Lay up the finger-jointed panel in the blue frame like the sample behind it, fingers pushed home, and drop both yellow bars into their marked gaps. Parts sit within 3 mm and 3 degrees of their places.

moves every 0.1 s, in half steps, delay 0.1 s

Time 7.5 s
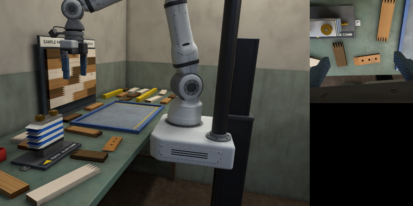C514 R424532470499600500521500598110e510442489

hold
R500494500
R500482500e500482500
R500464500e500464500
R500452500e501454501
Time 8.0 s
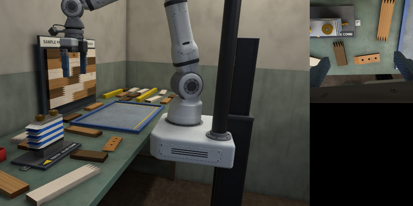C514 R424529470499600500521500598110e510441489

R500448500e503456500
R500452500e503458500
R500458500e500458500
R500460500e500458500
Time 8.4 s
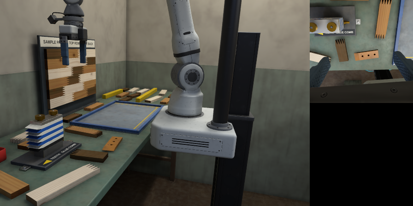C514 R424519470499600500521500598110e510431489

R500464500e499458499
R500476500e496466499
hold
hold
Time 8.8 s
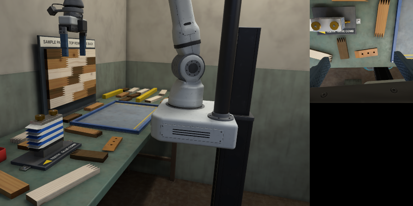C514 R424513470499600500521500598110e510423489

hold
hold
hold
R495512514500492500460
R488528532500482500460
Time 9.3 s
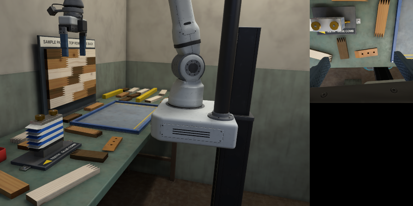C514 R424513470499600500521500598110e510423489

R479548551500472500460
R474558563501464501460
R470564570500460503465
R469566571500460503500
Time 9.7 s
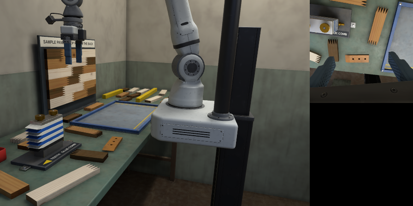C514 R420522480499600500502500600087e504424490

R469566571501460501500
R470564570503460503500
R470564570503460503500
R472564571501460501500
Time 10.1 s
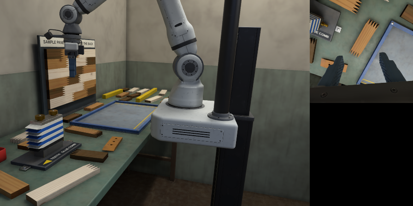C514 R414536495498600500473499596061e494428494

R469566571501458501500
R469566571503458503500
R472566571503460503500
R472564571501460501500
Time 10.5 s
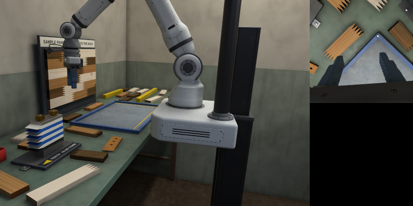C514 R407550510497600501445498584061e482434500

R470564570501460501500
R470566570503460503500
R470566570503460503500
R470564570503460503500
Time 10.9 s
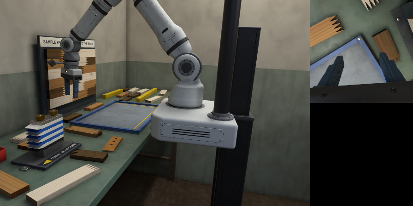C514 R401564525496600501423496564061e470443508

R470562570504460501500
R474560565504462501500
R479546551501470501500
R485530535501480501500
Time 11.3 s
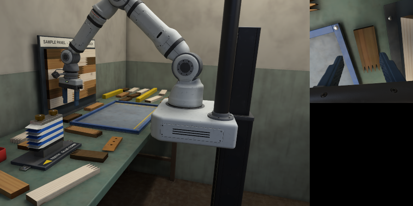C514 R395577540495600502408495539061e461454517

R493514517
hold
hold
hold
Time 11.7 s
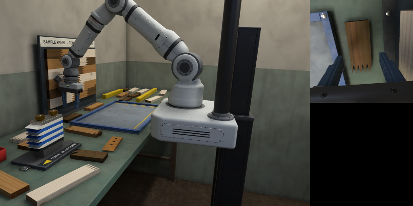C514 R393582544494600502405494531061e458458520

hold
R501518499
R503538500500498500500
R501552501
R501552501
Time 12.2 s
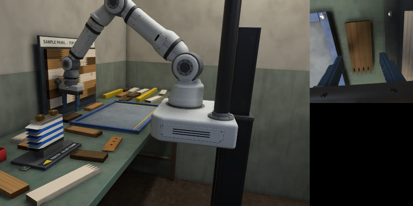C514 R393585544495600502405494531061e457460521

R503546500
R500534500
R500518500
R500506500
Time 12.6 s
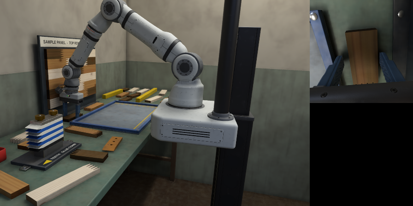C514 R393595544495600502405494530061e453466522

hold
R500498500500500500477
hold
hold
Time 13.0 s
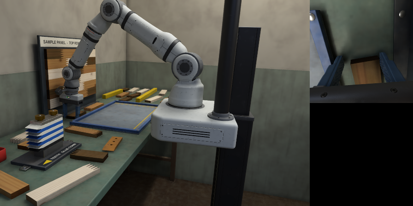C514 R393596544494600502405494530061e452466522

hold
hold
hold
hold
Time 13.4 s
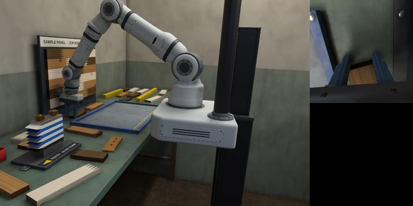C514 R393596544494600502405494530038e452466522

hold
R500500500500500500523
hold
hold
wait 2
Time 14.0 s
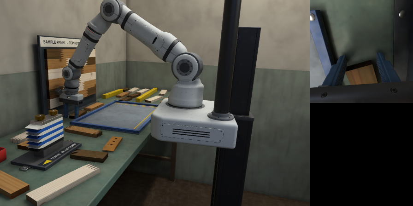C514 R393596544494600502405494530056e452466522

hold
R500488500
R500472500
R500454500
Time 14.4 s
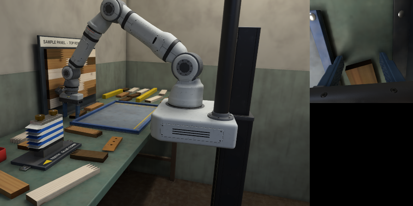C514 R393594544494600502405494530061e453466522

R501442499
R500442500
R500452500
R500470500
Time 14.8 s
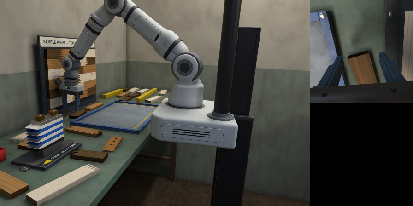C514 R393583544494600502405494530061e457459521

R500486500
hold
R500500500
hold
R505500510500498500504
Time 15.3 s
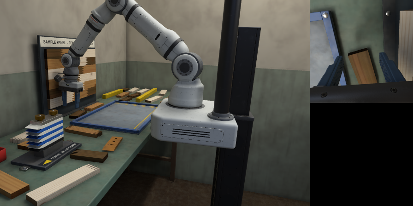C514 R393580544494600502405494530061e459457520

R507502528500492500500
R510504549500484500500
R516504567500478500500
R516504567500478500500
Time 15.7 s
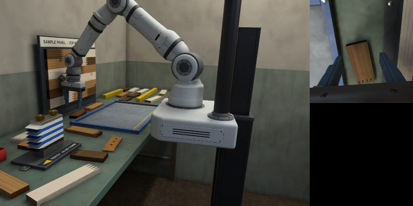C514 R395581552494600502403494523062e459458523

R513504552500482500500
R508502531500490500500
R504500514500496500500
hold
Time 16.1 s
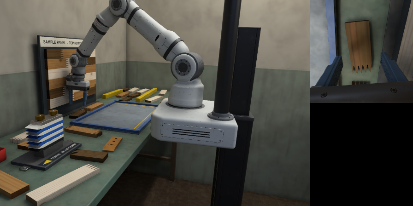C514 R397582561494600501401494512065e461460529

hold
hold
R500518497
R501538499
R501552499
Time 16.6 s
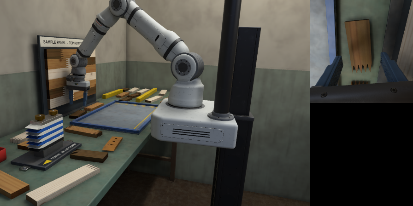C514 R397583561494600501401494512065e460460530

R500552500
R501544499
R500534500
R500520500
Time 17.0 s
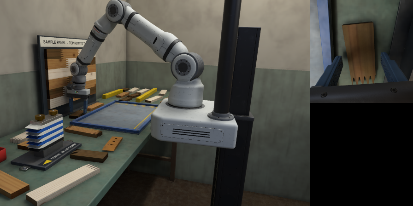C514 R397593561495600501401494512065e456466532

hold
hold
R500498500501498501473
hold
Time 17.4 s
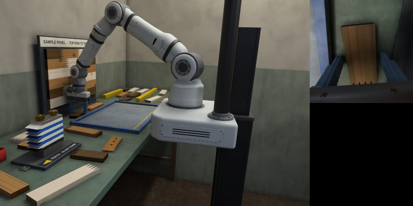C514 R397596561494600501401494512065e455468532

R500500500500500500500
hold
hold
hold
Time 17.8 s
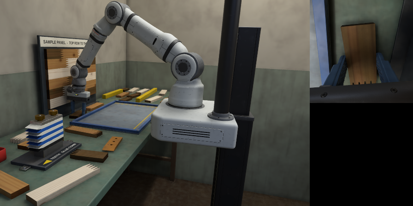C514 R397596561494600501401494511048e455468532

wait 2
R501480499
R503458497
R509430490500502500500
R520418478500504500500
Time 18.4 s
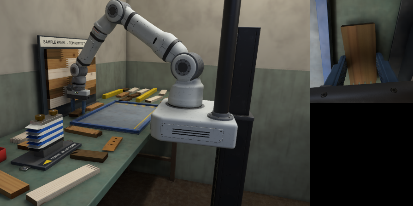C514 R397592561494600501401494511047e457465531

R538428457500508500500
R556452437499512499500
R563480425499514499500
R565502424499514499500
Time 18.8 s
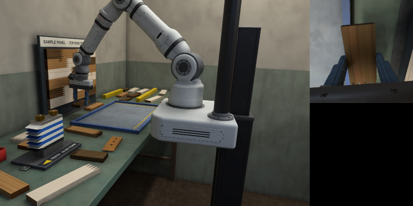C514 R405578552494600501402494517047e466452524

R558528434500512500500
R545544449499510501500
R526548470
R512540487499502499500
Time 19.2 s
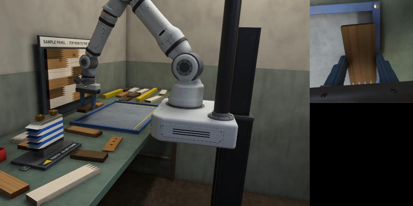C514 R417583538493600502404493526047e468447518

R504522496
hold
hold
hold
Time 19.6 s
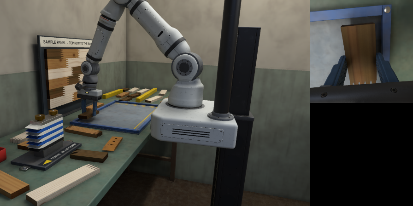C514 R418588537494600501404494527047e465450519

hold
R499520499
R497538497501500501500
R497536492
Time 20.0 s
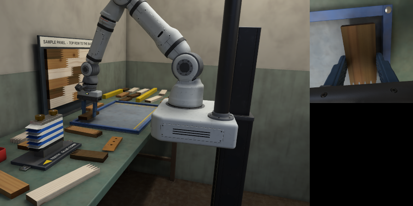C514 R418591536494600501404494527047e465450519

R498518487500500500510
R499506489500502500506
hold
R500500500500500500500
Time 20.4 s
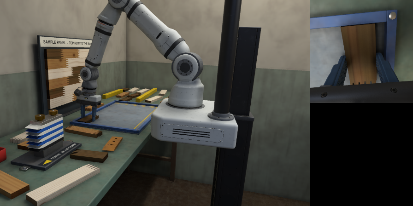C514 R417595535494600502404494527052e461454519

hold
R500498500
hold
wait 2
R500484500
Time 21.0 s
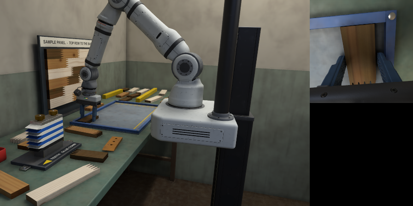C514 R417594535494600501404494527053e461454519

R501468499
R502454494500506500500
R502452489500516500511
R502462480499526499500
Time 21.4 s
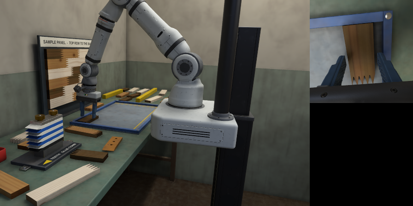C514 R418589534494600502404494528053e465450517

R503476473499532499500
R502488470497536500500
R504494469497538500500
R505498470497540497500
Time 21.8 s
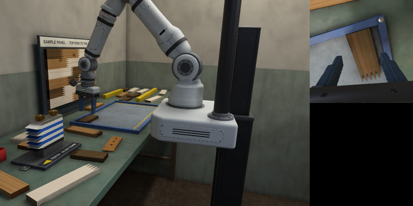C514 R418583529494600502413494549064e468446513

R505498470497540497500
R504500469499538499500
R504500469499538499500
R504500469497538500500
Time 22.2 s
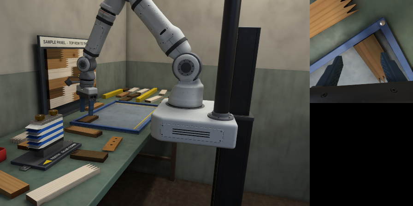C514 R419583522496600501430496572064e468445509

R504498471497538500500
R504498469499538499500
R504500469499538499500
R504500469499538499500
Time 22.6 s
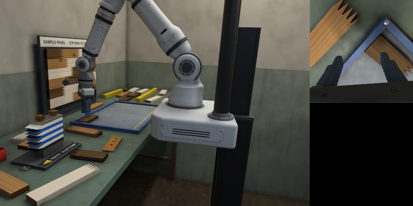C514 R420582516496600501453497588064e468444506

R505498470499540499500
R505498470499540499500
R504500469499538499500
R502500470499538499500
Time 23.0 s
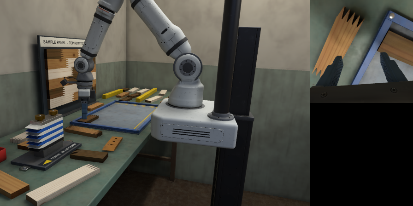C514 R420582509497600501480499598064e468444502

R504498469499538499500
R504498469500538500500
R504498469500538500500
R504500471499538499500
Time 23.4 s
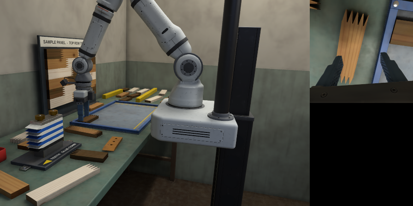C514 R421582503498600501508499600064e468443498

R504500474499534499500
R503500479499526499500
R502498486500518500500
R501498493500510500500
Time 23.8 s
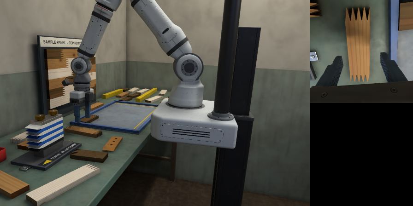C514 R422582497499600500532500595064e468443495

hold
hold
R500520500
R500540500
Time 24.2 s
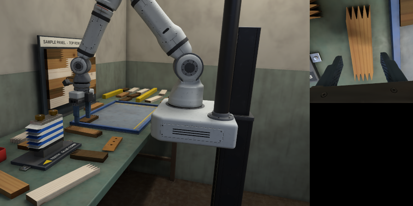C514 R422582496499600500536500593064e468443495

R499552499
R499552499
R500544500
R500534500
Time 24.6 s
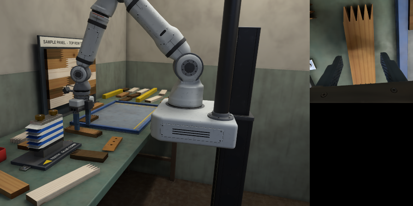C514 R422592496499600500536500593064e461449495

R500520500
hold
hold
R501498501500500500474
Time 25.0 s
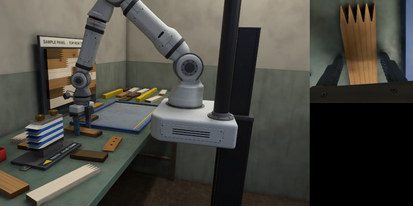C514 R421597496499600500536500593064e458453495

hold
hold
hold
hold
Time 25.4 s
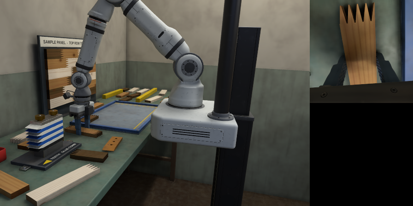C514 R422597496499600500536500593048e458452495

hold
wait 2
R500480500
R499458501500502500500
R501432511500508500500
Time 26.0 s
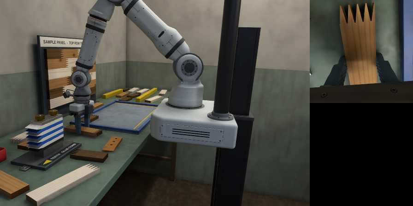C514 R421594496499600500536500593047e459452495

R504420525500514500500
R504432544500524500500
R505454558500532500500
R506478566500538500500
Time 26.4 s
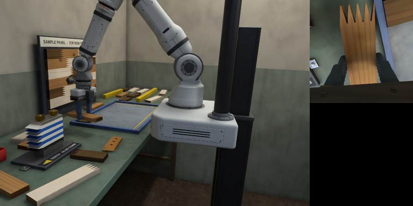C514 R422580503499600500548500588047e469442498

R506492569500540500500
R506498569501540499500
R506500569501538499500
R506500569500538500500
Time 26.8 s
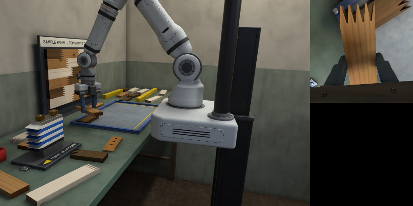C514 R423578517499600500571500570047e472441505

R506500569500540500500
R506498569500540500500
R504500568503540500500
R504500568503538500500
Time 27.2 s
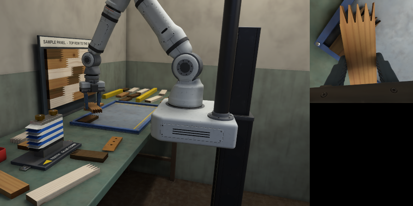C514 R425578532500600500588500547047e473442513

R507500568500538500500
R506500569500540500500
R506498569501540501500
R506498569501538501500
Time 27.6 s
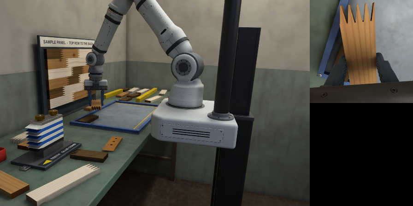C514 R426578547500600501598500519047e474443521

R507500568500538500500
R506504566500538500500
R505510563501538499500
R504524559503534500500
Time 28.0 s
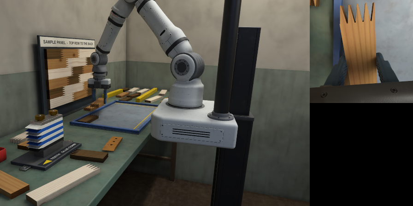C514 R427578561500600501600501491047e475446529

R505540552501528501500
R502546534500518500500
R502540515500510500500
R500524503
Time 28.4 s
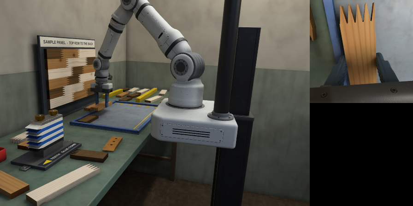C514 R428587570500600501596500473047e472452537

hold
hold
hold
hold
R501518499
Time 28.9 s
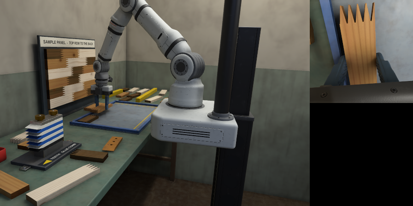C514 R428589570500600501596501473047e471454538

R503534497
R498534487
R494520476
R494508471
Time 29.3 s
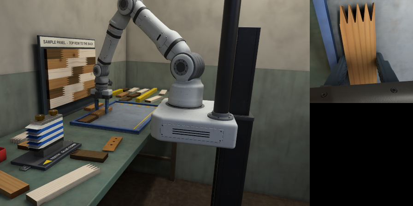C514 R427594569500600501596500473047e468457539

R494502473500500500510
R496500483500500500506
hold
hold
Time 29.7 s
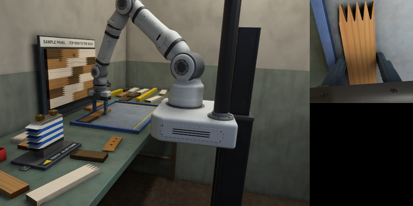C514 R426595564500600501596500473057e467457536

hold
hold
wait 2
R500482500
R500464497500498500511
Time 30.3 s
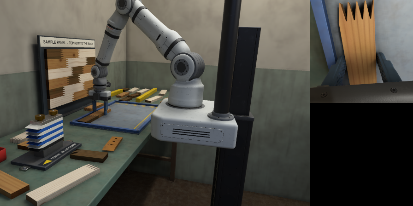C514 R427595564500600501596501473053e467457536

R502450483500492500500
R505450464500484500500
R504460445500474500500
R504476429500464500500
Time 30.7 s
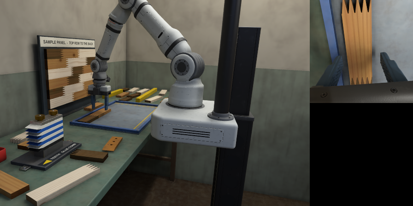C514 R427586561500600501598501478064e471451532

R507490423500462500500
R508496422499462499500
R506498420499462499500
R506500420500460500500
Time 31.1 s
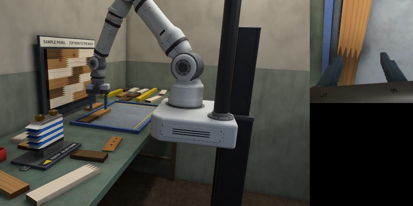C514 R428583545500600501600500505064e472445522

R506500420500460500500
R506500420497462500500
R506498420497462500500
R507498423500462500500
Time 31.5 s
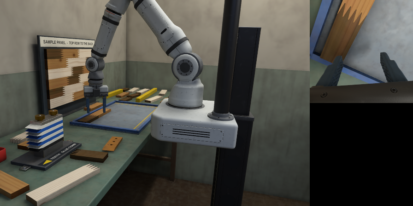C514 R429583528499600501594500533064e471443513

R508500422500462500500
R506500420500462500500
R506500420499462499500
R506498420499462499500
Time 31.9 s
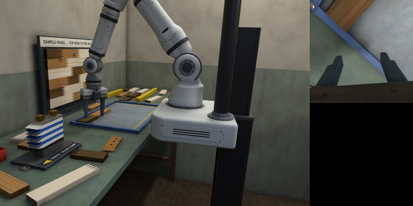C514 R430583511499600501581500558064e471441503

R508500422499462499500
R507500423499460501500
R505500422499460501500
R506498420500462500500
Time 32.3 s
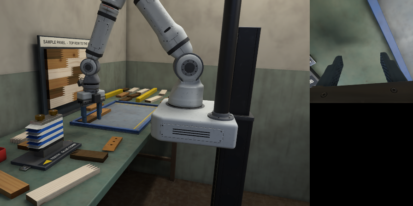C514 R432583494499600501562500579064e472440494

R506498420500462500500
R508500422499462499500
R507500423499462499500
R505500422499462499500
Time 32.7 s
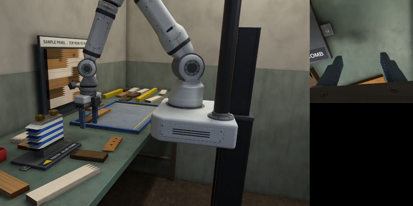C514 R433583478499600501537500593064e473440483

R506500420500462500500
R506500420500462500500
R506498420499462501500
R506498420497462500500
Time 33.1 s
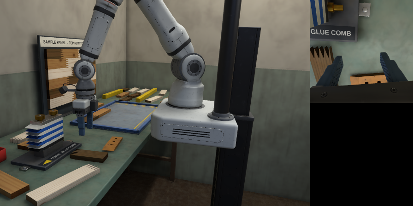C514 R434583461499600501509499600064e474441473

R508500422499462499500
R507500423500460500500
R505500422500460500500
R506498420499462499500
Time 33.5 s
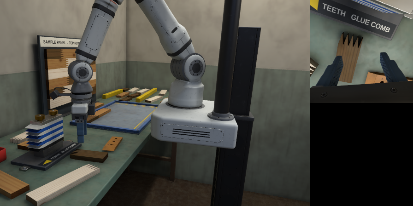C514 R436583444499600500481499598064e476443464

R506498420499462499500
R505500422500462500500
R508500422500462500500
R506500420499462501500
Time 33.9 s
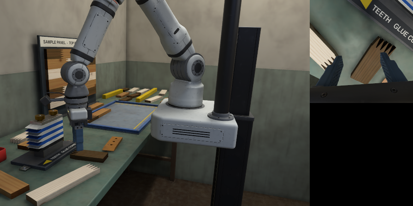C514 R437583427499600500454499589064e478445455

R506500420497462500500
R507500423499462499500
R505498425500462500500
R507500429500464500500
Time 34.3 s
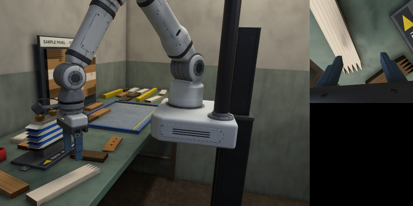C514 R438582410499600500431500573064e480449447

R505500443500472500500
R503500463500482500500
R500498482
hold
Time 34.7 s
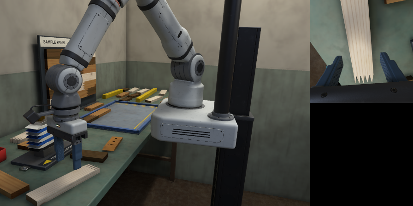C514 R439582398499600500418499557064e481452440

hold
hold
R499518499
R496538496499498499500
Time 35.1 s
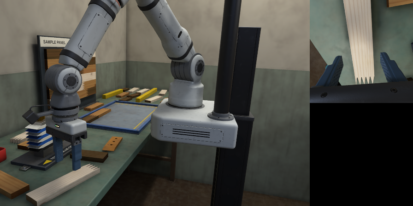C514 R439582397499600500417499556064e481453440

R494552495
R494550498
R499544499
R500534500
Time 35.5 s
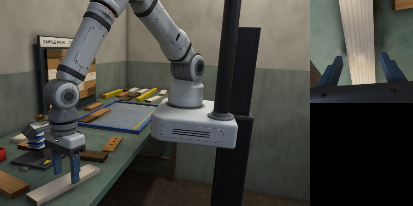C514 R438593397500600500417500556064e477459437

R500520500
hold
hold
R500498500500500500474
hold
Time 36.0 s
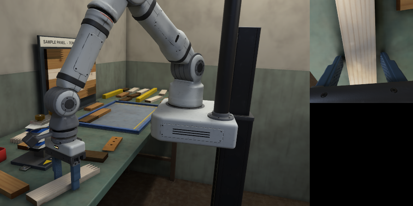C514 R438596397500600499417500556064e476462435

hold
hold
hold
hold
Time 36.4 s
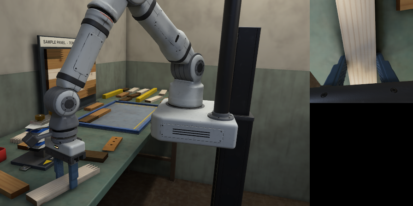C514 R438596397500600499417500556048e476462435

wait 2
R500480500
R500458503
R504432517499506501500
R507420538500514500500
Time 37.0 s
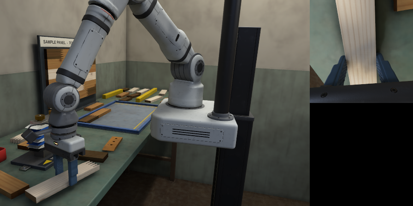C514 R438592397500600499417500556047e477459436

R511430566500526500500
R514454590501534499500
R516480602501540499500
R516492605500540500500
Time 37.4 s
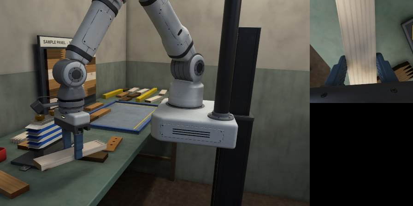C514 R440579409499600499427500569047e482446448

R516498605501540501500
R514500605503540500500
R512500604501540499500
R512500604500540500500
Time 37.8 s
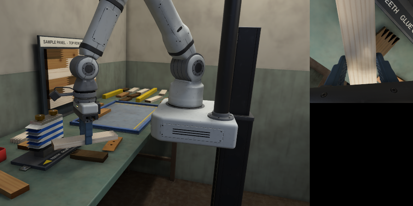C514 R443578432499600499451500587047e483440459

R511500606500540500500
R511500606501540501500
R508500606503540500500
R507498604501540499500
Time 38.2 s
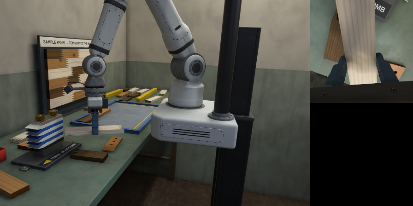C514 R446578454499600499478501598047e483436471

R507498604500540500500
R507500604501540501500
R504500605503540500500
R502500603501540499500
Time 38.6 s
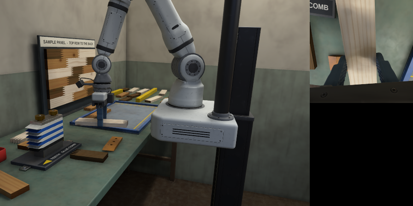C514 R447578476499600499508501600047e483434483

R501500605500538500500
R501500605501538501500
R500498606503540500500
R498500605501540499500
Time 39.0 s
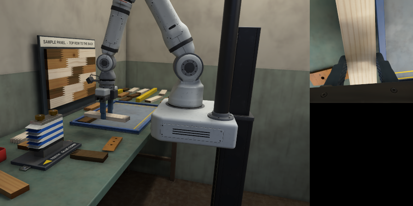C514 R448578498499600499536501593047e482433496

R497500606501540499500
R497500606500540500500
R495500605501540501500
R494500607503540500500
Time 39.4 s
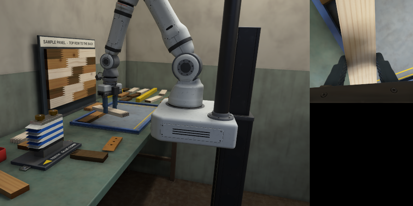C514 R448578521499600499562501579047e483434509

R492500605501540499500
R492500605500540500500
R491498607501540501500
R491498607503540500500
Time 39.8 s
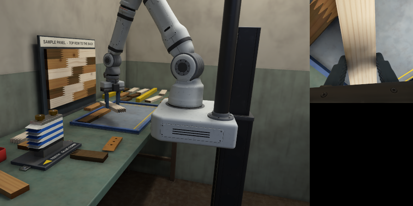C514 R447578543499600500582501557047e484437522

R490500606501540499500
R488500604500540500500
R488500604500540500500
R488498604503538500500
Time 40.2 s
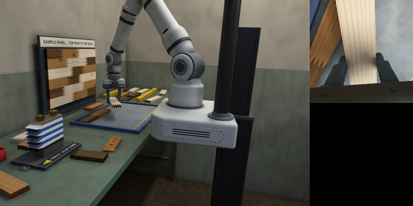C514 R445578565499600500595501530047e484442533

R488500604503538500500
R488500604500540500500
R487504603500540500500
R488510599501538501500
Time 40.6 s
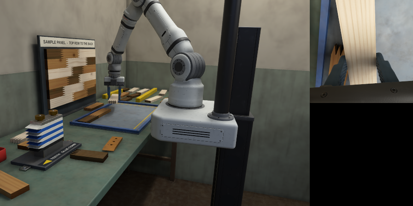C514 R443578587500600500600500502047e484448544

R489524589501534501500
R490536574500528500500
R493544550500518500500
R496542523503508500500
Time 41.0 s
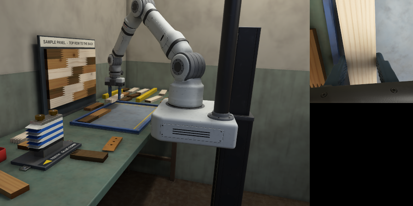C514 R441583606500600500597500477047e482459555

R499524507
hold
hold
hold
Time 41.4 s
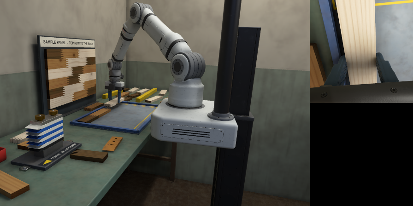C514 R440589610500600501596501473047e480464558

hold
R501518499
R500534497500502500500
R496534489
R493520478
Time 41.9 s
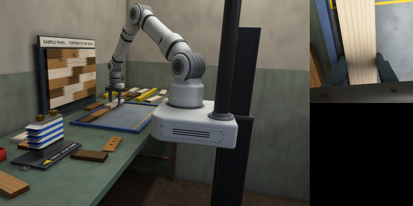C514 R440592609500600501596500473047e479466559

R493508472
R491500474500500500510
R496500483500500500506
hold
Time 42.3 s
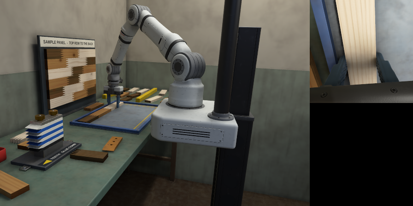C514 R438595605500600501596501473047e477466558

R500500494500500500500
hold
hold
hold
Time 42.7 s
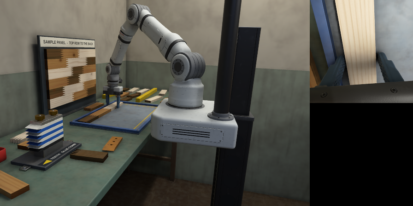C514 R438595604500600501596501473057e477465557

hold
hold
hold
R500484500
R501468496
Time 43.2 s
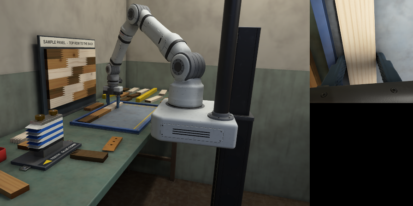C514 R438595604500600501596501473053e477465557

R506466478
R511474454
R517484424
R521492401
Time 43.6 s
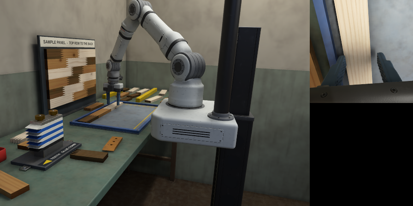C514 R439589599499600501596501473053e479459553

R523498392
R522504399497500500500
R519510418
R513518442
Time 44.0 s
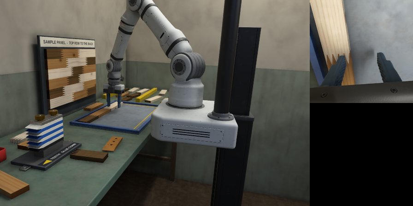C514 R444588578499600501596501473053e479451543

R507528468
R501532490
R492522501
R485508505
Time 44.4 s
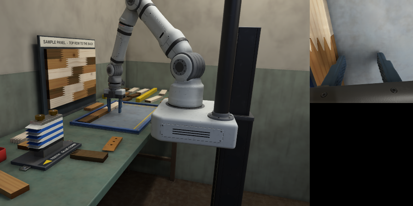C514 R445594570499600500596501473053e477452542

R482502505
R481500507
R479500506
R483500504
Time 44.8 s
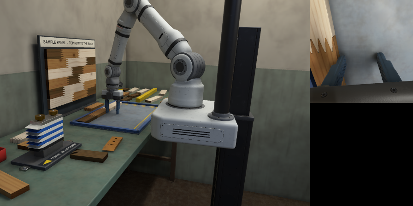C514 R442595571499600500596501473053e475454542

R489500504
R497500503
R506500500
R513500498
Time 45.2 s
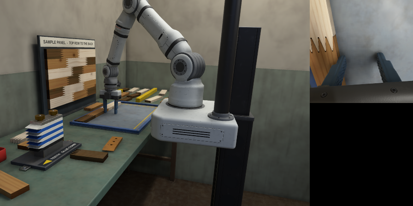C514 R440595571500600500596501473053e474455542

R513498498
R507498498
hold
hold
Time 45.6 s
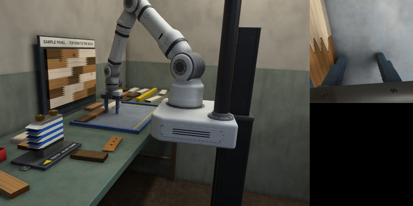C514 R442595571499600500596501473053e474454542

R500482500
R500462500
R500430497
R500404494
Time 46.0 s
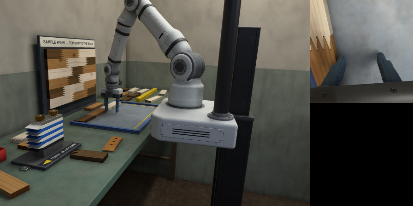C514 R441591571499600500596501473053e476452541

R496388489500498500500
R496388480500496500511
R492392469500492500500
R489398453499488499500
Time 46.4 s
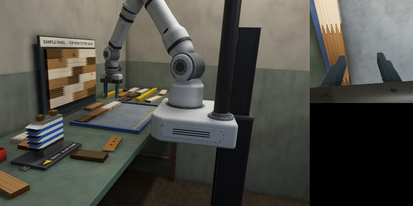C514 R441569569499600501597501474053e487439531

R483414432499486499500
R479436412500482500500
R472466398500478500500
R471486391500476500500
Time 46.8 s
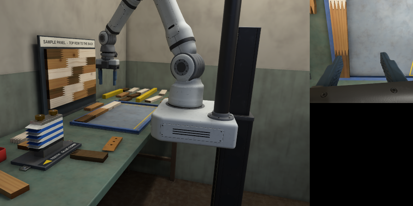C514 R438551555499600501599501484064e496430517

R470498388499476499500
R472500387499476499500
R472500387497476500500
R470500386499476501500
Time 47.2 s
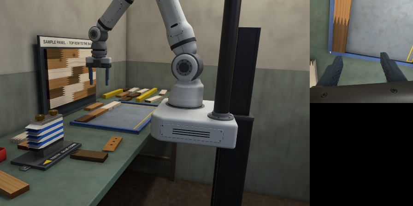C514 R431549532500600501600500502064e496428507

R470502386499476501500
R470502386500474500500
R469502387499474499500
R469500387497476500500
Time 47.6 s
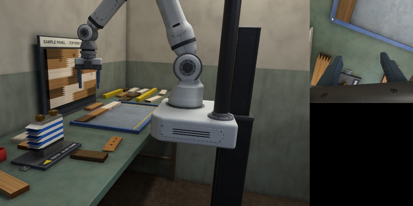C514 R425549508499600501598501520064e494428498

R469500387499476501500
R469500387499476501500
R470502386499476501500
R469502387497476500500
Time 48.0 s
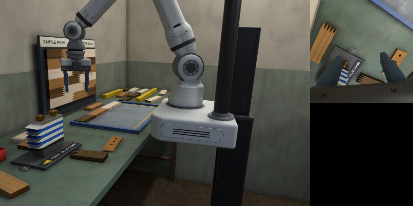C514 R419549484499600501593501537064e489430489

R470500386499476499500
R469500387500476500500
R472500387499474501500
R472500387499474501500
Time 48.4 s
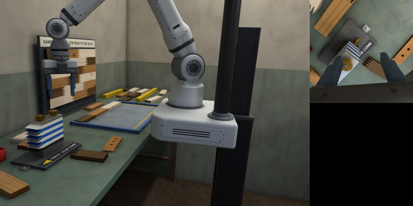C514 R413549460499600501585500553064e484434479

R472500387499476499500
R469500387499476499500
R469500387499476501500
R470500388499476501500
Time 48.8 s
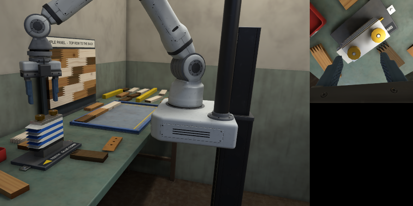C514 R406549436500600500574500567064e477440468

R473504388499476501500
R472512390500476500500
R474530400500478500500
R478552414497482500500
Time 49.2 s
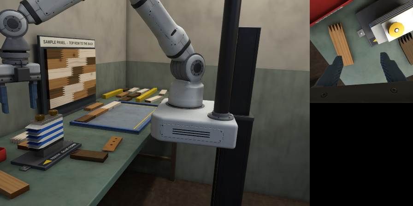C514 R400550412499600500561500579064e471450455

R483574434497486500500
R487588454499490501500
R491596471499494501500
R495594482500496500500
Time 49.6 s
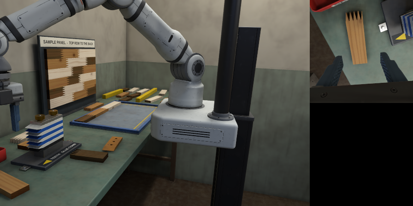C514 R396564397499600500552500586064e465464445

R498576493
R500552497
R500526500499500501500
hold
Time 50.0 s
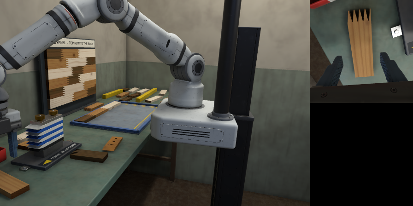C514 R396581395500600500550500587064e460474441

hold
hold
hold
R501518501
R501538501
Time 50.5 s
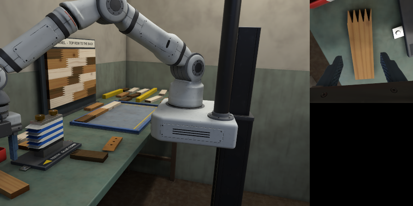C514 R395582395499600500550501587064e460474441

R501552501
R500550500
R500544500
R500534500
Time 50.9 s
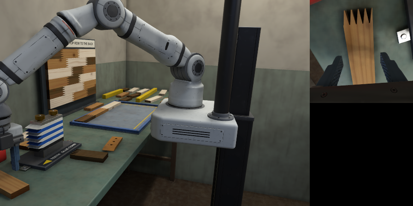C514 R396591395499600500550501587064e458479439

R500520500
hold
hold
R500500500500500500474
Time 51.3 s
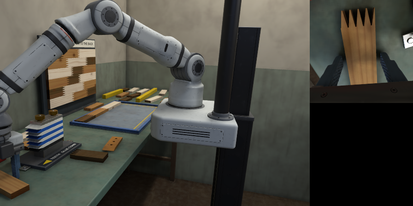C514 R396596395499600500550501587064e457483439

hold
hold
hold
hold
hold
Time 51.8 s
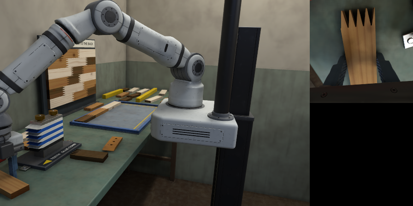C514 R396596395499600500550501587048e457483438

hold
hold
R500478500
R501456501
R503424503
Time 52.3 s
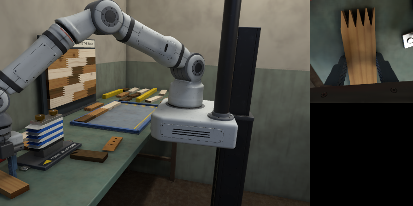C514 R395595395499600500550501587047e457482439

R503404505
R502390510500502500500
R504388517500506500500
R507390528500508500500
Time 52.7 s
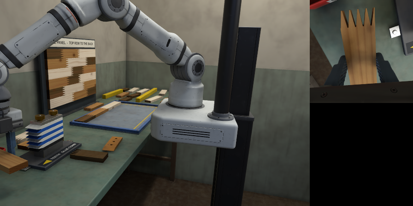C514 R396576396499600500550501586047e462470442

R510396540501510499500
R515410561501516499500
R519428578500522500500
R524454593500524500500
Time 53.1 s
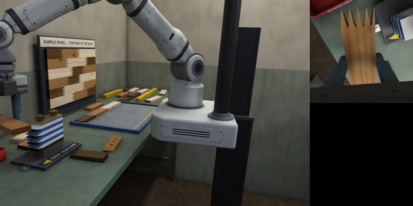C514 R398555404499600500557501582047e468456451

R528478605501526499500
R527494609501530499500
R525500610500530500500
R528500610500530500500
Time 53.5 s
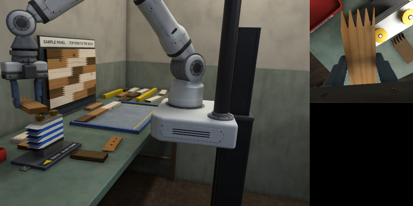C514 R403549426499600500572501569047e475443463

R528500610501528499500
R528500610501528499500
R525500610501530499500
R528498610500530500500
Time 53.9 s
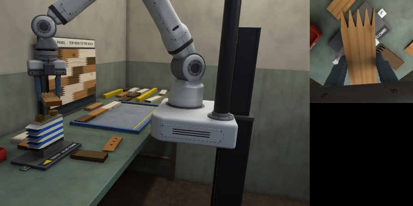C514 R409549449499600499585501552047e481436475

R528498610500528500500
R528500610503528500500
R527500609503530500500
R527500609501530499500
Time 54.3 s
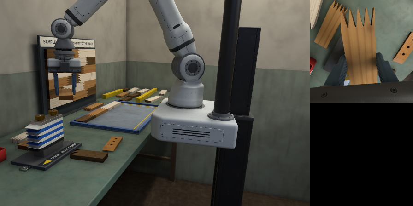C514 R415549472499600499594501533047e486431485

R527498609500530500500
R527500612500528500500
R528500610503528500500
R527500609503530500500
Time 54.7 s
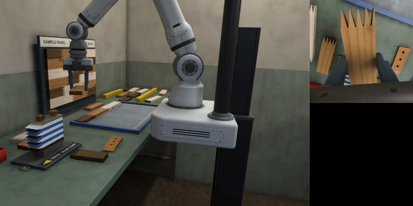C514 R421549496499600499599501512047e491429494

R527500609501530499500
R525510608500528500500
R523522601500526500500
R521544585501522499500
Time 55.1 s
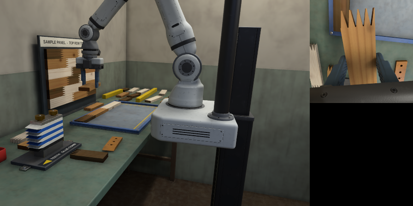C514 R427550519499600500600501490047e493428503

R516562567503518500500
R510574549503512500500
R508578536500508500500
R506580524500506500500
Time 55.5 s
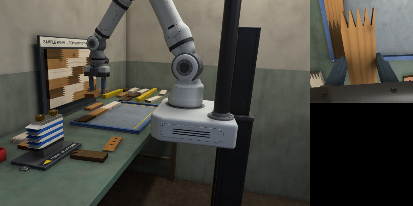C514 R430562534499600500597501477047e487433511

R504578517
R503576508501502501500
R503572505500502500500
R500560503500502500500
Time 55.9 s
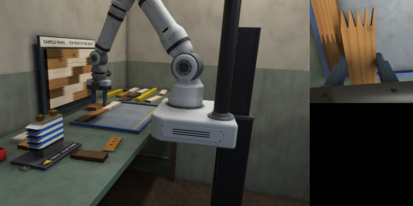C514 R431578538499600500596501474047e476441518

R499546501
R500524500
hold
hold
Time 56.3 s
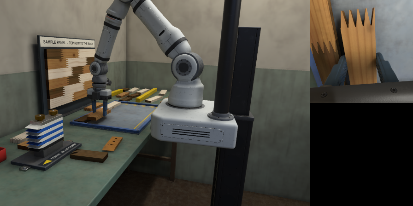C514 R431589538500600500596500473047e469447521

hold
R500500500
R501510499
R501530499
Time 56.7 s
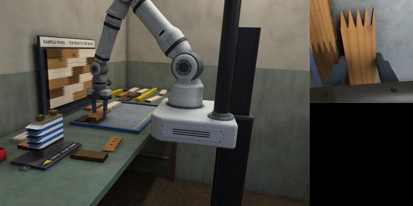C514 R431589538499600500596501473047e469447521

R498536496
R496526489
R495510488500502500510
R499502492500500500506
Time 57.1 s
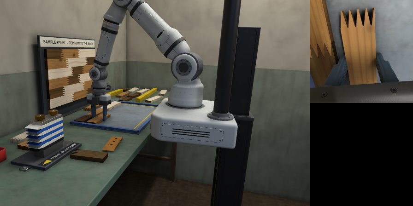C514 R431595537500600500596500473047e465451522

hold
R500500500
hold
hold
R500482500
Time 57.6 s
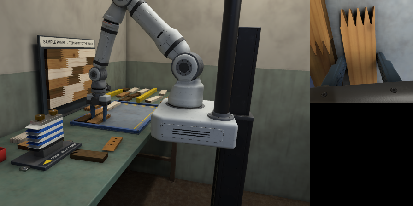C514 R431595536500600500596501473053e465451521

R497464497
R485452487
R469452472500500500511
R445462454500498500500
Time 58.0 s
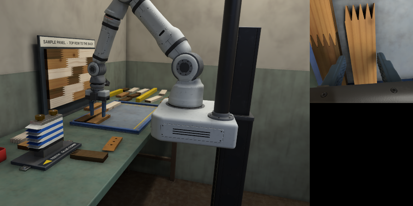C514 R429587534499600500596501473053e468447519

R427476438
R418488430500496500500
R418494430500496500500
R418498430
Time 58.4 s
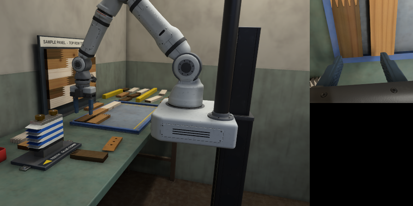C514 R413583521500600501597500475064e465447510

R418498430499496501500
R418500430
R419498431499496501500
R418498430
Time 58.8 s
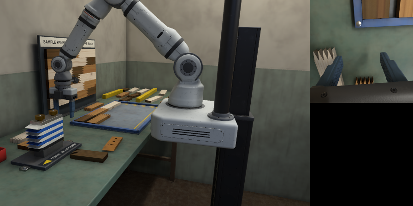C514 R396582507500600500597501477064e458453501

R418498430500496500500
R421500433
R427500438499496501500
R443498453
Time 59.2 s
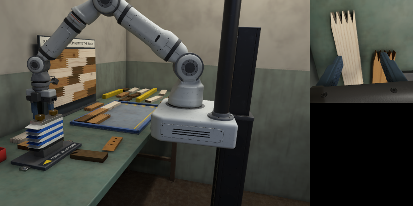C514 R379582492500600500598500479064e450462493

R463498470
R482498484
hold
hold
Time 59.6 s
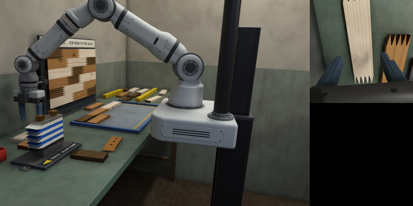C514 R372582486499600500598501480064e447468489

R500500503
R500504503
R502518507
R502536513
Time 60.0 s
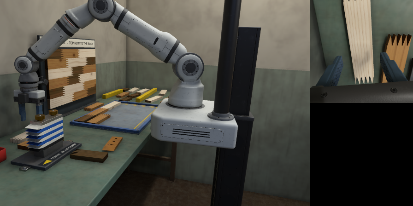C514 R372582487499600500598501480064e447468489

R504548514
R501552511
R503546505
R500536503
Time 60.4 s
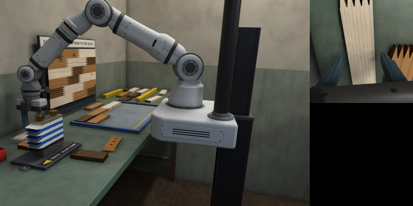C514 R372593489499600500598501480064e444473491

R500520500
hold
hold
R503498500500498500474
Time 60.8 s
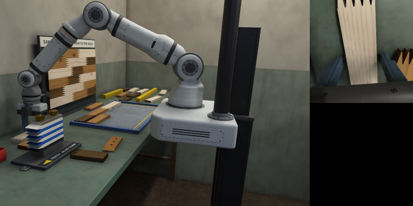C514 R372596489499600500598501480064e442476491

hold
R500500500
hold
hold
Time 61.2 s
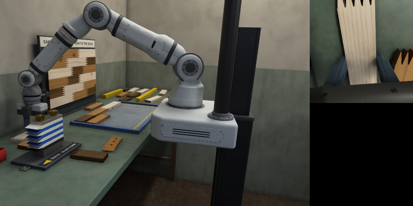C514 R372596489499600500598501481048e442476491

hold
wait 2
R500480500
R503458503
R512432513
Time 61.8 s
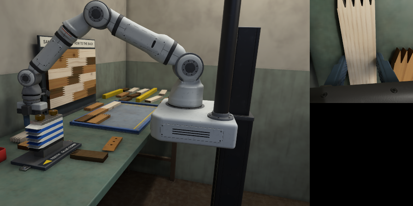C514 R372594489499600500598501481047e442475491

R523422528501502499500
R540432551
R557454572500502500500
R566476585500502500500
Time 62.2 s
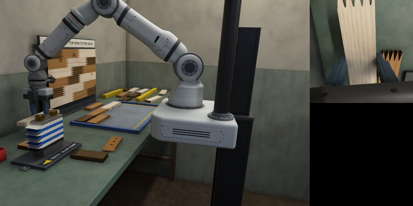C514 R378580497499600500598501480047e449464494

R568488589
R568496586501502499500
R568498586
R568500586500504500500
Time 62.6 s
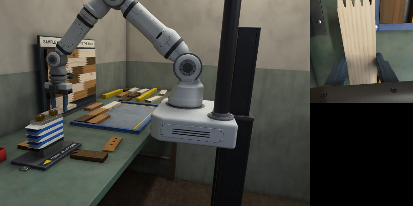C514 R393578516499600500598501479047e457454504

R569500588
R569498588
R569498588501502499500
R568500586
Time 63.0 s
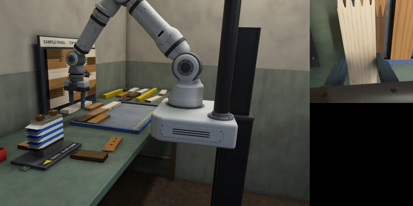C514 R407578534499600500597501477047e464449514

R568500586501502499500
R566498588
R569498588501502499500
R569500588500504500500
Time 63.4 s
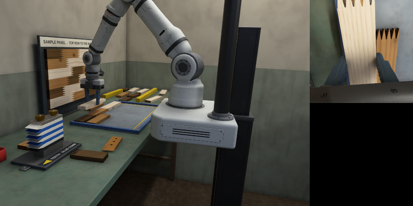C514 R422578553499600500597501476047e471446524

R568502586
R565506584501502499500
R562512578501502499500
R554526569
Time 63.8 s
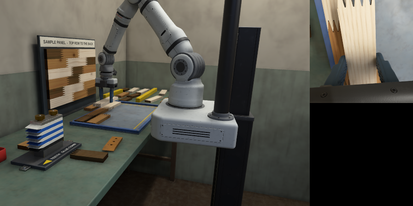C514 R436579571500600500597500474047e479446534

R545538558
R528542538
R512538516
R504522504
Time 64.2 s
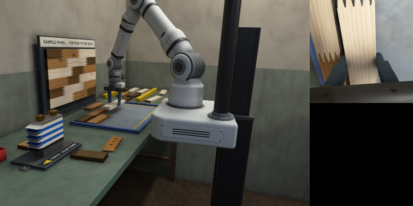C514 R444586582500600500596500474047e481450544

hold
hold
hold
hold
R499518499
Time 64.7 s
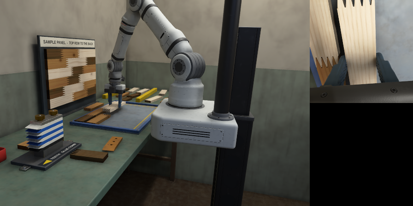C514 R444588582500600501596500474047e480452545

R498536496
R495534488
R493520478
R494508471
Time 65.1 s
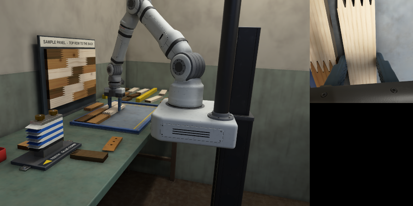C514 R444594581500600501596500473047e477455547

R494502473499502501510
R495500485500502500506
R498500493500500500500
hold
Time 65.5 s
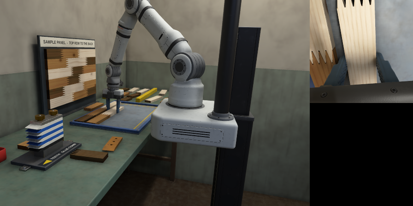C514 R442595576499600501596501473050e476455545

hold
hold
hold
R500482500
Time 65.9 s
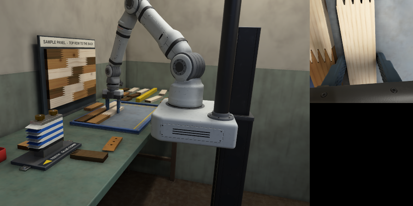C514 R442595575499600500596501473053e475455545

R500464497500498500511
R501452477500492500500
R501450453500484500500
R500460425500474500500
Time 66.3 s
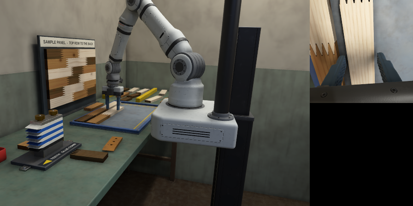C514 R442589574499600500597501475056e478451541

R501476402500466500500
R500490391500464500500
R500496391500462500500
R500498391500462500500
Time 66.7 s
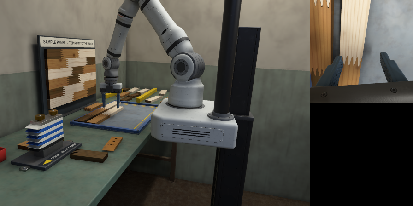C514 R442583555499600501600501497064e479443529

R502498389499462499500
R502498389499462499500
R500500391499462501500
R500500391499462501500
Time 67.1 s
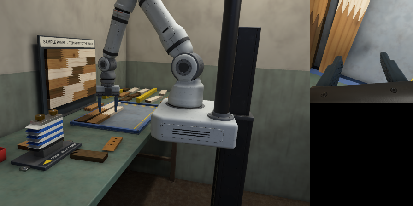C514 R442583531500600501597500525064e477439516

R500500391500462500500
R500500391499462499500
R500498391499462499500
R499498390499462501500
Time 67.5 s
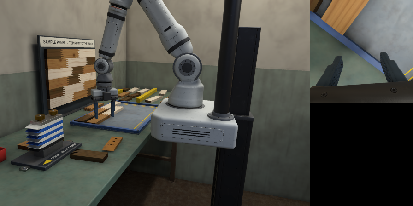C514 R442583508499600501586500551064e476438502

R500498388499462501500
R500500388499462499500
R500500391499462499500
R499500390497462500500
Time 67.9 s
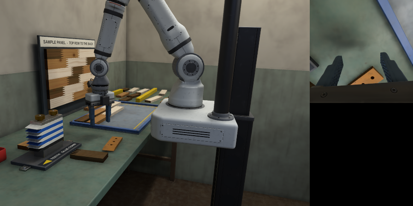C514 R443583485499600501568500573064e476437487

R499498390499462501500
R499498390500462500500
R499500390499462499500
R499500392499462499500
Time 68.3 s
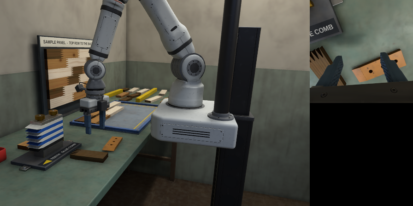C514 R443582462499600501545500589064e478438473

R501500399499464499500
R499498422499474501500
R498500448499482501500
R498500475
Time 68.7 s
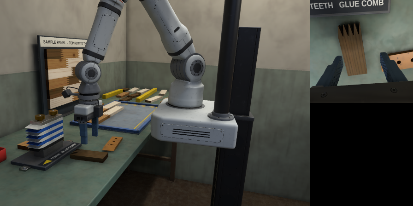C514 R443582441499600501522500598064e480441462

R499500492499498499500
hold
hold
R501518501
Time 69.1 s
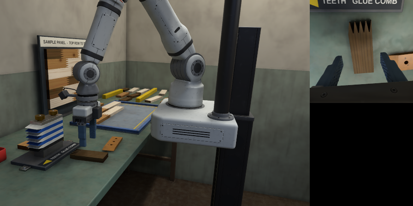C514 R443582438499600500518500598064e480442460

R501538501
R499550501
R497552500
R500544500
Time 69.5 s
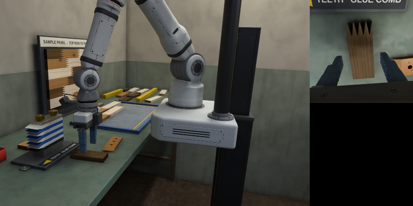C514 R443589438499600500518500598064e475446458

R500534500
R500518500
R500506500
hold
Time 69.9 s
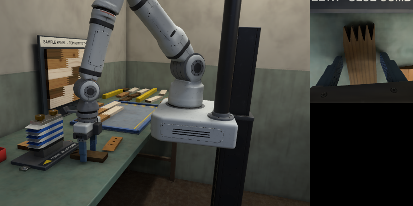C514 R442596438499600500518500598064e471451455

R501500501500500500474
hold
R500500500
hold
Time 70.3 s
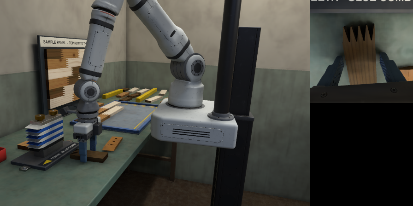C514 R442597438499600500518500598057e471451455

hold
hold
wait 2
R500480500
R500458503500498500500
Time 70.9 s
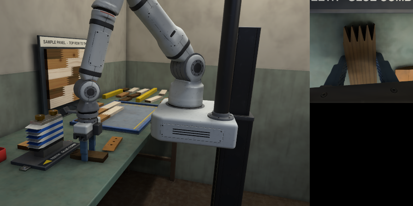C514 R442597438499600500518500598047e471451455

R503434518500494500500
R504422538500492500500
R504432568500484500500
R504454592500478500500
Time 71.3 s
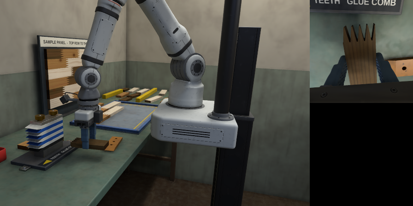C514 R443584442499600500515501599047e478442462

R507478607501476499500
R507492610501474499500
R508498611501472501500
R507500613501472501500
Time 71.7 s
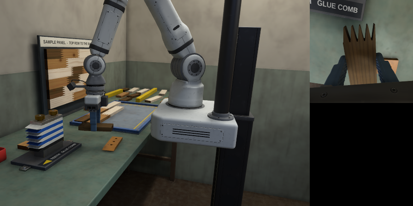C514 R444578463500600499498501600047e482435476

R507500613503474500500
R504500613503474500500
R504500613501472501500
R507502613500472500500
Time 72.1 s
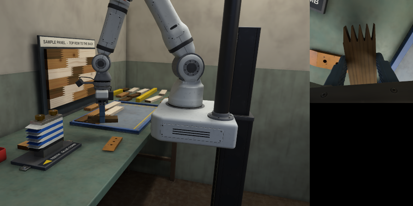C514 R445578486499600500478500598047e482434489

R507502613501474499500
R507500613503474500500
R506500614501472501500
R506500614501472501500
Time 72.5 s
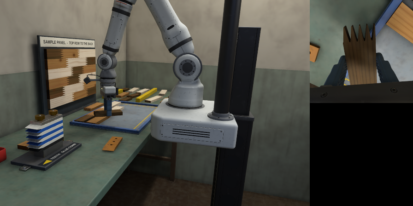C514 R447578510499600500459500591047e483434503

R506502614503474500500
R506502614503474500500
R507500613501472499500
R506500614501472499500
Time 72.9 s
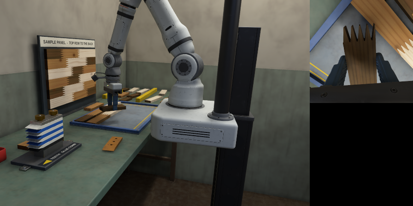C514 R449578534499600500442499582047e484435517

R504500613501474499500
R504502613501474501500
R506502614501472501500
R507500613501472501500
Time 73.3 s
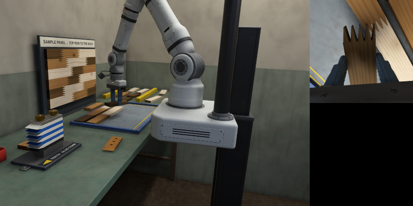C514 R450578557499600500427500569047e486438529

R506500614501474499500
R507500613501474499500
R506500612503472500500
R506500612501474501500
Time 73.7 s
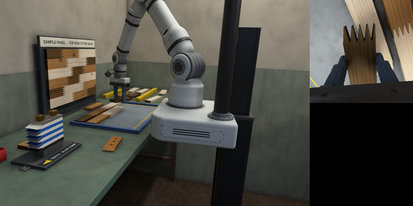C514 R452578581500600500415500553047e488444541

R507506607501474501500
R506514602500476500500
R504526589501478499500
R503538575503482500500
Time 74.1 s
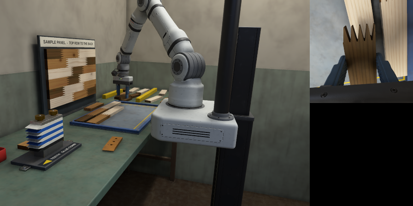C514 R453579604499600500407499536047e489452553

R503542548501490501500
R501538523500496500500
R500522506500498500500
hold
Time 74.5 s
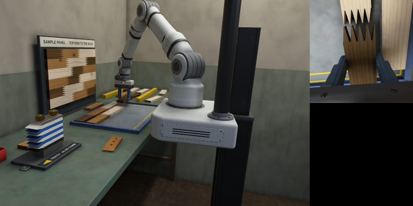C514 R454587615500600500404500528047e488461562

hold
hold
R500518500
R500536497
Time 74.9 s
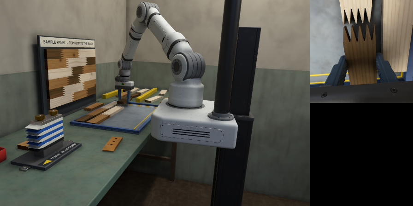C514 R454588615500600500404500527047e488462562

R496534489501500501500
R493520478
R491508471
R493502472501500499510
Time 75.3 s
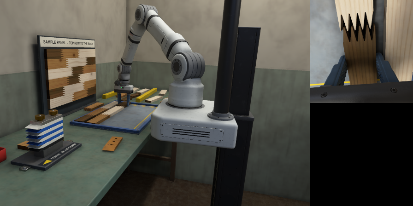C514 R453594613499600501404499527047e486464563

R496500483500500500506
hold
hold
hold
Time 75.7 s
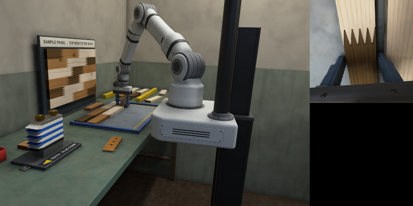C514 R452595609499600501404499527053e485463561

hold
R500482500
R500468497
R503466479
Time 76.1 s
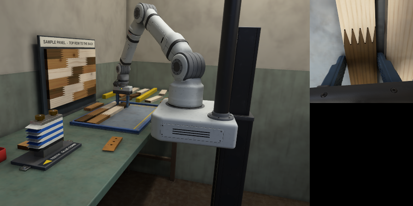C514 R452594610499600501404499527053e485463561

R506476457
R508486427
R510492404
R512496393
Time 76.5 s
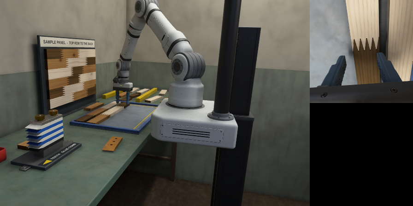C514 R453588601499600501404499527053e486456555

R515498393499500499500
R512502399
R510506407
R510512426
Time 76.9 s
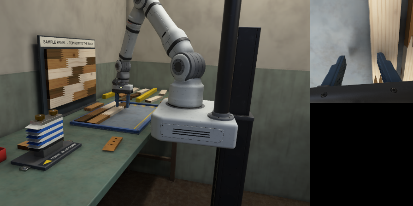C514 R455588579499600501404499527053e485448545

R507516447
R503526473
R498532490
R492522501
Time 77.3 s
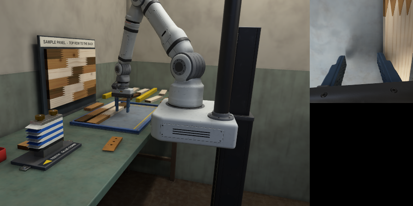C514 R457592567499600501404499527053e482448541

R485508505
R481500507
R482500505
R482500505
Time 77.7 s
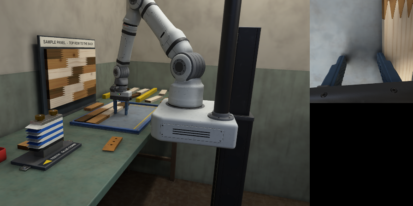C514 R454595567499600500404499527053e479450543

R482500505
R489500504
hold
R504500498
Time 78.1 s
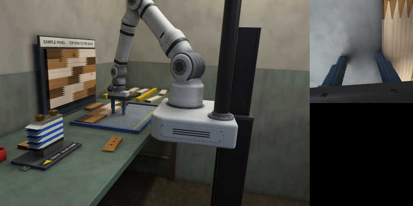C514 R451595568500600500404500527052e478451543

R511500496
R511500496
hold
hold
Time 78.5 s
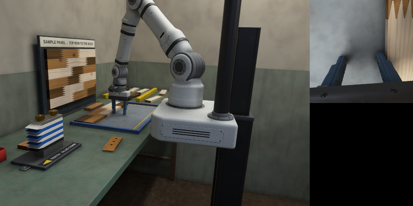C514 R453595568499600500404499527053e479451543

hold
R501474501
R501448501
R501440499
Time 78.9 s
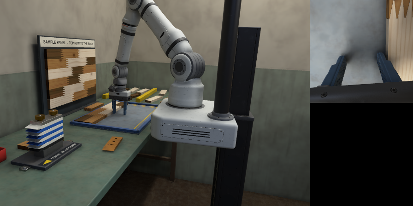C514 R453593568499600500404499527053e480449542

R501448499
R500470500
R500490500
hold
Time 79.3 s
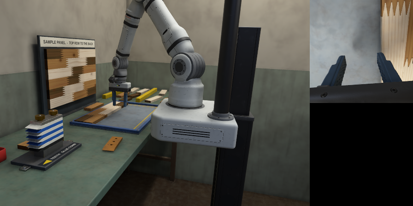C514 R453583568499600501404499527053e485443537

hold
B499500498
B497500491
B494500481
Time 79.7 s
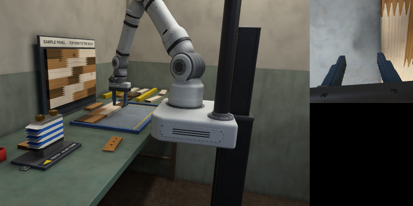C514 R453583568499600500404499527053e485443537

R501498501 B490500467
B486500454
R501500501 B483500441
R501500501 B480500429
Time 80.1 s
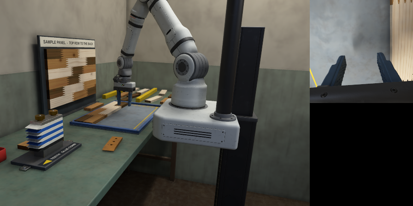C514 R461583571499600501405499532053e492443538

B478500418
B476499407
R501500501 B474499395
R501502501500502500500 B472499385
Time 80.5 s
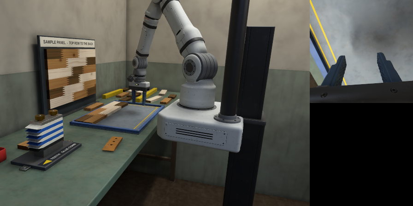C514 R482583579499600501411499545053e508443542

R503500500 B471499376
B471498369
B470499363
B470500359
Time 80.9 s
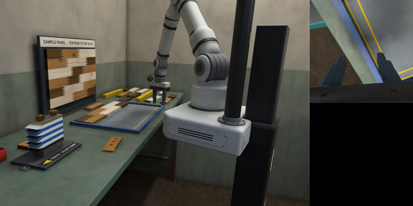C514 R512583586500600501422499562053e530443545

B472498361
R500500503 B474497364
B473500368
R499496492 B475499377
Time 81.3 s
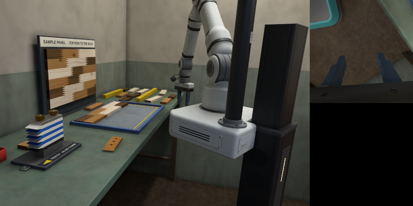C514 R548583588500600500439499579053e555443543

B480494391
B482496397
B483498407
R495494493 B488495423
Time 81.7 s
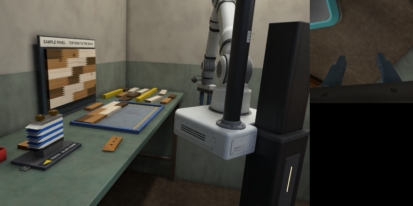C514 R579583583500600500457500590053e576443537

B491494437
R499504504 B493496452
B497495467
R497500500500498500500 B502494481
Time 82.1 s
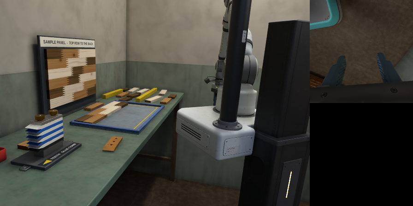C514 R595583578500600501469499595053e587443534

B509494491
R496500502 B516494501
B523495512
B529496524
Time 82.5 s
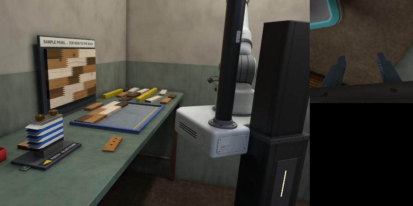C514 R599583581500600501473499596053e589443537

B535497531
B541498538
B545499544
B547500547
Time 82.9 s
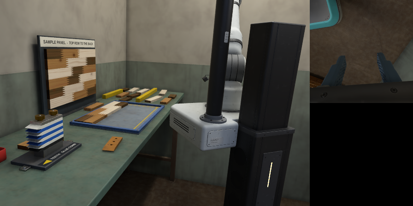C514 R593583595500600501472499596053e584443551

R499500499 B549502549
B550503549
B550504545
B548505542
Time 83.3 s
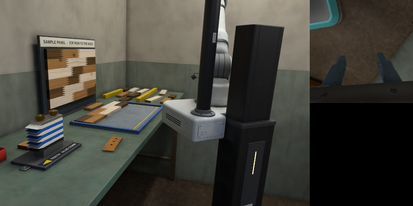C514 R578583615500600501466499594053e572443571

B545506537
B541507530
B536508523
B530509514
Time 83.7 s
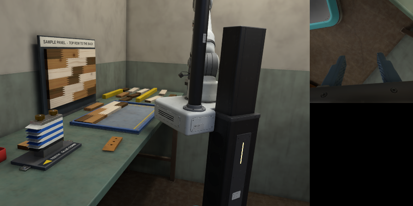C514 R561583633500600501459499591053e558443588

R503500500 B523509504
B516510493
B509510489
hold
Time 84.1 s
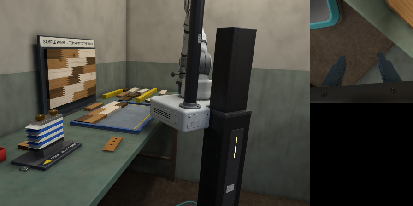C514 R550583642500600501454499589053e550443597

hold
hold
hold
hold
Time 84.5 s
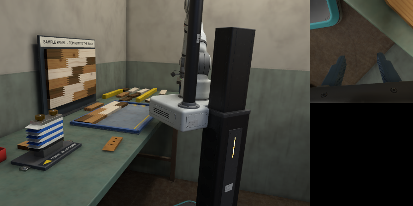C514 R551583643500600501455499589053e550443598

hold
hold
hold
R481500513500494500511 B500500500
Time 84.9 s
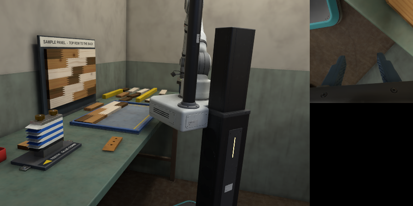C514 R551583643500600501455499589053e550443598

R459500528500486500500
R433500545500476500500
R418498556500468500500
R410498562500466500500
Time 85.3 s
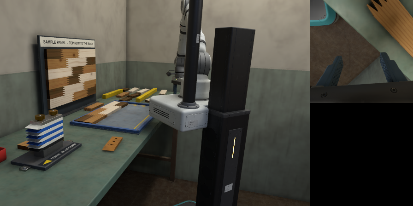C514 R541583650500600501444499583064e545445600

R406498567500466500500
R405500565500466500500
R406500564500466500500
R410498562501466501500
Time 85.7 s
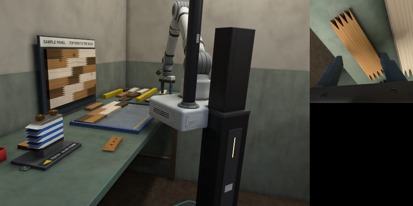C514 R521583663501600500425500566064e534451605

R416498559501468501500
R433500545501474501500
R454500531500484500500
R478498516500492500500
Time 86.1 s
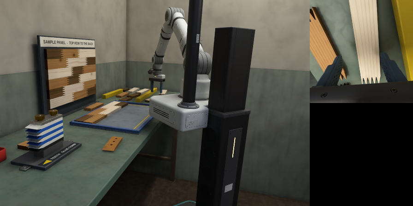C514 R505582674500600501413500549064e525459610

hold
hold
hold
hold
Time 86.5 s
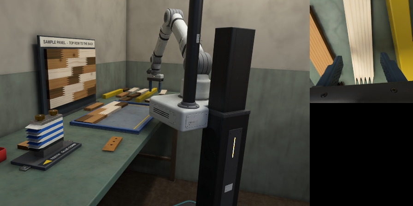C514 R503582676500600501412500547064e524460611

R500518497
R498538496
R497552495
R498552496
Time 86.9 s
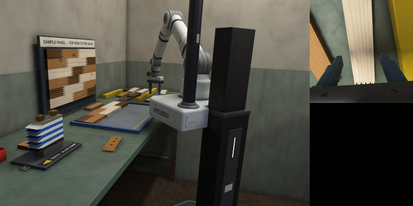C514 R503587675500600501412500547064e523462612

R500544497
R500534500
R500518500
hold
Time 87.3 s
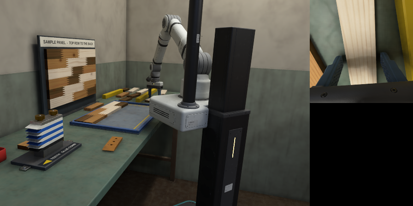C514 R503596675500600501412500547064e522468615

hold
R500500500500500500474
R500500500
hold
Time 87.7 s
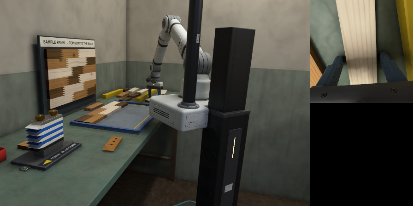C514 R503596675500600501412500547064e522468616

hold
hold
hold
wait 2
R500480500
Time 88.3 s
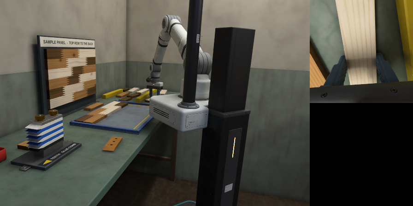C514 R503596675500600501412500547047e522468616

R500458497
R492432482
R485420463500498500500
R473430434500496500500
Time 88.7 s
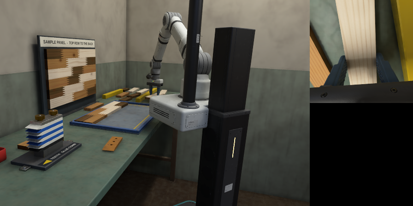C514 R502589674500600501412500547047e523463612

R462454410499496501500
R455478397499496501500
R454490395500496500500
R455498394500494500500
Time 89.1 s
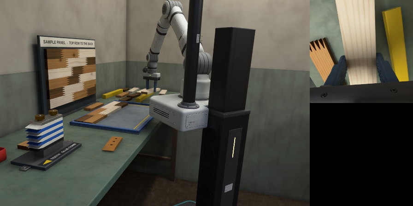C514 R495578657500600501411499545047e520450600

R455498394497494500500
R455500394497494500500
R455500394
R454500392500496500500
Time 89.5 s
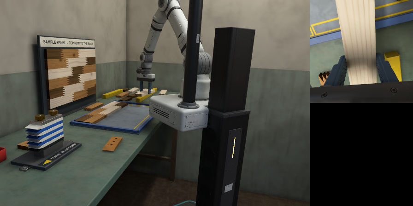C514 R485578634500600501409500541047e514444588

R455498394500494500500
R455498394499494501500
R455500394499494501500
R455500394
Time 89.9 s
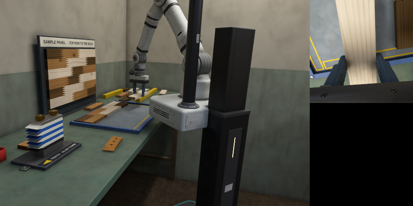C514 R475578612500600501407499538047e508439577

R454498395499496501500
R454498395499494501500
R454500395
R454500392499496499500
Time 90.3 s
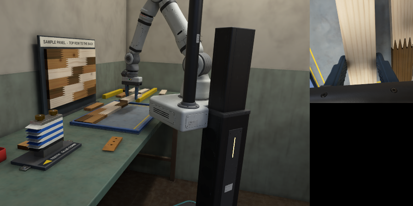C514 R466578589499600501406499535047e502437565

R454498392499494499500
R452498394499494501500
R454500395499496501500
R454506398497496500500
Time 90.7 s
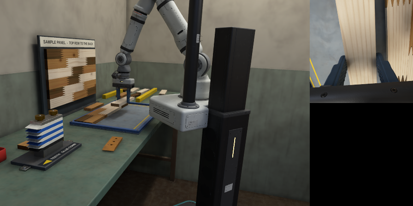C514 R456578566499600501405499531047e497437552

R456512402497496500500
R459524413499496501500
R466536427500496500500
R477544453
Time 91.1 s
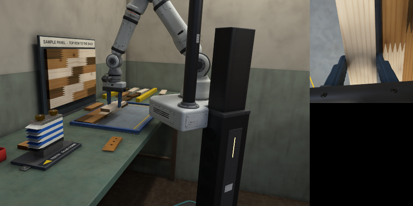C514 R447581546499600500404499528047e490440541

R489542477
R497524495499500501500
hold
R500500500
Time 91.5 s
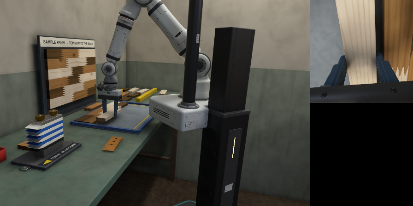C514 R444589539499600500404499527047e483445537

hold
R500502500
R499518499
R498536496
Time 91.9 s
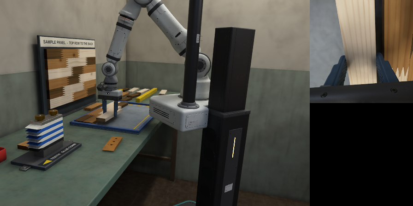C514 R444589539499600500404499527047e483446537

R497534492
R495518488500500500510
R498504490500500500506
hold
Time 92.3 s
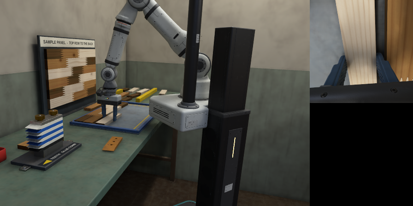C514 R443595538499600500404499527047e478450536

hold
hold
hold
R500484500
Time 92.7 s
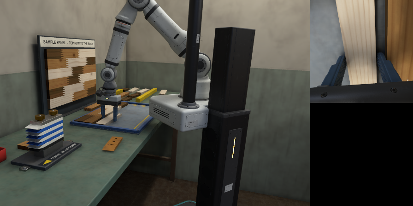C514 R443595537499600500404499527053e478450536

R502466504500500500511
R504452522
R506450545
R509462575500502500500
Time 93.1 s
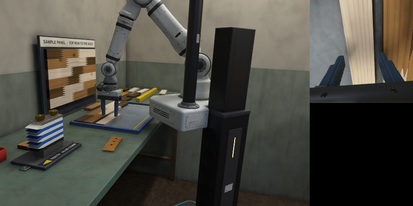C514 R444587540499600500404499527062e482446537

R512476596500504500500
R514488608
R513496610500502500500
R513498610501504499500
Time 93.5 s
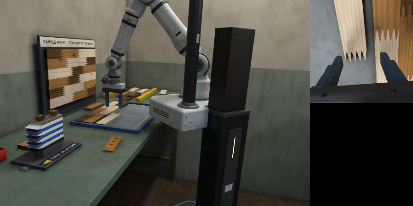C514 R446583560499600500404499529064e488442548

R513500610501504499500
R514500611
R514500611501504501500
R513498610
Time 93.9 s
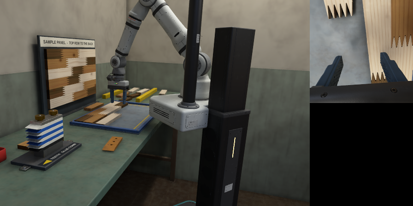C514 R449583584499600500405500531064e491444561

R514500608501504499500
R513500610501504499500
R513500610
R513498610501502501500
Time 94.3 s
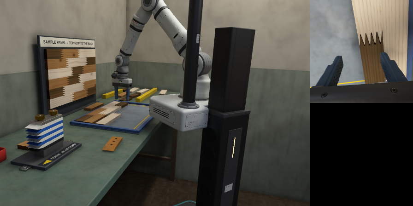C514 R452583607500600500406500534064e494447574

R513498610501504501500
R513500610
R513500610501504499500
R513498610
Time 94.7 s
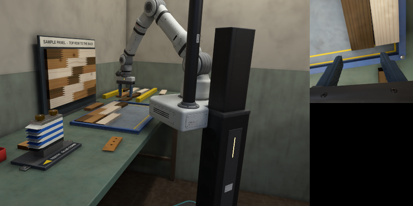C514 R455582631499600500407499536064e497452586

R514498608500504500500
R514500608
R513500610501504501500
R513500610
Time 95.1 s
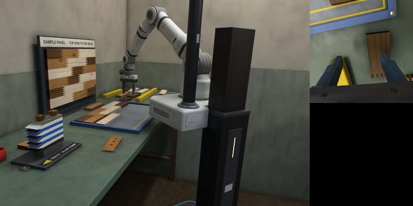C514 R458582654500600500408500538064e499460597

R513498610501504499500
R513498610
R513500610501504501500
R514500605
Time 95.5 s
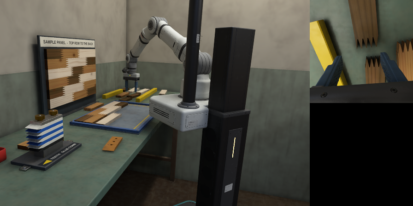C514 R460582677500600500409500541064e502473608

R512500598501502501500
R508500576501502499500
R506500551
R503498524
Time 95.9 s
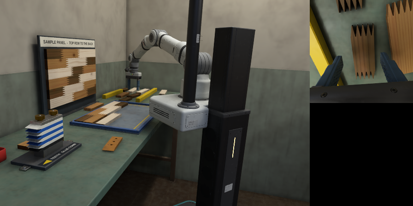C514 R463582695500600500409500542064e504489618

R501498508
hold
hold
R500518500
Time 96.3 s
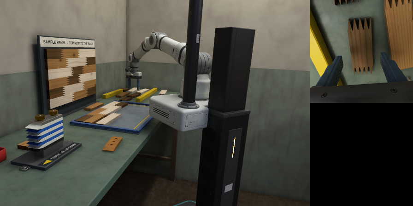C514 R463582698500600500409500542064e504493619

R500536500
R500552500
R500552500
R500544500
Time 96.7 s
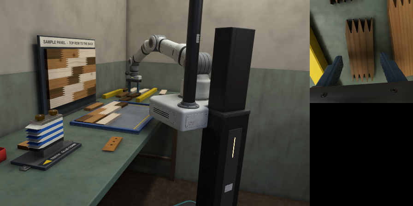C514 R463590698500600500409500542064e503497620

R500534500
R500518500
hold
R499498499
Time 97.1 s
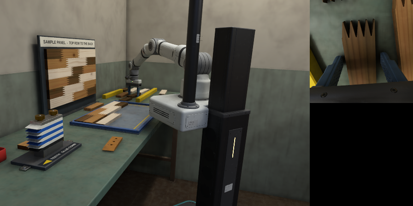C514 R463596698500600501409500542064e503502621

R500500497501500501474
hold
hold
hold
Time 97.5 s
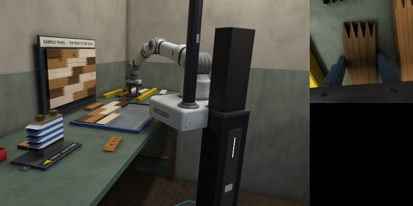C514 R463596697500600501409499542048e503501621

hold
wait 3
R500480500
R500458497
R499432483
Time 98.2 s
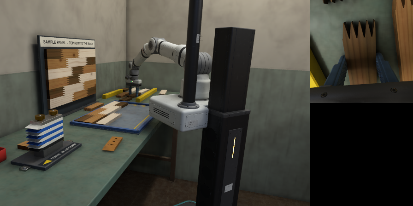C514 R463595698500600501409499542047e503500621

R499420462
R497428431499498499500
R496452405499496499500
R495476391499496499500
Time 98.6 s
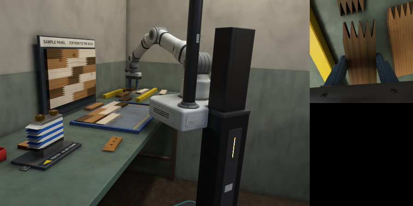C514 R463581690500600501409499542047e504483615

R493490387499496501500
R494496386499494501500
R494498386499494499500
R493500384499496499500
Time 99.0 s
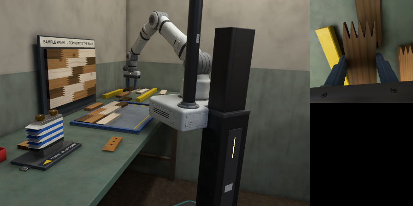C514 R461577667499600501408499539047e503464603

R491500386499496499500
R493498387497496500500
R494498388499494501500
R493500387
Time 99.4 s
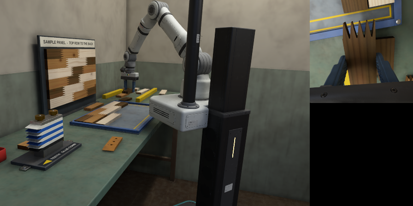C514 R459578642500600501407499536047e501453591

R493500387499496499500
R493498387499494499500
R493498387
R494500386499496501500
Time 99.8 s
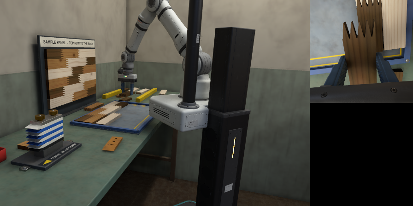C514 R458578618499600501405499532047e500446579

R493502387499496501500
R495504391499494499500
R495512397
R494526410500496500500
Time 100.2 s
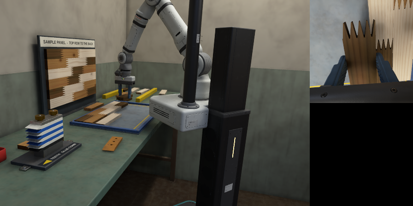C514 R456578595499600500404499529047e498441567

R495538424499496501500
R497542452
R499538477
R501524493
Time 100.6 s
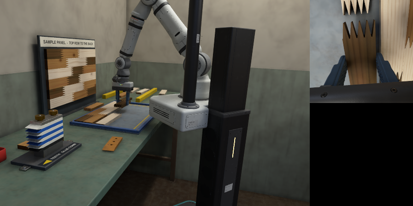C514 R455585579499600500404499527047e492443561

R500508497
hold
hold
R500518500
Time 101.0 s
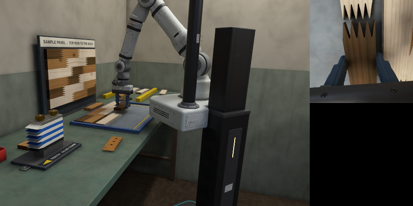C514 R455588578499600500404499527047e489445562

R500536497501500499500
R495534488
R493520478
R494508471
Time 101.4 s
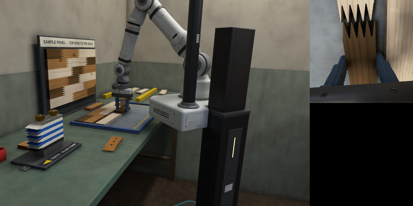C514 R454594577500600500404500527047e485449562

R493502472500500500510
R495500482500500500506
hold
hold
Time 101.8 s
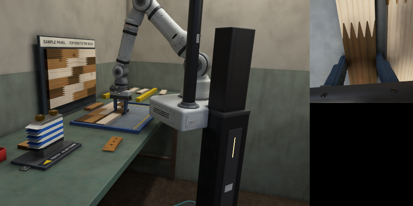C514 R453595572499600501404499527048e483449559

hold
hold
R500482500
R496464502
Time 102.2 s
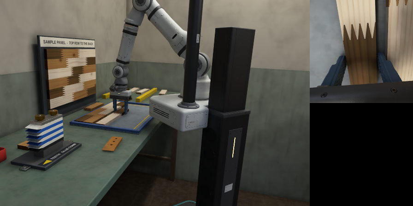C514 R453595571499600500404499527053e483449559

R484452512
R465450528501500501512
R440460543502500504500
R423474557
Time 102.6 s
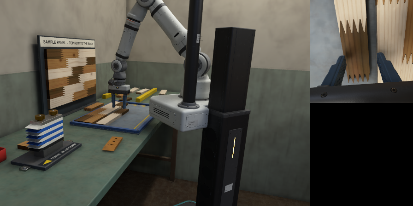C514 R449586574499600501404499527053e488444558

R413486565502500504500
R409492567500500506500
R412496566500500506500
R413498565502500507500
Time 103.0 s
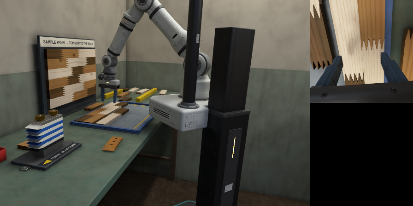C514 R432582587496600501404496527065e485449563

R415498563
R420496557502500504500
R439496545502500504500
R459498528
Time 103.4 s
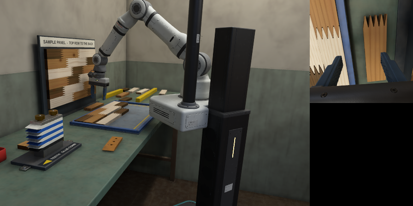C514 R414581600493600502404493526065e478459569

R480498514
hold
hold
hold
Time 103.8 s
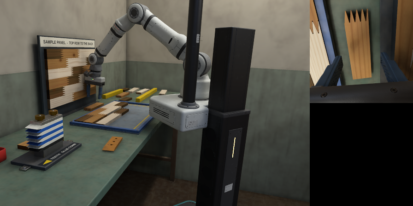C514 R409581604492600503404491526065e476462571

hold
R500520500
R500538500
R500552500
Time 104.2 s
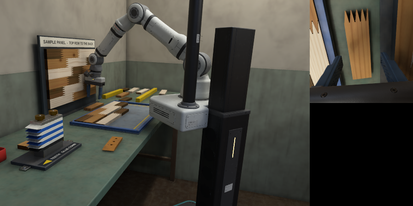C514 R409582604491600503404491526065e476463571

R500552500501500501500
R501546499
R500534500
R500520500
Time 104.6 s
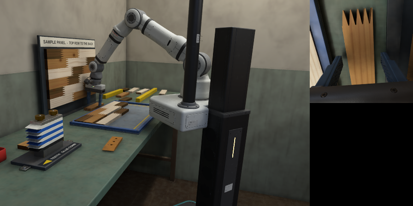C514 R409593604491600503404491526065e472469573

hold
hold
R500498500500500500473
hold
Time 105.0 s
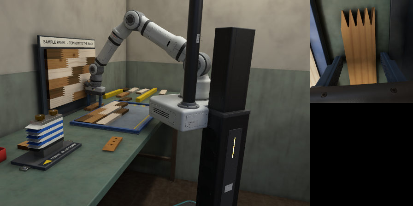C514 R409595604491600503404490526065e471470573

hold
hold
hold
hold
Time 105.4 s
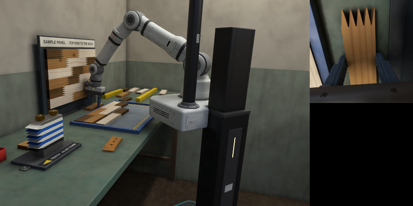C514 R409595604491600503404491526048e471471573

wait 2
R501480499
R503458500
R516432500
R536422502
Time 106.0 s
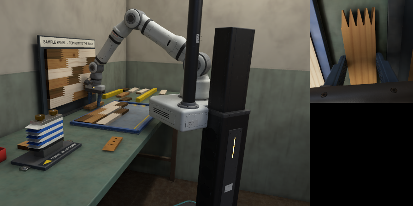C514 R409591604491600503404490526048e473468572

R564432503
R588452506
R601474506
R607488506
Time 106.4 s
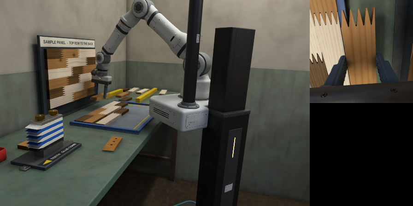C514 R421578605491599503404490526048e484454571

R607498506
R607500506
R602506505
R597514505
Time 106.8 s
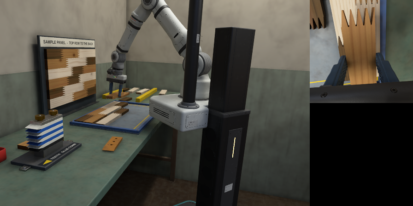C514 R443577606491600503404490526048e495445572

R583530506
R567542506
R541544502
R518536500500500500500
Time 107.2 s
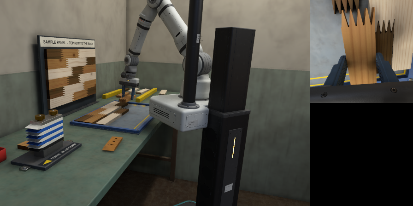C514 R461583608491600503404490526048e501443576

R506522500
hold
hold
hold
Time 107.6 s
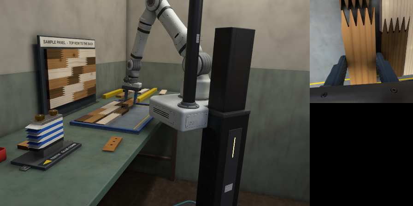C514 R464588608491600503404490526048e499446579

hold
R500518500
R500534497
R496534489
R493520478
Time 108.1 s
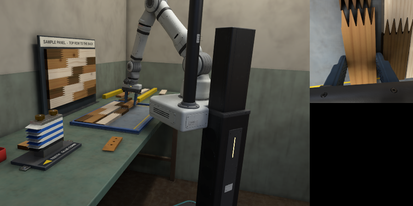C514 R464591607491600503404490526048e497448580

R494508471
R493502472500500500510
R496500483500500500505
R498500493
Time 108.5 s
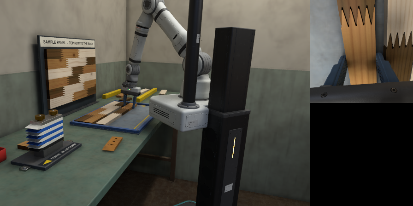C514 R462594602491600503404490527048e494450579

hold
hold
hold
hold
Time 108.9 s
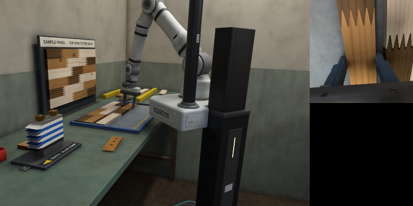C514 R462594602491600503404490527050e494450578

hold
hold
hold
hold
R500486500
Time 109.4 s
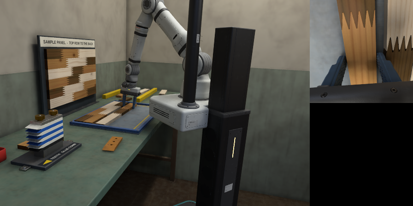C514 R462594602491600503404490526053e494450578

R500474497
R503472481499500499500
R506478463
R510486437498500496500
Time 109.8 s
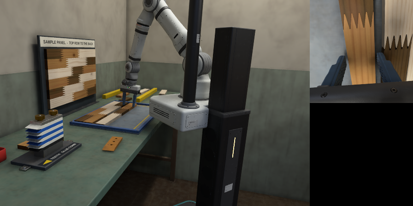C514 R462590600491600503404491527053e496447576

R515492417500500494500
R515496404498500493500
R517498403498500493500
R515502407497500495500
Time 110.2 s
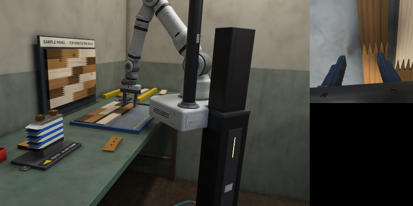C514 R464588584495600502404494527053e495443566

R513506416497500495500
R510510434
R507516453500500497500
R506526476
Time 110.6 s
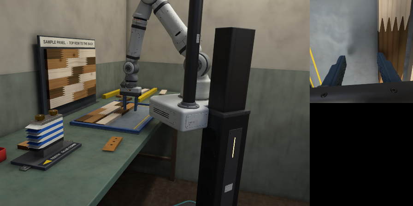C514 R467589567498600501404498527053e492441557

R499532492499500499500
R490524502
R485510505
R482500505
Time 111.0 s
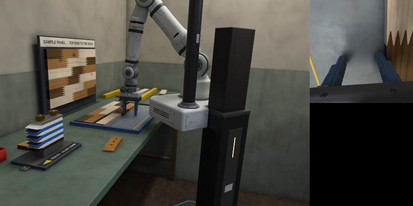C514 R467595563499600500404499527053e486446556

R482498505
R482500505
R483500504
R489500504
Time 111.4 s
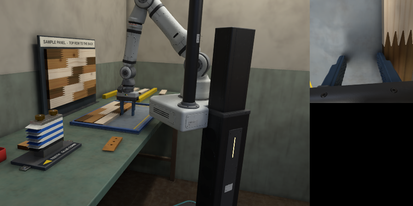C514 R463595565499600500404499527053e485446556

R497500500
R506500500
R513500498
R511500496
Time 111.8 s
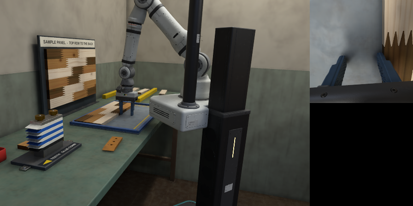C514 R462595565499600500404499527053e485447556

hold
hold
hold
R503482500
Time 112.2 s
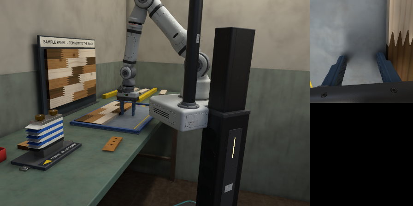C514 R464595564499600500404499527053e486446556

R500464497
R488452484
R472452465500502500505
R454462443
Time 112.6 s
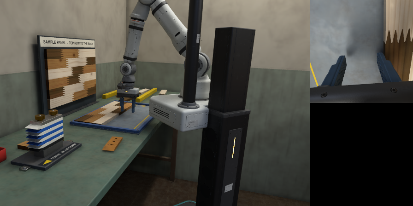C514 R463589563499600500404499527053e490442554

R440476426
R431488418
R430496417
R432498416
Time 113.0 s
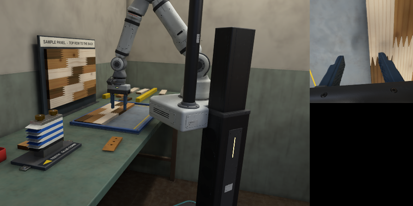C514 R451583549499600501404499528058e490440543

R432498416
R432498416
R432500416
R432500416499502501500
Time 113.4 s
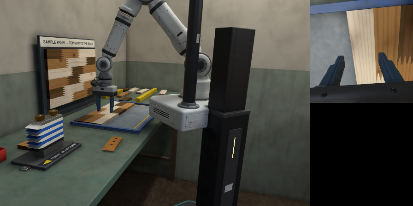C514 R437583531500600501404499528058e485444532

R431500415
R432500416
R432498416
R431498418
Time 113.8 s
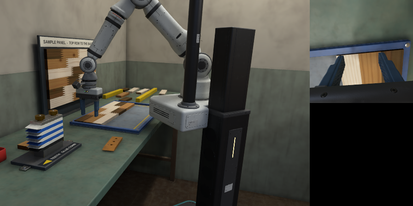C514 R423582513499600500404499528058e479450522

R431500418
R432500416
R431498415
R432498416500502500500
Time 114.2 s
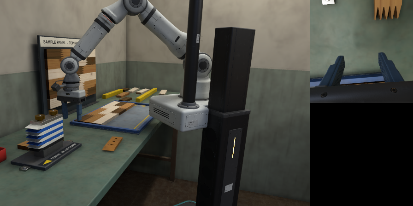C514 R408582496499600500404499529058e473459513

R432500416
R435500419
R439500424
R451500444
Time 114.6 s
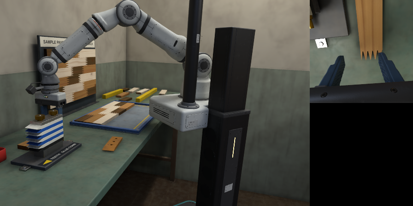C514 R394582478500600501404499529058e467472504

R468500461
R485498481
hold
hold
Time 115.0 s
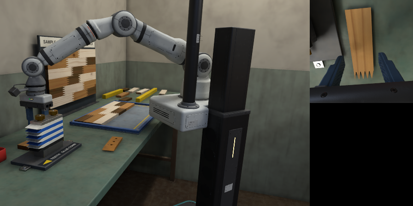C514 R386582469499600501404499530058e464482499

hold
R498518496
R495538490
R496552489
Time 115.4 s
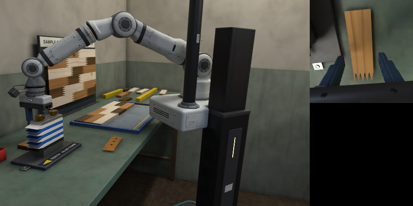C514 R386584468499600500404499530058e464482499

R495550490
R500544494
R500536497
R500520500
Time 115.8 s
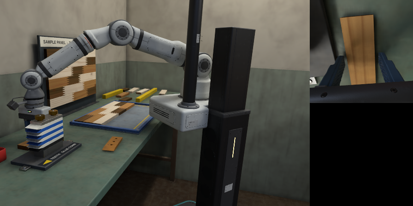C514 R385594467499600500404499529058e461490497

hold
hold
R500500500499500501480
hold
hold
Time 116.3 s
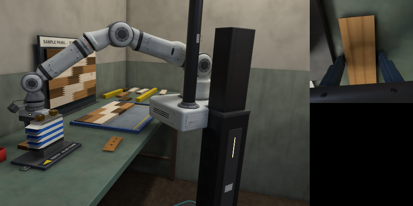C514 R385596467499600500404499529058e461492497

hold
hold
hold
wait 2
R500480500
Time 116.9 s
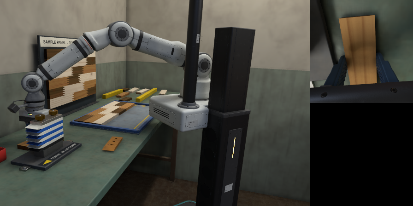C514 R385596467499600500404499529047e461491497

R503458503
R513432512
R527422524
R547432544
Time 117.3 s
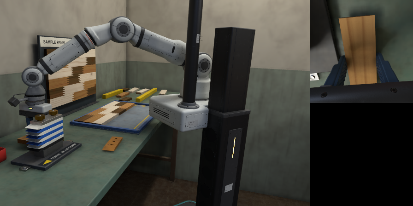C514 R387588468499600500404499529047e463485498

R566454561
R577474573
R581488574500498497500
R581496574
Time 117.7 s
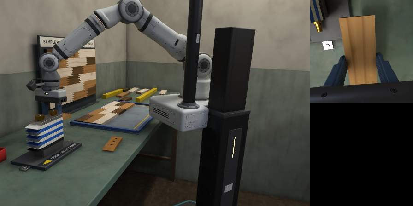C514 R399578479498600499404498529047e471465505

R578500574
R581500574
R581500574
R581498574
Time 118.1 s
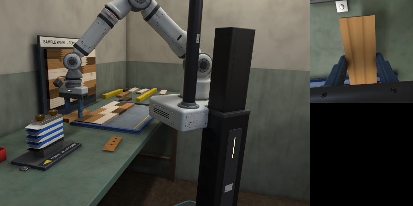C514 R416578495499600499404499529047e479453513

R580498576501498499500
R580500576
R580502573
R577506570
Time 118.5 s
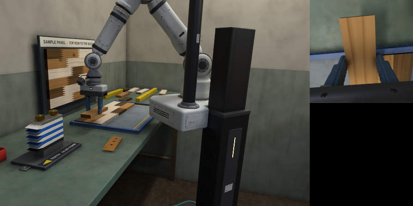C514 R433578511499600499404499528047e486444521

R572512566
R563526558
R551538548
R533542532
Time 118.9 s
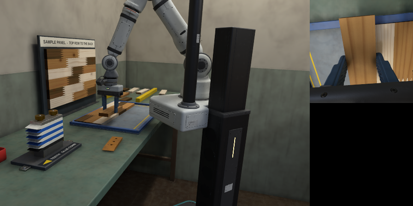C514 R448581525499600499404499528047e490440528

R516538515500498500500
R504522504
hold
R500500500
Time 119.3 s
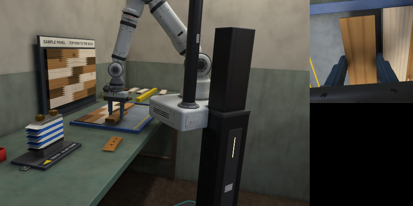C514 R453588529499600499404500527047e486443531

hold
R500502500
R500518500
R500536497
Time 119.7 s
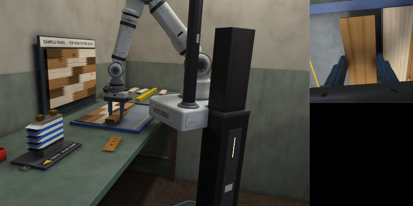C514 R453589529499600499404500527047e486443531

R498534490499502501500
R495518485499502501510
R498506490500500500506
hold
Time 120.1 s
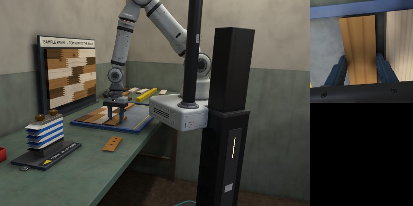C514 R452595527499600499404499528047e481448529

hold
hold
R500498500
hold
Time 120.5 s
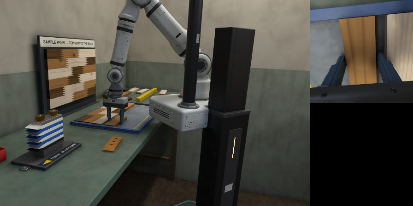C514 R452595527499600499404500527053e480448529

hold
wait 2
R500482500
R502464504500500500511
R511452521
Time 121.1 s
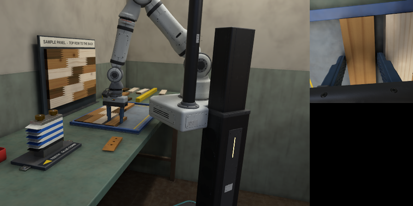C514 R452592527499600499404499527053e482447529

R523450544
R536462574
R546476594
R550490603
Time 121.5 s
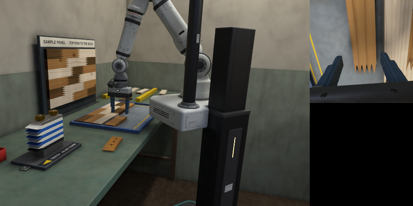C514 R458584538499600499404499527064e491439535

R552496604
R553500606
R552500607
R552500607503498500500
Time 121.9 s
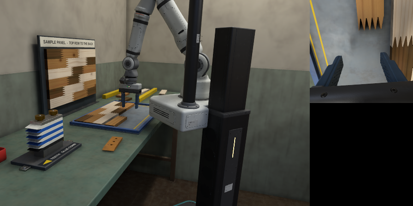C514 R469583560499600499404499527064e497436549

R551500606
R551500606
R552500607
R552500607
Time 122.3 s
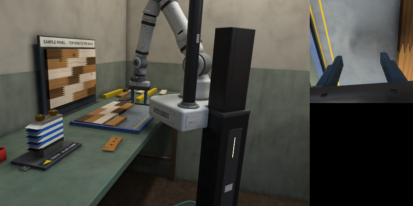C514 R480583583499600499404499526064e504436564

R552500607
R552500607
R552502607
R551500606
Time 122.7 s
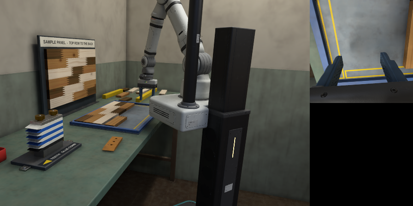C514 R491582605499600500404499526064e512437577

R551500606501498499500
R551500609
R551500609
R551500606
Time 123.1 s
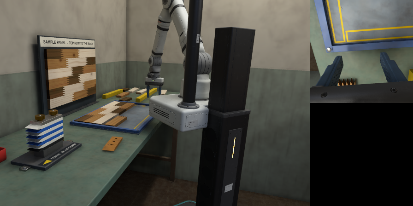C514 R502582627499600500403500526064e520441588

R551500606
R551500606
R551500606
R551500606
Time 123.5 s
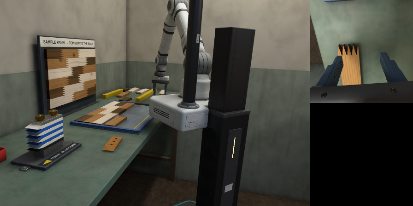C514 R513582650500600500403500526064e528446598

R551500606
R551500606
R552500604503498500500
R550498603
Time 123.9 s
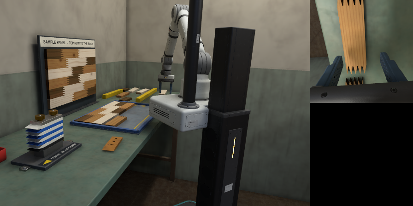C514 R524582672500600500403500525064e534454608

R550498603
R549500602
R547500598
R537500576
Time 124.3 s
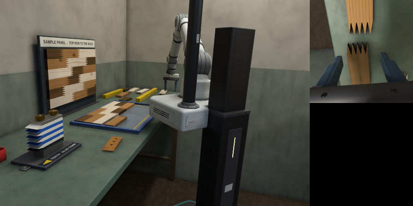C514 R534582694500600501403500525064e540466618

R524500551
R510498525
hold
hold
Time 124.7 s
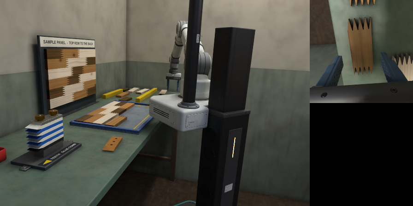C514 R539582703500600501403500525064e543475624

hold
hold
R500520500
R500538500
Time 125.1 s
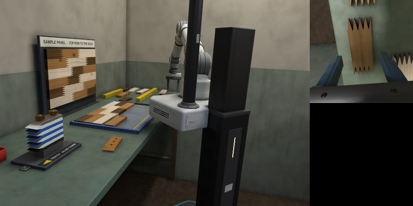C514 R539582703500600501403500525064e543475623

R500552500
R500552500
R501546499500498500500
R500534500
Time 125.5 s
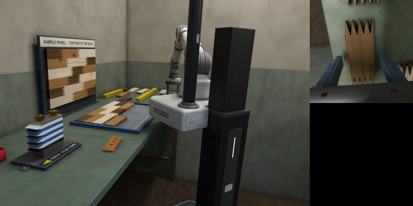C514 R539593703500600501403500525064e543480626

R500518500500500500500
R500506500
hold
R500498500500500500474
hold
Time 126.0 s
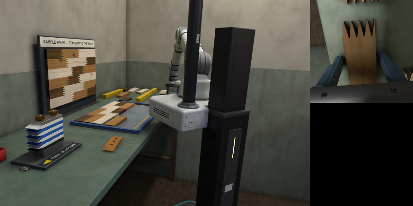C514 R539596703500600501403500524064e543483627

hold
hold
hold
hold
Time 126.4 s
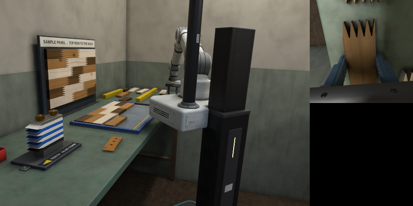C514 R539596703500600501403500524047e543483627

hold
hold
R501480499
R500458497
R493434483
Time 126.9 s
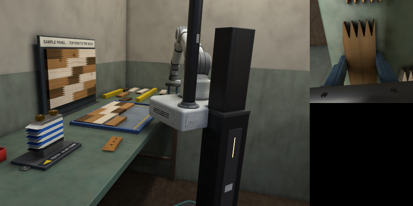C514 R539593703500600501403500524047e543482627

R482422466
R466432438
R454452416
R447476403
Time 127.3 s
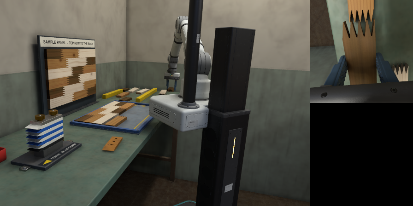C514 R534580694500600501403500524047e541468620

R447490400
R448498398
R445498399
R445500399499502501500
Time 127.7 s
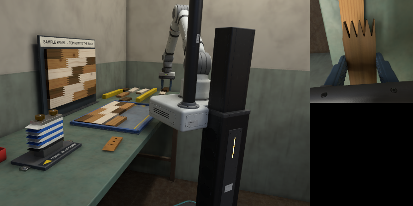C514 R523578673500600501403500524047e535455609

R445500399
R447500400
R447498400
R447498400
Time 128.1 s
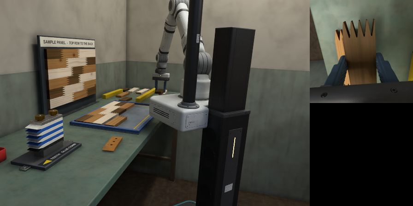C514 R511578652500600501403499525047e529446599

R447500400
R445500399
R445500399
R447498400500502500500
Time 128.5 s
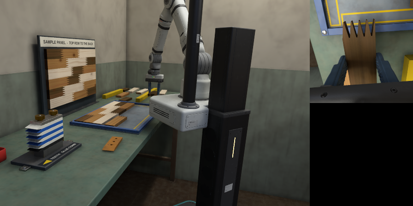C514 R499578630500600501403499525047e522440588

R447500400
R447500400
R446498401
R446498401
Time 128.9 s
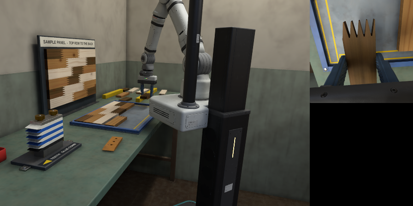C514 R488578609500600501403499526047e515437577

R444500400
R445500399
R446500401
R449504404
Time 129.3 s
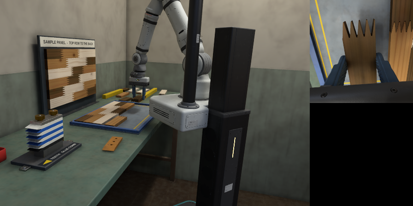C514 R476578588500600501403499526047e508435566

R450512408497502500500
R455526418
R460538433
R473542458
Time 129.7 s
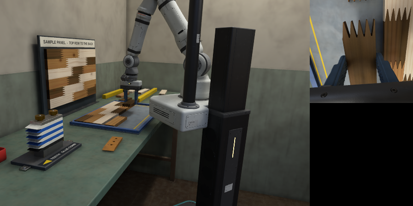C514 R466582569500600501404500527047e500436556

R486540480
R495524493
R499508499
R500500500
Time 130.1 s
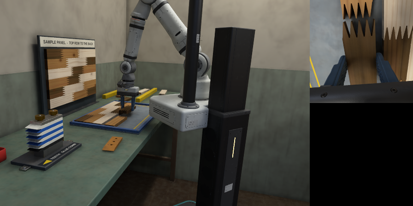C514 R464588565499600500404500527047e491442555

hold
R500502500
R500518500
R500534497
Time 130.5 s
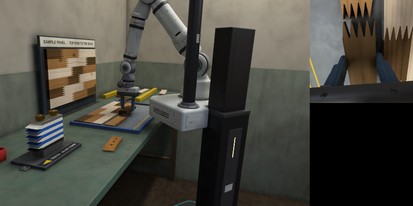C514 R464589565499600500404499527047e491442555

R496532486
R494520476
R493508472
R493502472500500500510
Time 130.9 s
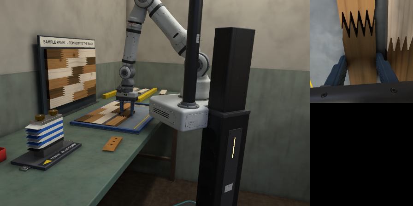C514 R463595561499600500404499527047e485446555

R495500482500500500506
hold
hold
hold
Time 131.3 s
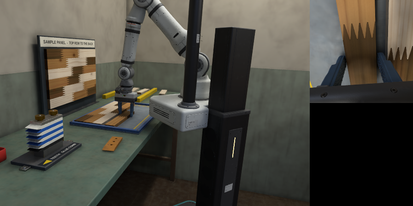C514 R462595558499600500404499527053e484446552

hold
hold
hold
R500474500
R500448500
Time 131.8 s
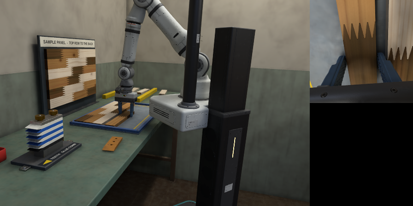C514 R462595558499600500404499527053e484446552

R501440499
R503450500
R499470501
R499488501
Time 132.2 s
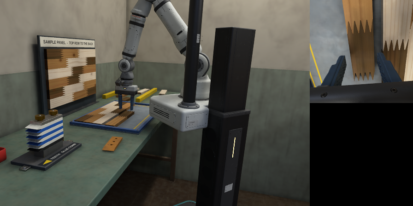C514 R462584558499600500404499527053e493439549

hold
hold
B499500497
B497500489
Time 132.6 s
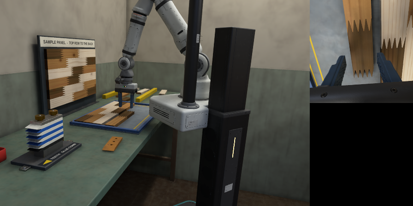C514 R462583559499600500404499527053e495438549

B493500476
B489500459
R501500501 B484500444
B481500429
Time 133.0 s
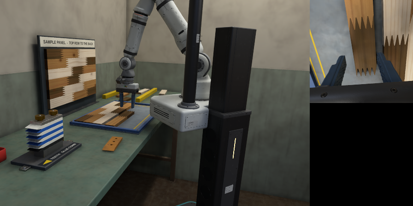C514 R464583560499600500405499530053e497438549

R501500501 B479500416
B477501403
R501500501500502500500 B475501392
B474501385
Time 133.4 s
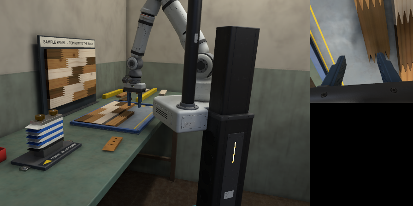C514 R474583566500600500410499544053e505438550

B475501383
B476500379
R502500504 B476502379
B477502384
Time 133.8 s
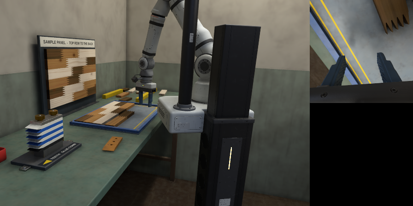C514 R490583573500600500422499563053e516438551

B481500394
B484500403
R500500500 B484503418
B489500438
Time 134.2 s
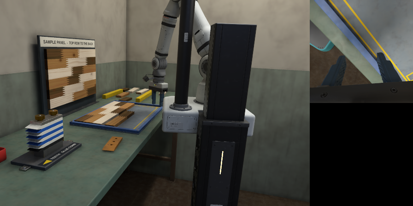C514 R507583579499600500437499578053e528438552

B494498455
hold
R496502499500498500500 B503499481
B510499488
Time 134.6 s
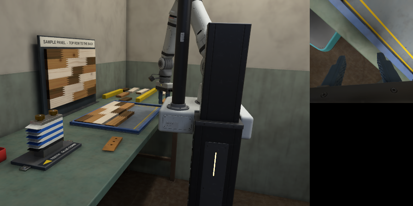C514 R514583580499600500445499583053e533438551

R500500503 B516499494
B522499499
B528500502
B533500506
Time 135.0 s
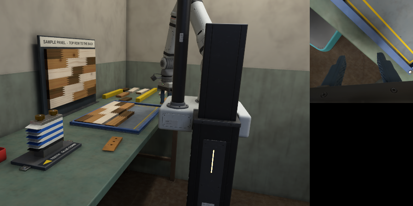C514 R518583587500600501446499584053e536438558

B538500507
R500500500 B543501508
B547501508
B549501508
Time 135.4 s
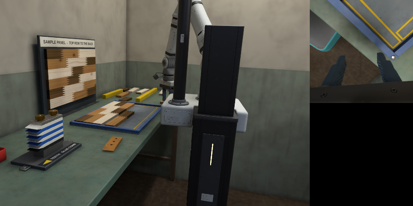C514 R521583603500600501447499585053e539438574

B552501508
B554502508
B555502508
B554502508
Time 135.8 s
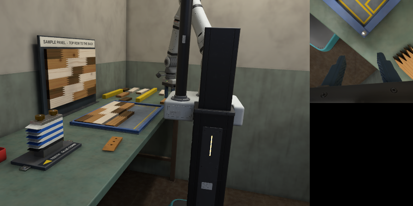C514 R526583624500600501447499585053e544438595

B554503507
B553503507
B551503505
B548503502
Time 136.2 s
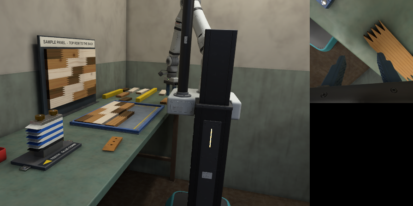C514 R529583646500600500446499584053e548438617

B544503500
B540503498
B535504496
B530504494
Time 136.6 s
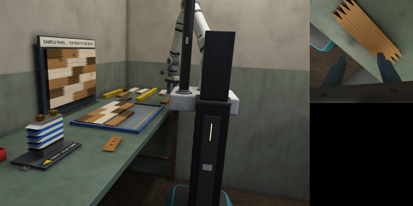C514 R532583664500600500444499583053e551438635

B524504492
B518504490
B512504490
B506504490
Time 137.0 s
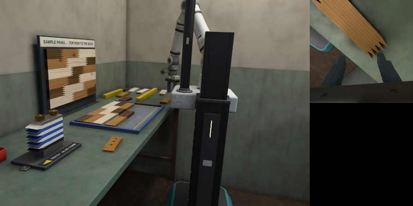C514 R533583674500600500444499583053e552438645

B502504494
B501504502
B503503513
B504503527
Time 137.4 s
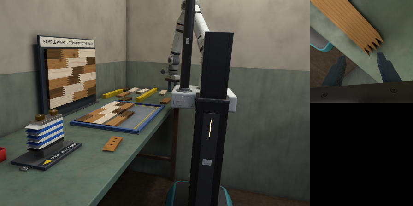C514 R534583676500600500444499583053e553438647

B506503542
R497500497 B507504554
B509505562
B510505569
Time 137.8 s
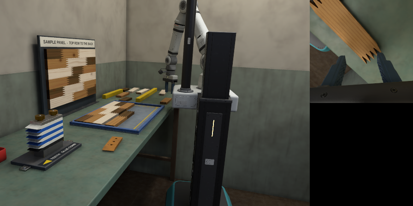C514 R528583673499600500438499579053e548438646

B512506577
B514507583
B515507588
B514507591
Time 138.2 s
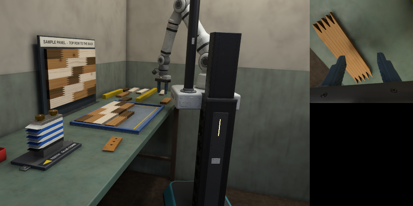C514 R513583666499600500425499566053e539438644

R503498497 B514508594
R500498497 B516511594
B516511595
B514509598
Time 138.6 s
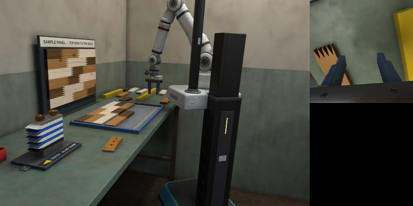C514 R497583654499600500412499547053e527438638

B517514595
B518516590
B515510581
B515512581
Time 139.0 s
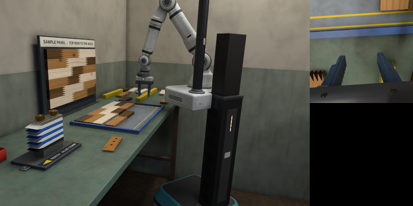C514 R481584635500600500402500521053e517438627

B517517571
B513513566
B511512564
B512516555
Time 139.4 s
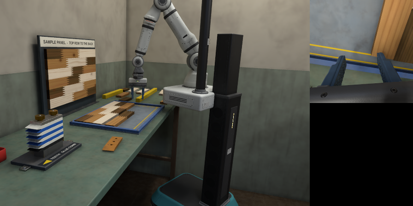C514 R474584616500600500400500498053e510438617

B510516549
R494504500 B506513542
B505515540
B504517531
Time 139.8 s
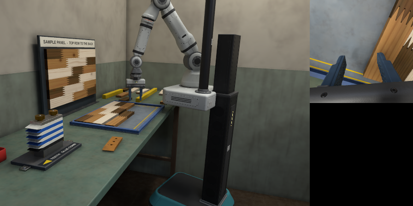C514 R472583604499600500402499482053e505438610

R493504499 B502516526
B500516520
hold
hold
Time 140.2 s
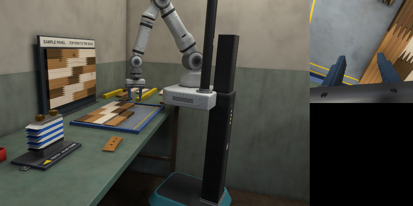C514 R471582599499600500403499476053e504438607

hold
hold
R500500500
hold
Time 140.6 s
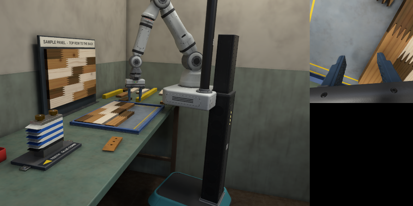C514 R470583599499600500403499476053e503438607

hold
hold
hold
R501500523500502500511 B500500500
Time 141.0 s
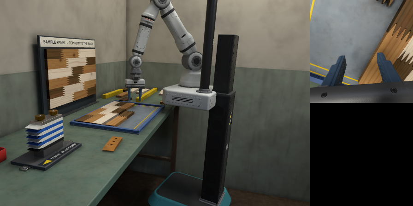C514 R470583599499600500403499476053e503438607

R506498548500504500500
R506498578500506500500
R514498595500508500500
R522496605500508500500
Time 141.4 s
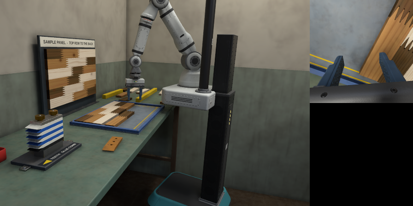C514 R470583608499600500402499478064e503437613

R520498611500508500500
R522498611503508500500
R528498607503510500500
R532498609500510500500
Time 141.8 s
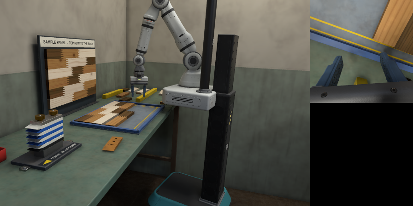C514 R475582631499600500401499484064e505436627

R534498610500508500500
R535496608501508499500
R536496607503510500500
R538498605503510500500
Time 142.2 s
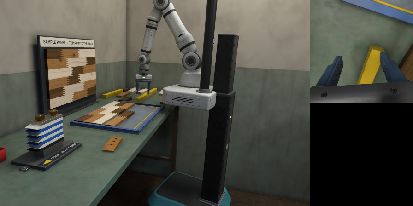C514 R482582653499600499400499490064e510435642

R539498607501508499500
R541498605501508499500
R542498604501510499500
R545498603501510499500
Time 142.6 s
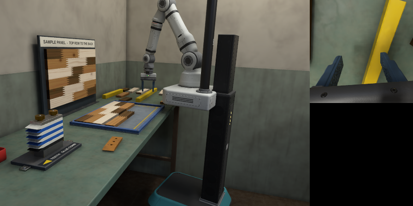C514 R491581676500600500400500497064e516436655

R545496603501508501500
R545498603501508501500
R548498603501508499500
R548498603501510499500
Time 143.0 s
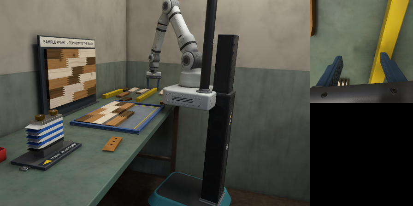C514 R500581697499600500400499504064e524438666

R549498602501510499500
R550496600501508499500
R549496599501508499500
R549498596501508499500
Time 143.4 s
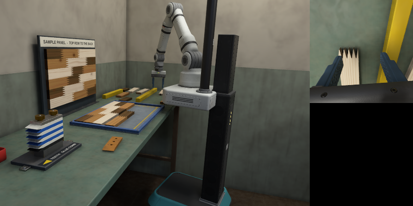C514 R511580719500600500401500510064e531441676

R547498589500508500500
R537498570501506501500
R526498547503504500500
R513498522501502499500
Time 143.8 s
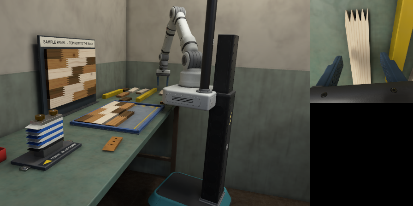C514 R520580737499600500401499516064e537446685

hold
hold
hold
R500500500
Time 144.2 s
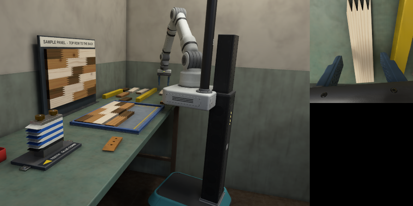C514 R522579740500600501401500517064e538447686

R500504500
R500522500
R497544500
R497558500
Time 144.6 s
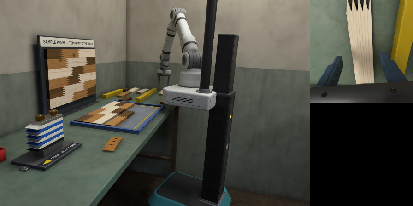C514 R522581740500600501401500516064e538448687

R497562500
R500554500
R500542500
R500522500
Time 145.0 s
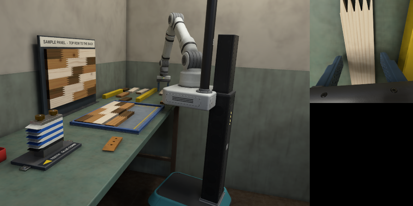C514 R521594740500600500401500516064e535455694

R500506500
hold
R501498499500500500474
hold
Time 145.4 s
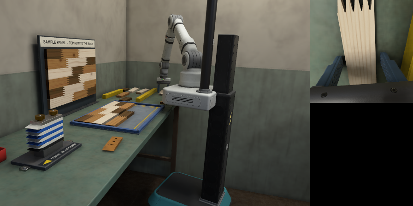C514 R522596740500600501401500516064e535457696

R500500500
hold
hold
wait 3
R500480500
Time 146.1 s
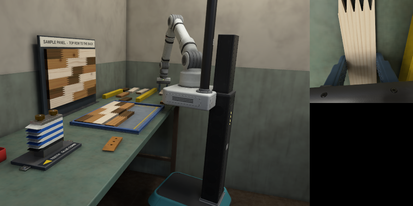C514 R522596740500600501401500516047e535457695

R500458497
R493432486
R485422468
R470432444500502500500
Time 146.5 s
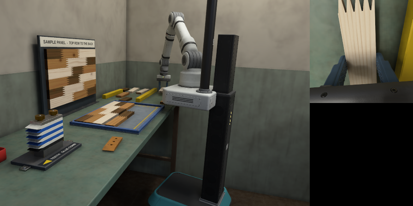C514 R521589739500600501401500516047e536452691

R458454420
R453476408500502500500
R451490404
R451498401499502501500
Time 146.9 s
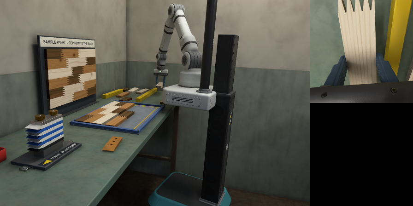C514 R513578724500600501402500518047e533441677

R450500400
R453500400499502501500
R453500400
R455500399499504499500
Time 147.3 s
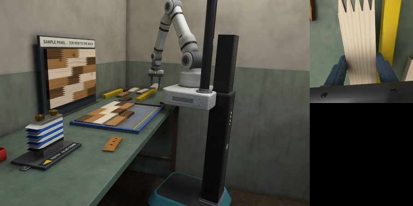C514 R503578703500600501402499519047e527437667

R455500399
R457498398499502501500
R457500398499502501500
R460500398
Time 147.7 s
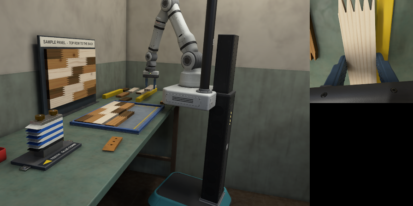C514 R493578681500600501402500521047e520434655

R460500398499502501500
R462500395499502501500
R465500394
R465500394500502500500
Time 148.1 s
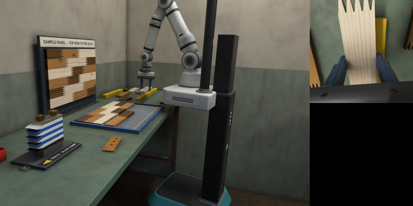C514 R485578659499600501403499522047e515433643

R466498393
R469498393497504500500
R475500392
R478500392
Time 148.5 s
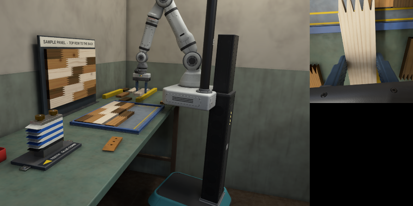C514 R478578637500600501403499524047e511432630

R479500391499502501500
R483500389
R490506393
R494524410499502499500
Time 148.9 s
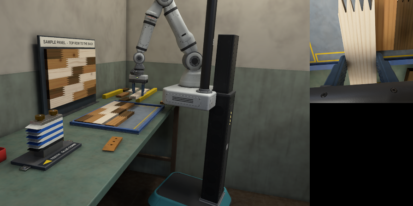C514 R474578614499600501403499526047e509433616

R494544434
R496550462
R498542485
R500524497
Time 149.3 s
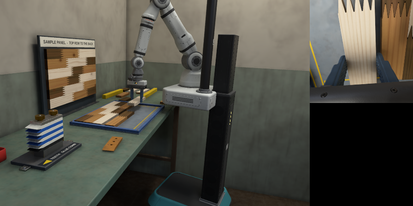C514 R473586599500600500404500526047e502439606

hold
hold
hold
hold
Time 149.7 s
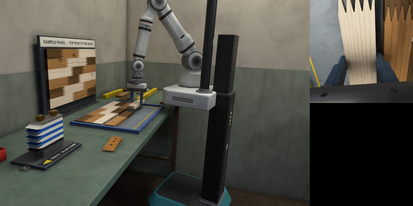C514 R473589599500600500404500526047e499441605

R499518499
R498534496
R496532486
R494518476
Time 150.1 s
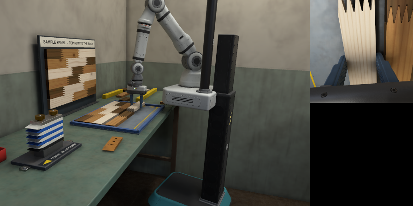C514 R473593598500600500404500526047e496444604

R493508472
R491502474500500500510
R496500483500500500506
hold
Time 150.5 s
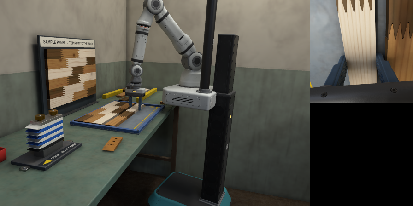C514 R472595593500600500404500527047e494446600

hold
hold
R499500501
hold
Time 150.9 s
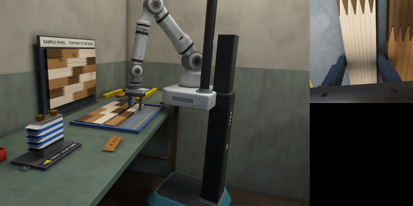C514 R471595592499600500404500526053e494446599

hold
hold
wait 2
R500484500
R503470497
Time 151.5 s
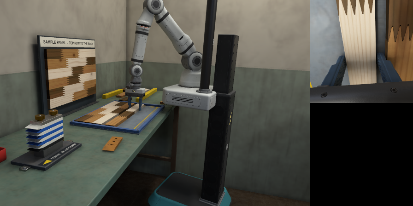C514 R471595592500600500404500526053e494447600

R506466478
R510474455
R515486425
R522494402
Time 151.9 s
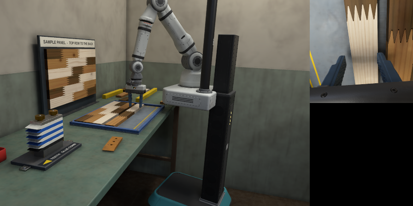C514 R472589588499600500404499526053e500442598

R526498395
R524504401
R519510421
R512518441
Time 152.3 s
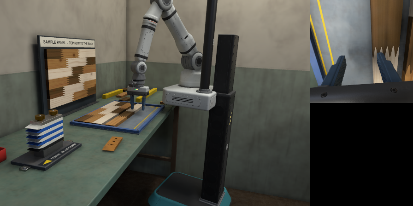C514 R477588567499600500404499526053e505443585

R505528470
R499532492
R492522503
R485508505
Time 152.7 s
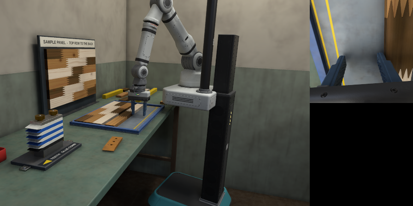C514 R479594559500600500404500526053e504448578

R482502505
R482500505
R480500504
R482500505
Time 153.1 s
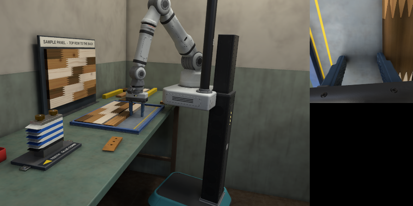C514 R475595560500600500404500526053e502449579

R489500504
hold
R504500498
R511500496
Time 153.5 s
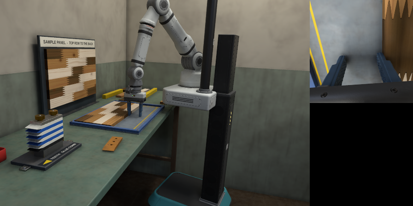C514 R473595561500600500404500526052e501450580

R511500496
R507498498
hold
hold
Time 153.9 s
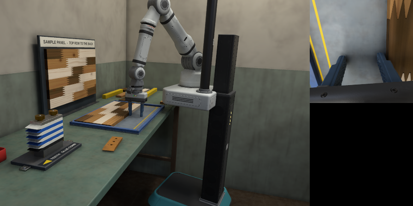C514 R475595560499600500404500526053e502449579

R500484500
R499466504500502500508
R496452523
R493448547501500501500
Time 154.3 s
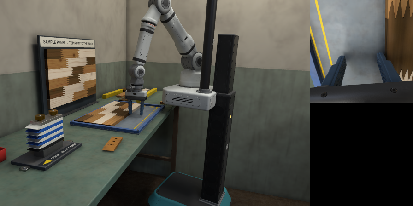C514 R475592560500600500404500527053e504447581

R486458576
R482474599
R478488609500500503500
R479494612
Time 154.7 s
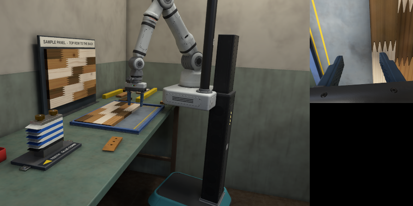C514 R472583575499600500404499527061e506440593

R479496612
R479498612501500501500
R479498612
R479496612503498503500
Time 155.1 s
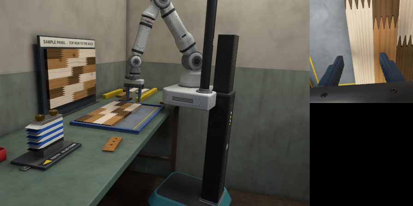C514 R468582599497600500404498527061e504438607

R479496612
R477498613502500504500
R477498613
R477496613
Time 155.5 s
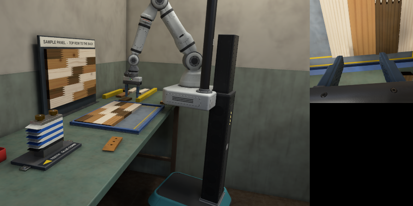C514 R464581622496600501404496526061e502437621

R476496612503500503500
R479498612
R479498612
R477498613501500501500
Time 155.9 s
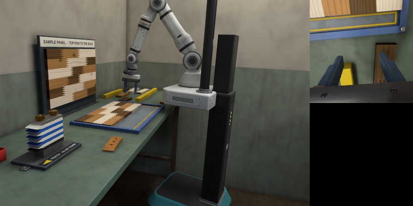C514 R459581646494600501404494526061e502439635

R477498613
R479498612502500504500
R477496611
R479496612
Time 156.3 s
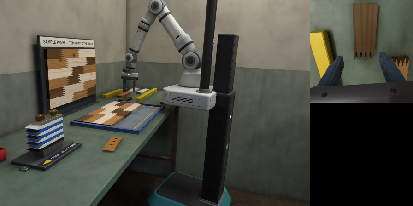C514 R455580670493600501404493526061e502442648

R479496612501500501500
R479498612503498503500
R478496609
R478496609501500501500
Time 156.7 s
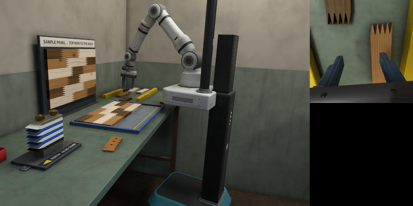C514 R450579694492600502404491526061e502447660

R479496612
R479498612502500504500
R480498610
R480496610
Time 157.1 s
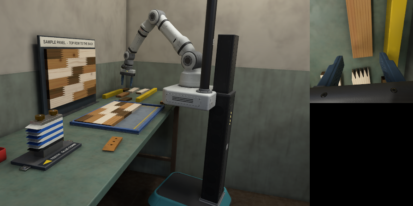C514 R446579717490600503404490525061e501455672

R479496612501500501500
R477498611
R478498606503500503500
R481496600
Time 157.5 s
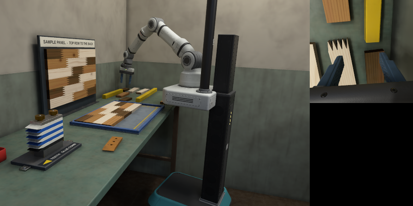C514 R442578741490599503404489525061e500467683

R486496579
R491498553500500503500
R496498526
hold
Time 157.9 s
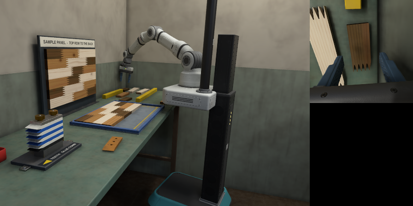C514 R439577758488599503404488525061e499479691

hold
R499500499
R499504499
R500524500
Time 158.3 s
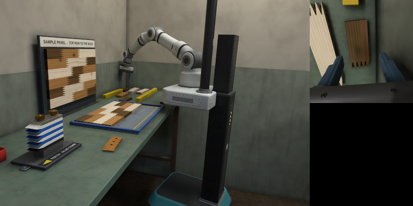C514 R439577759488599504404487525061e499480692

R500546500
R499560501
R497564500
R499556499
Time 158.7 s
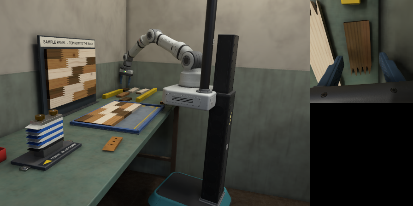C514 R438586759488599504404487525061e498484693

R501542499
R501522501
hold
R500500500
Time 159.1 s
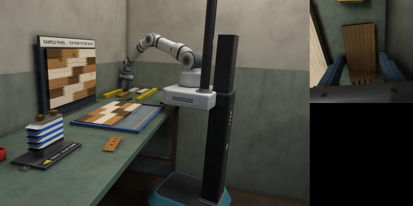C514 R438595759488599504404487525061e497490695

R501498499501500499477
hold
R500498500500500500500
R500500500
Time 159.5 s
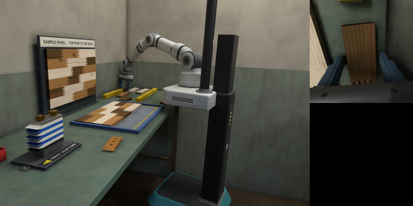C514 R438595759488599504404488525058e496490694

hold
hold
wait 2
R500482500
R501460496
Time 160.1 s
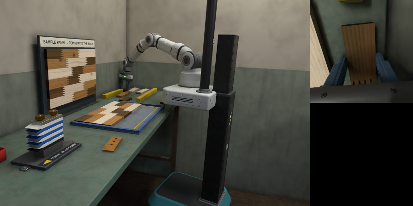C514 R438595759488599504404487525048e496490694

R502430483
R505418464
R507426434
R511450409
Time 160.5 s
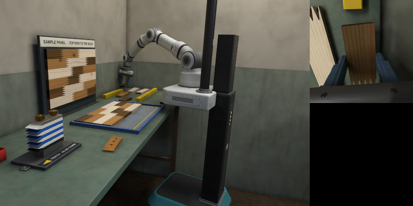C514 R439582755488599504404487525048e498479691

R512474393
R513488389
R513496389
R513498389
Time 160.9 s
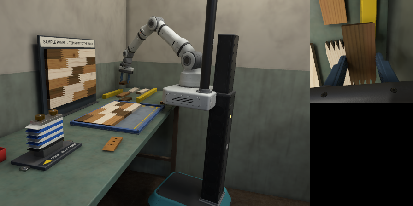C514 R441576734488599504404487525048e500462679

R513500389
R513500389
R514500387
R513500386
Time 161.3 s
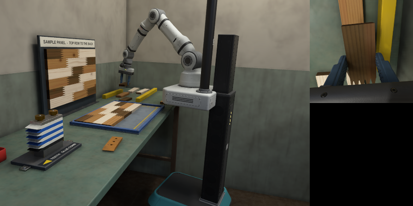C514 R443576711488599504404487525048e501452667

R511500387
R513500389
R513500389
R513498389
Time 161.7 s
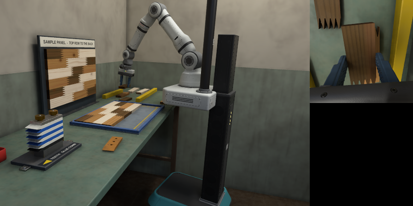C514 R446576687488599504404487525048e502445655

R513498389
R513500389497502500500
R513500389
R511500387
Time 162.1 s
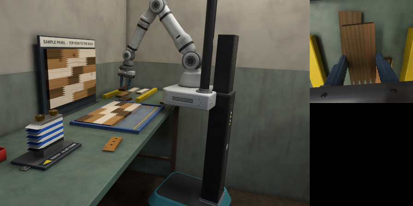C514 R448576663488599504404487526048e503440642

R511498387500500500500
R513500389
R513500389
R513500389
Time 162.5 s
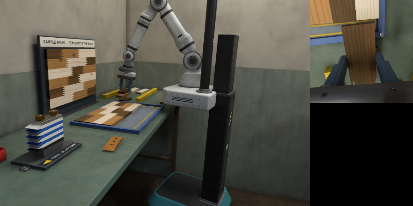C514 R451576639487599504404487526048e503437630

R511500387
R511500387
R511500387
R513500389
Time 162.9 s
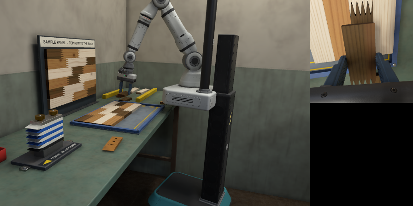C514 R453576615487599504404487526048e504436617

R513500389
R511500387
R511500387
R511500387
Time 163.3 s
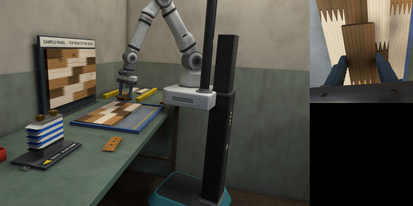C514 R456576592487599504404487526048e506437603

R513500389
R513500389
R511500387
R511500387
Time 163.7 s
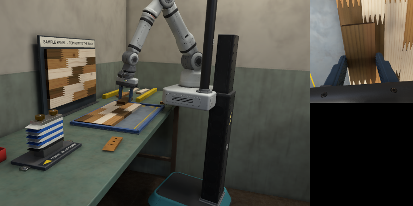C514 R459576568487599503404487526048e508439591

R513500389
R512502390
R512506393
R511514400
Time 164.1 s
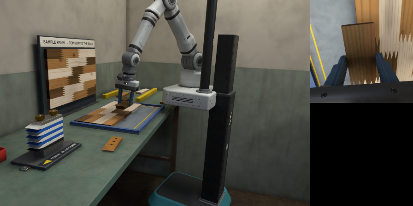C514 R461576544488599503404487526048e510444578

R510528413
R507540429
R504546456
R503540479
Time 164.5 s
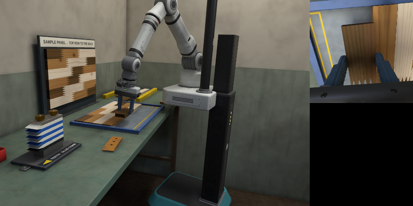C514 R463582525488599503404487526048e510452567

R502524494
hold
hold
hold
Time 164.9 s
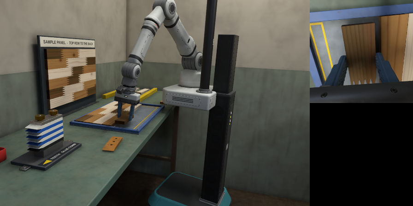C514 R464587522488599503404487526048e508456563

hold
R499520499500502500500
R499536499
R497534492
R496518486501500501510
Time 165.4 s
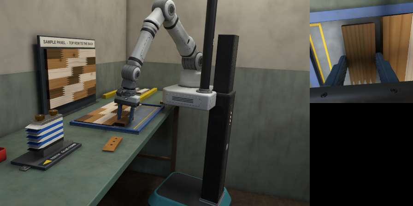C514 R463591522488599503405487527048e507458562

R498506490501500501505
R500500497500500500500
hold
hold
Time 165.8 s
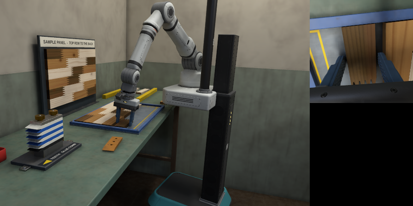C514 R463594520487599504405487527053e506461560

hold
R500500500
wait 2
R500488500
R500474503500500500511
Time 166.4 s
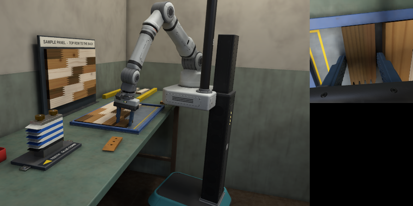C514 R463593520487599503405487527053e506461560

R500460524
R500454548
R498462578
R498476599500498497500
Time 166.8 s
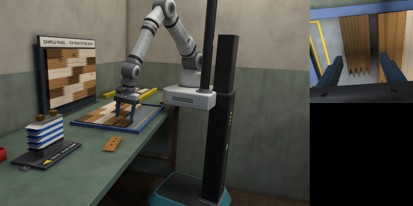C514 R463586525487599503405487527064e508454565

R498488611
R499494613
R499498613501500499500
R499500613
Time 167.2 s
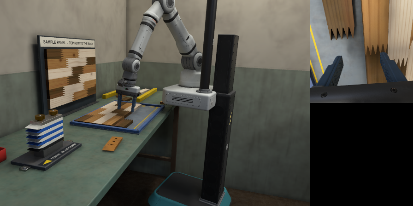C514 R462583547488599503404488526064e507446577

R497500612500500497500
R497500612500498497500
R497498612
R499498613
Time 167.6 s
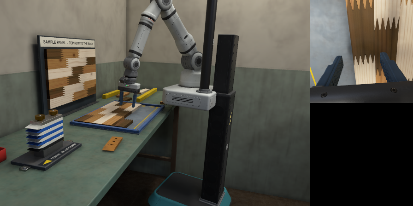C514 R462583571490599502404490526064e504442590

R499498613501500499500
R497500612
R497500612500500497500
R497498612
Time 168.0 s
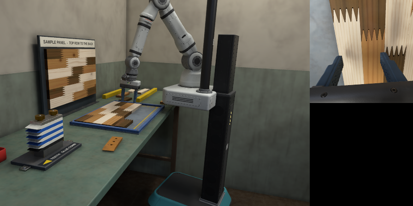C514 R462583595491600502404491525064e502439604

R499498613
R499498613501498499500
R496498614
R496498614
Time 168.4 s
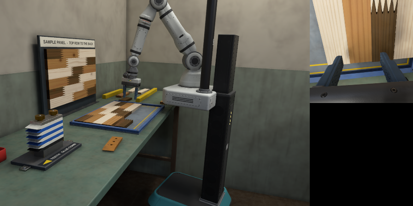C514 R461583619492600502403492525064e501438619

R497500612501500499500
R497500612
R496500614500498497500
R496500614
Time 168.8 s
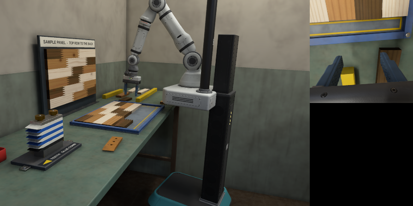C514 R461583643493600502403493524064e501439634

R497500612
R497500612501500499500
R496498614
R497498615500500497500
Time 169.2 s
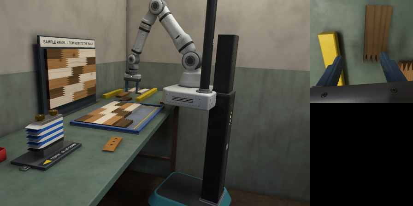C514 R460583667494600501403494523064e502442648

R500500612
R497500612501498499500
R497500612
R497498612501500499500
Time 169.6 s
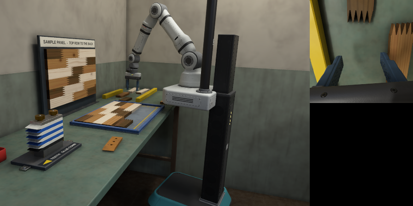C514 R460582691496600501403496523064e503446661

R497498612500500497500
R497500612
R499500613501500499500
R499498613501500499500
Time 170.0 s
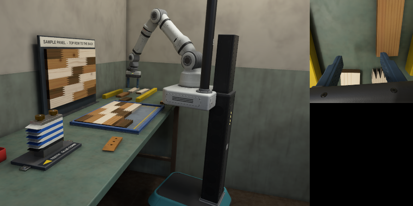C514 R459582715497600500403497522064e504453673

R497498612501498499500
R497500612501498499500
R497500609
R498500602501500499500
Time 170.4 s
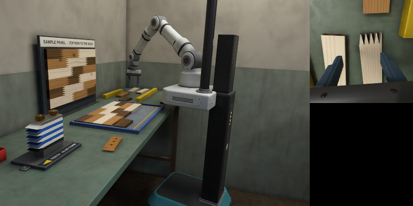C514 R459582739499600501402499521064e505463684

R499500579
R499500552
R500498524500500500500
R499498507
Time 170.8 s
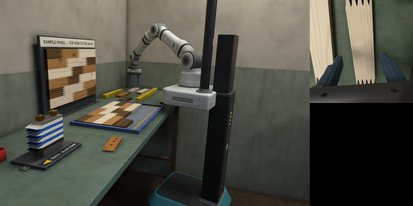C514 R459582757500600501402500521064e505474693

hold
hold
R498518493
R498538487
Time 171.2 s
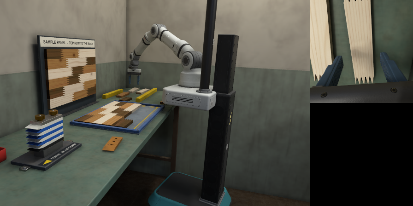C514 R459582758500600501402500521064e505474693

R496550486
R498550490
R500546494
R501536499
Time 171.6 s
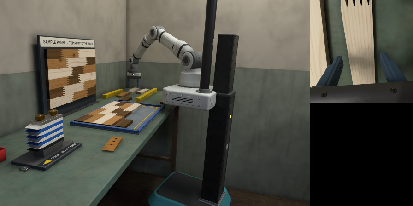C514 R458591755500600501402500521064e503478694

R500520500
hold
hold
R500500500500500500474
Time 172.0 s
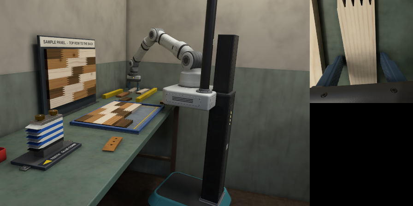C514 R458596755500600501402500521064e502481695

hold
hold
hold
hold
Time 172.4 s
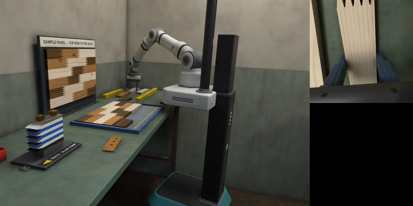C514 R458596755500600501402500521048e502482695

hold
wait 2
R500480500
R501456496
R503430481
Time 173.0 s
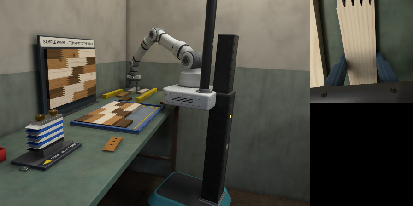C514 R458594755500600501402500521047e503481695

R506420460
R506432430
R508454403
R509478390
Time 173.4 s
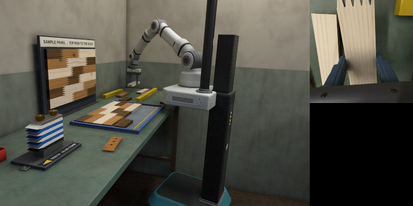C514 R459580744499600501402499521047e505467688

R511490387500502500500
R513498386
R511498385
R510498386
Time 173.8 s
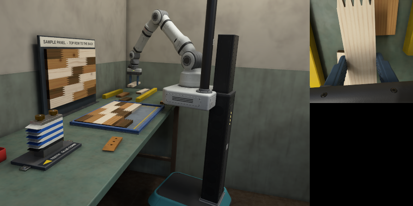C514 R461578720499600502403499522047e506453675

R510500386
R510500386499502499500
R510500386
R510498386
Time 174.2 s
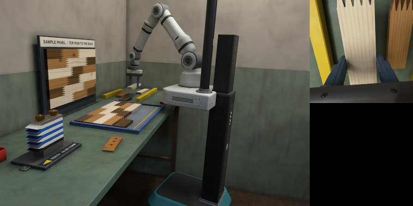C514 R463578696500600501403499523047e506445663

R511500385
R510500386
R510500386497502500500
R511498387
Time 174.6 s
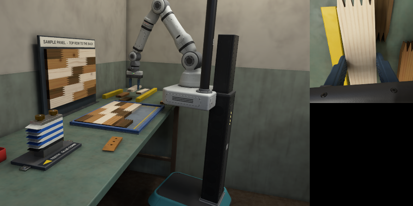C514 R465578672500600501403500523047e506440650

R511498387
R510500386
R510500386
R510500386500502500500
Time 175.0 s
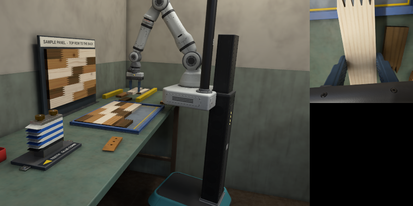C514 R467578648500600501403499524047e506436638

R510498386
R508500385
R508500385497500500500
R508500385
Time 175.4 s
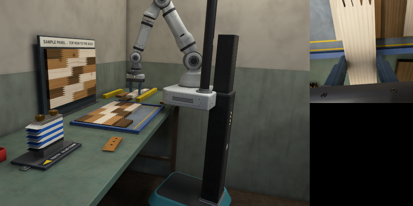C514 R469578623499600501403499525047e507434624

R510498386
R508500385499502501500
R508500385
R508500385499502499500
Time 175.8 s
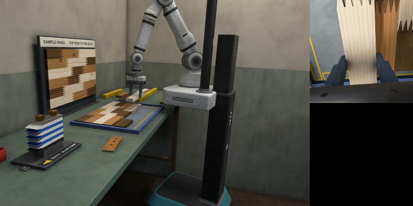C514 R472578599499600500403499526047e508434610

R508500385
R507504386
R506512393
R505526406
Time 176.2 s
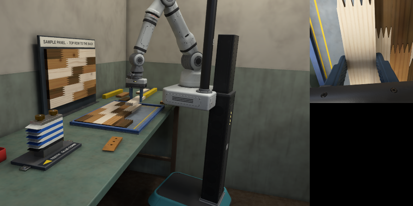C514 R474579575499600500404499526047e510436596

R505538422
R502544449
R500540473
R499524492
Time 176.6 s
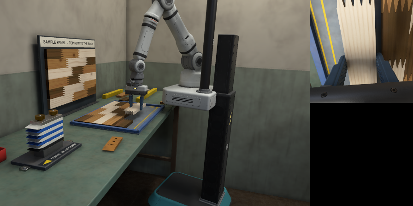C514 R475587561500600500404500526047e507443584

R499508499
hold
hold
R499518499500502500500
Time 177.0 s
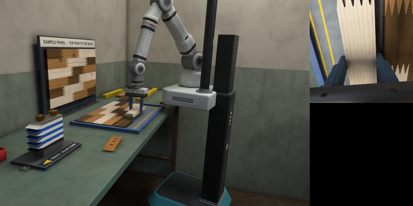C514 R475589561500600499404500526047e505445582

R498534496
R496534486
R493520478
R493508472
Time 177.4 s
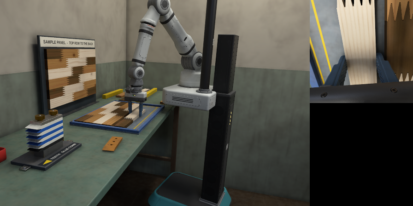C514 R474595559500600500404500527047e502449579

R491500474499500501510
R496500483499500501505
R498500493500500500500
hold
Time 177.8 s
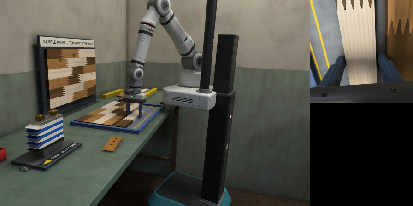C514 R473595555499600499404499527057e502451577

hold
hold
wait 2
R500474500
R501448501
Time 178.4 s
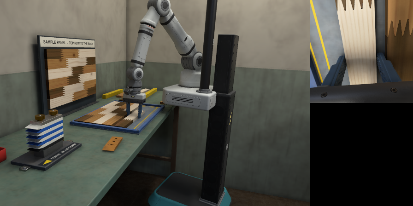C514 R473595555499600500404500527053e502451577

R501438501
R500448500
R499470499
hold
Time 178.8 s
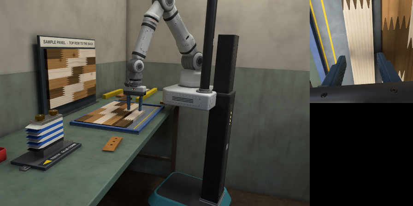C514 R473584555499600499404499527053e508444581

hold
hold
B497500496
B488500483
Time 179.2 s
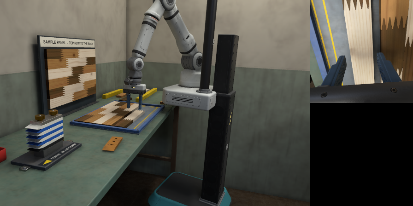C514 R473583555499600500404500527053e508443582

B477501464
R503498500 B466501444
B458502428
R500500503 B453503415
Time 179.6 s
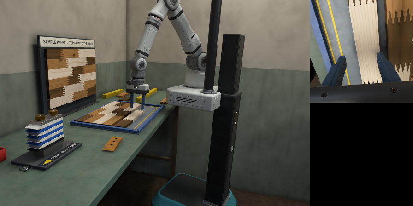C514 R477583556499600500406500534053e514443581

B453503410
B459503413
R499500501 B468503424
B480505444
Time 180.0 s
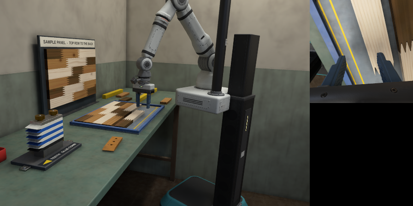C514 R485583564499600500413499550053e525443581

hold
R498502496
R497500500
hold
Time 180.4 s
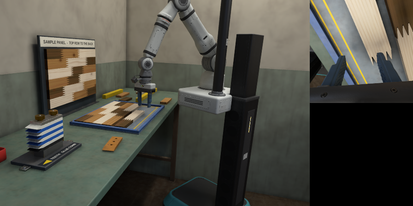C514 R486583569499600500417500555053e528443584

hold
hold
hold
hold
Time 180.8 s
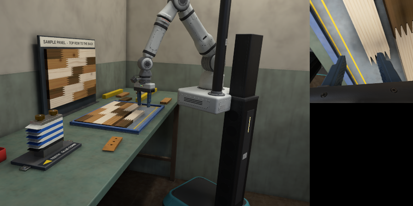C514 R485583569499600500417500555053e528443584

hold
R493500520500498500511 B500500500
R484500545
R474500575500496500500
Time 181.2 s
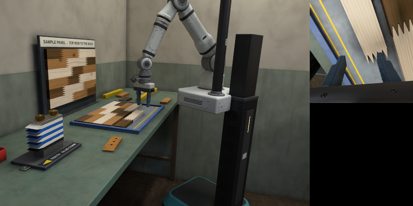C514 R484583572499600500416499555055e527443586

R470498591500494500500
R467498601500492500500
R464500607500492500500
R464500607501492501500
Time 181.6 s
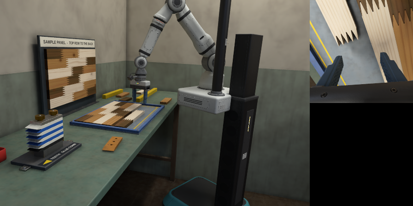C514 R477583592499600499414500551064e524443596

R465498606501492501500
R465498606503492500500
R464500607501494499500
R463500606500494500500
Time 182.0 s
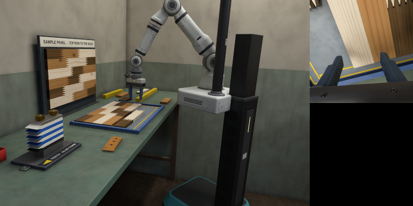C514 R470583614500600500411500546064e521445609

R464500604501494501500
R465498606501492501500
R465498606501492501500
R465500606500492500500
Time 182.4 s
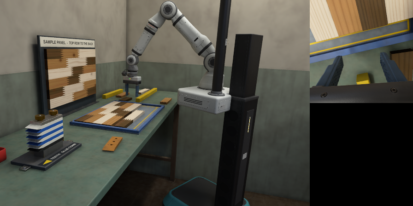C514 R463582637499600500409500541064e518449622

R464500604500492500500
R463500606501494501500
R463498606501494501500
R465498606503492500500
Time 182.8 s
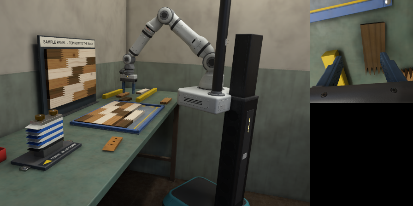C514 R455582659499600500407499537064e515456634

R464500604501492499500
R464500604500494500500
R464500604501494501500
R465498603501492501500
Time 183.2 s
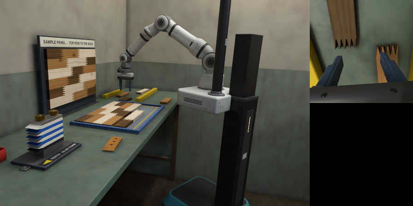C514 R448582682500600500405500532064e512465645

R466498596501492501500
R475500574
R485500551500498500500
R493498523
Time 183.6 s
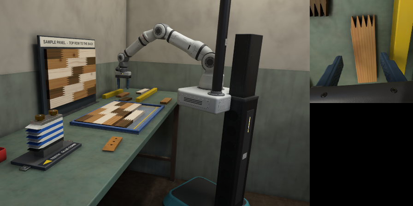C514 R442582700500600500404500527064e510477655

hold
R500500500501500501500
hold
hold
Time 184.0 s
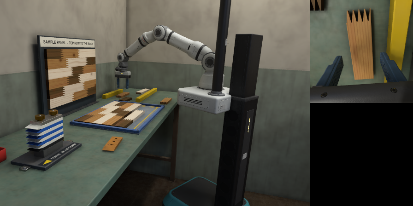C514 R441582702500600501404499527064e510480656

R500518500
R500538500
R500552500
R500552500
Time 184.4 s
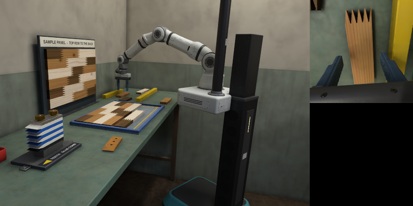C514 R441587702500600501404499527064e509482657

R501546499
R501534499
R500518500
hold
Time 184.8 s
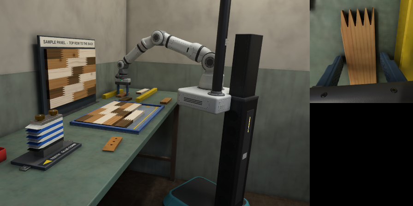C514 R441596702500600501404499527064e507487658

hold
R500500500500500500474
hold
hold
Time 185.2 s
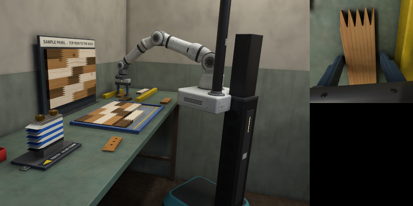C514 R441596702500600501404499527058e507488658

hold
hold
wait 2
R501498499
hold
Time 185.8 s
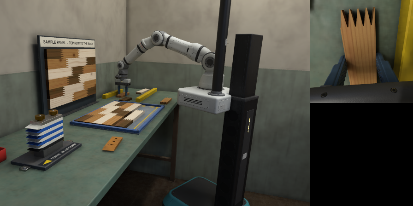C514 R441596702500600501404499527047e507488658

hold
hold
R500480500
R500458497
R507432483
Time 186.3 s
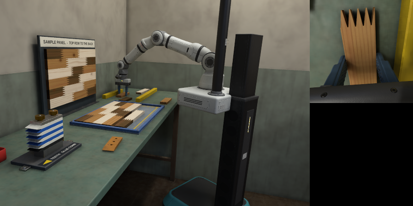C514 R441595702500600501404499527047e507487658

R517420462
R530430436
R541454411
R547478398
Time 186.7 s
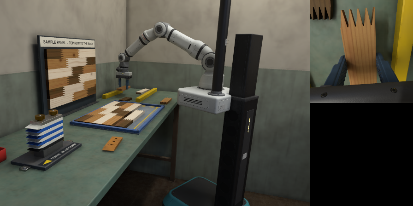C514 R444581694499600501404499527047e512472652

R547490395
R547496395
R547498395
R549500394
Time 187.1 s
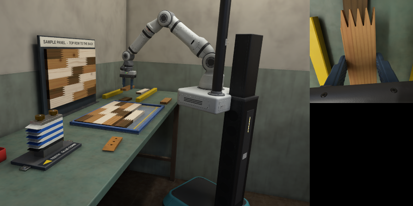C514 R454578673499600501404499527047e517457641

R549500394
R547500395
R547500395
R549498396
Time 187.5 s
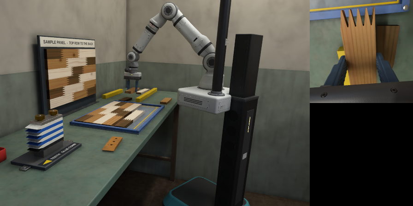C514 R464578650499600501404499527047e521448629

R549498396
R547500395
R547502395
R545504398
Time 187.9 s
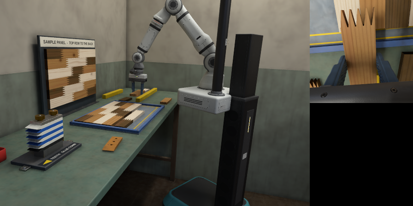C514 R474578628499600501404499527047e525442618

R545510404
R540524415
R532538427
R520544453
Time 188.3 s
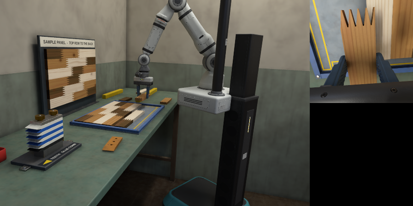C514 R483581607499600501404499527047e527440607

R510540477
R502524494
R501508499500498500500
hold
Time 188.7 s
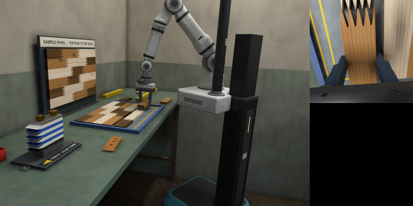C514 R486589601499600500404499527047e522444602

hold
R500518500
R499534499
R495532488
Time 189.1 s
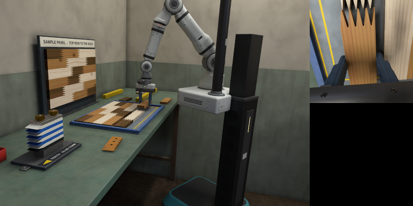C514 R486590601499600500403499526047e521445602

R493520478
R493508472499500501500
R494502473499502501510
R495498482500502500506
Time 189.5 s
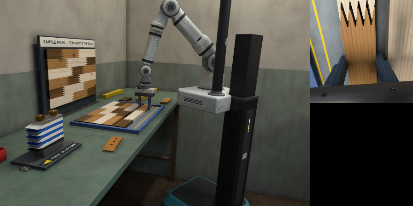C514 R485595597499600500403499526047e517449599

hold
R500500500
hold
hold
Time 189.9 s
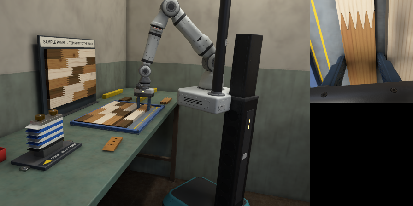C514 R484595594499600500404499527053e517449598

hold
hold
hold
R500482500
R500468497
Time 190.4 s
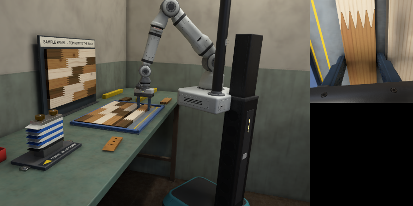C514 R484595595499600500404499527053e517449598

R502468483
R503476463500500500477
R505486437
R506490417
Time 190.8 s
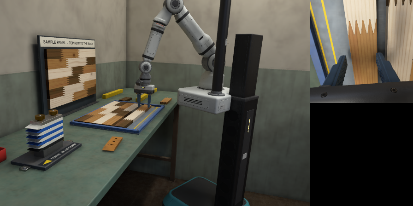C514 R485589589499600500404499527045e521445596

R508496406
R510500404
R507504410
R508504419
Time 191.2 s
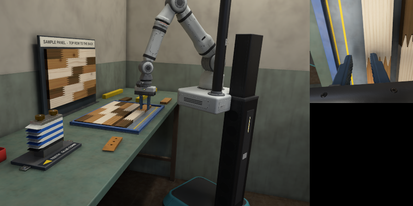C514 R487588570499600500404499527030e524445585

R506510436
R504516453
R503526476
R498532493
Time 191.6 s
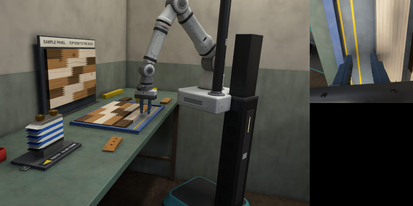C514 R488591557499600500404499527030e525448576

R492524503
R485510505
R482500505
R481498507
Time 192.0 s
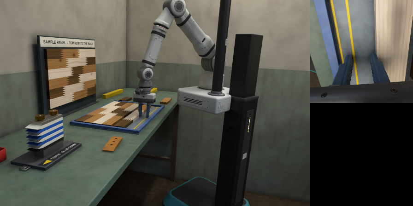C514 R486595558499600500404500527030e521452574

R481500507
R483500504
R490500502
R497500500
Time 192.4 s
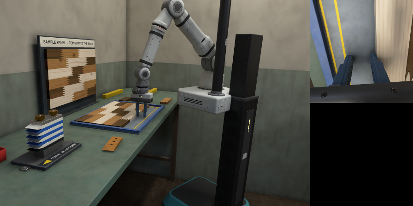C514 R482595559500600500404500527029e520453575

R504500498
R511500496
R513500498
hold
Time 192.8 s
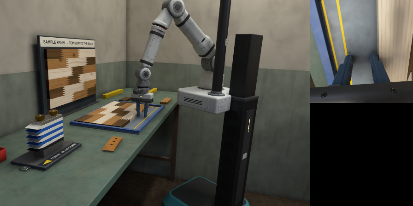C514 R483595558499600500404499527030e520453575

hold
hold
R501482499
R500464503500500500534
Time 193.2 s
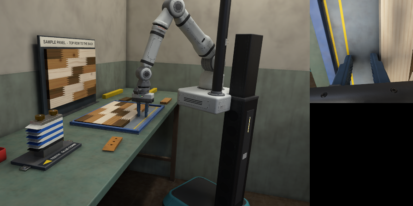C514 R484595558499600500404499527030e520452575

R500452521
R500452548
R496462580
R498476602500502500500
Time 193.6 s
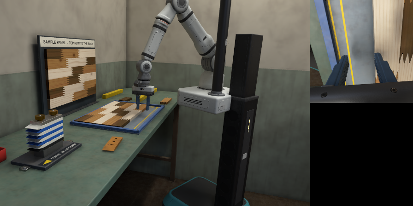C514 R484585565499600500404499527049e525446580

R497488612
R496496614
R497498615
R497500615501502499500
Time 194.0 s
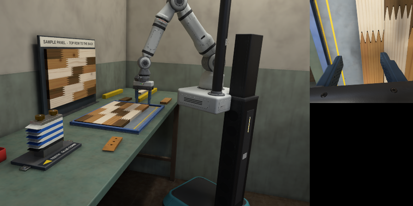C514 R483583588499600499404499528064e526442594

R497500615
R496500614
R496498614501502501500
R497500615
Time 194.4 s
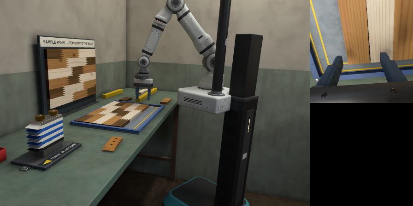C514 R483583613500600500404500529064e525441608

R497500615
R497500615
R496500614
R497500612501502499500
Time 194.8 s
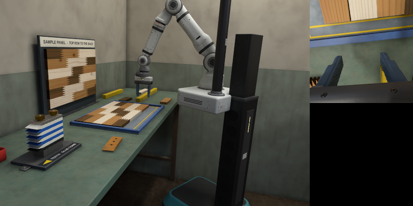C514 R482583637499600500404499529064e526443623

R496498614
R496498614501502501500
R497500615501502501500
R499500613
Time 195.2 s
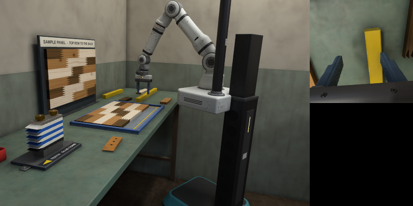C514 R482582661499600500405499531064e527446636

R496500614
R496498614
R499498613503502500500
R499500613
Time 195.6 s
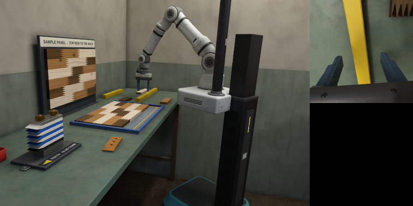C514 R481582686500600500405500531064e528451649

R496500614500502500500
R496500614500502500500
R496498614
R497498612
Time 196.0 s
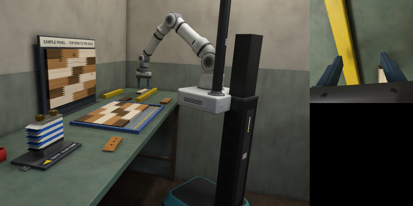C514 R481582710500600500405500533064e529459661

R497498612501502501500
R499500613
R498500611
R497500604500502500500
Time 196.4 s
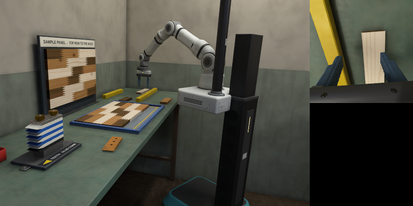C514 R480582734500600500406500534064e530470672

R496500580
R498500554
R499498526503500500500
R501498508
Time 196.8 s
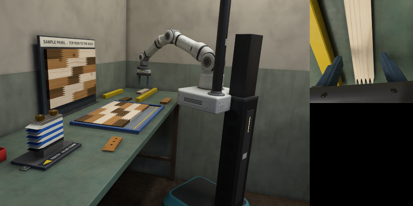C514 R480582749500600500406500534064e530483681

hold
hold
R498518496
R498538493
R498552493
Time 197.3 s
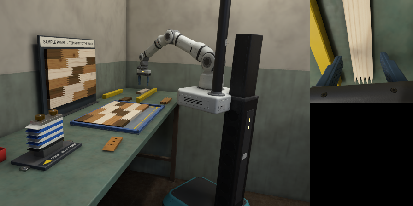C514 R480583749500600501406500534064e530485681

R498552496
R500544497
R501536499
R500520500
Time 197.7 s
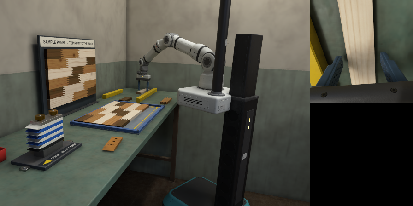C514 R479593748500600501406500534064e528490682

hold
hold
R500498500500500500474
hold
hold
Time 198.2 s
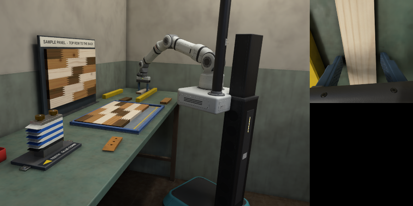C514 R479596748500600501406500534064e528492683

hold
hold
hold
hold
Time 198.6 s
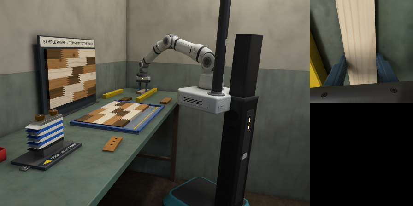C514 R479596748500600501406500534047e528492683

hold
R501480499
R501456496
R500430482
R500420460
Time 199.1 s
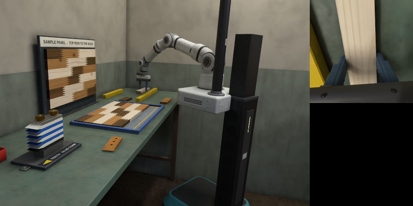C514 R479592748500600501406500534047e529489682

R500432428
R500454404500498500500
R500476391
R500490385
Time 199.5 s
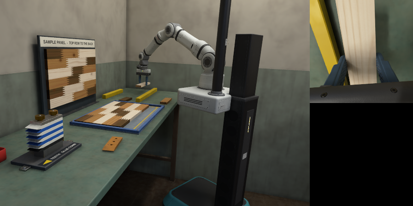C514 R479579734500600502406499534047e530471673

R501498384
R500500385497498500500
R500498385
R500498385
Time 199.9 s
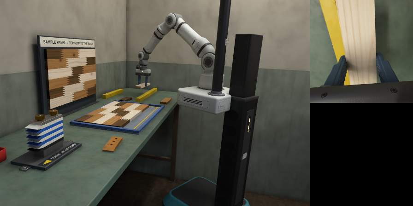C514 R479578710499600501406499533047e530458661

R500498385
R500500385500498500500
R501500387
R501500387
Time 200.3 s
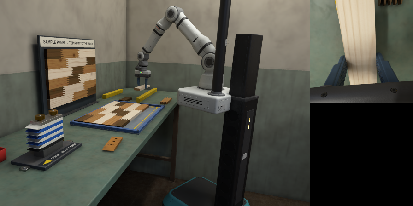C514 R479578686499600501405499532047e529450648

R500498385
R500498385499498499500
R500500385
R500500385
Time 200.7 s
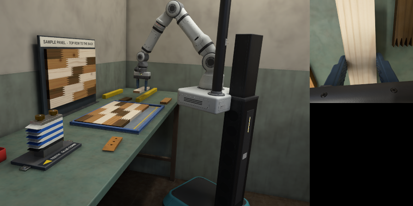C514 R479578662499600501405499531047e528445636

R500500385
R500498385499498501500
R500500385
R500500388
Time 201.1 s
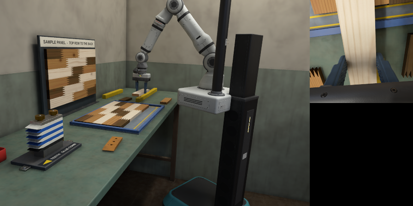C514 R478578637499600501405499531047e527441623

R499500387499498499500
R500498385
R500498385
R499500387
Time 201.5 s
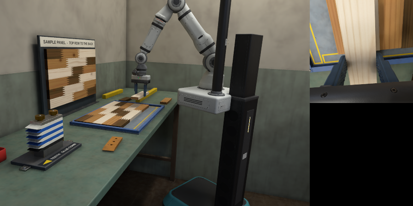C514 R478578613500600501404499530047e527440610

R499500387
R499500387499498501500
R500500385
R500500385
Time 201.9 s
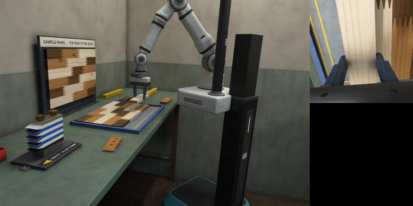C514 R478578589499600501404499529047e527441596

R497498385499498499500
R497498385
R498500384
R500500385
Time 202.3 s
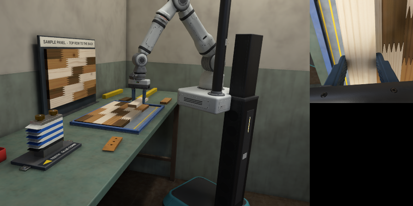C514 R478578564499600500404499528047e528443583

R499504390
R498512397499498501500
R499526408
R501536423
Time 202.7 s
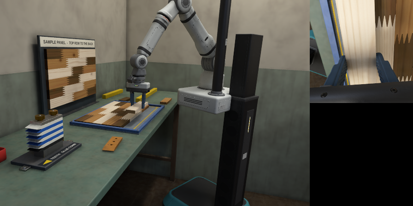C514 R478579541499600500404499527047e528448570

R501542450
R500540476
R498524493
hold
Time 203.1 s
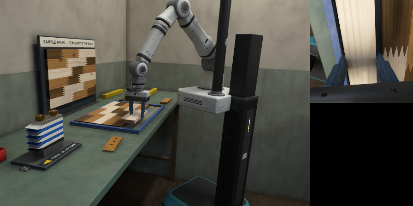C514 R478587529499600500404499527047e525455562

hold
hold
R500520500
R500538497
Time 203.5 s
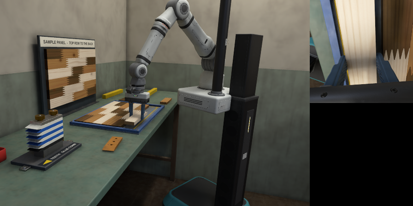C514 R478589529499600500404499527047e525456562

R497534492
R495518488500500500510
R498506490500500500506
hold
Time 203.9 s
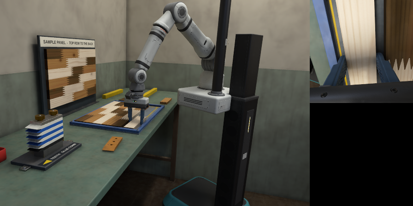C514 R477595527499600500404499527053e522461559

hold
hold
hold
R500482500
R502464504500500500511
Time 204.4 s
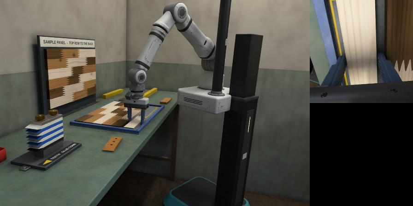C514 R477595527499600500404499527053e522461559

R507450522
R513448546
R519460575
R525476599
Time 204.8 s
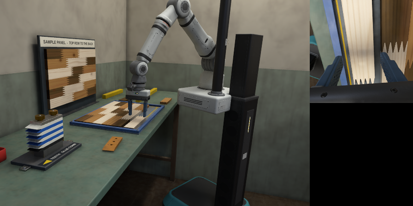C514 R479585533499600500404499527064e526454564

R528490610
R530496612
R531498610
R531498610
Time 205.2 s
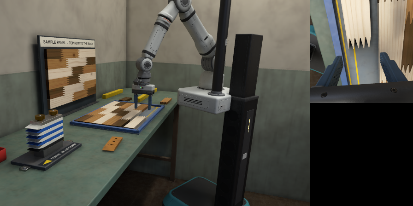C514 R485583556499600499404499527064e528445576

R531500610
R531500610
R531500610
R532498609
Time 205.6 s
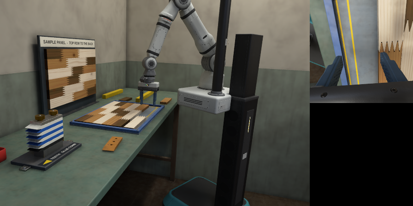C514 R492583580499600499404499527064e529440589

R532498609
R534498610
R534500610
R535500608
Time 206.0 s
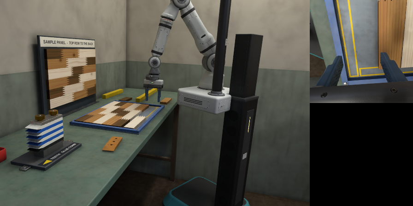C514 R499582603499600500404499527064e531437602

R538500608
R538498608501502499500
R538498608
R539498607
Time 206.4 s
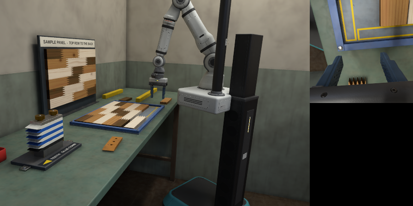C514 R507582626499600500404499528064e534436617

R542500606
R544500608
R545500603
R544498595
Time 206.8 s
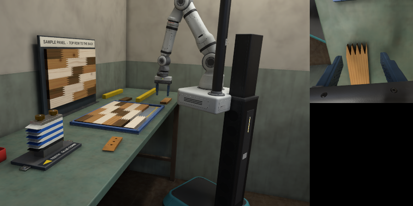C514 R516582648499600500404499528064e540435632

R536498574
R524500551
R512500526
hold
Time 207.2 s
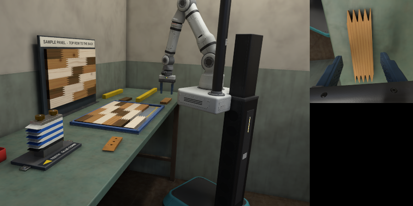C514 R523582662500600500404500528064e546436641

hold
hold
hold
R500520500
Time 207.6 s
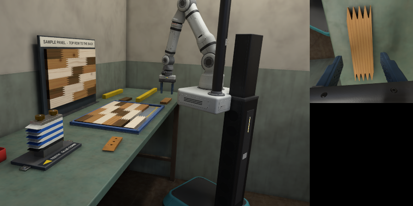C514 R523582662500600500404500528064e546436642

R500538500
R500552500
R499552501
R500546500
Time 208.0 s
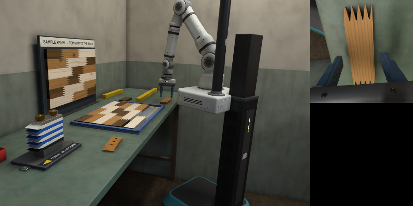C514 R523590662500600500404500528064e541441646

R500534500
R500518500
R501506499
hold
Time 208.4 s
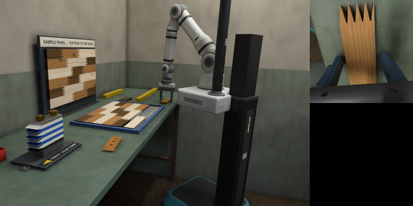C514 R523597663500600500404500528064e536446651

R500500500500500500474
hold
hold
hold
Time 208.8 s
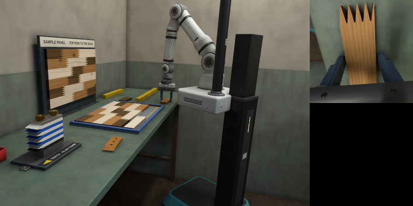C514 R523597663500600500404500528052e535447651

hold
hold
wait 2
R501480499
R500456497
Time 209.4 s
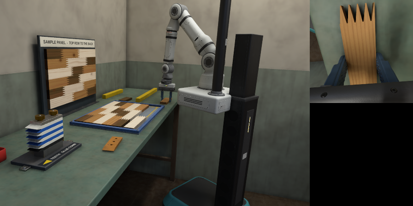C514 R523596663500600500404500528047e535447651

R497428495
R492416488
R483430474
R472456456
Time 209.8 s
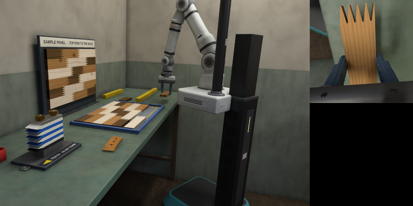C514 R522581661499600501404499528047e544437642

R459482435
R454494416
R453500405
R455500399
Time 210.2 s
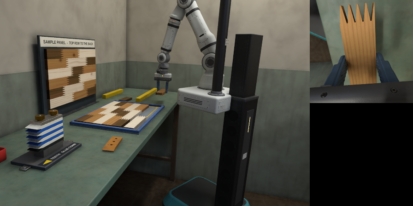C514 R513578646500600501404500528047e544433631

R458500396
R461500396
R464500396499498501500
R465500394
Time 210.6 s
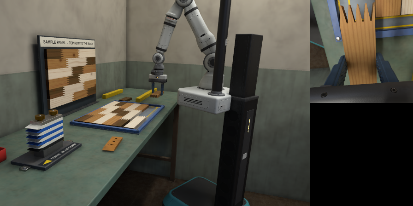C514 R504578624500600501404499528047e539433618

R466500393
R469502393497500500500
R471502391
R471500391
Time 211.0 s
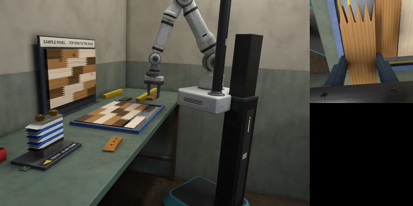C514 R498578602499600500404499527047e536434605

R472502393
R475508398
R479526412
R483544432
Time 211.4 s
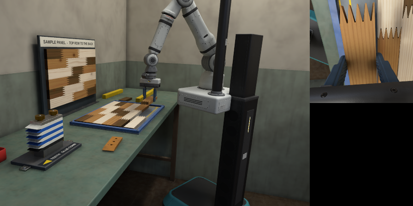C514 R492579580499600500404499527047e534437592

R488550460
R493542483
R500524497
hold
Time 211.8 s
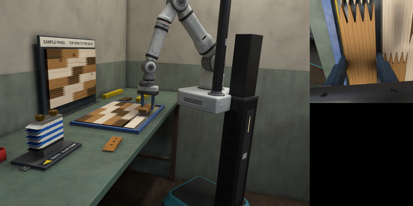C514 R490588573499600500404500527047e526444585

R500500500
hold
R500504500
R500518500
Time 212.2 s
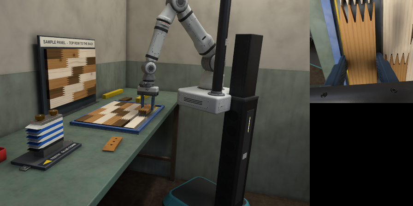C514 R490589572499600499404499527047e525444585

R498534496
R495532488
R493520478
R493506472
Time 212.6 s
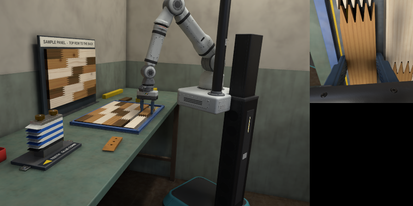C514 R489594571499600500404500527047e521449582

R494502473500500500510
R495500482500500500506
hold
hold
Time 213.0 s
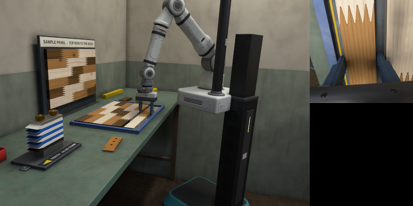C514 R488595566499600500404499527053e521450579

hold
hold
hold
R500482500
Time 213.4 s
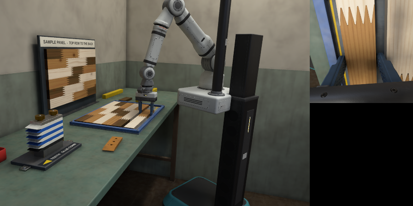C514 R488595566499600500404499527053e521450579

R499464504
R493452520
R484452542500500500511
R472462568500502500500
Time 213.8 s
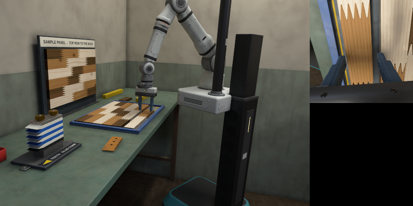C514 R487587569499600500404499527053e524446582

R463474590
R458488599500502500500
R458494602500504500500
R458498602
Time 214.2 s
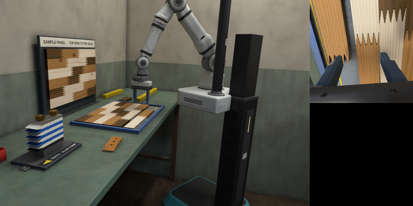C514 R480583588499600499404500528064e525443594

R458498602501502501500
R458500602501502501500
R459500600503504500500
R459500600
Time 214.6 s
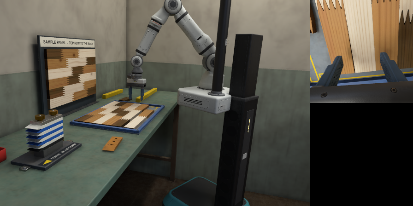C514 R471582609499600499405499530064e521445607

R458498602501502501500
R458498602500502500500
R458498602500504500500
R459500600
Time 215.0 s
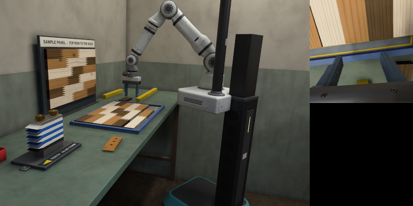C514 R462582631500600500405500532064e518449619

R459500600501502501500
R459498597501502501500
R462498592
R472498571503502500500
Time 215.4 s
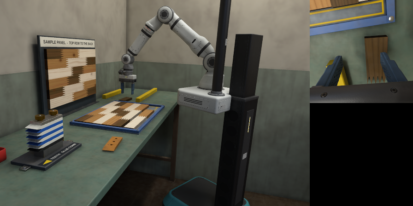C514 R454582652499600500406499534064e515455630

R483500546
R491500522500502500500
hold
hold
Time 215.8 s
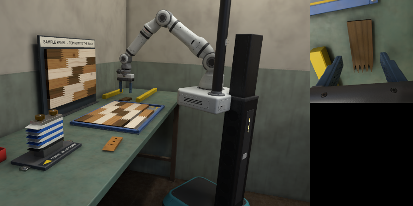C514 R451582661500600500406500535064e513459636

hold
hold
hold
R499518499
R499538499
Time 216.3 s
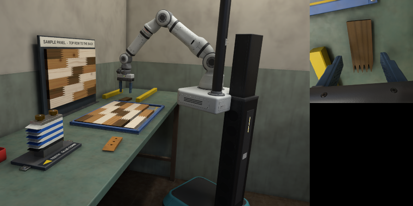C514 R450582661500600500406499535064e513459636

R500552500
R500552500
R501544499
R501534499
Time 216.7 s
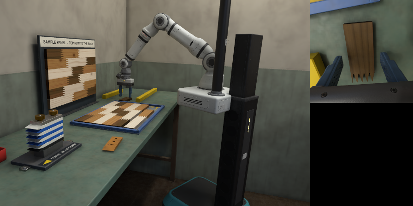C514 R450591661500600500406500535064e509465637

R500520500
R500506500
hold
R501498499500500500474
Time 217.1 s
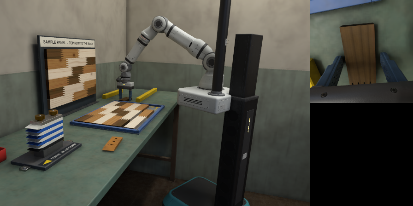C514 R450596661499600500406499535064e507468638

R500500500
R500500500
hold
hold
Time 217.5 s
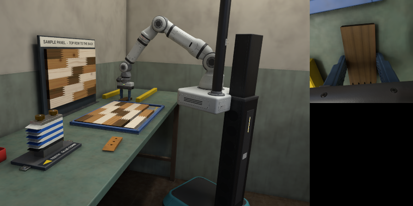C514 R450596661500600500406499535048e507468638

hold
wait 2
R500480500
R501458499
R504432496501506501500
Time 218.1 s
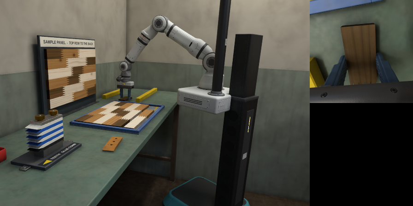C514 R450594661499600500406499535047e508467637

R508422491500512500500
R513432485500522500500
R519454479500532500500
R520474475500538500500
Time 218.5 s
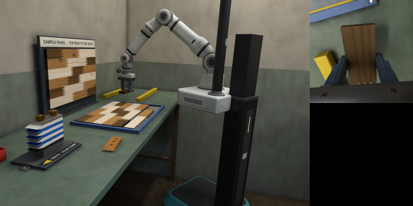C514 R452580658499600501411499546047e514457634

R521488473499538499500
R522498475499538499500
R522500475500540500500
R522500475500540500500
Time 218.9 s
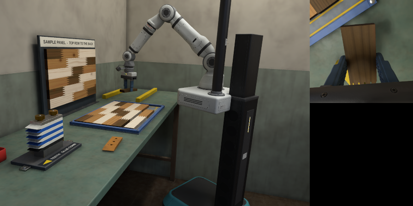C514 R457578653499600500428499569047e517452631

R522498475500540500500
R522500475500538500500
R521500473500538500500
R521500473500540500500
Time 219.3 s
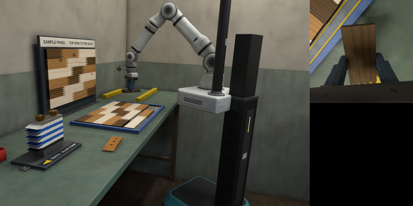C514 R461578647499600501451499587047e520449628

R522500475499540499500
R522500475500538500500
R522498475500538500500
R524498473500540500500
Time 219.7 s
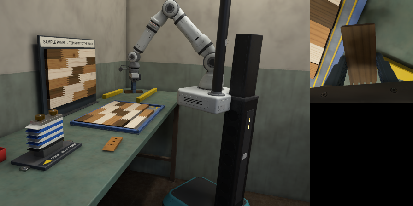C514 R466578642499600501478499597047e522447625

R522500475500540500500
R522500475500538500500
R522500475500538500500
R521500473500540500500
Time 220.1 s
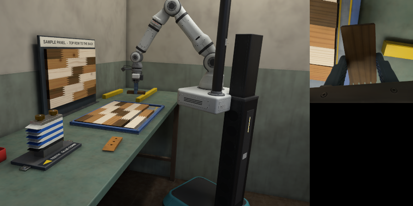C514 R471578636499600501506499600047e524444622

R521500473500540500500
R522498475500540500500
R522498475500538500500
R522500475500538500500
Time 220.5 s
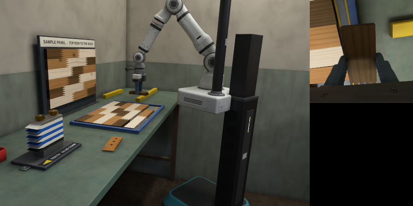C514 R475578631499600501535499594047e526442619

R522500475500540500500
R522500475500540500500
R521498473500540500500
R522500475500540500500
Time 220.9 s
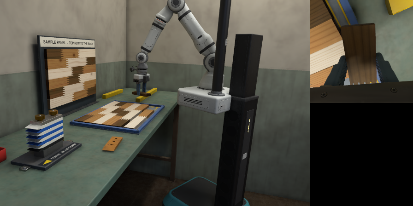C514 R480578625499600502560499580047e528440617

R522500475500538500500
R522500475499538501500
R521498473499540501500
R522500475500540500500
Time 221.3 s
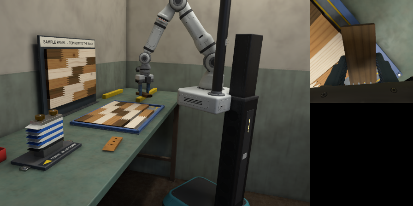C514 R484578620499600501581500559047e530438614

R522500475500538500500
R522500475500538500500
R522498475500540500500
R522498475500540500500
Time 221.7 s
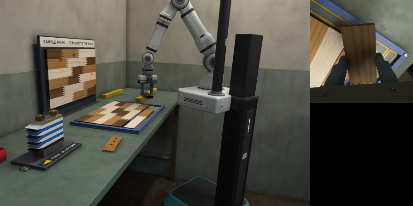C514 R489578614499600501594500534047e532437611

R522500475500540500500
R522500475500538500500
R521500473500538500500
R522504475500538500500
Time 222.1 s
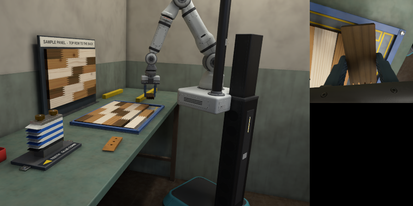C514 R494578609500600502600500506047e534436608

R521510476499538501500
R520526478499534501500
R516538482500528500500
R511544488500518500500
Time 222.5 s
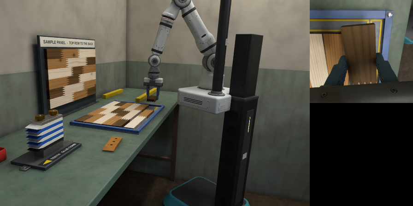C514 R498582604499600501598501479047e533436605

R505540494500508500500
R501526499500504500500
hold
hold
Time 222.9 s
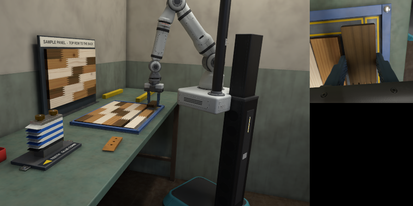C514 R499589603500600501596501473047e526441603

hold
hold
R500518500
R500534497499498501500
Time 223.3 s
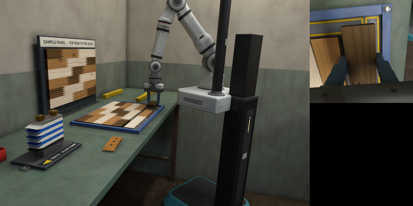C514 R499589603499600501596501473047e526441603

R498534487
R494520479
R493508472
R493502472500500500510
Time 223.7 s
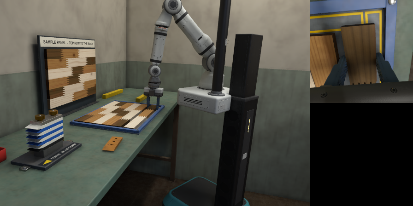C514 R498595600499600501597501474047e520446601

R496500483500500500506
R498500493500500500500
hold
hold
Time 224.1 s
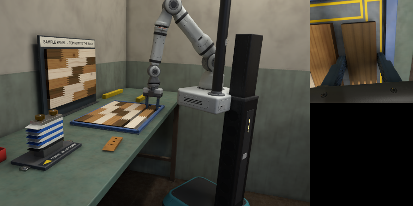C514 R497595596499600501596501474053e520446598

hold
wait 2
R500484500
R500468497
R503468481
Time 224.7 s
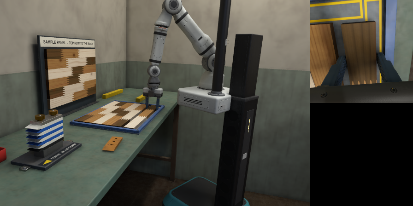C514 R497594596499600501596501474053e521445598

R506478457
R507486426
R508490403
R509496393
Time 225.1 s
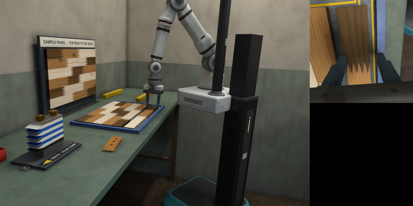C514 R498589588499600501596501474053e526442593

R510500392
R509504399
R510506407
R508510424497502500500
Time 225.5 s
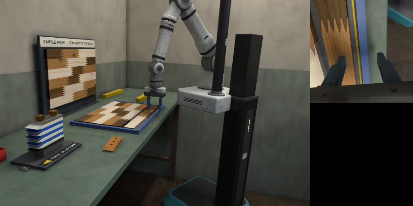C514 R500588566499600501596501474053e530443579

R504516445
R503526473
R499530492
R493522502
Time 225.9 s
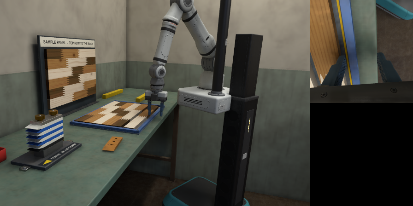C514 R501592553499600500596501473053e530446570

R486510504
R485502505
R483500507
R482500505
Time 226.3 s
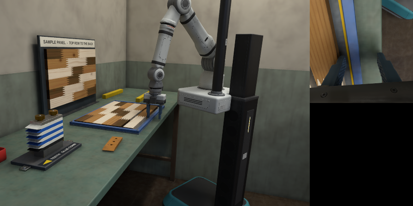C514 R499595554499600500596501473053e527449570

R483500504
hold
hold
R504500498
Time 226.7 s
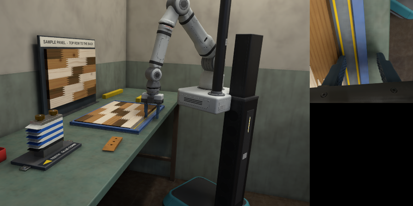C514 R497595555499600500596501473052e526450571

R511500496
R513500498
hold
hold
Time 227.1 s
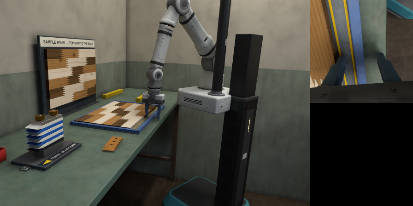C514 R498595554499600500596501473053e526449570

hold
R500482500
R499464501500500500494
R490452520
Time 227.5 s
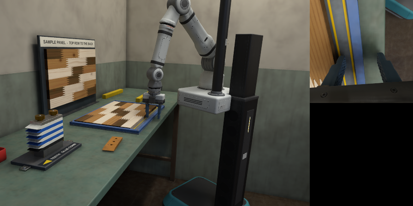C514 R498594554499600500596501473053e527448571

R479450542
R463460572501500501500
R455474591
R450486600501500501500
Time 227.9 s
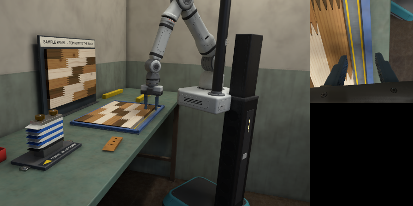C514 R494584563498600500596502473047e531442580

R445492601500502503500
R447496603
R447496603503502503500
R447496603
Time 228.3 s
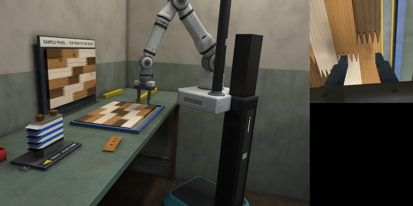C514 R483582584497600500596503472047e527441593

R447496600502500504500
R448496601
R447496603503502503500
R447496603503502503500
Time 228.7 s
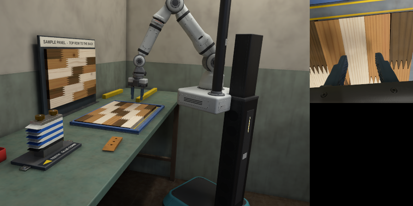C514 R472581606495600501596505472047e523443605

R448496601
R448496601500500503500
R447496603502502504500
R448498601
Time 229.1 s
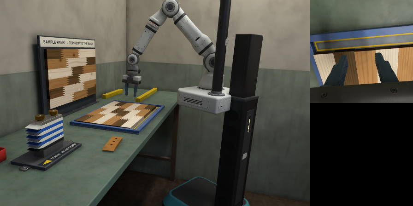C514 R461580627494600502596506471047e519447617

R447496600503502503500
R447496600
R448496601502500504500
R448496601
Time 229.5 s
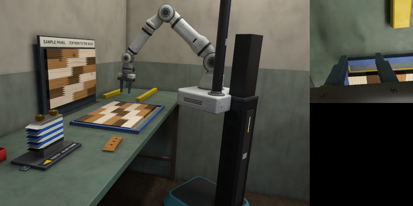C514 R450579649492600503595508470047e515454628

R448496601500502503500
R448496601
R447496603503502503500
R447496603
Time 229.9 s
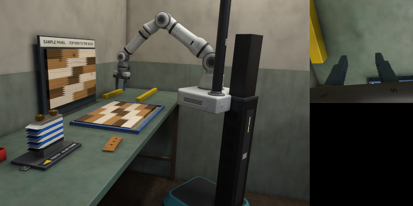C514 R439579671491600503595510469047e511463639

R448496601502500504500
R448496598
R452496591502500504500
R462498570
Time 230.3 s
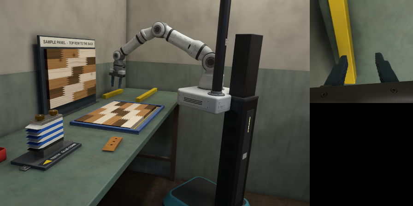C514 R428578692489599504594511469047e507478650

R476496548
R487496523
R496498507501502501500
hold
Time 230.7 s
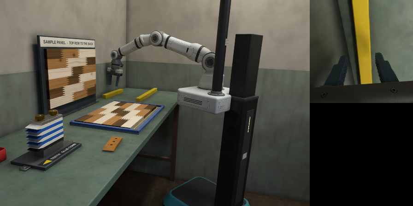C514 R423577703488599504594513469047e505489655

hold
R499516499
R499536499
R500550500
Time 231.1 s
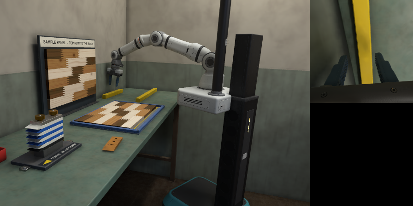C514 R422578703488599505594513468047e505490655

R500552500
R500544500
R500534500
R500518500
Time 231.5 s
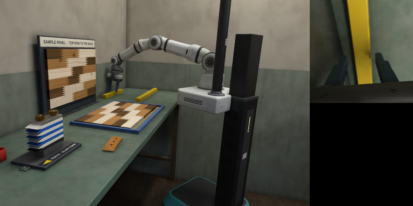C514 R422589703488599505594513468047e503496656

hold
hold
R500498500500500500473
hold
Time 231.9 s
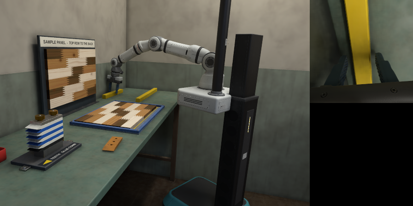C514 R422591703488599505594513468047e503497656

hold
hold
hold
hold
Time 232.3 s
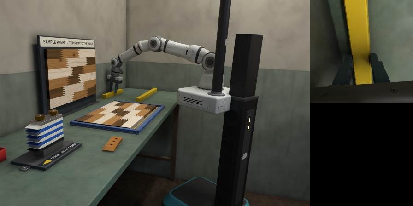C514 R422591703488599505594513468030e503497656

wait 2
R501480499
R503458497500498500500
R506428490500494500500
R516414476500486500500
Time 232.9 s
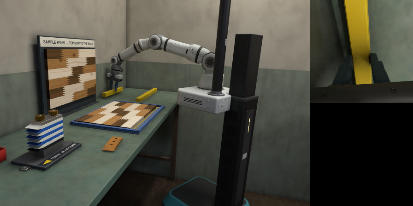C514 R422586703488599505594513469030e503494656

R526424459500476497500
R535450445500468497500
R539476438500462497500
R543490436500462497500
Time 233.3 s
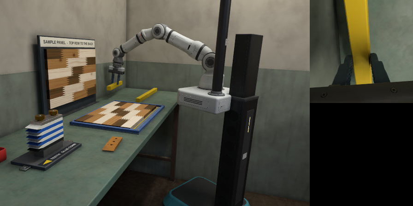C514 R428573694488599503599512488030e508478651

R543496436500462497500
R541498435500460497500
R541498435500460497500
R543498436500462497500
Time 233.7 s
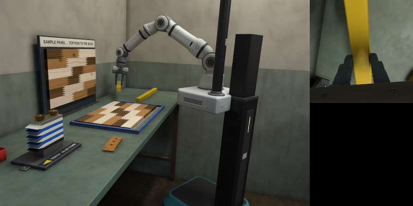C514 R437572680490599500598510517030e512465645

R541498435499462499500
R541498435499462499500
R541498438499462499500
R543498436499462499500
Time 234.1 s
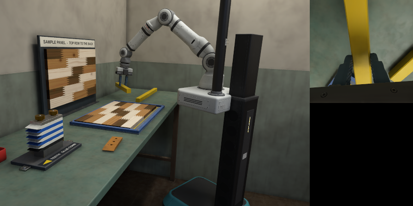C514 R446572667491600497589509544030e516457639

R541498435499460499500
R540498437500460500500
R540498437499462501500
R543498436497462500500
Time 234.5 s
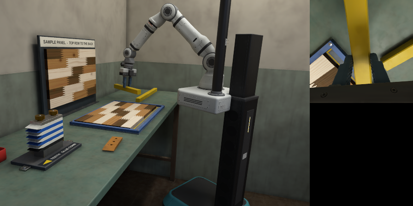C514 R454572653492600495573509568030e520450633

R543498436497462500500
R541500435497462500500
R540502437499462501500
R539506441499462501500
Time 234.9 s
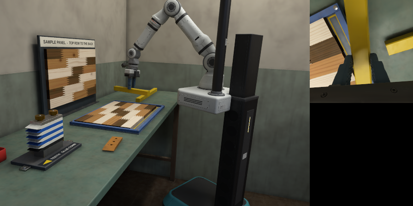C514 R463573640494599491551511585030e524445627

R536516444497466500500
R532526448497470500500
R523534465499480501500
R513536482500488500500
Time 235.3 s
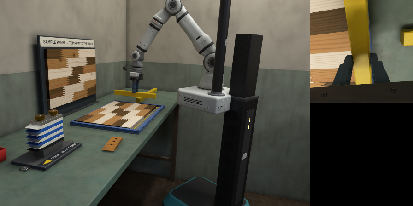C514 R470577628496599489529512595030e525443622

R504522496
R501508499
hold
hold
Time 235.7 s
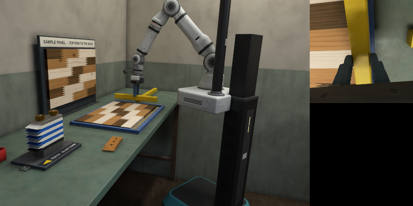C514 R471581627496599489526512596030e522445621

R500510500
R500522500
R500526500
R500524500
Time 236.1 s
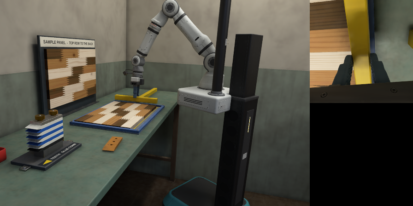C514 R471584627496599489526512596030e521446622

R498514493
R498506487
R498504490
R500510494
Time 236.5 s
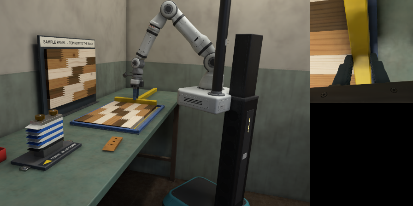C514 R470587625496599489527512596030e518449621

R499512499
R499510499
R500506497
R500502494
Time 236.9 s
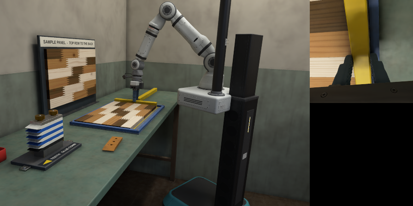C514 R470590625496599489527512596030e517450621

hold
hold
R500498500499500501500
R500500503499500501510
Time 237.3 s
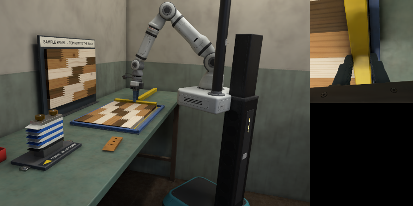C514 R470590625496599489527511596030e516450621

R502500504500500500508
R501500501500500500500
hold
hold
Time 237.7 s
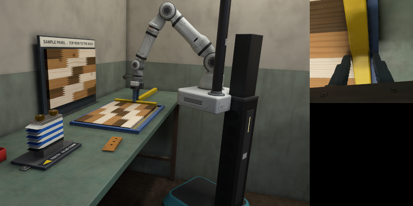C514 R470590625496599489527512596038e517451622

hold
R501486501
R502474504500498500508
R504468514501492501500
R508472531501484501500
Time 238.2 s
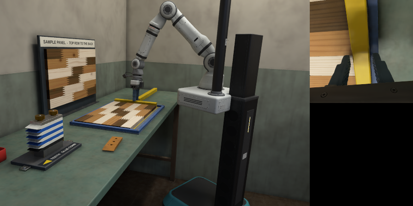C514 R470587625495599489526512596040e518449621

R512478550503474503500
R514484566503466503500
R516492570504460501500
R516496570506460502500
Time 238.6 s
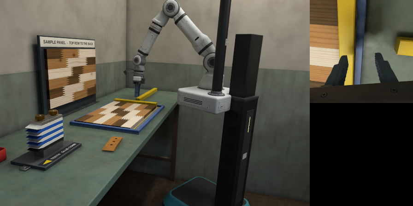C514 R473582635496599490509510599046e523446626

R517496571506460502500
R516494573504462504500
R516496573504462501500
R517498571504460501500
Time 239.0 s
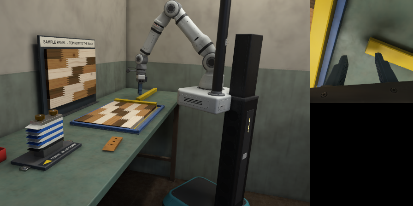C514 R476581650496600492480507598046e525446633

R517498571504460501500
R516496573504462501500
R514496571504460501500
R516496570504460501500
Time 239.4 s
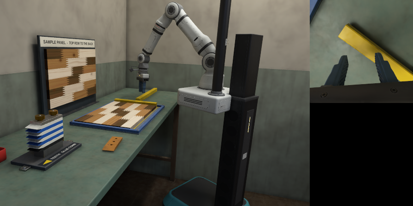C514 R480581665498600494453504588046e528447641

R517496571504460501500
R517496571504462501500
R517496571504462501500
R516496573506460500500
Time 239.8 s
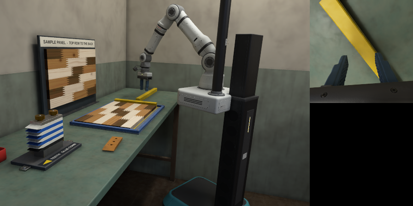C514 R483580680498600496429501571046e530449648

R516496573506460500500
R514496571503462500500
R516496570503462500500
R515496564503464500500
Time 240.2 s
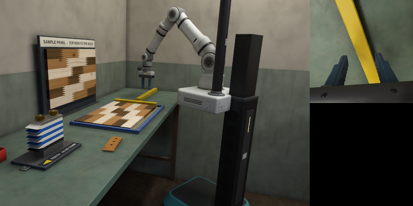C514 R486579696499600499412500548046e533451655

R512496550503472500500
R509498535503482500500
R504500517503490500500
hold
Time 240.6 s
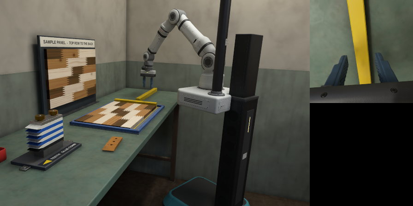C514 R489579707499600500404499528046e534454660

hold
hold
hold
R500516500
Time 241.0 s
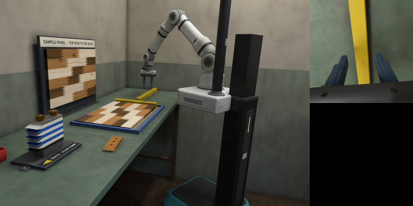C514 R489579708499600501404499527046e534454660

R500534500
R500548500
R500552500
R501544499
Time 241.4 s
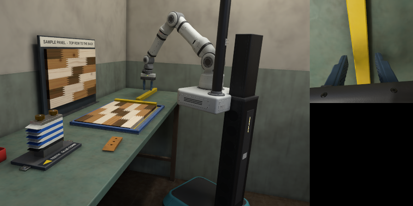C514 R489586708500600501404499527046e532457662

R500534500
R500518500
hold
hold
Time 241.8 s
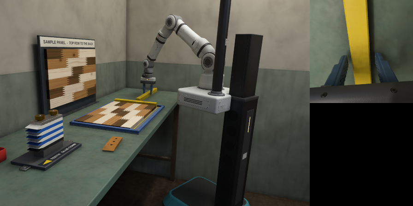C514 R489592708499600501404499527046e530462665

R501498499500500500474
hold
hold
hold
hold
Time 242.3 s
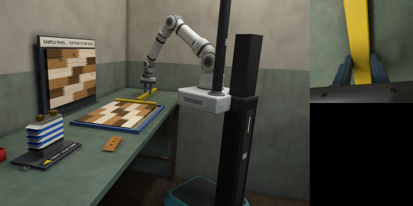C514 R489592707499600501404499527030e530462665

hold
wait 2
R500480500
R500458497
R500432482
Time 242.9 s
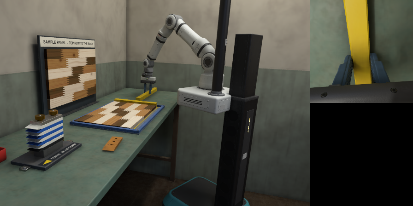C514 R489590707499600501404499527030e530461664

R503418460
R503428430
R505452403
R504476389
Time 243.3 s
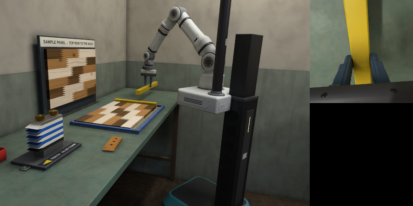C514 R490576697499600501404499527030e535450655

R504488386
R506496385
R506498385
R504498384
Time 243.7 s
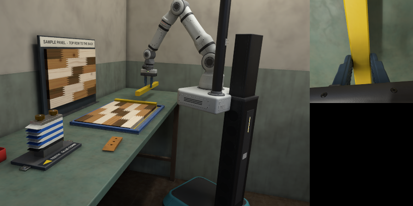C514 R490574673499600501404499527030e536441642

R503498385
R506498385
R506498385
R504498386
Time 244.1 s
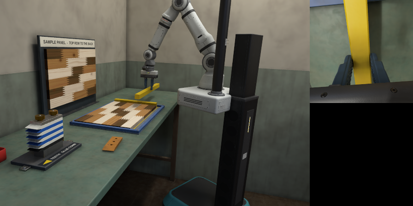C514 R491574648499600501404499527030e536437630

R504500386
R503500385
R504498384
R504498384
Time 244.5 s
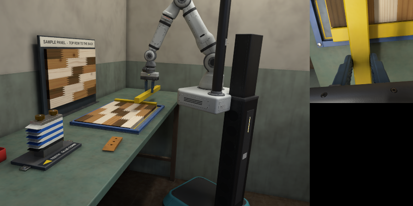C514 R492574624499600501404499527030e537434617

R503498385
R503498385
R504498384
R504500384
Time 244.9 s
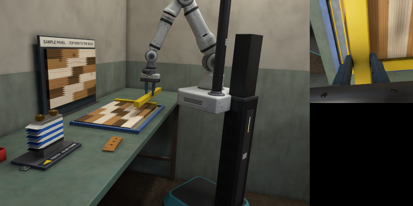C514 R493574600499600501404499527030e537433604

R503500385
R503502388
R502504389
R502514398
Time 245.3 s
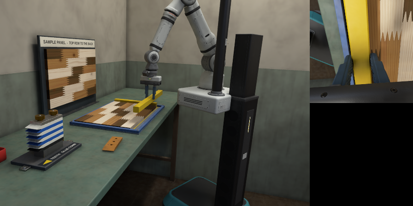C514 R494574576499600501404499527030e538435591

R502526411
R500534439
R499534467
R498520487
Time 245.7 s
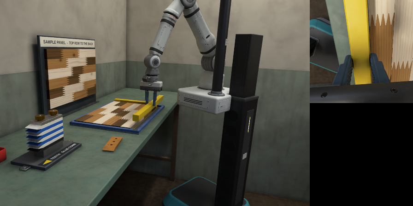C514 R495580560499600500404499527030e535439580

R498506496
hold
hold
R500510500
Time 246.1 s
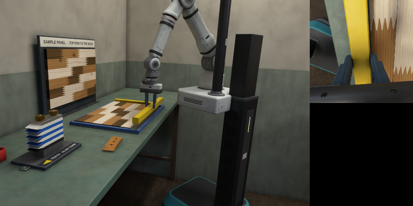C514 R494582559499600500404499527030e533441578

R500522500
R500526500499500499500
R499524501
R493514502
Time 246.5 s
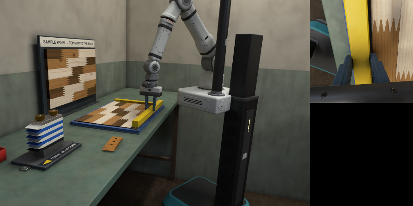C514 R494587559500600499404500527030e530443577

R489506504499500501500
R490504502
R495508503
R499510501
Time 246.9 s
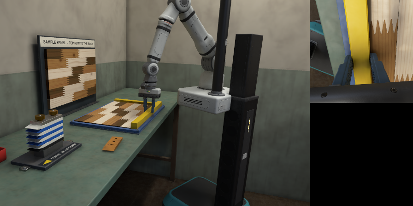C514 R492589559499600499404500527030e527445577

R500510500
R497506500
R494502500
R494498500
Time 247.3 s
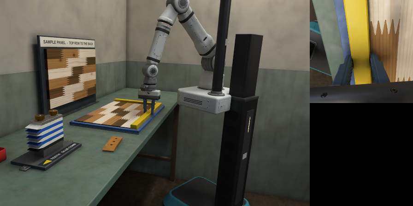C514 R492591559500600499404500527030e526447576

hold
hold
R499498499
R501500499501500501510
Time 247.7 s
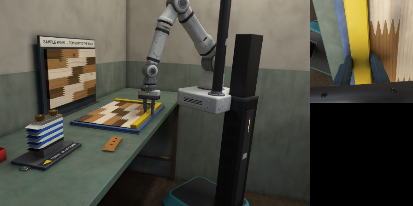C514 R492591559500600499404500527030e526447576

R503500500500500500508
hold
hold
hold
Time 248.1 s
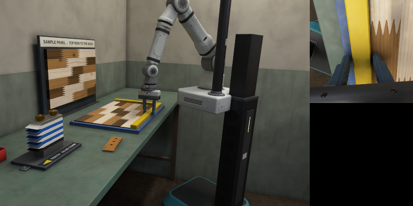C514 R493591559500600499404500527038e526447576

hold
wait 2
R500482500
R499462499500500500540
R496440496500500500540
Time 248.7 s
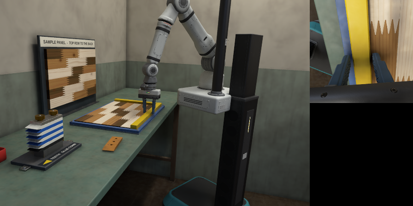C514 R492589559500600499404500527038e527446576

R488424492501500501540
R480410490501500501540
R478406489500500500540
R478410489501500499534
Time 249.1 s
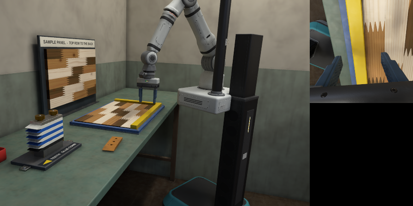C514 R490572558499600499404499527071e536438581

R480418490
R484438491
R490460494
R494480498
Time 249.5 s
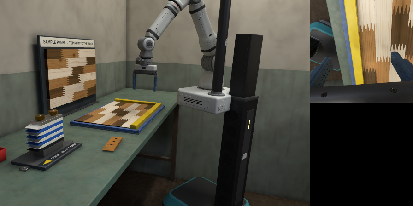C514 R486557556499600500404499527100e544432585

hold
hold
hold
hold
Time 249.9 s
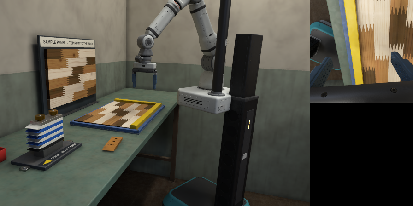C514 R485555556500600500404499527100e545432585

hold
hold
hold
hold
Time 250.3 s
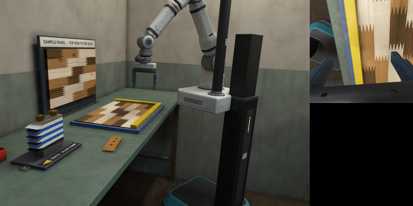C514 R485555556500600500404499527100e545432585

hold
hold
hold
hold
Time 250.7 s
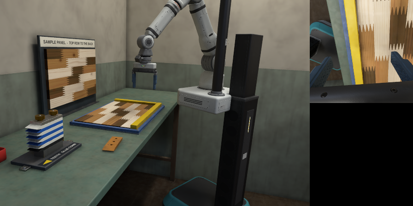C514 R485555556500600500404499527100e545432585

done
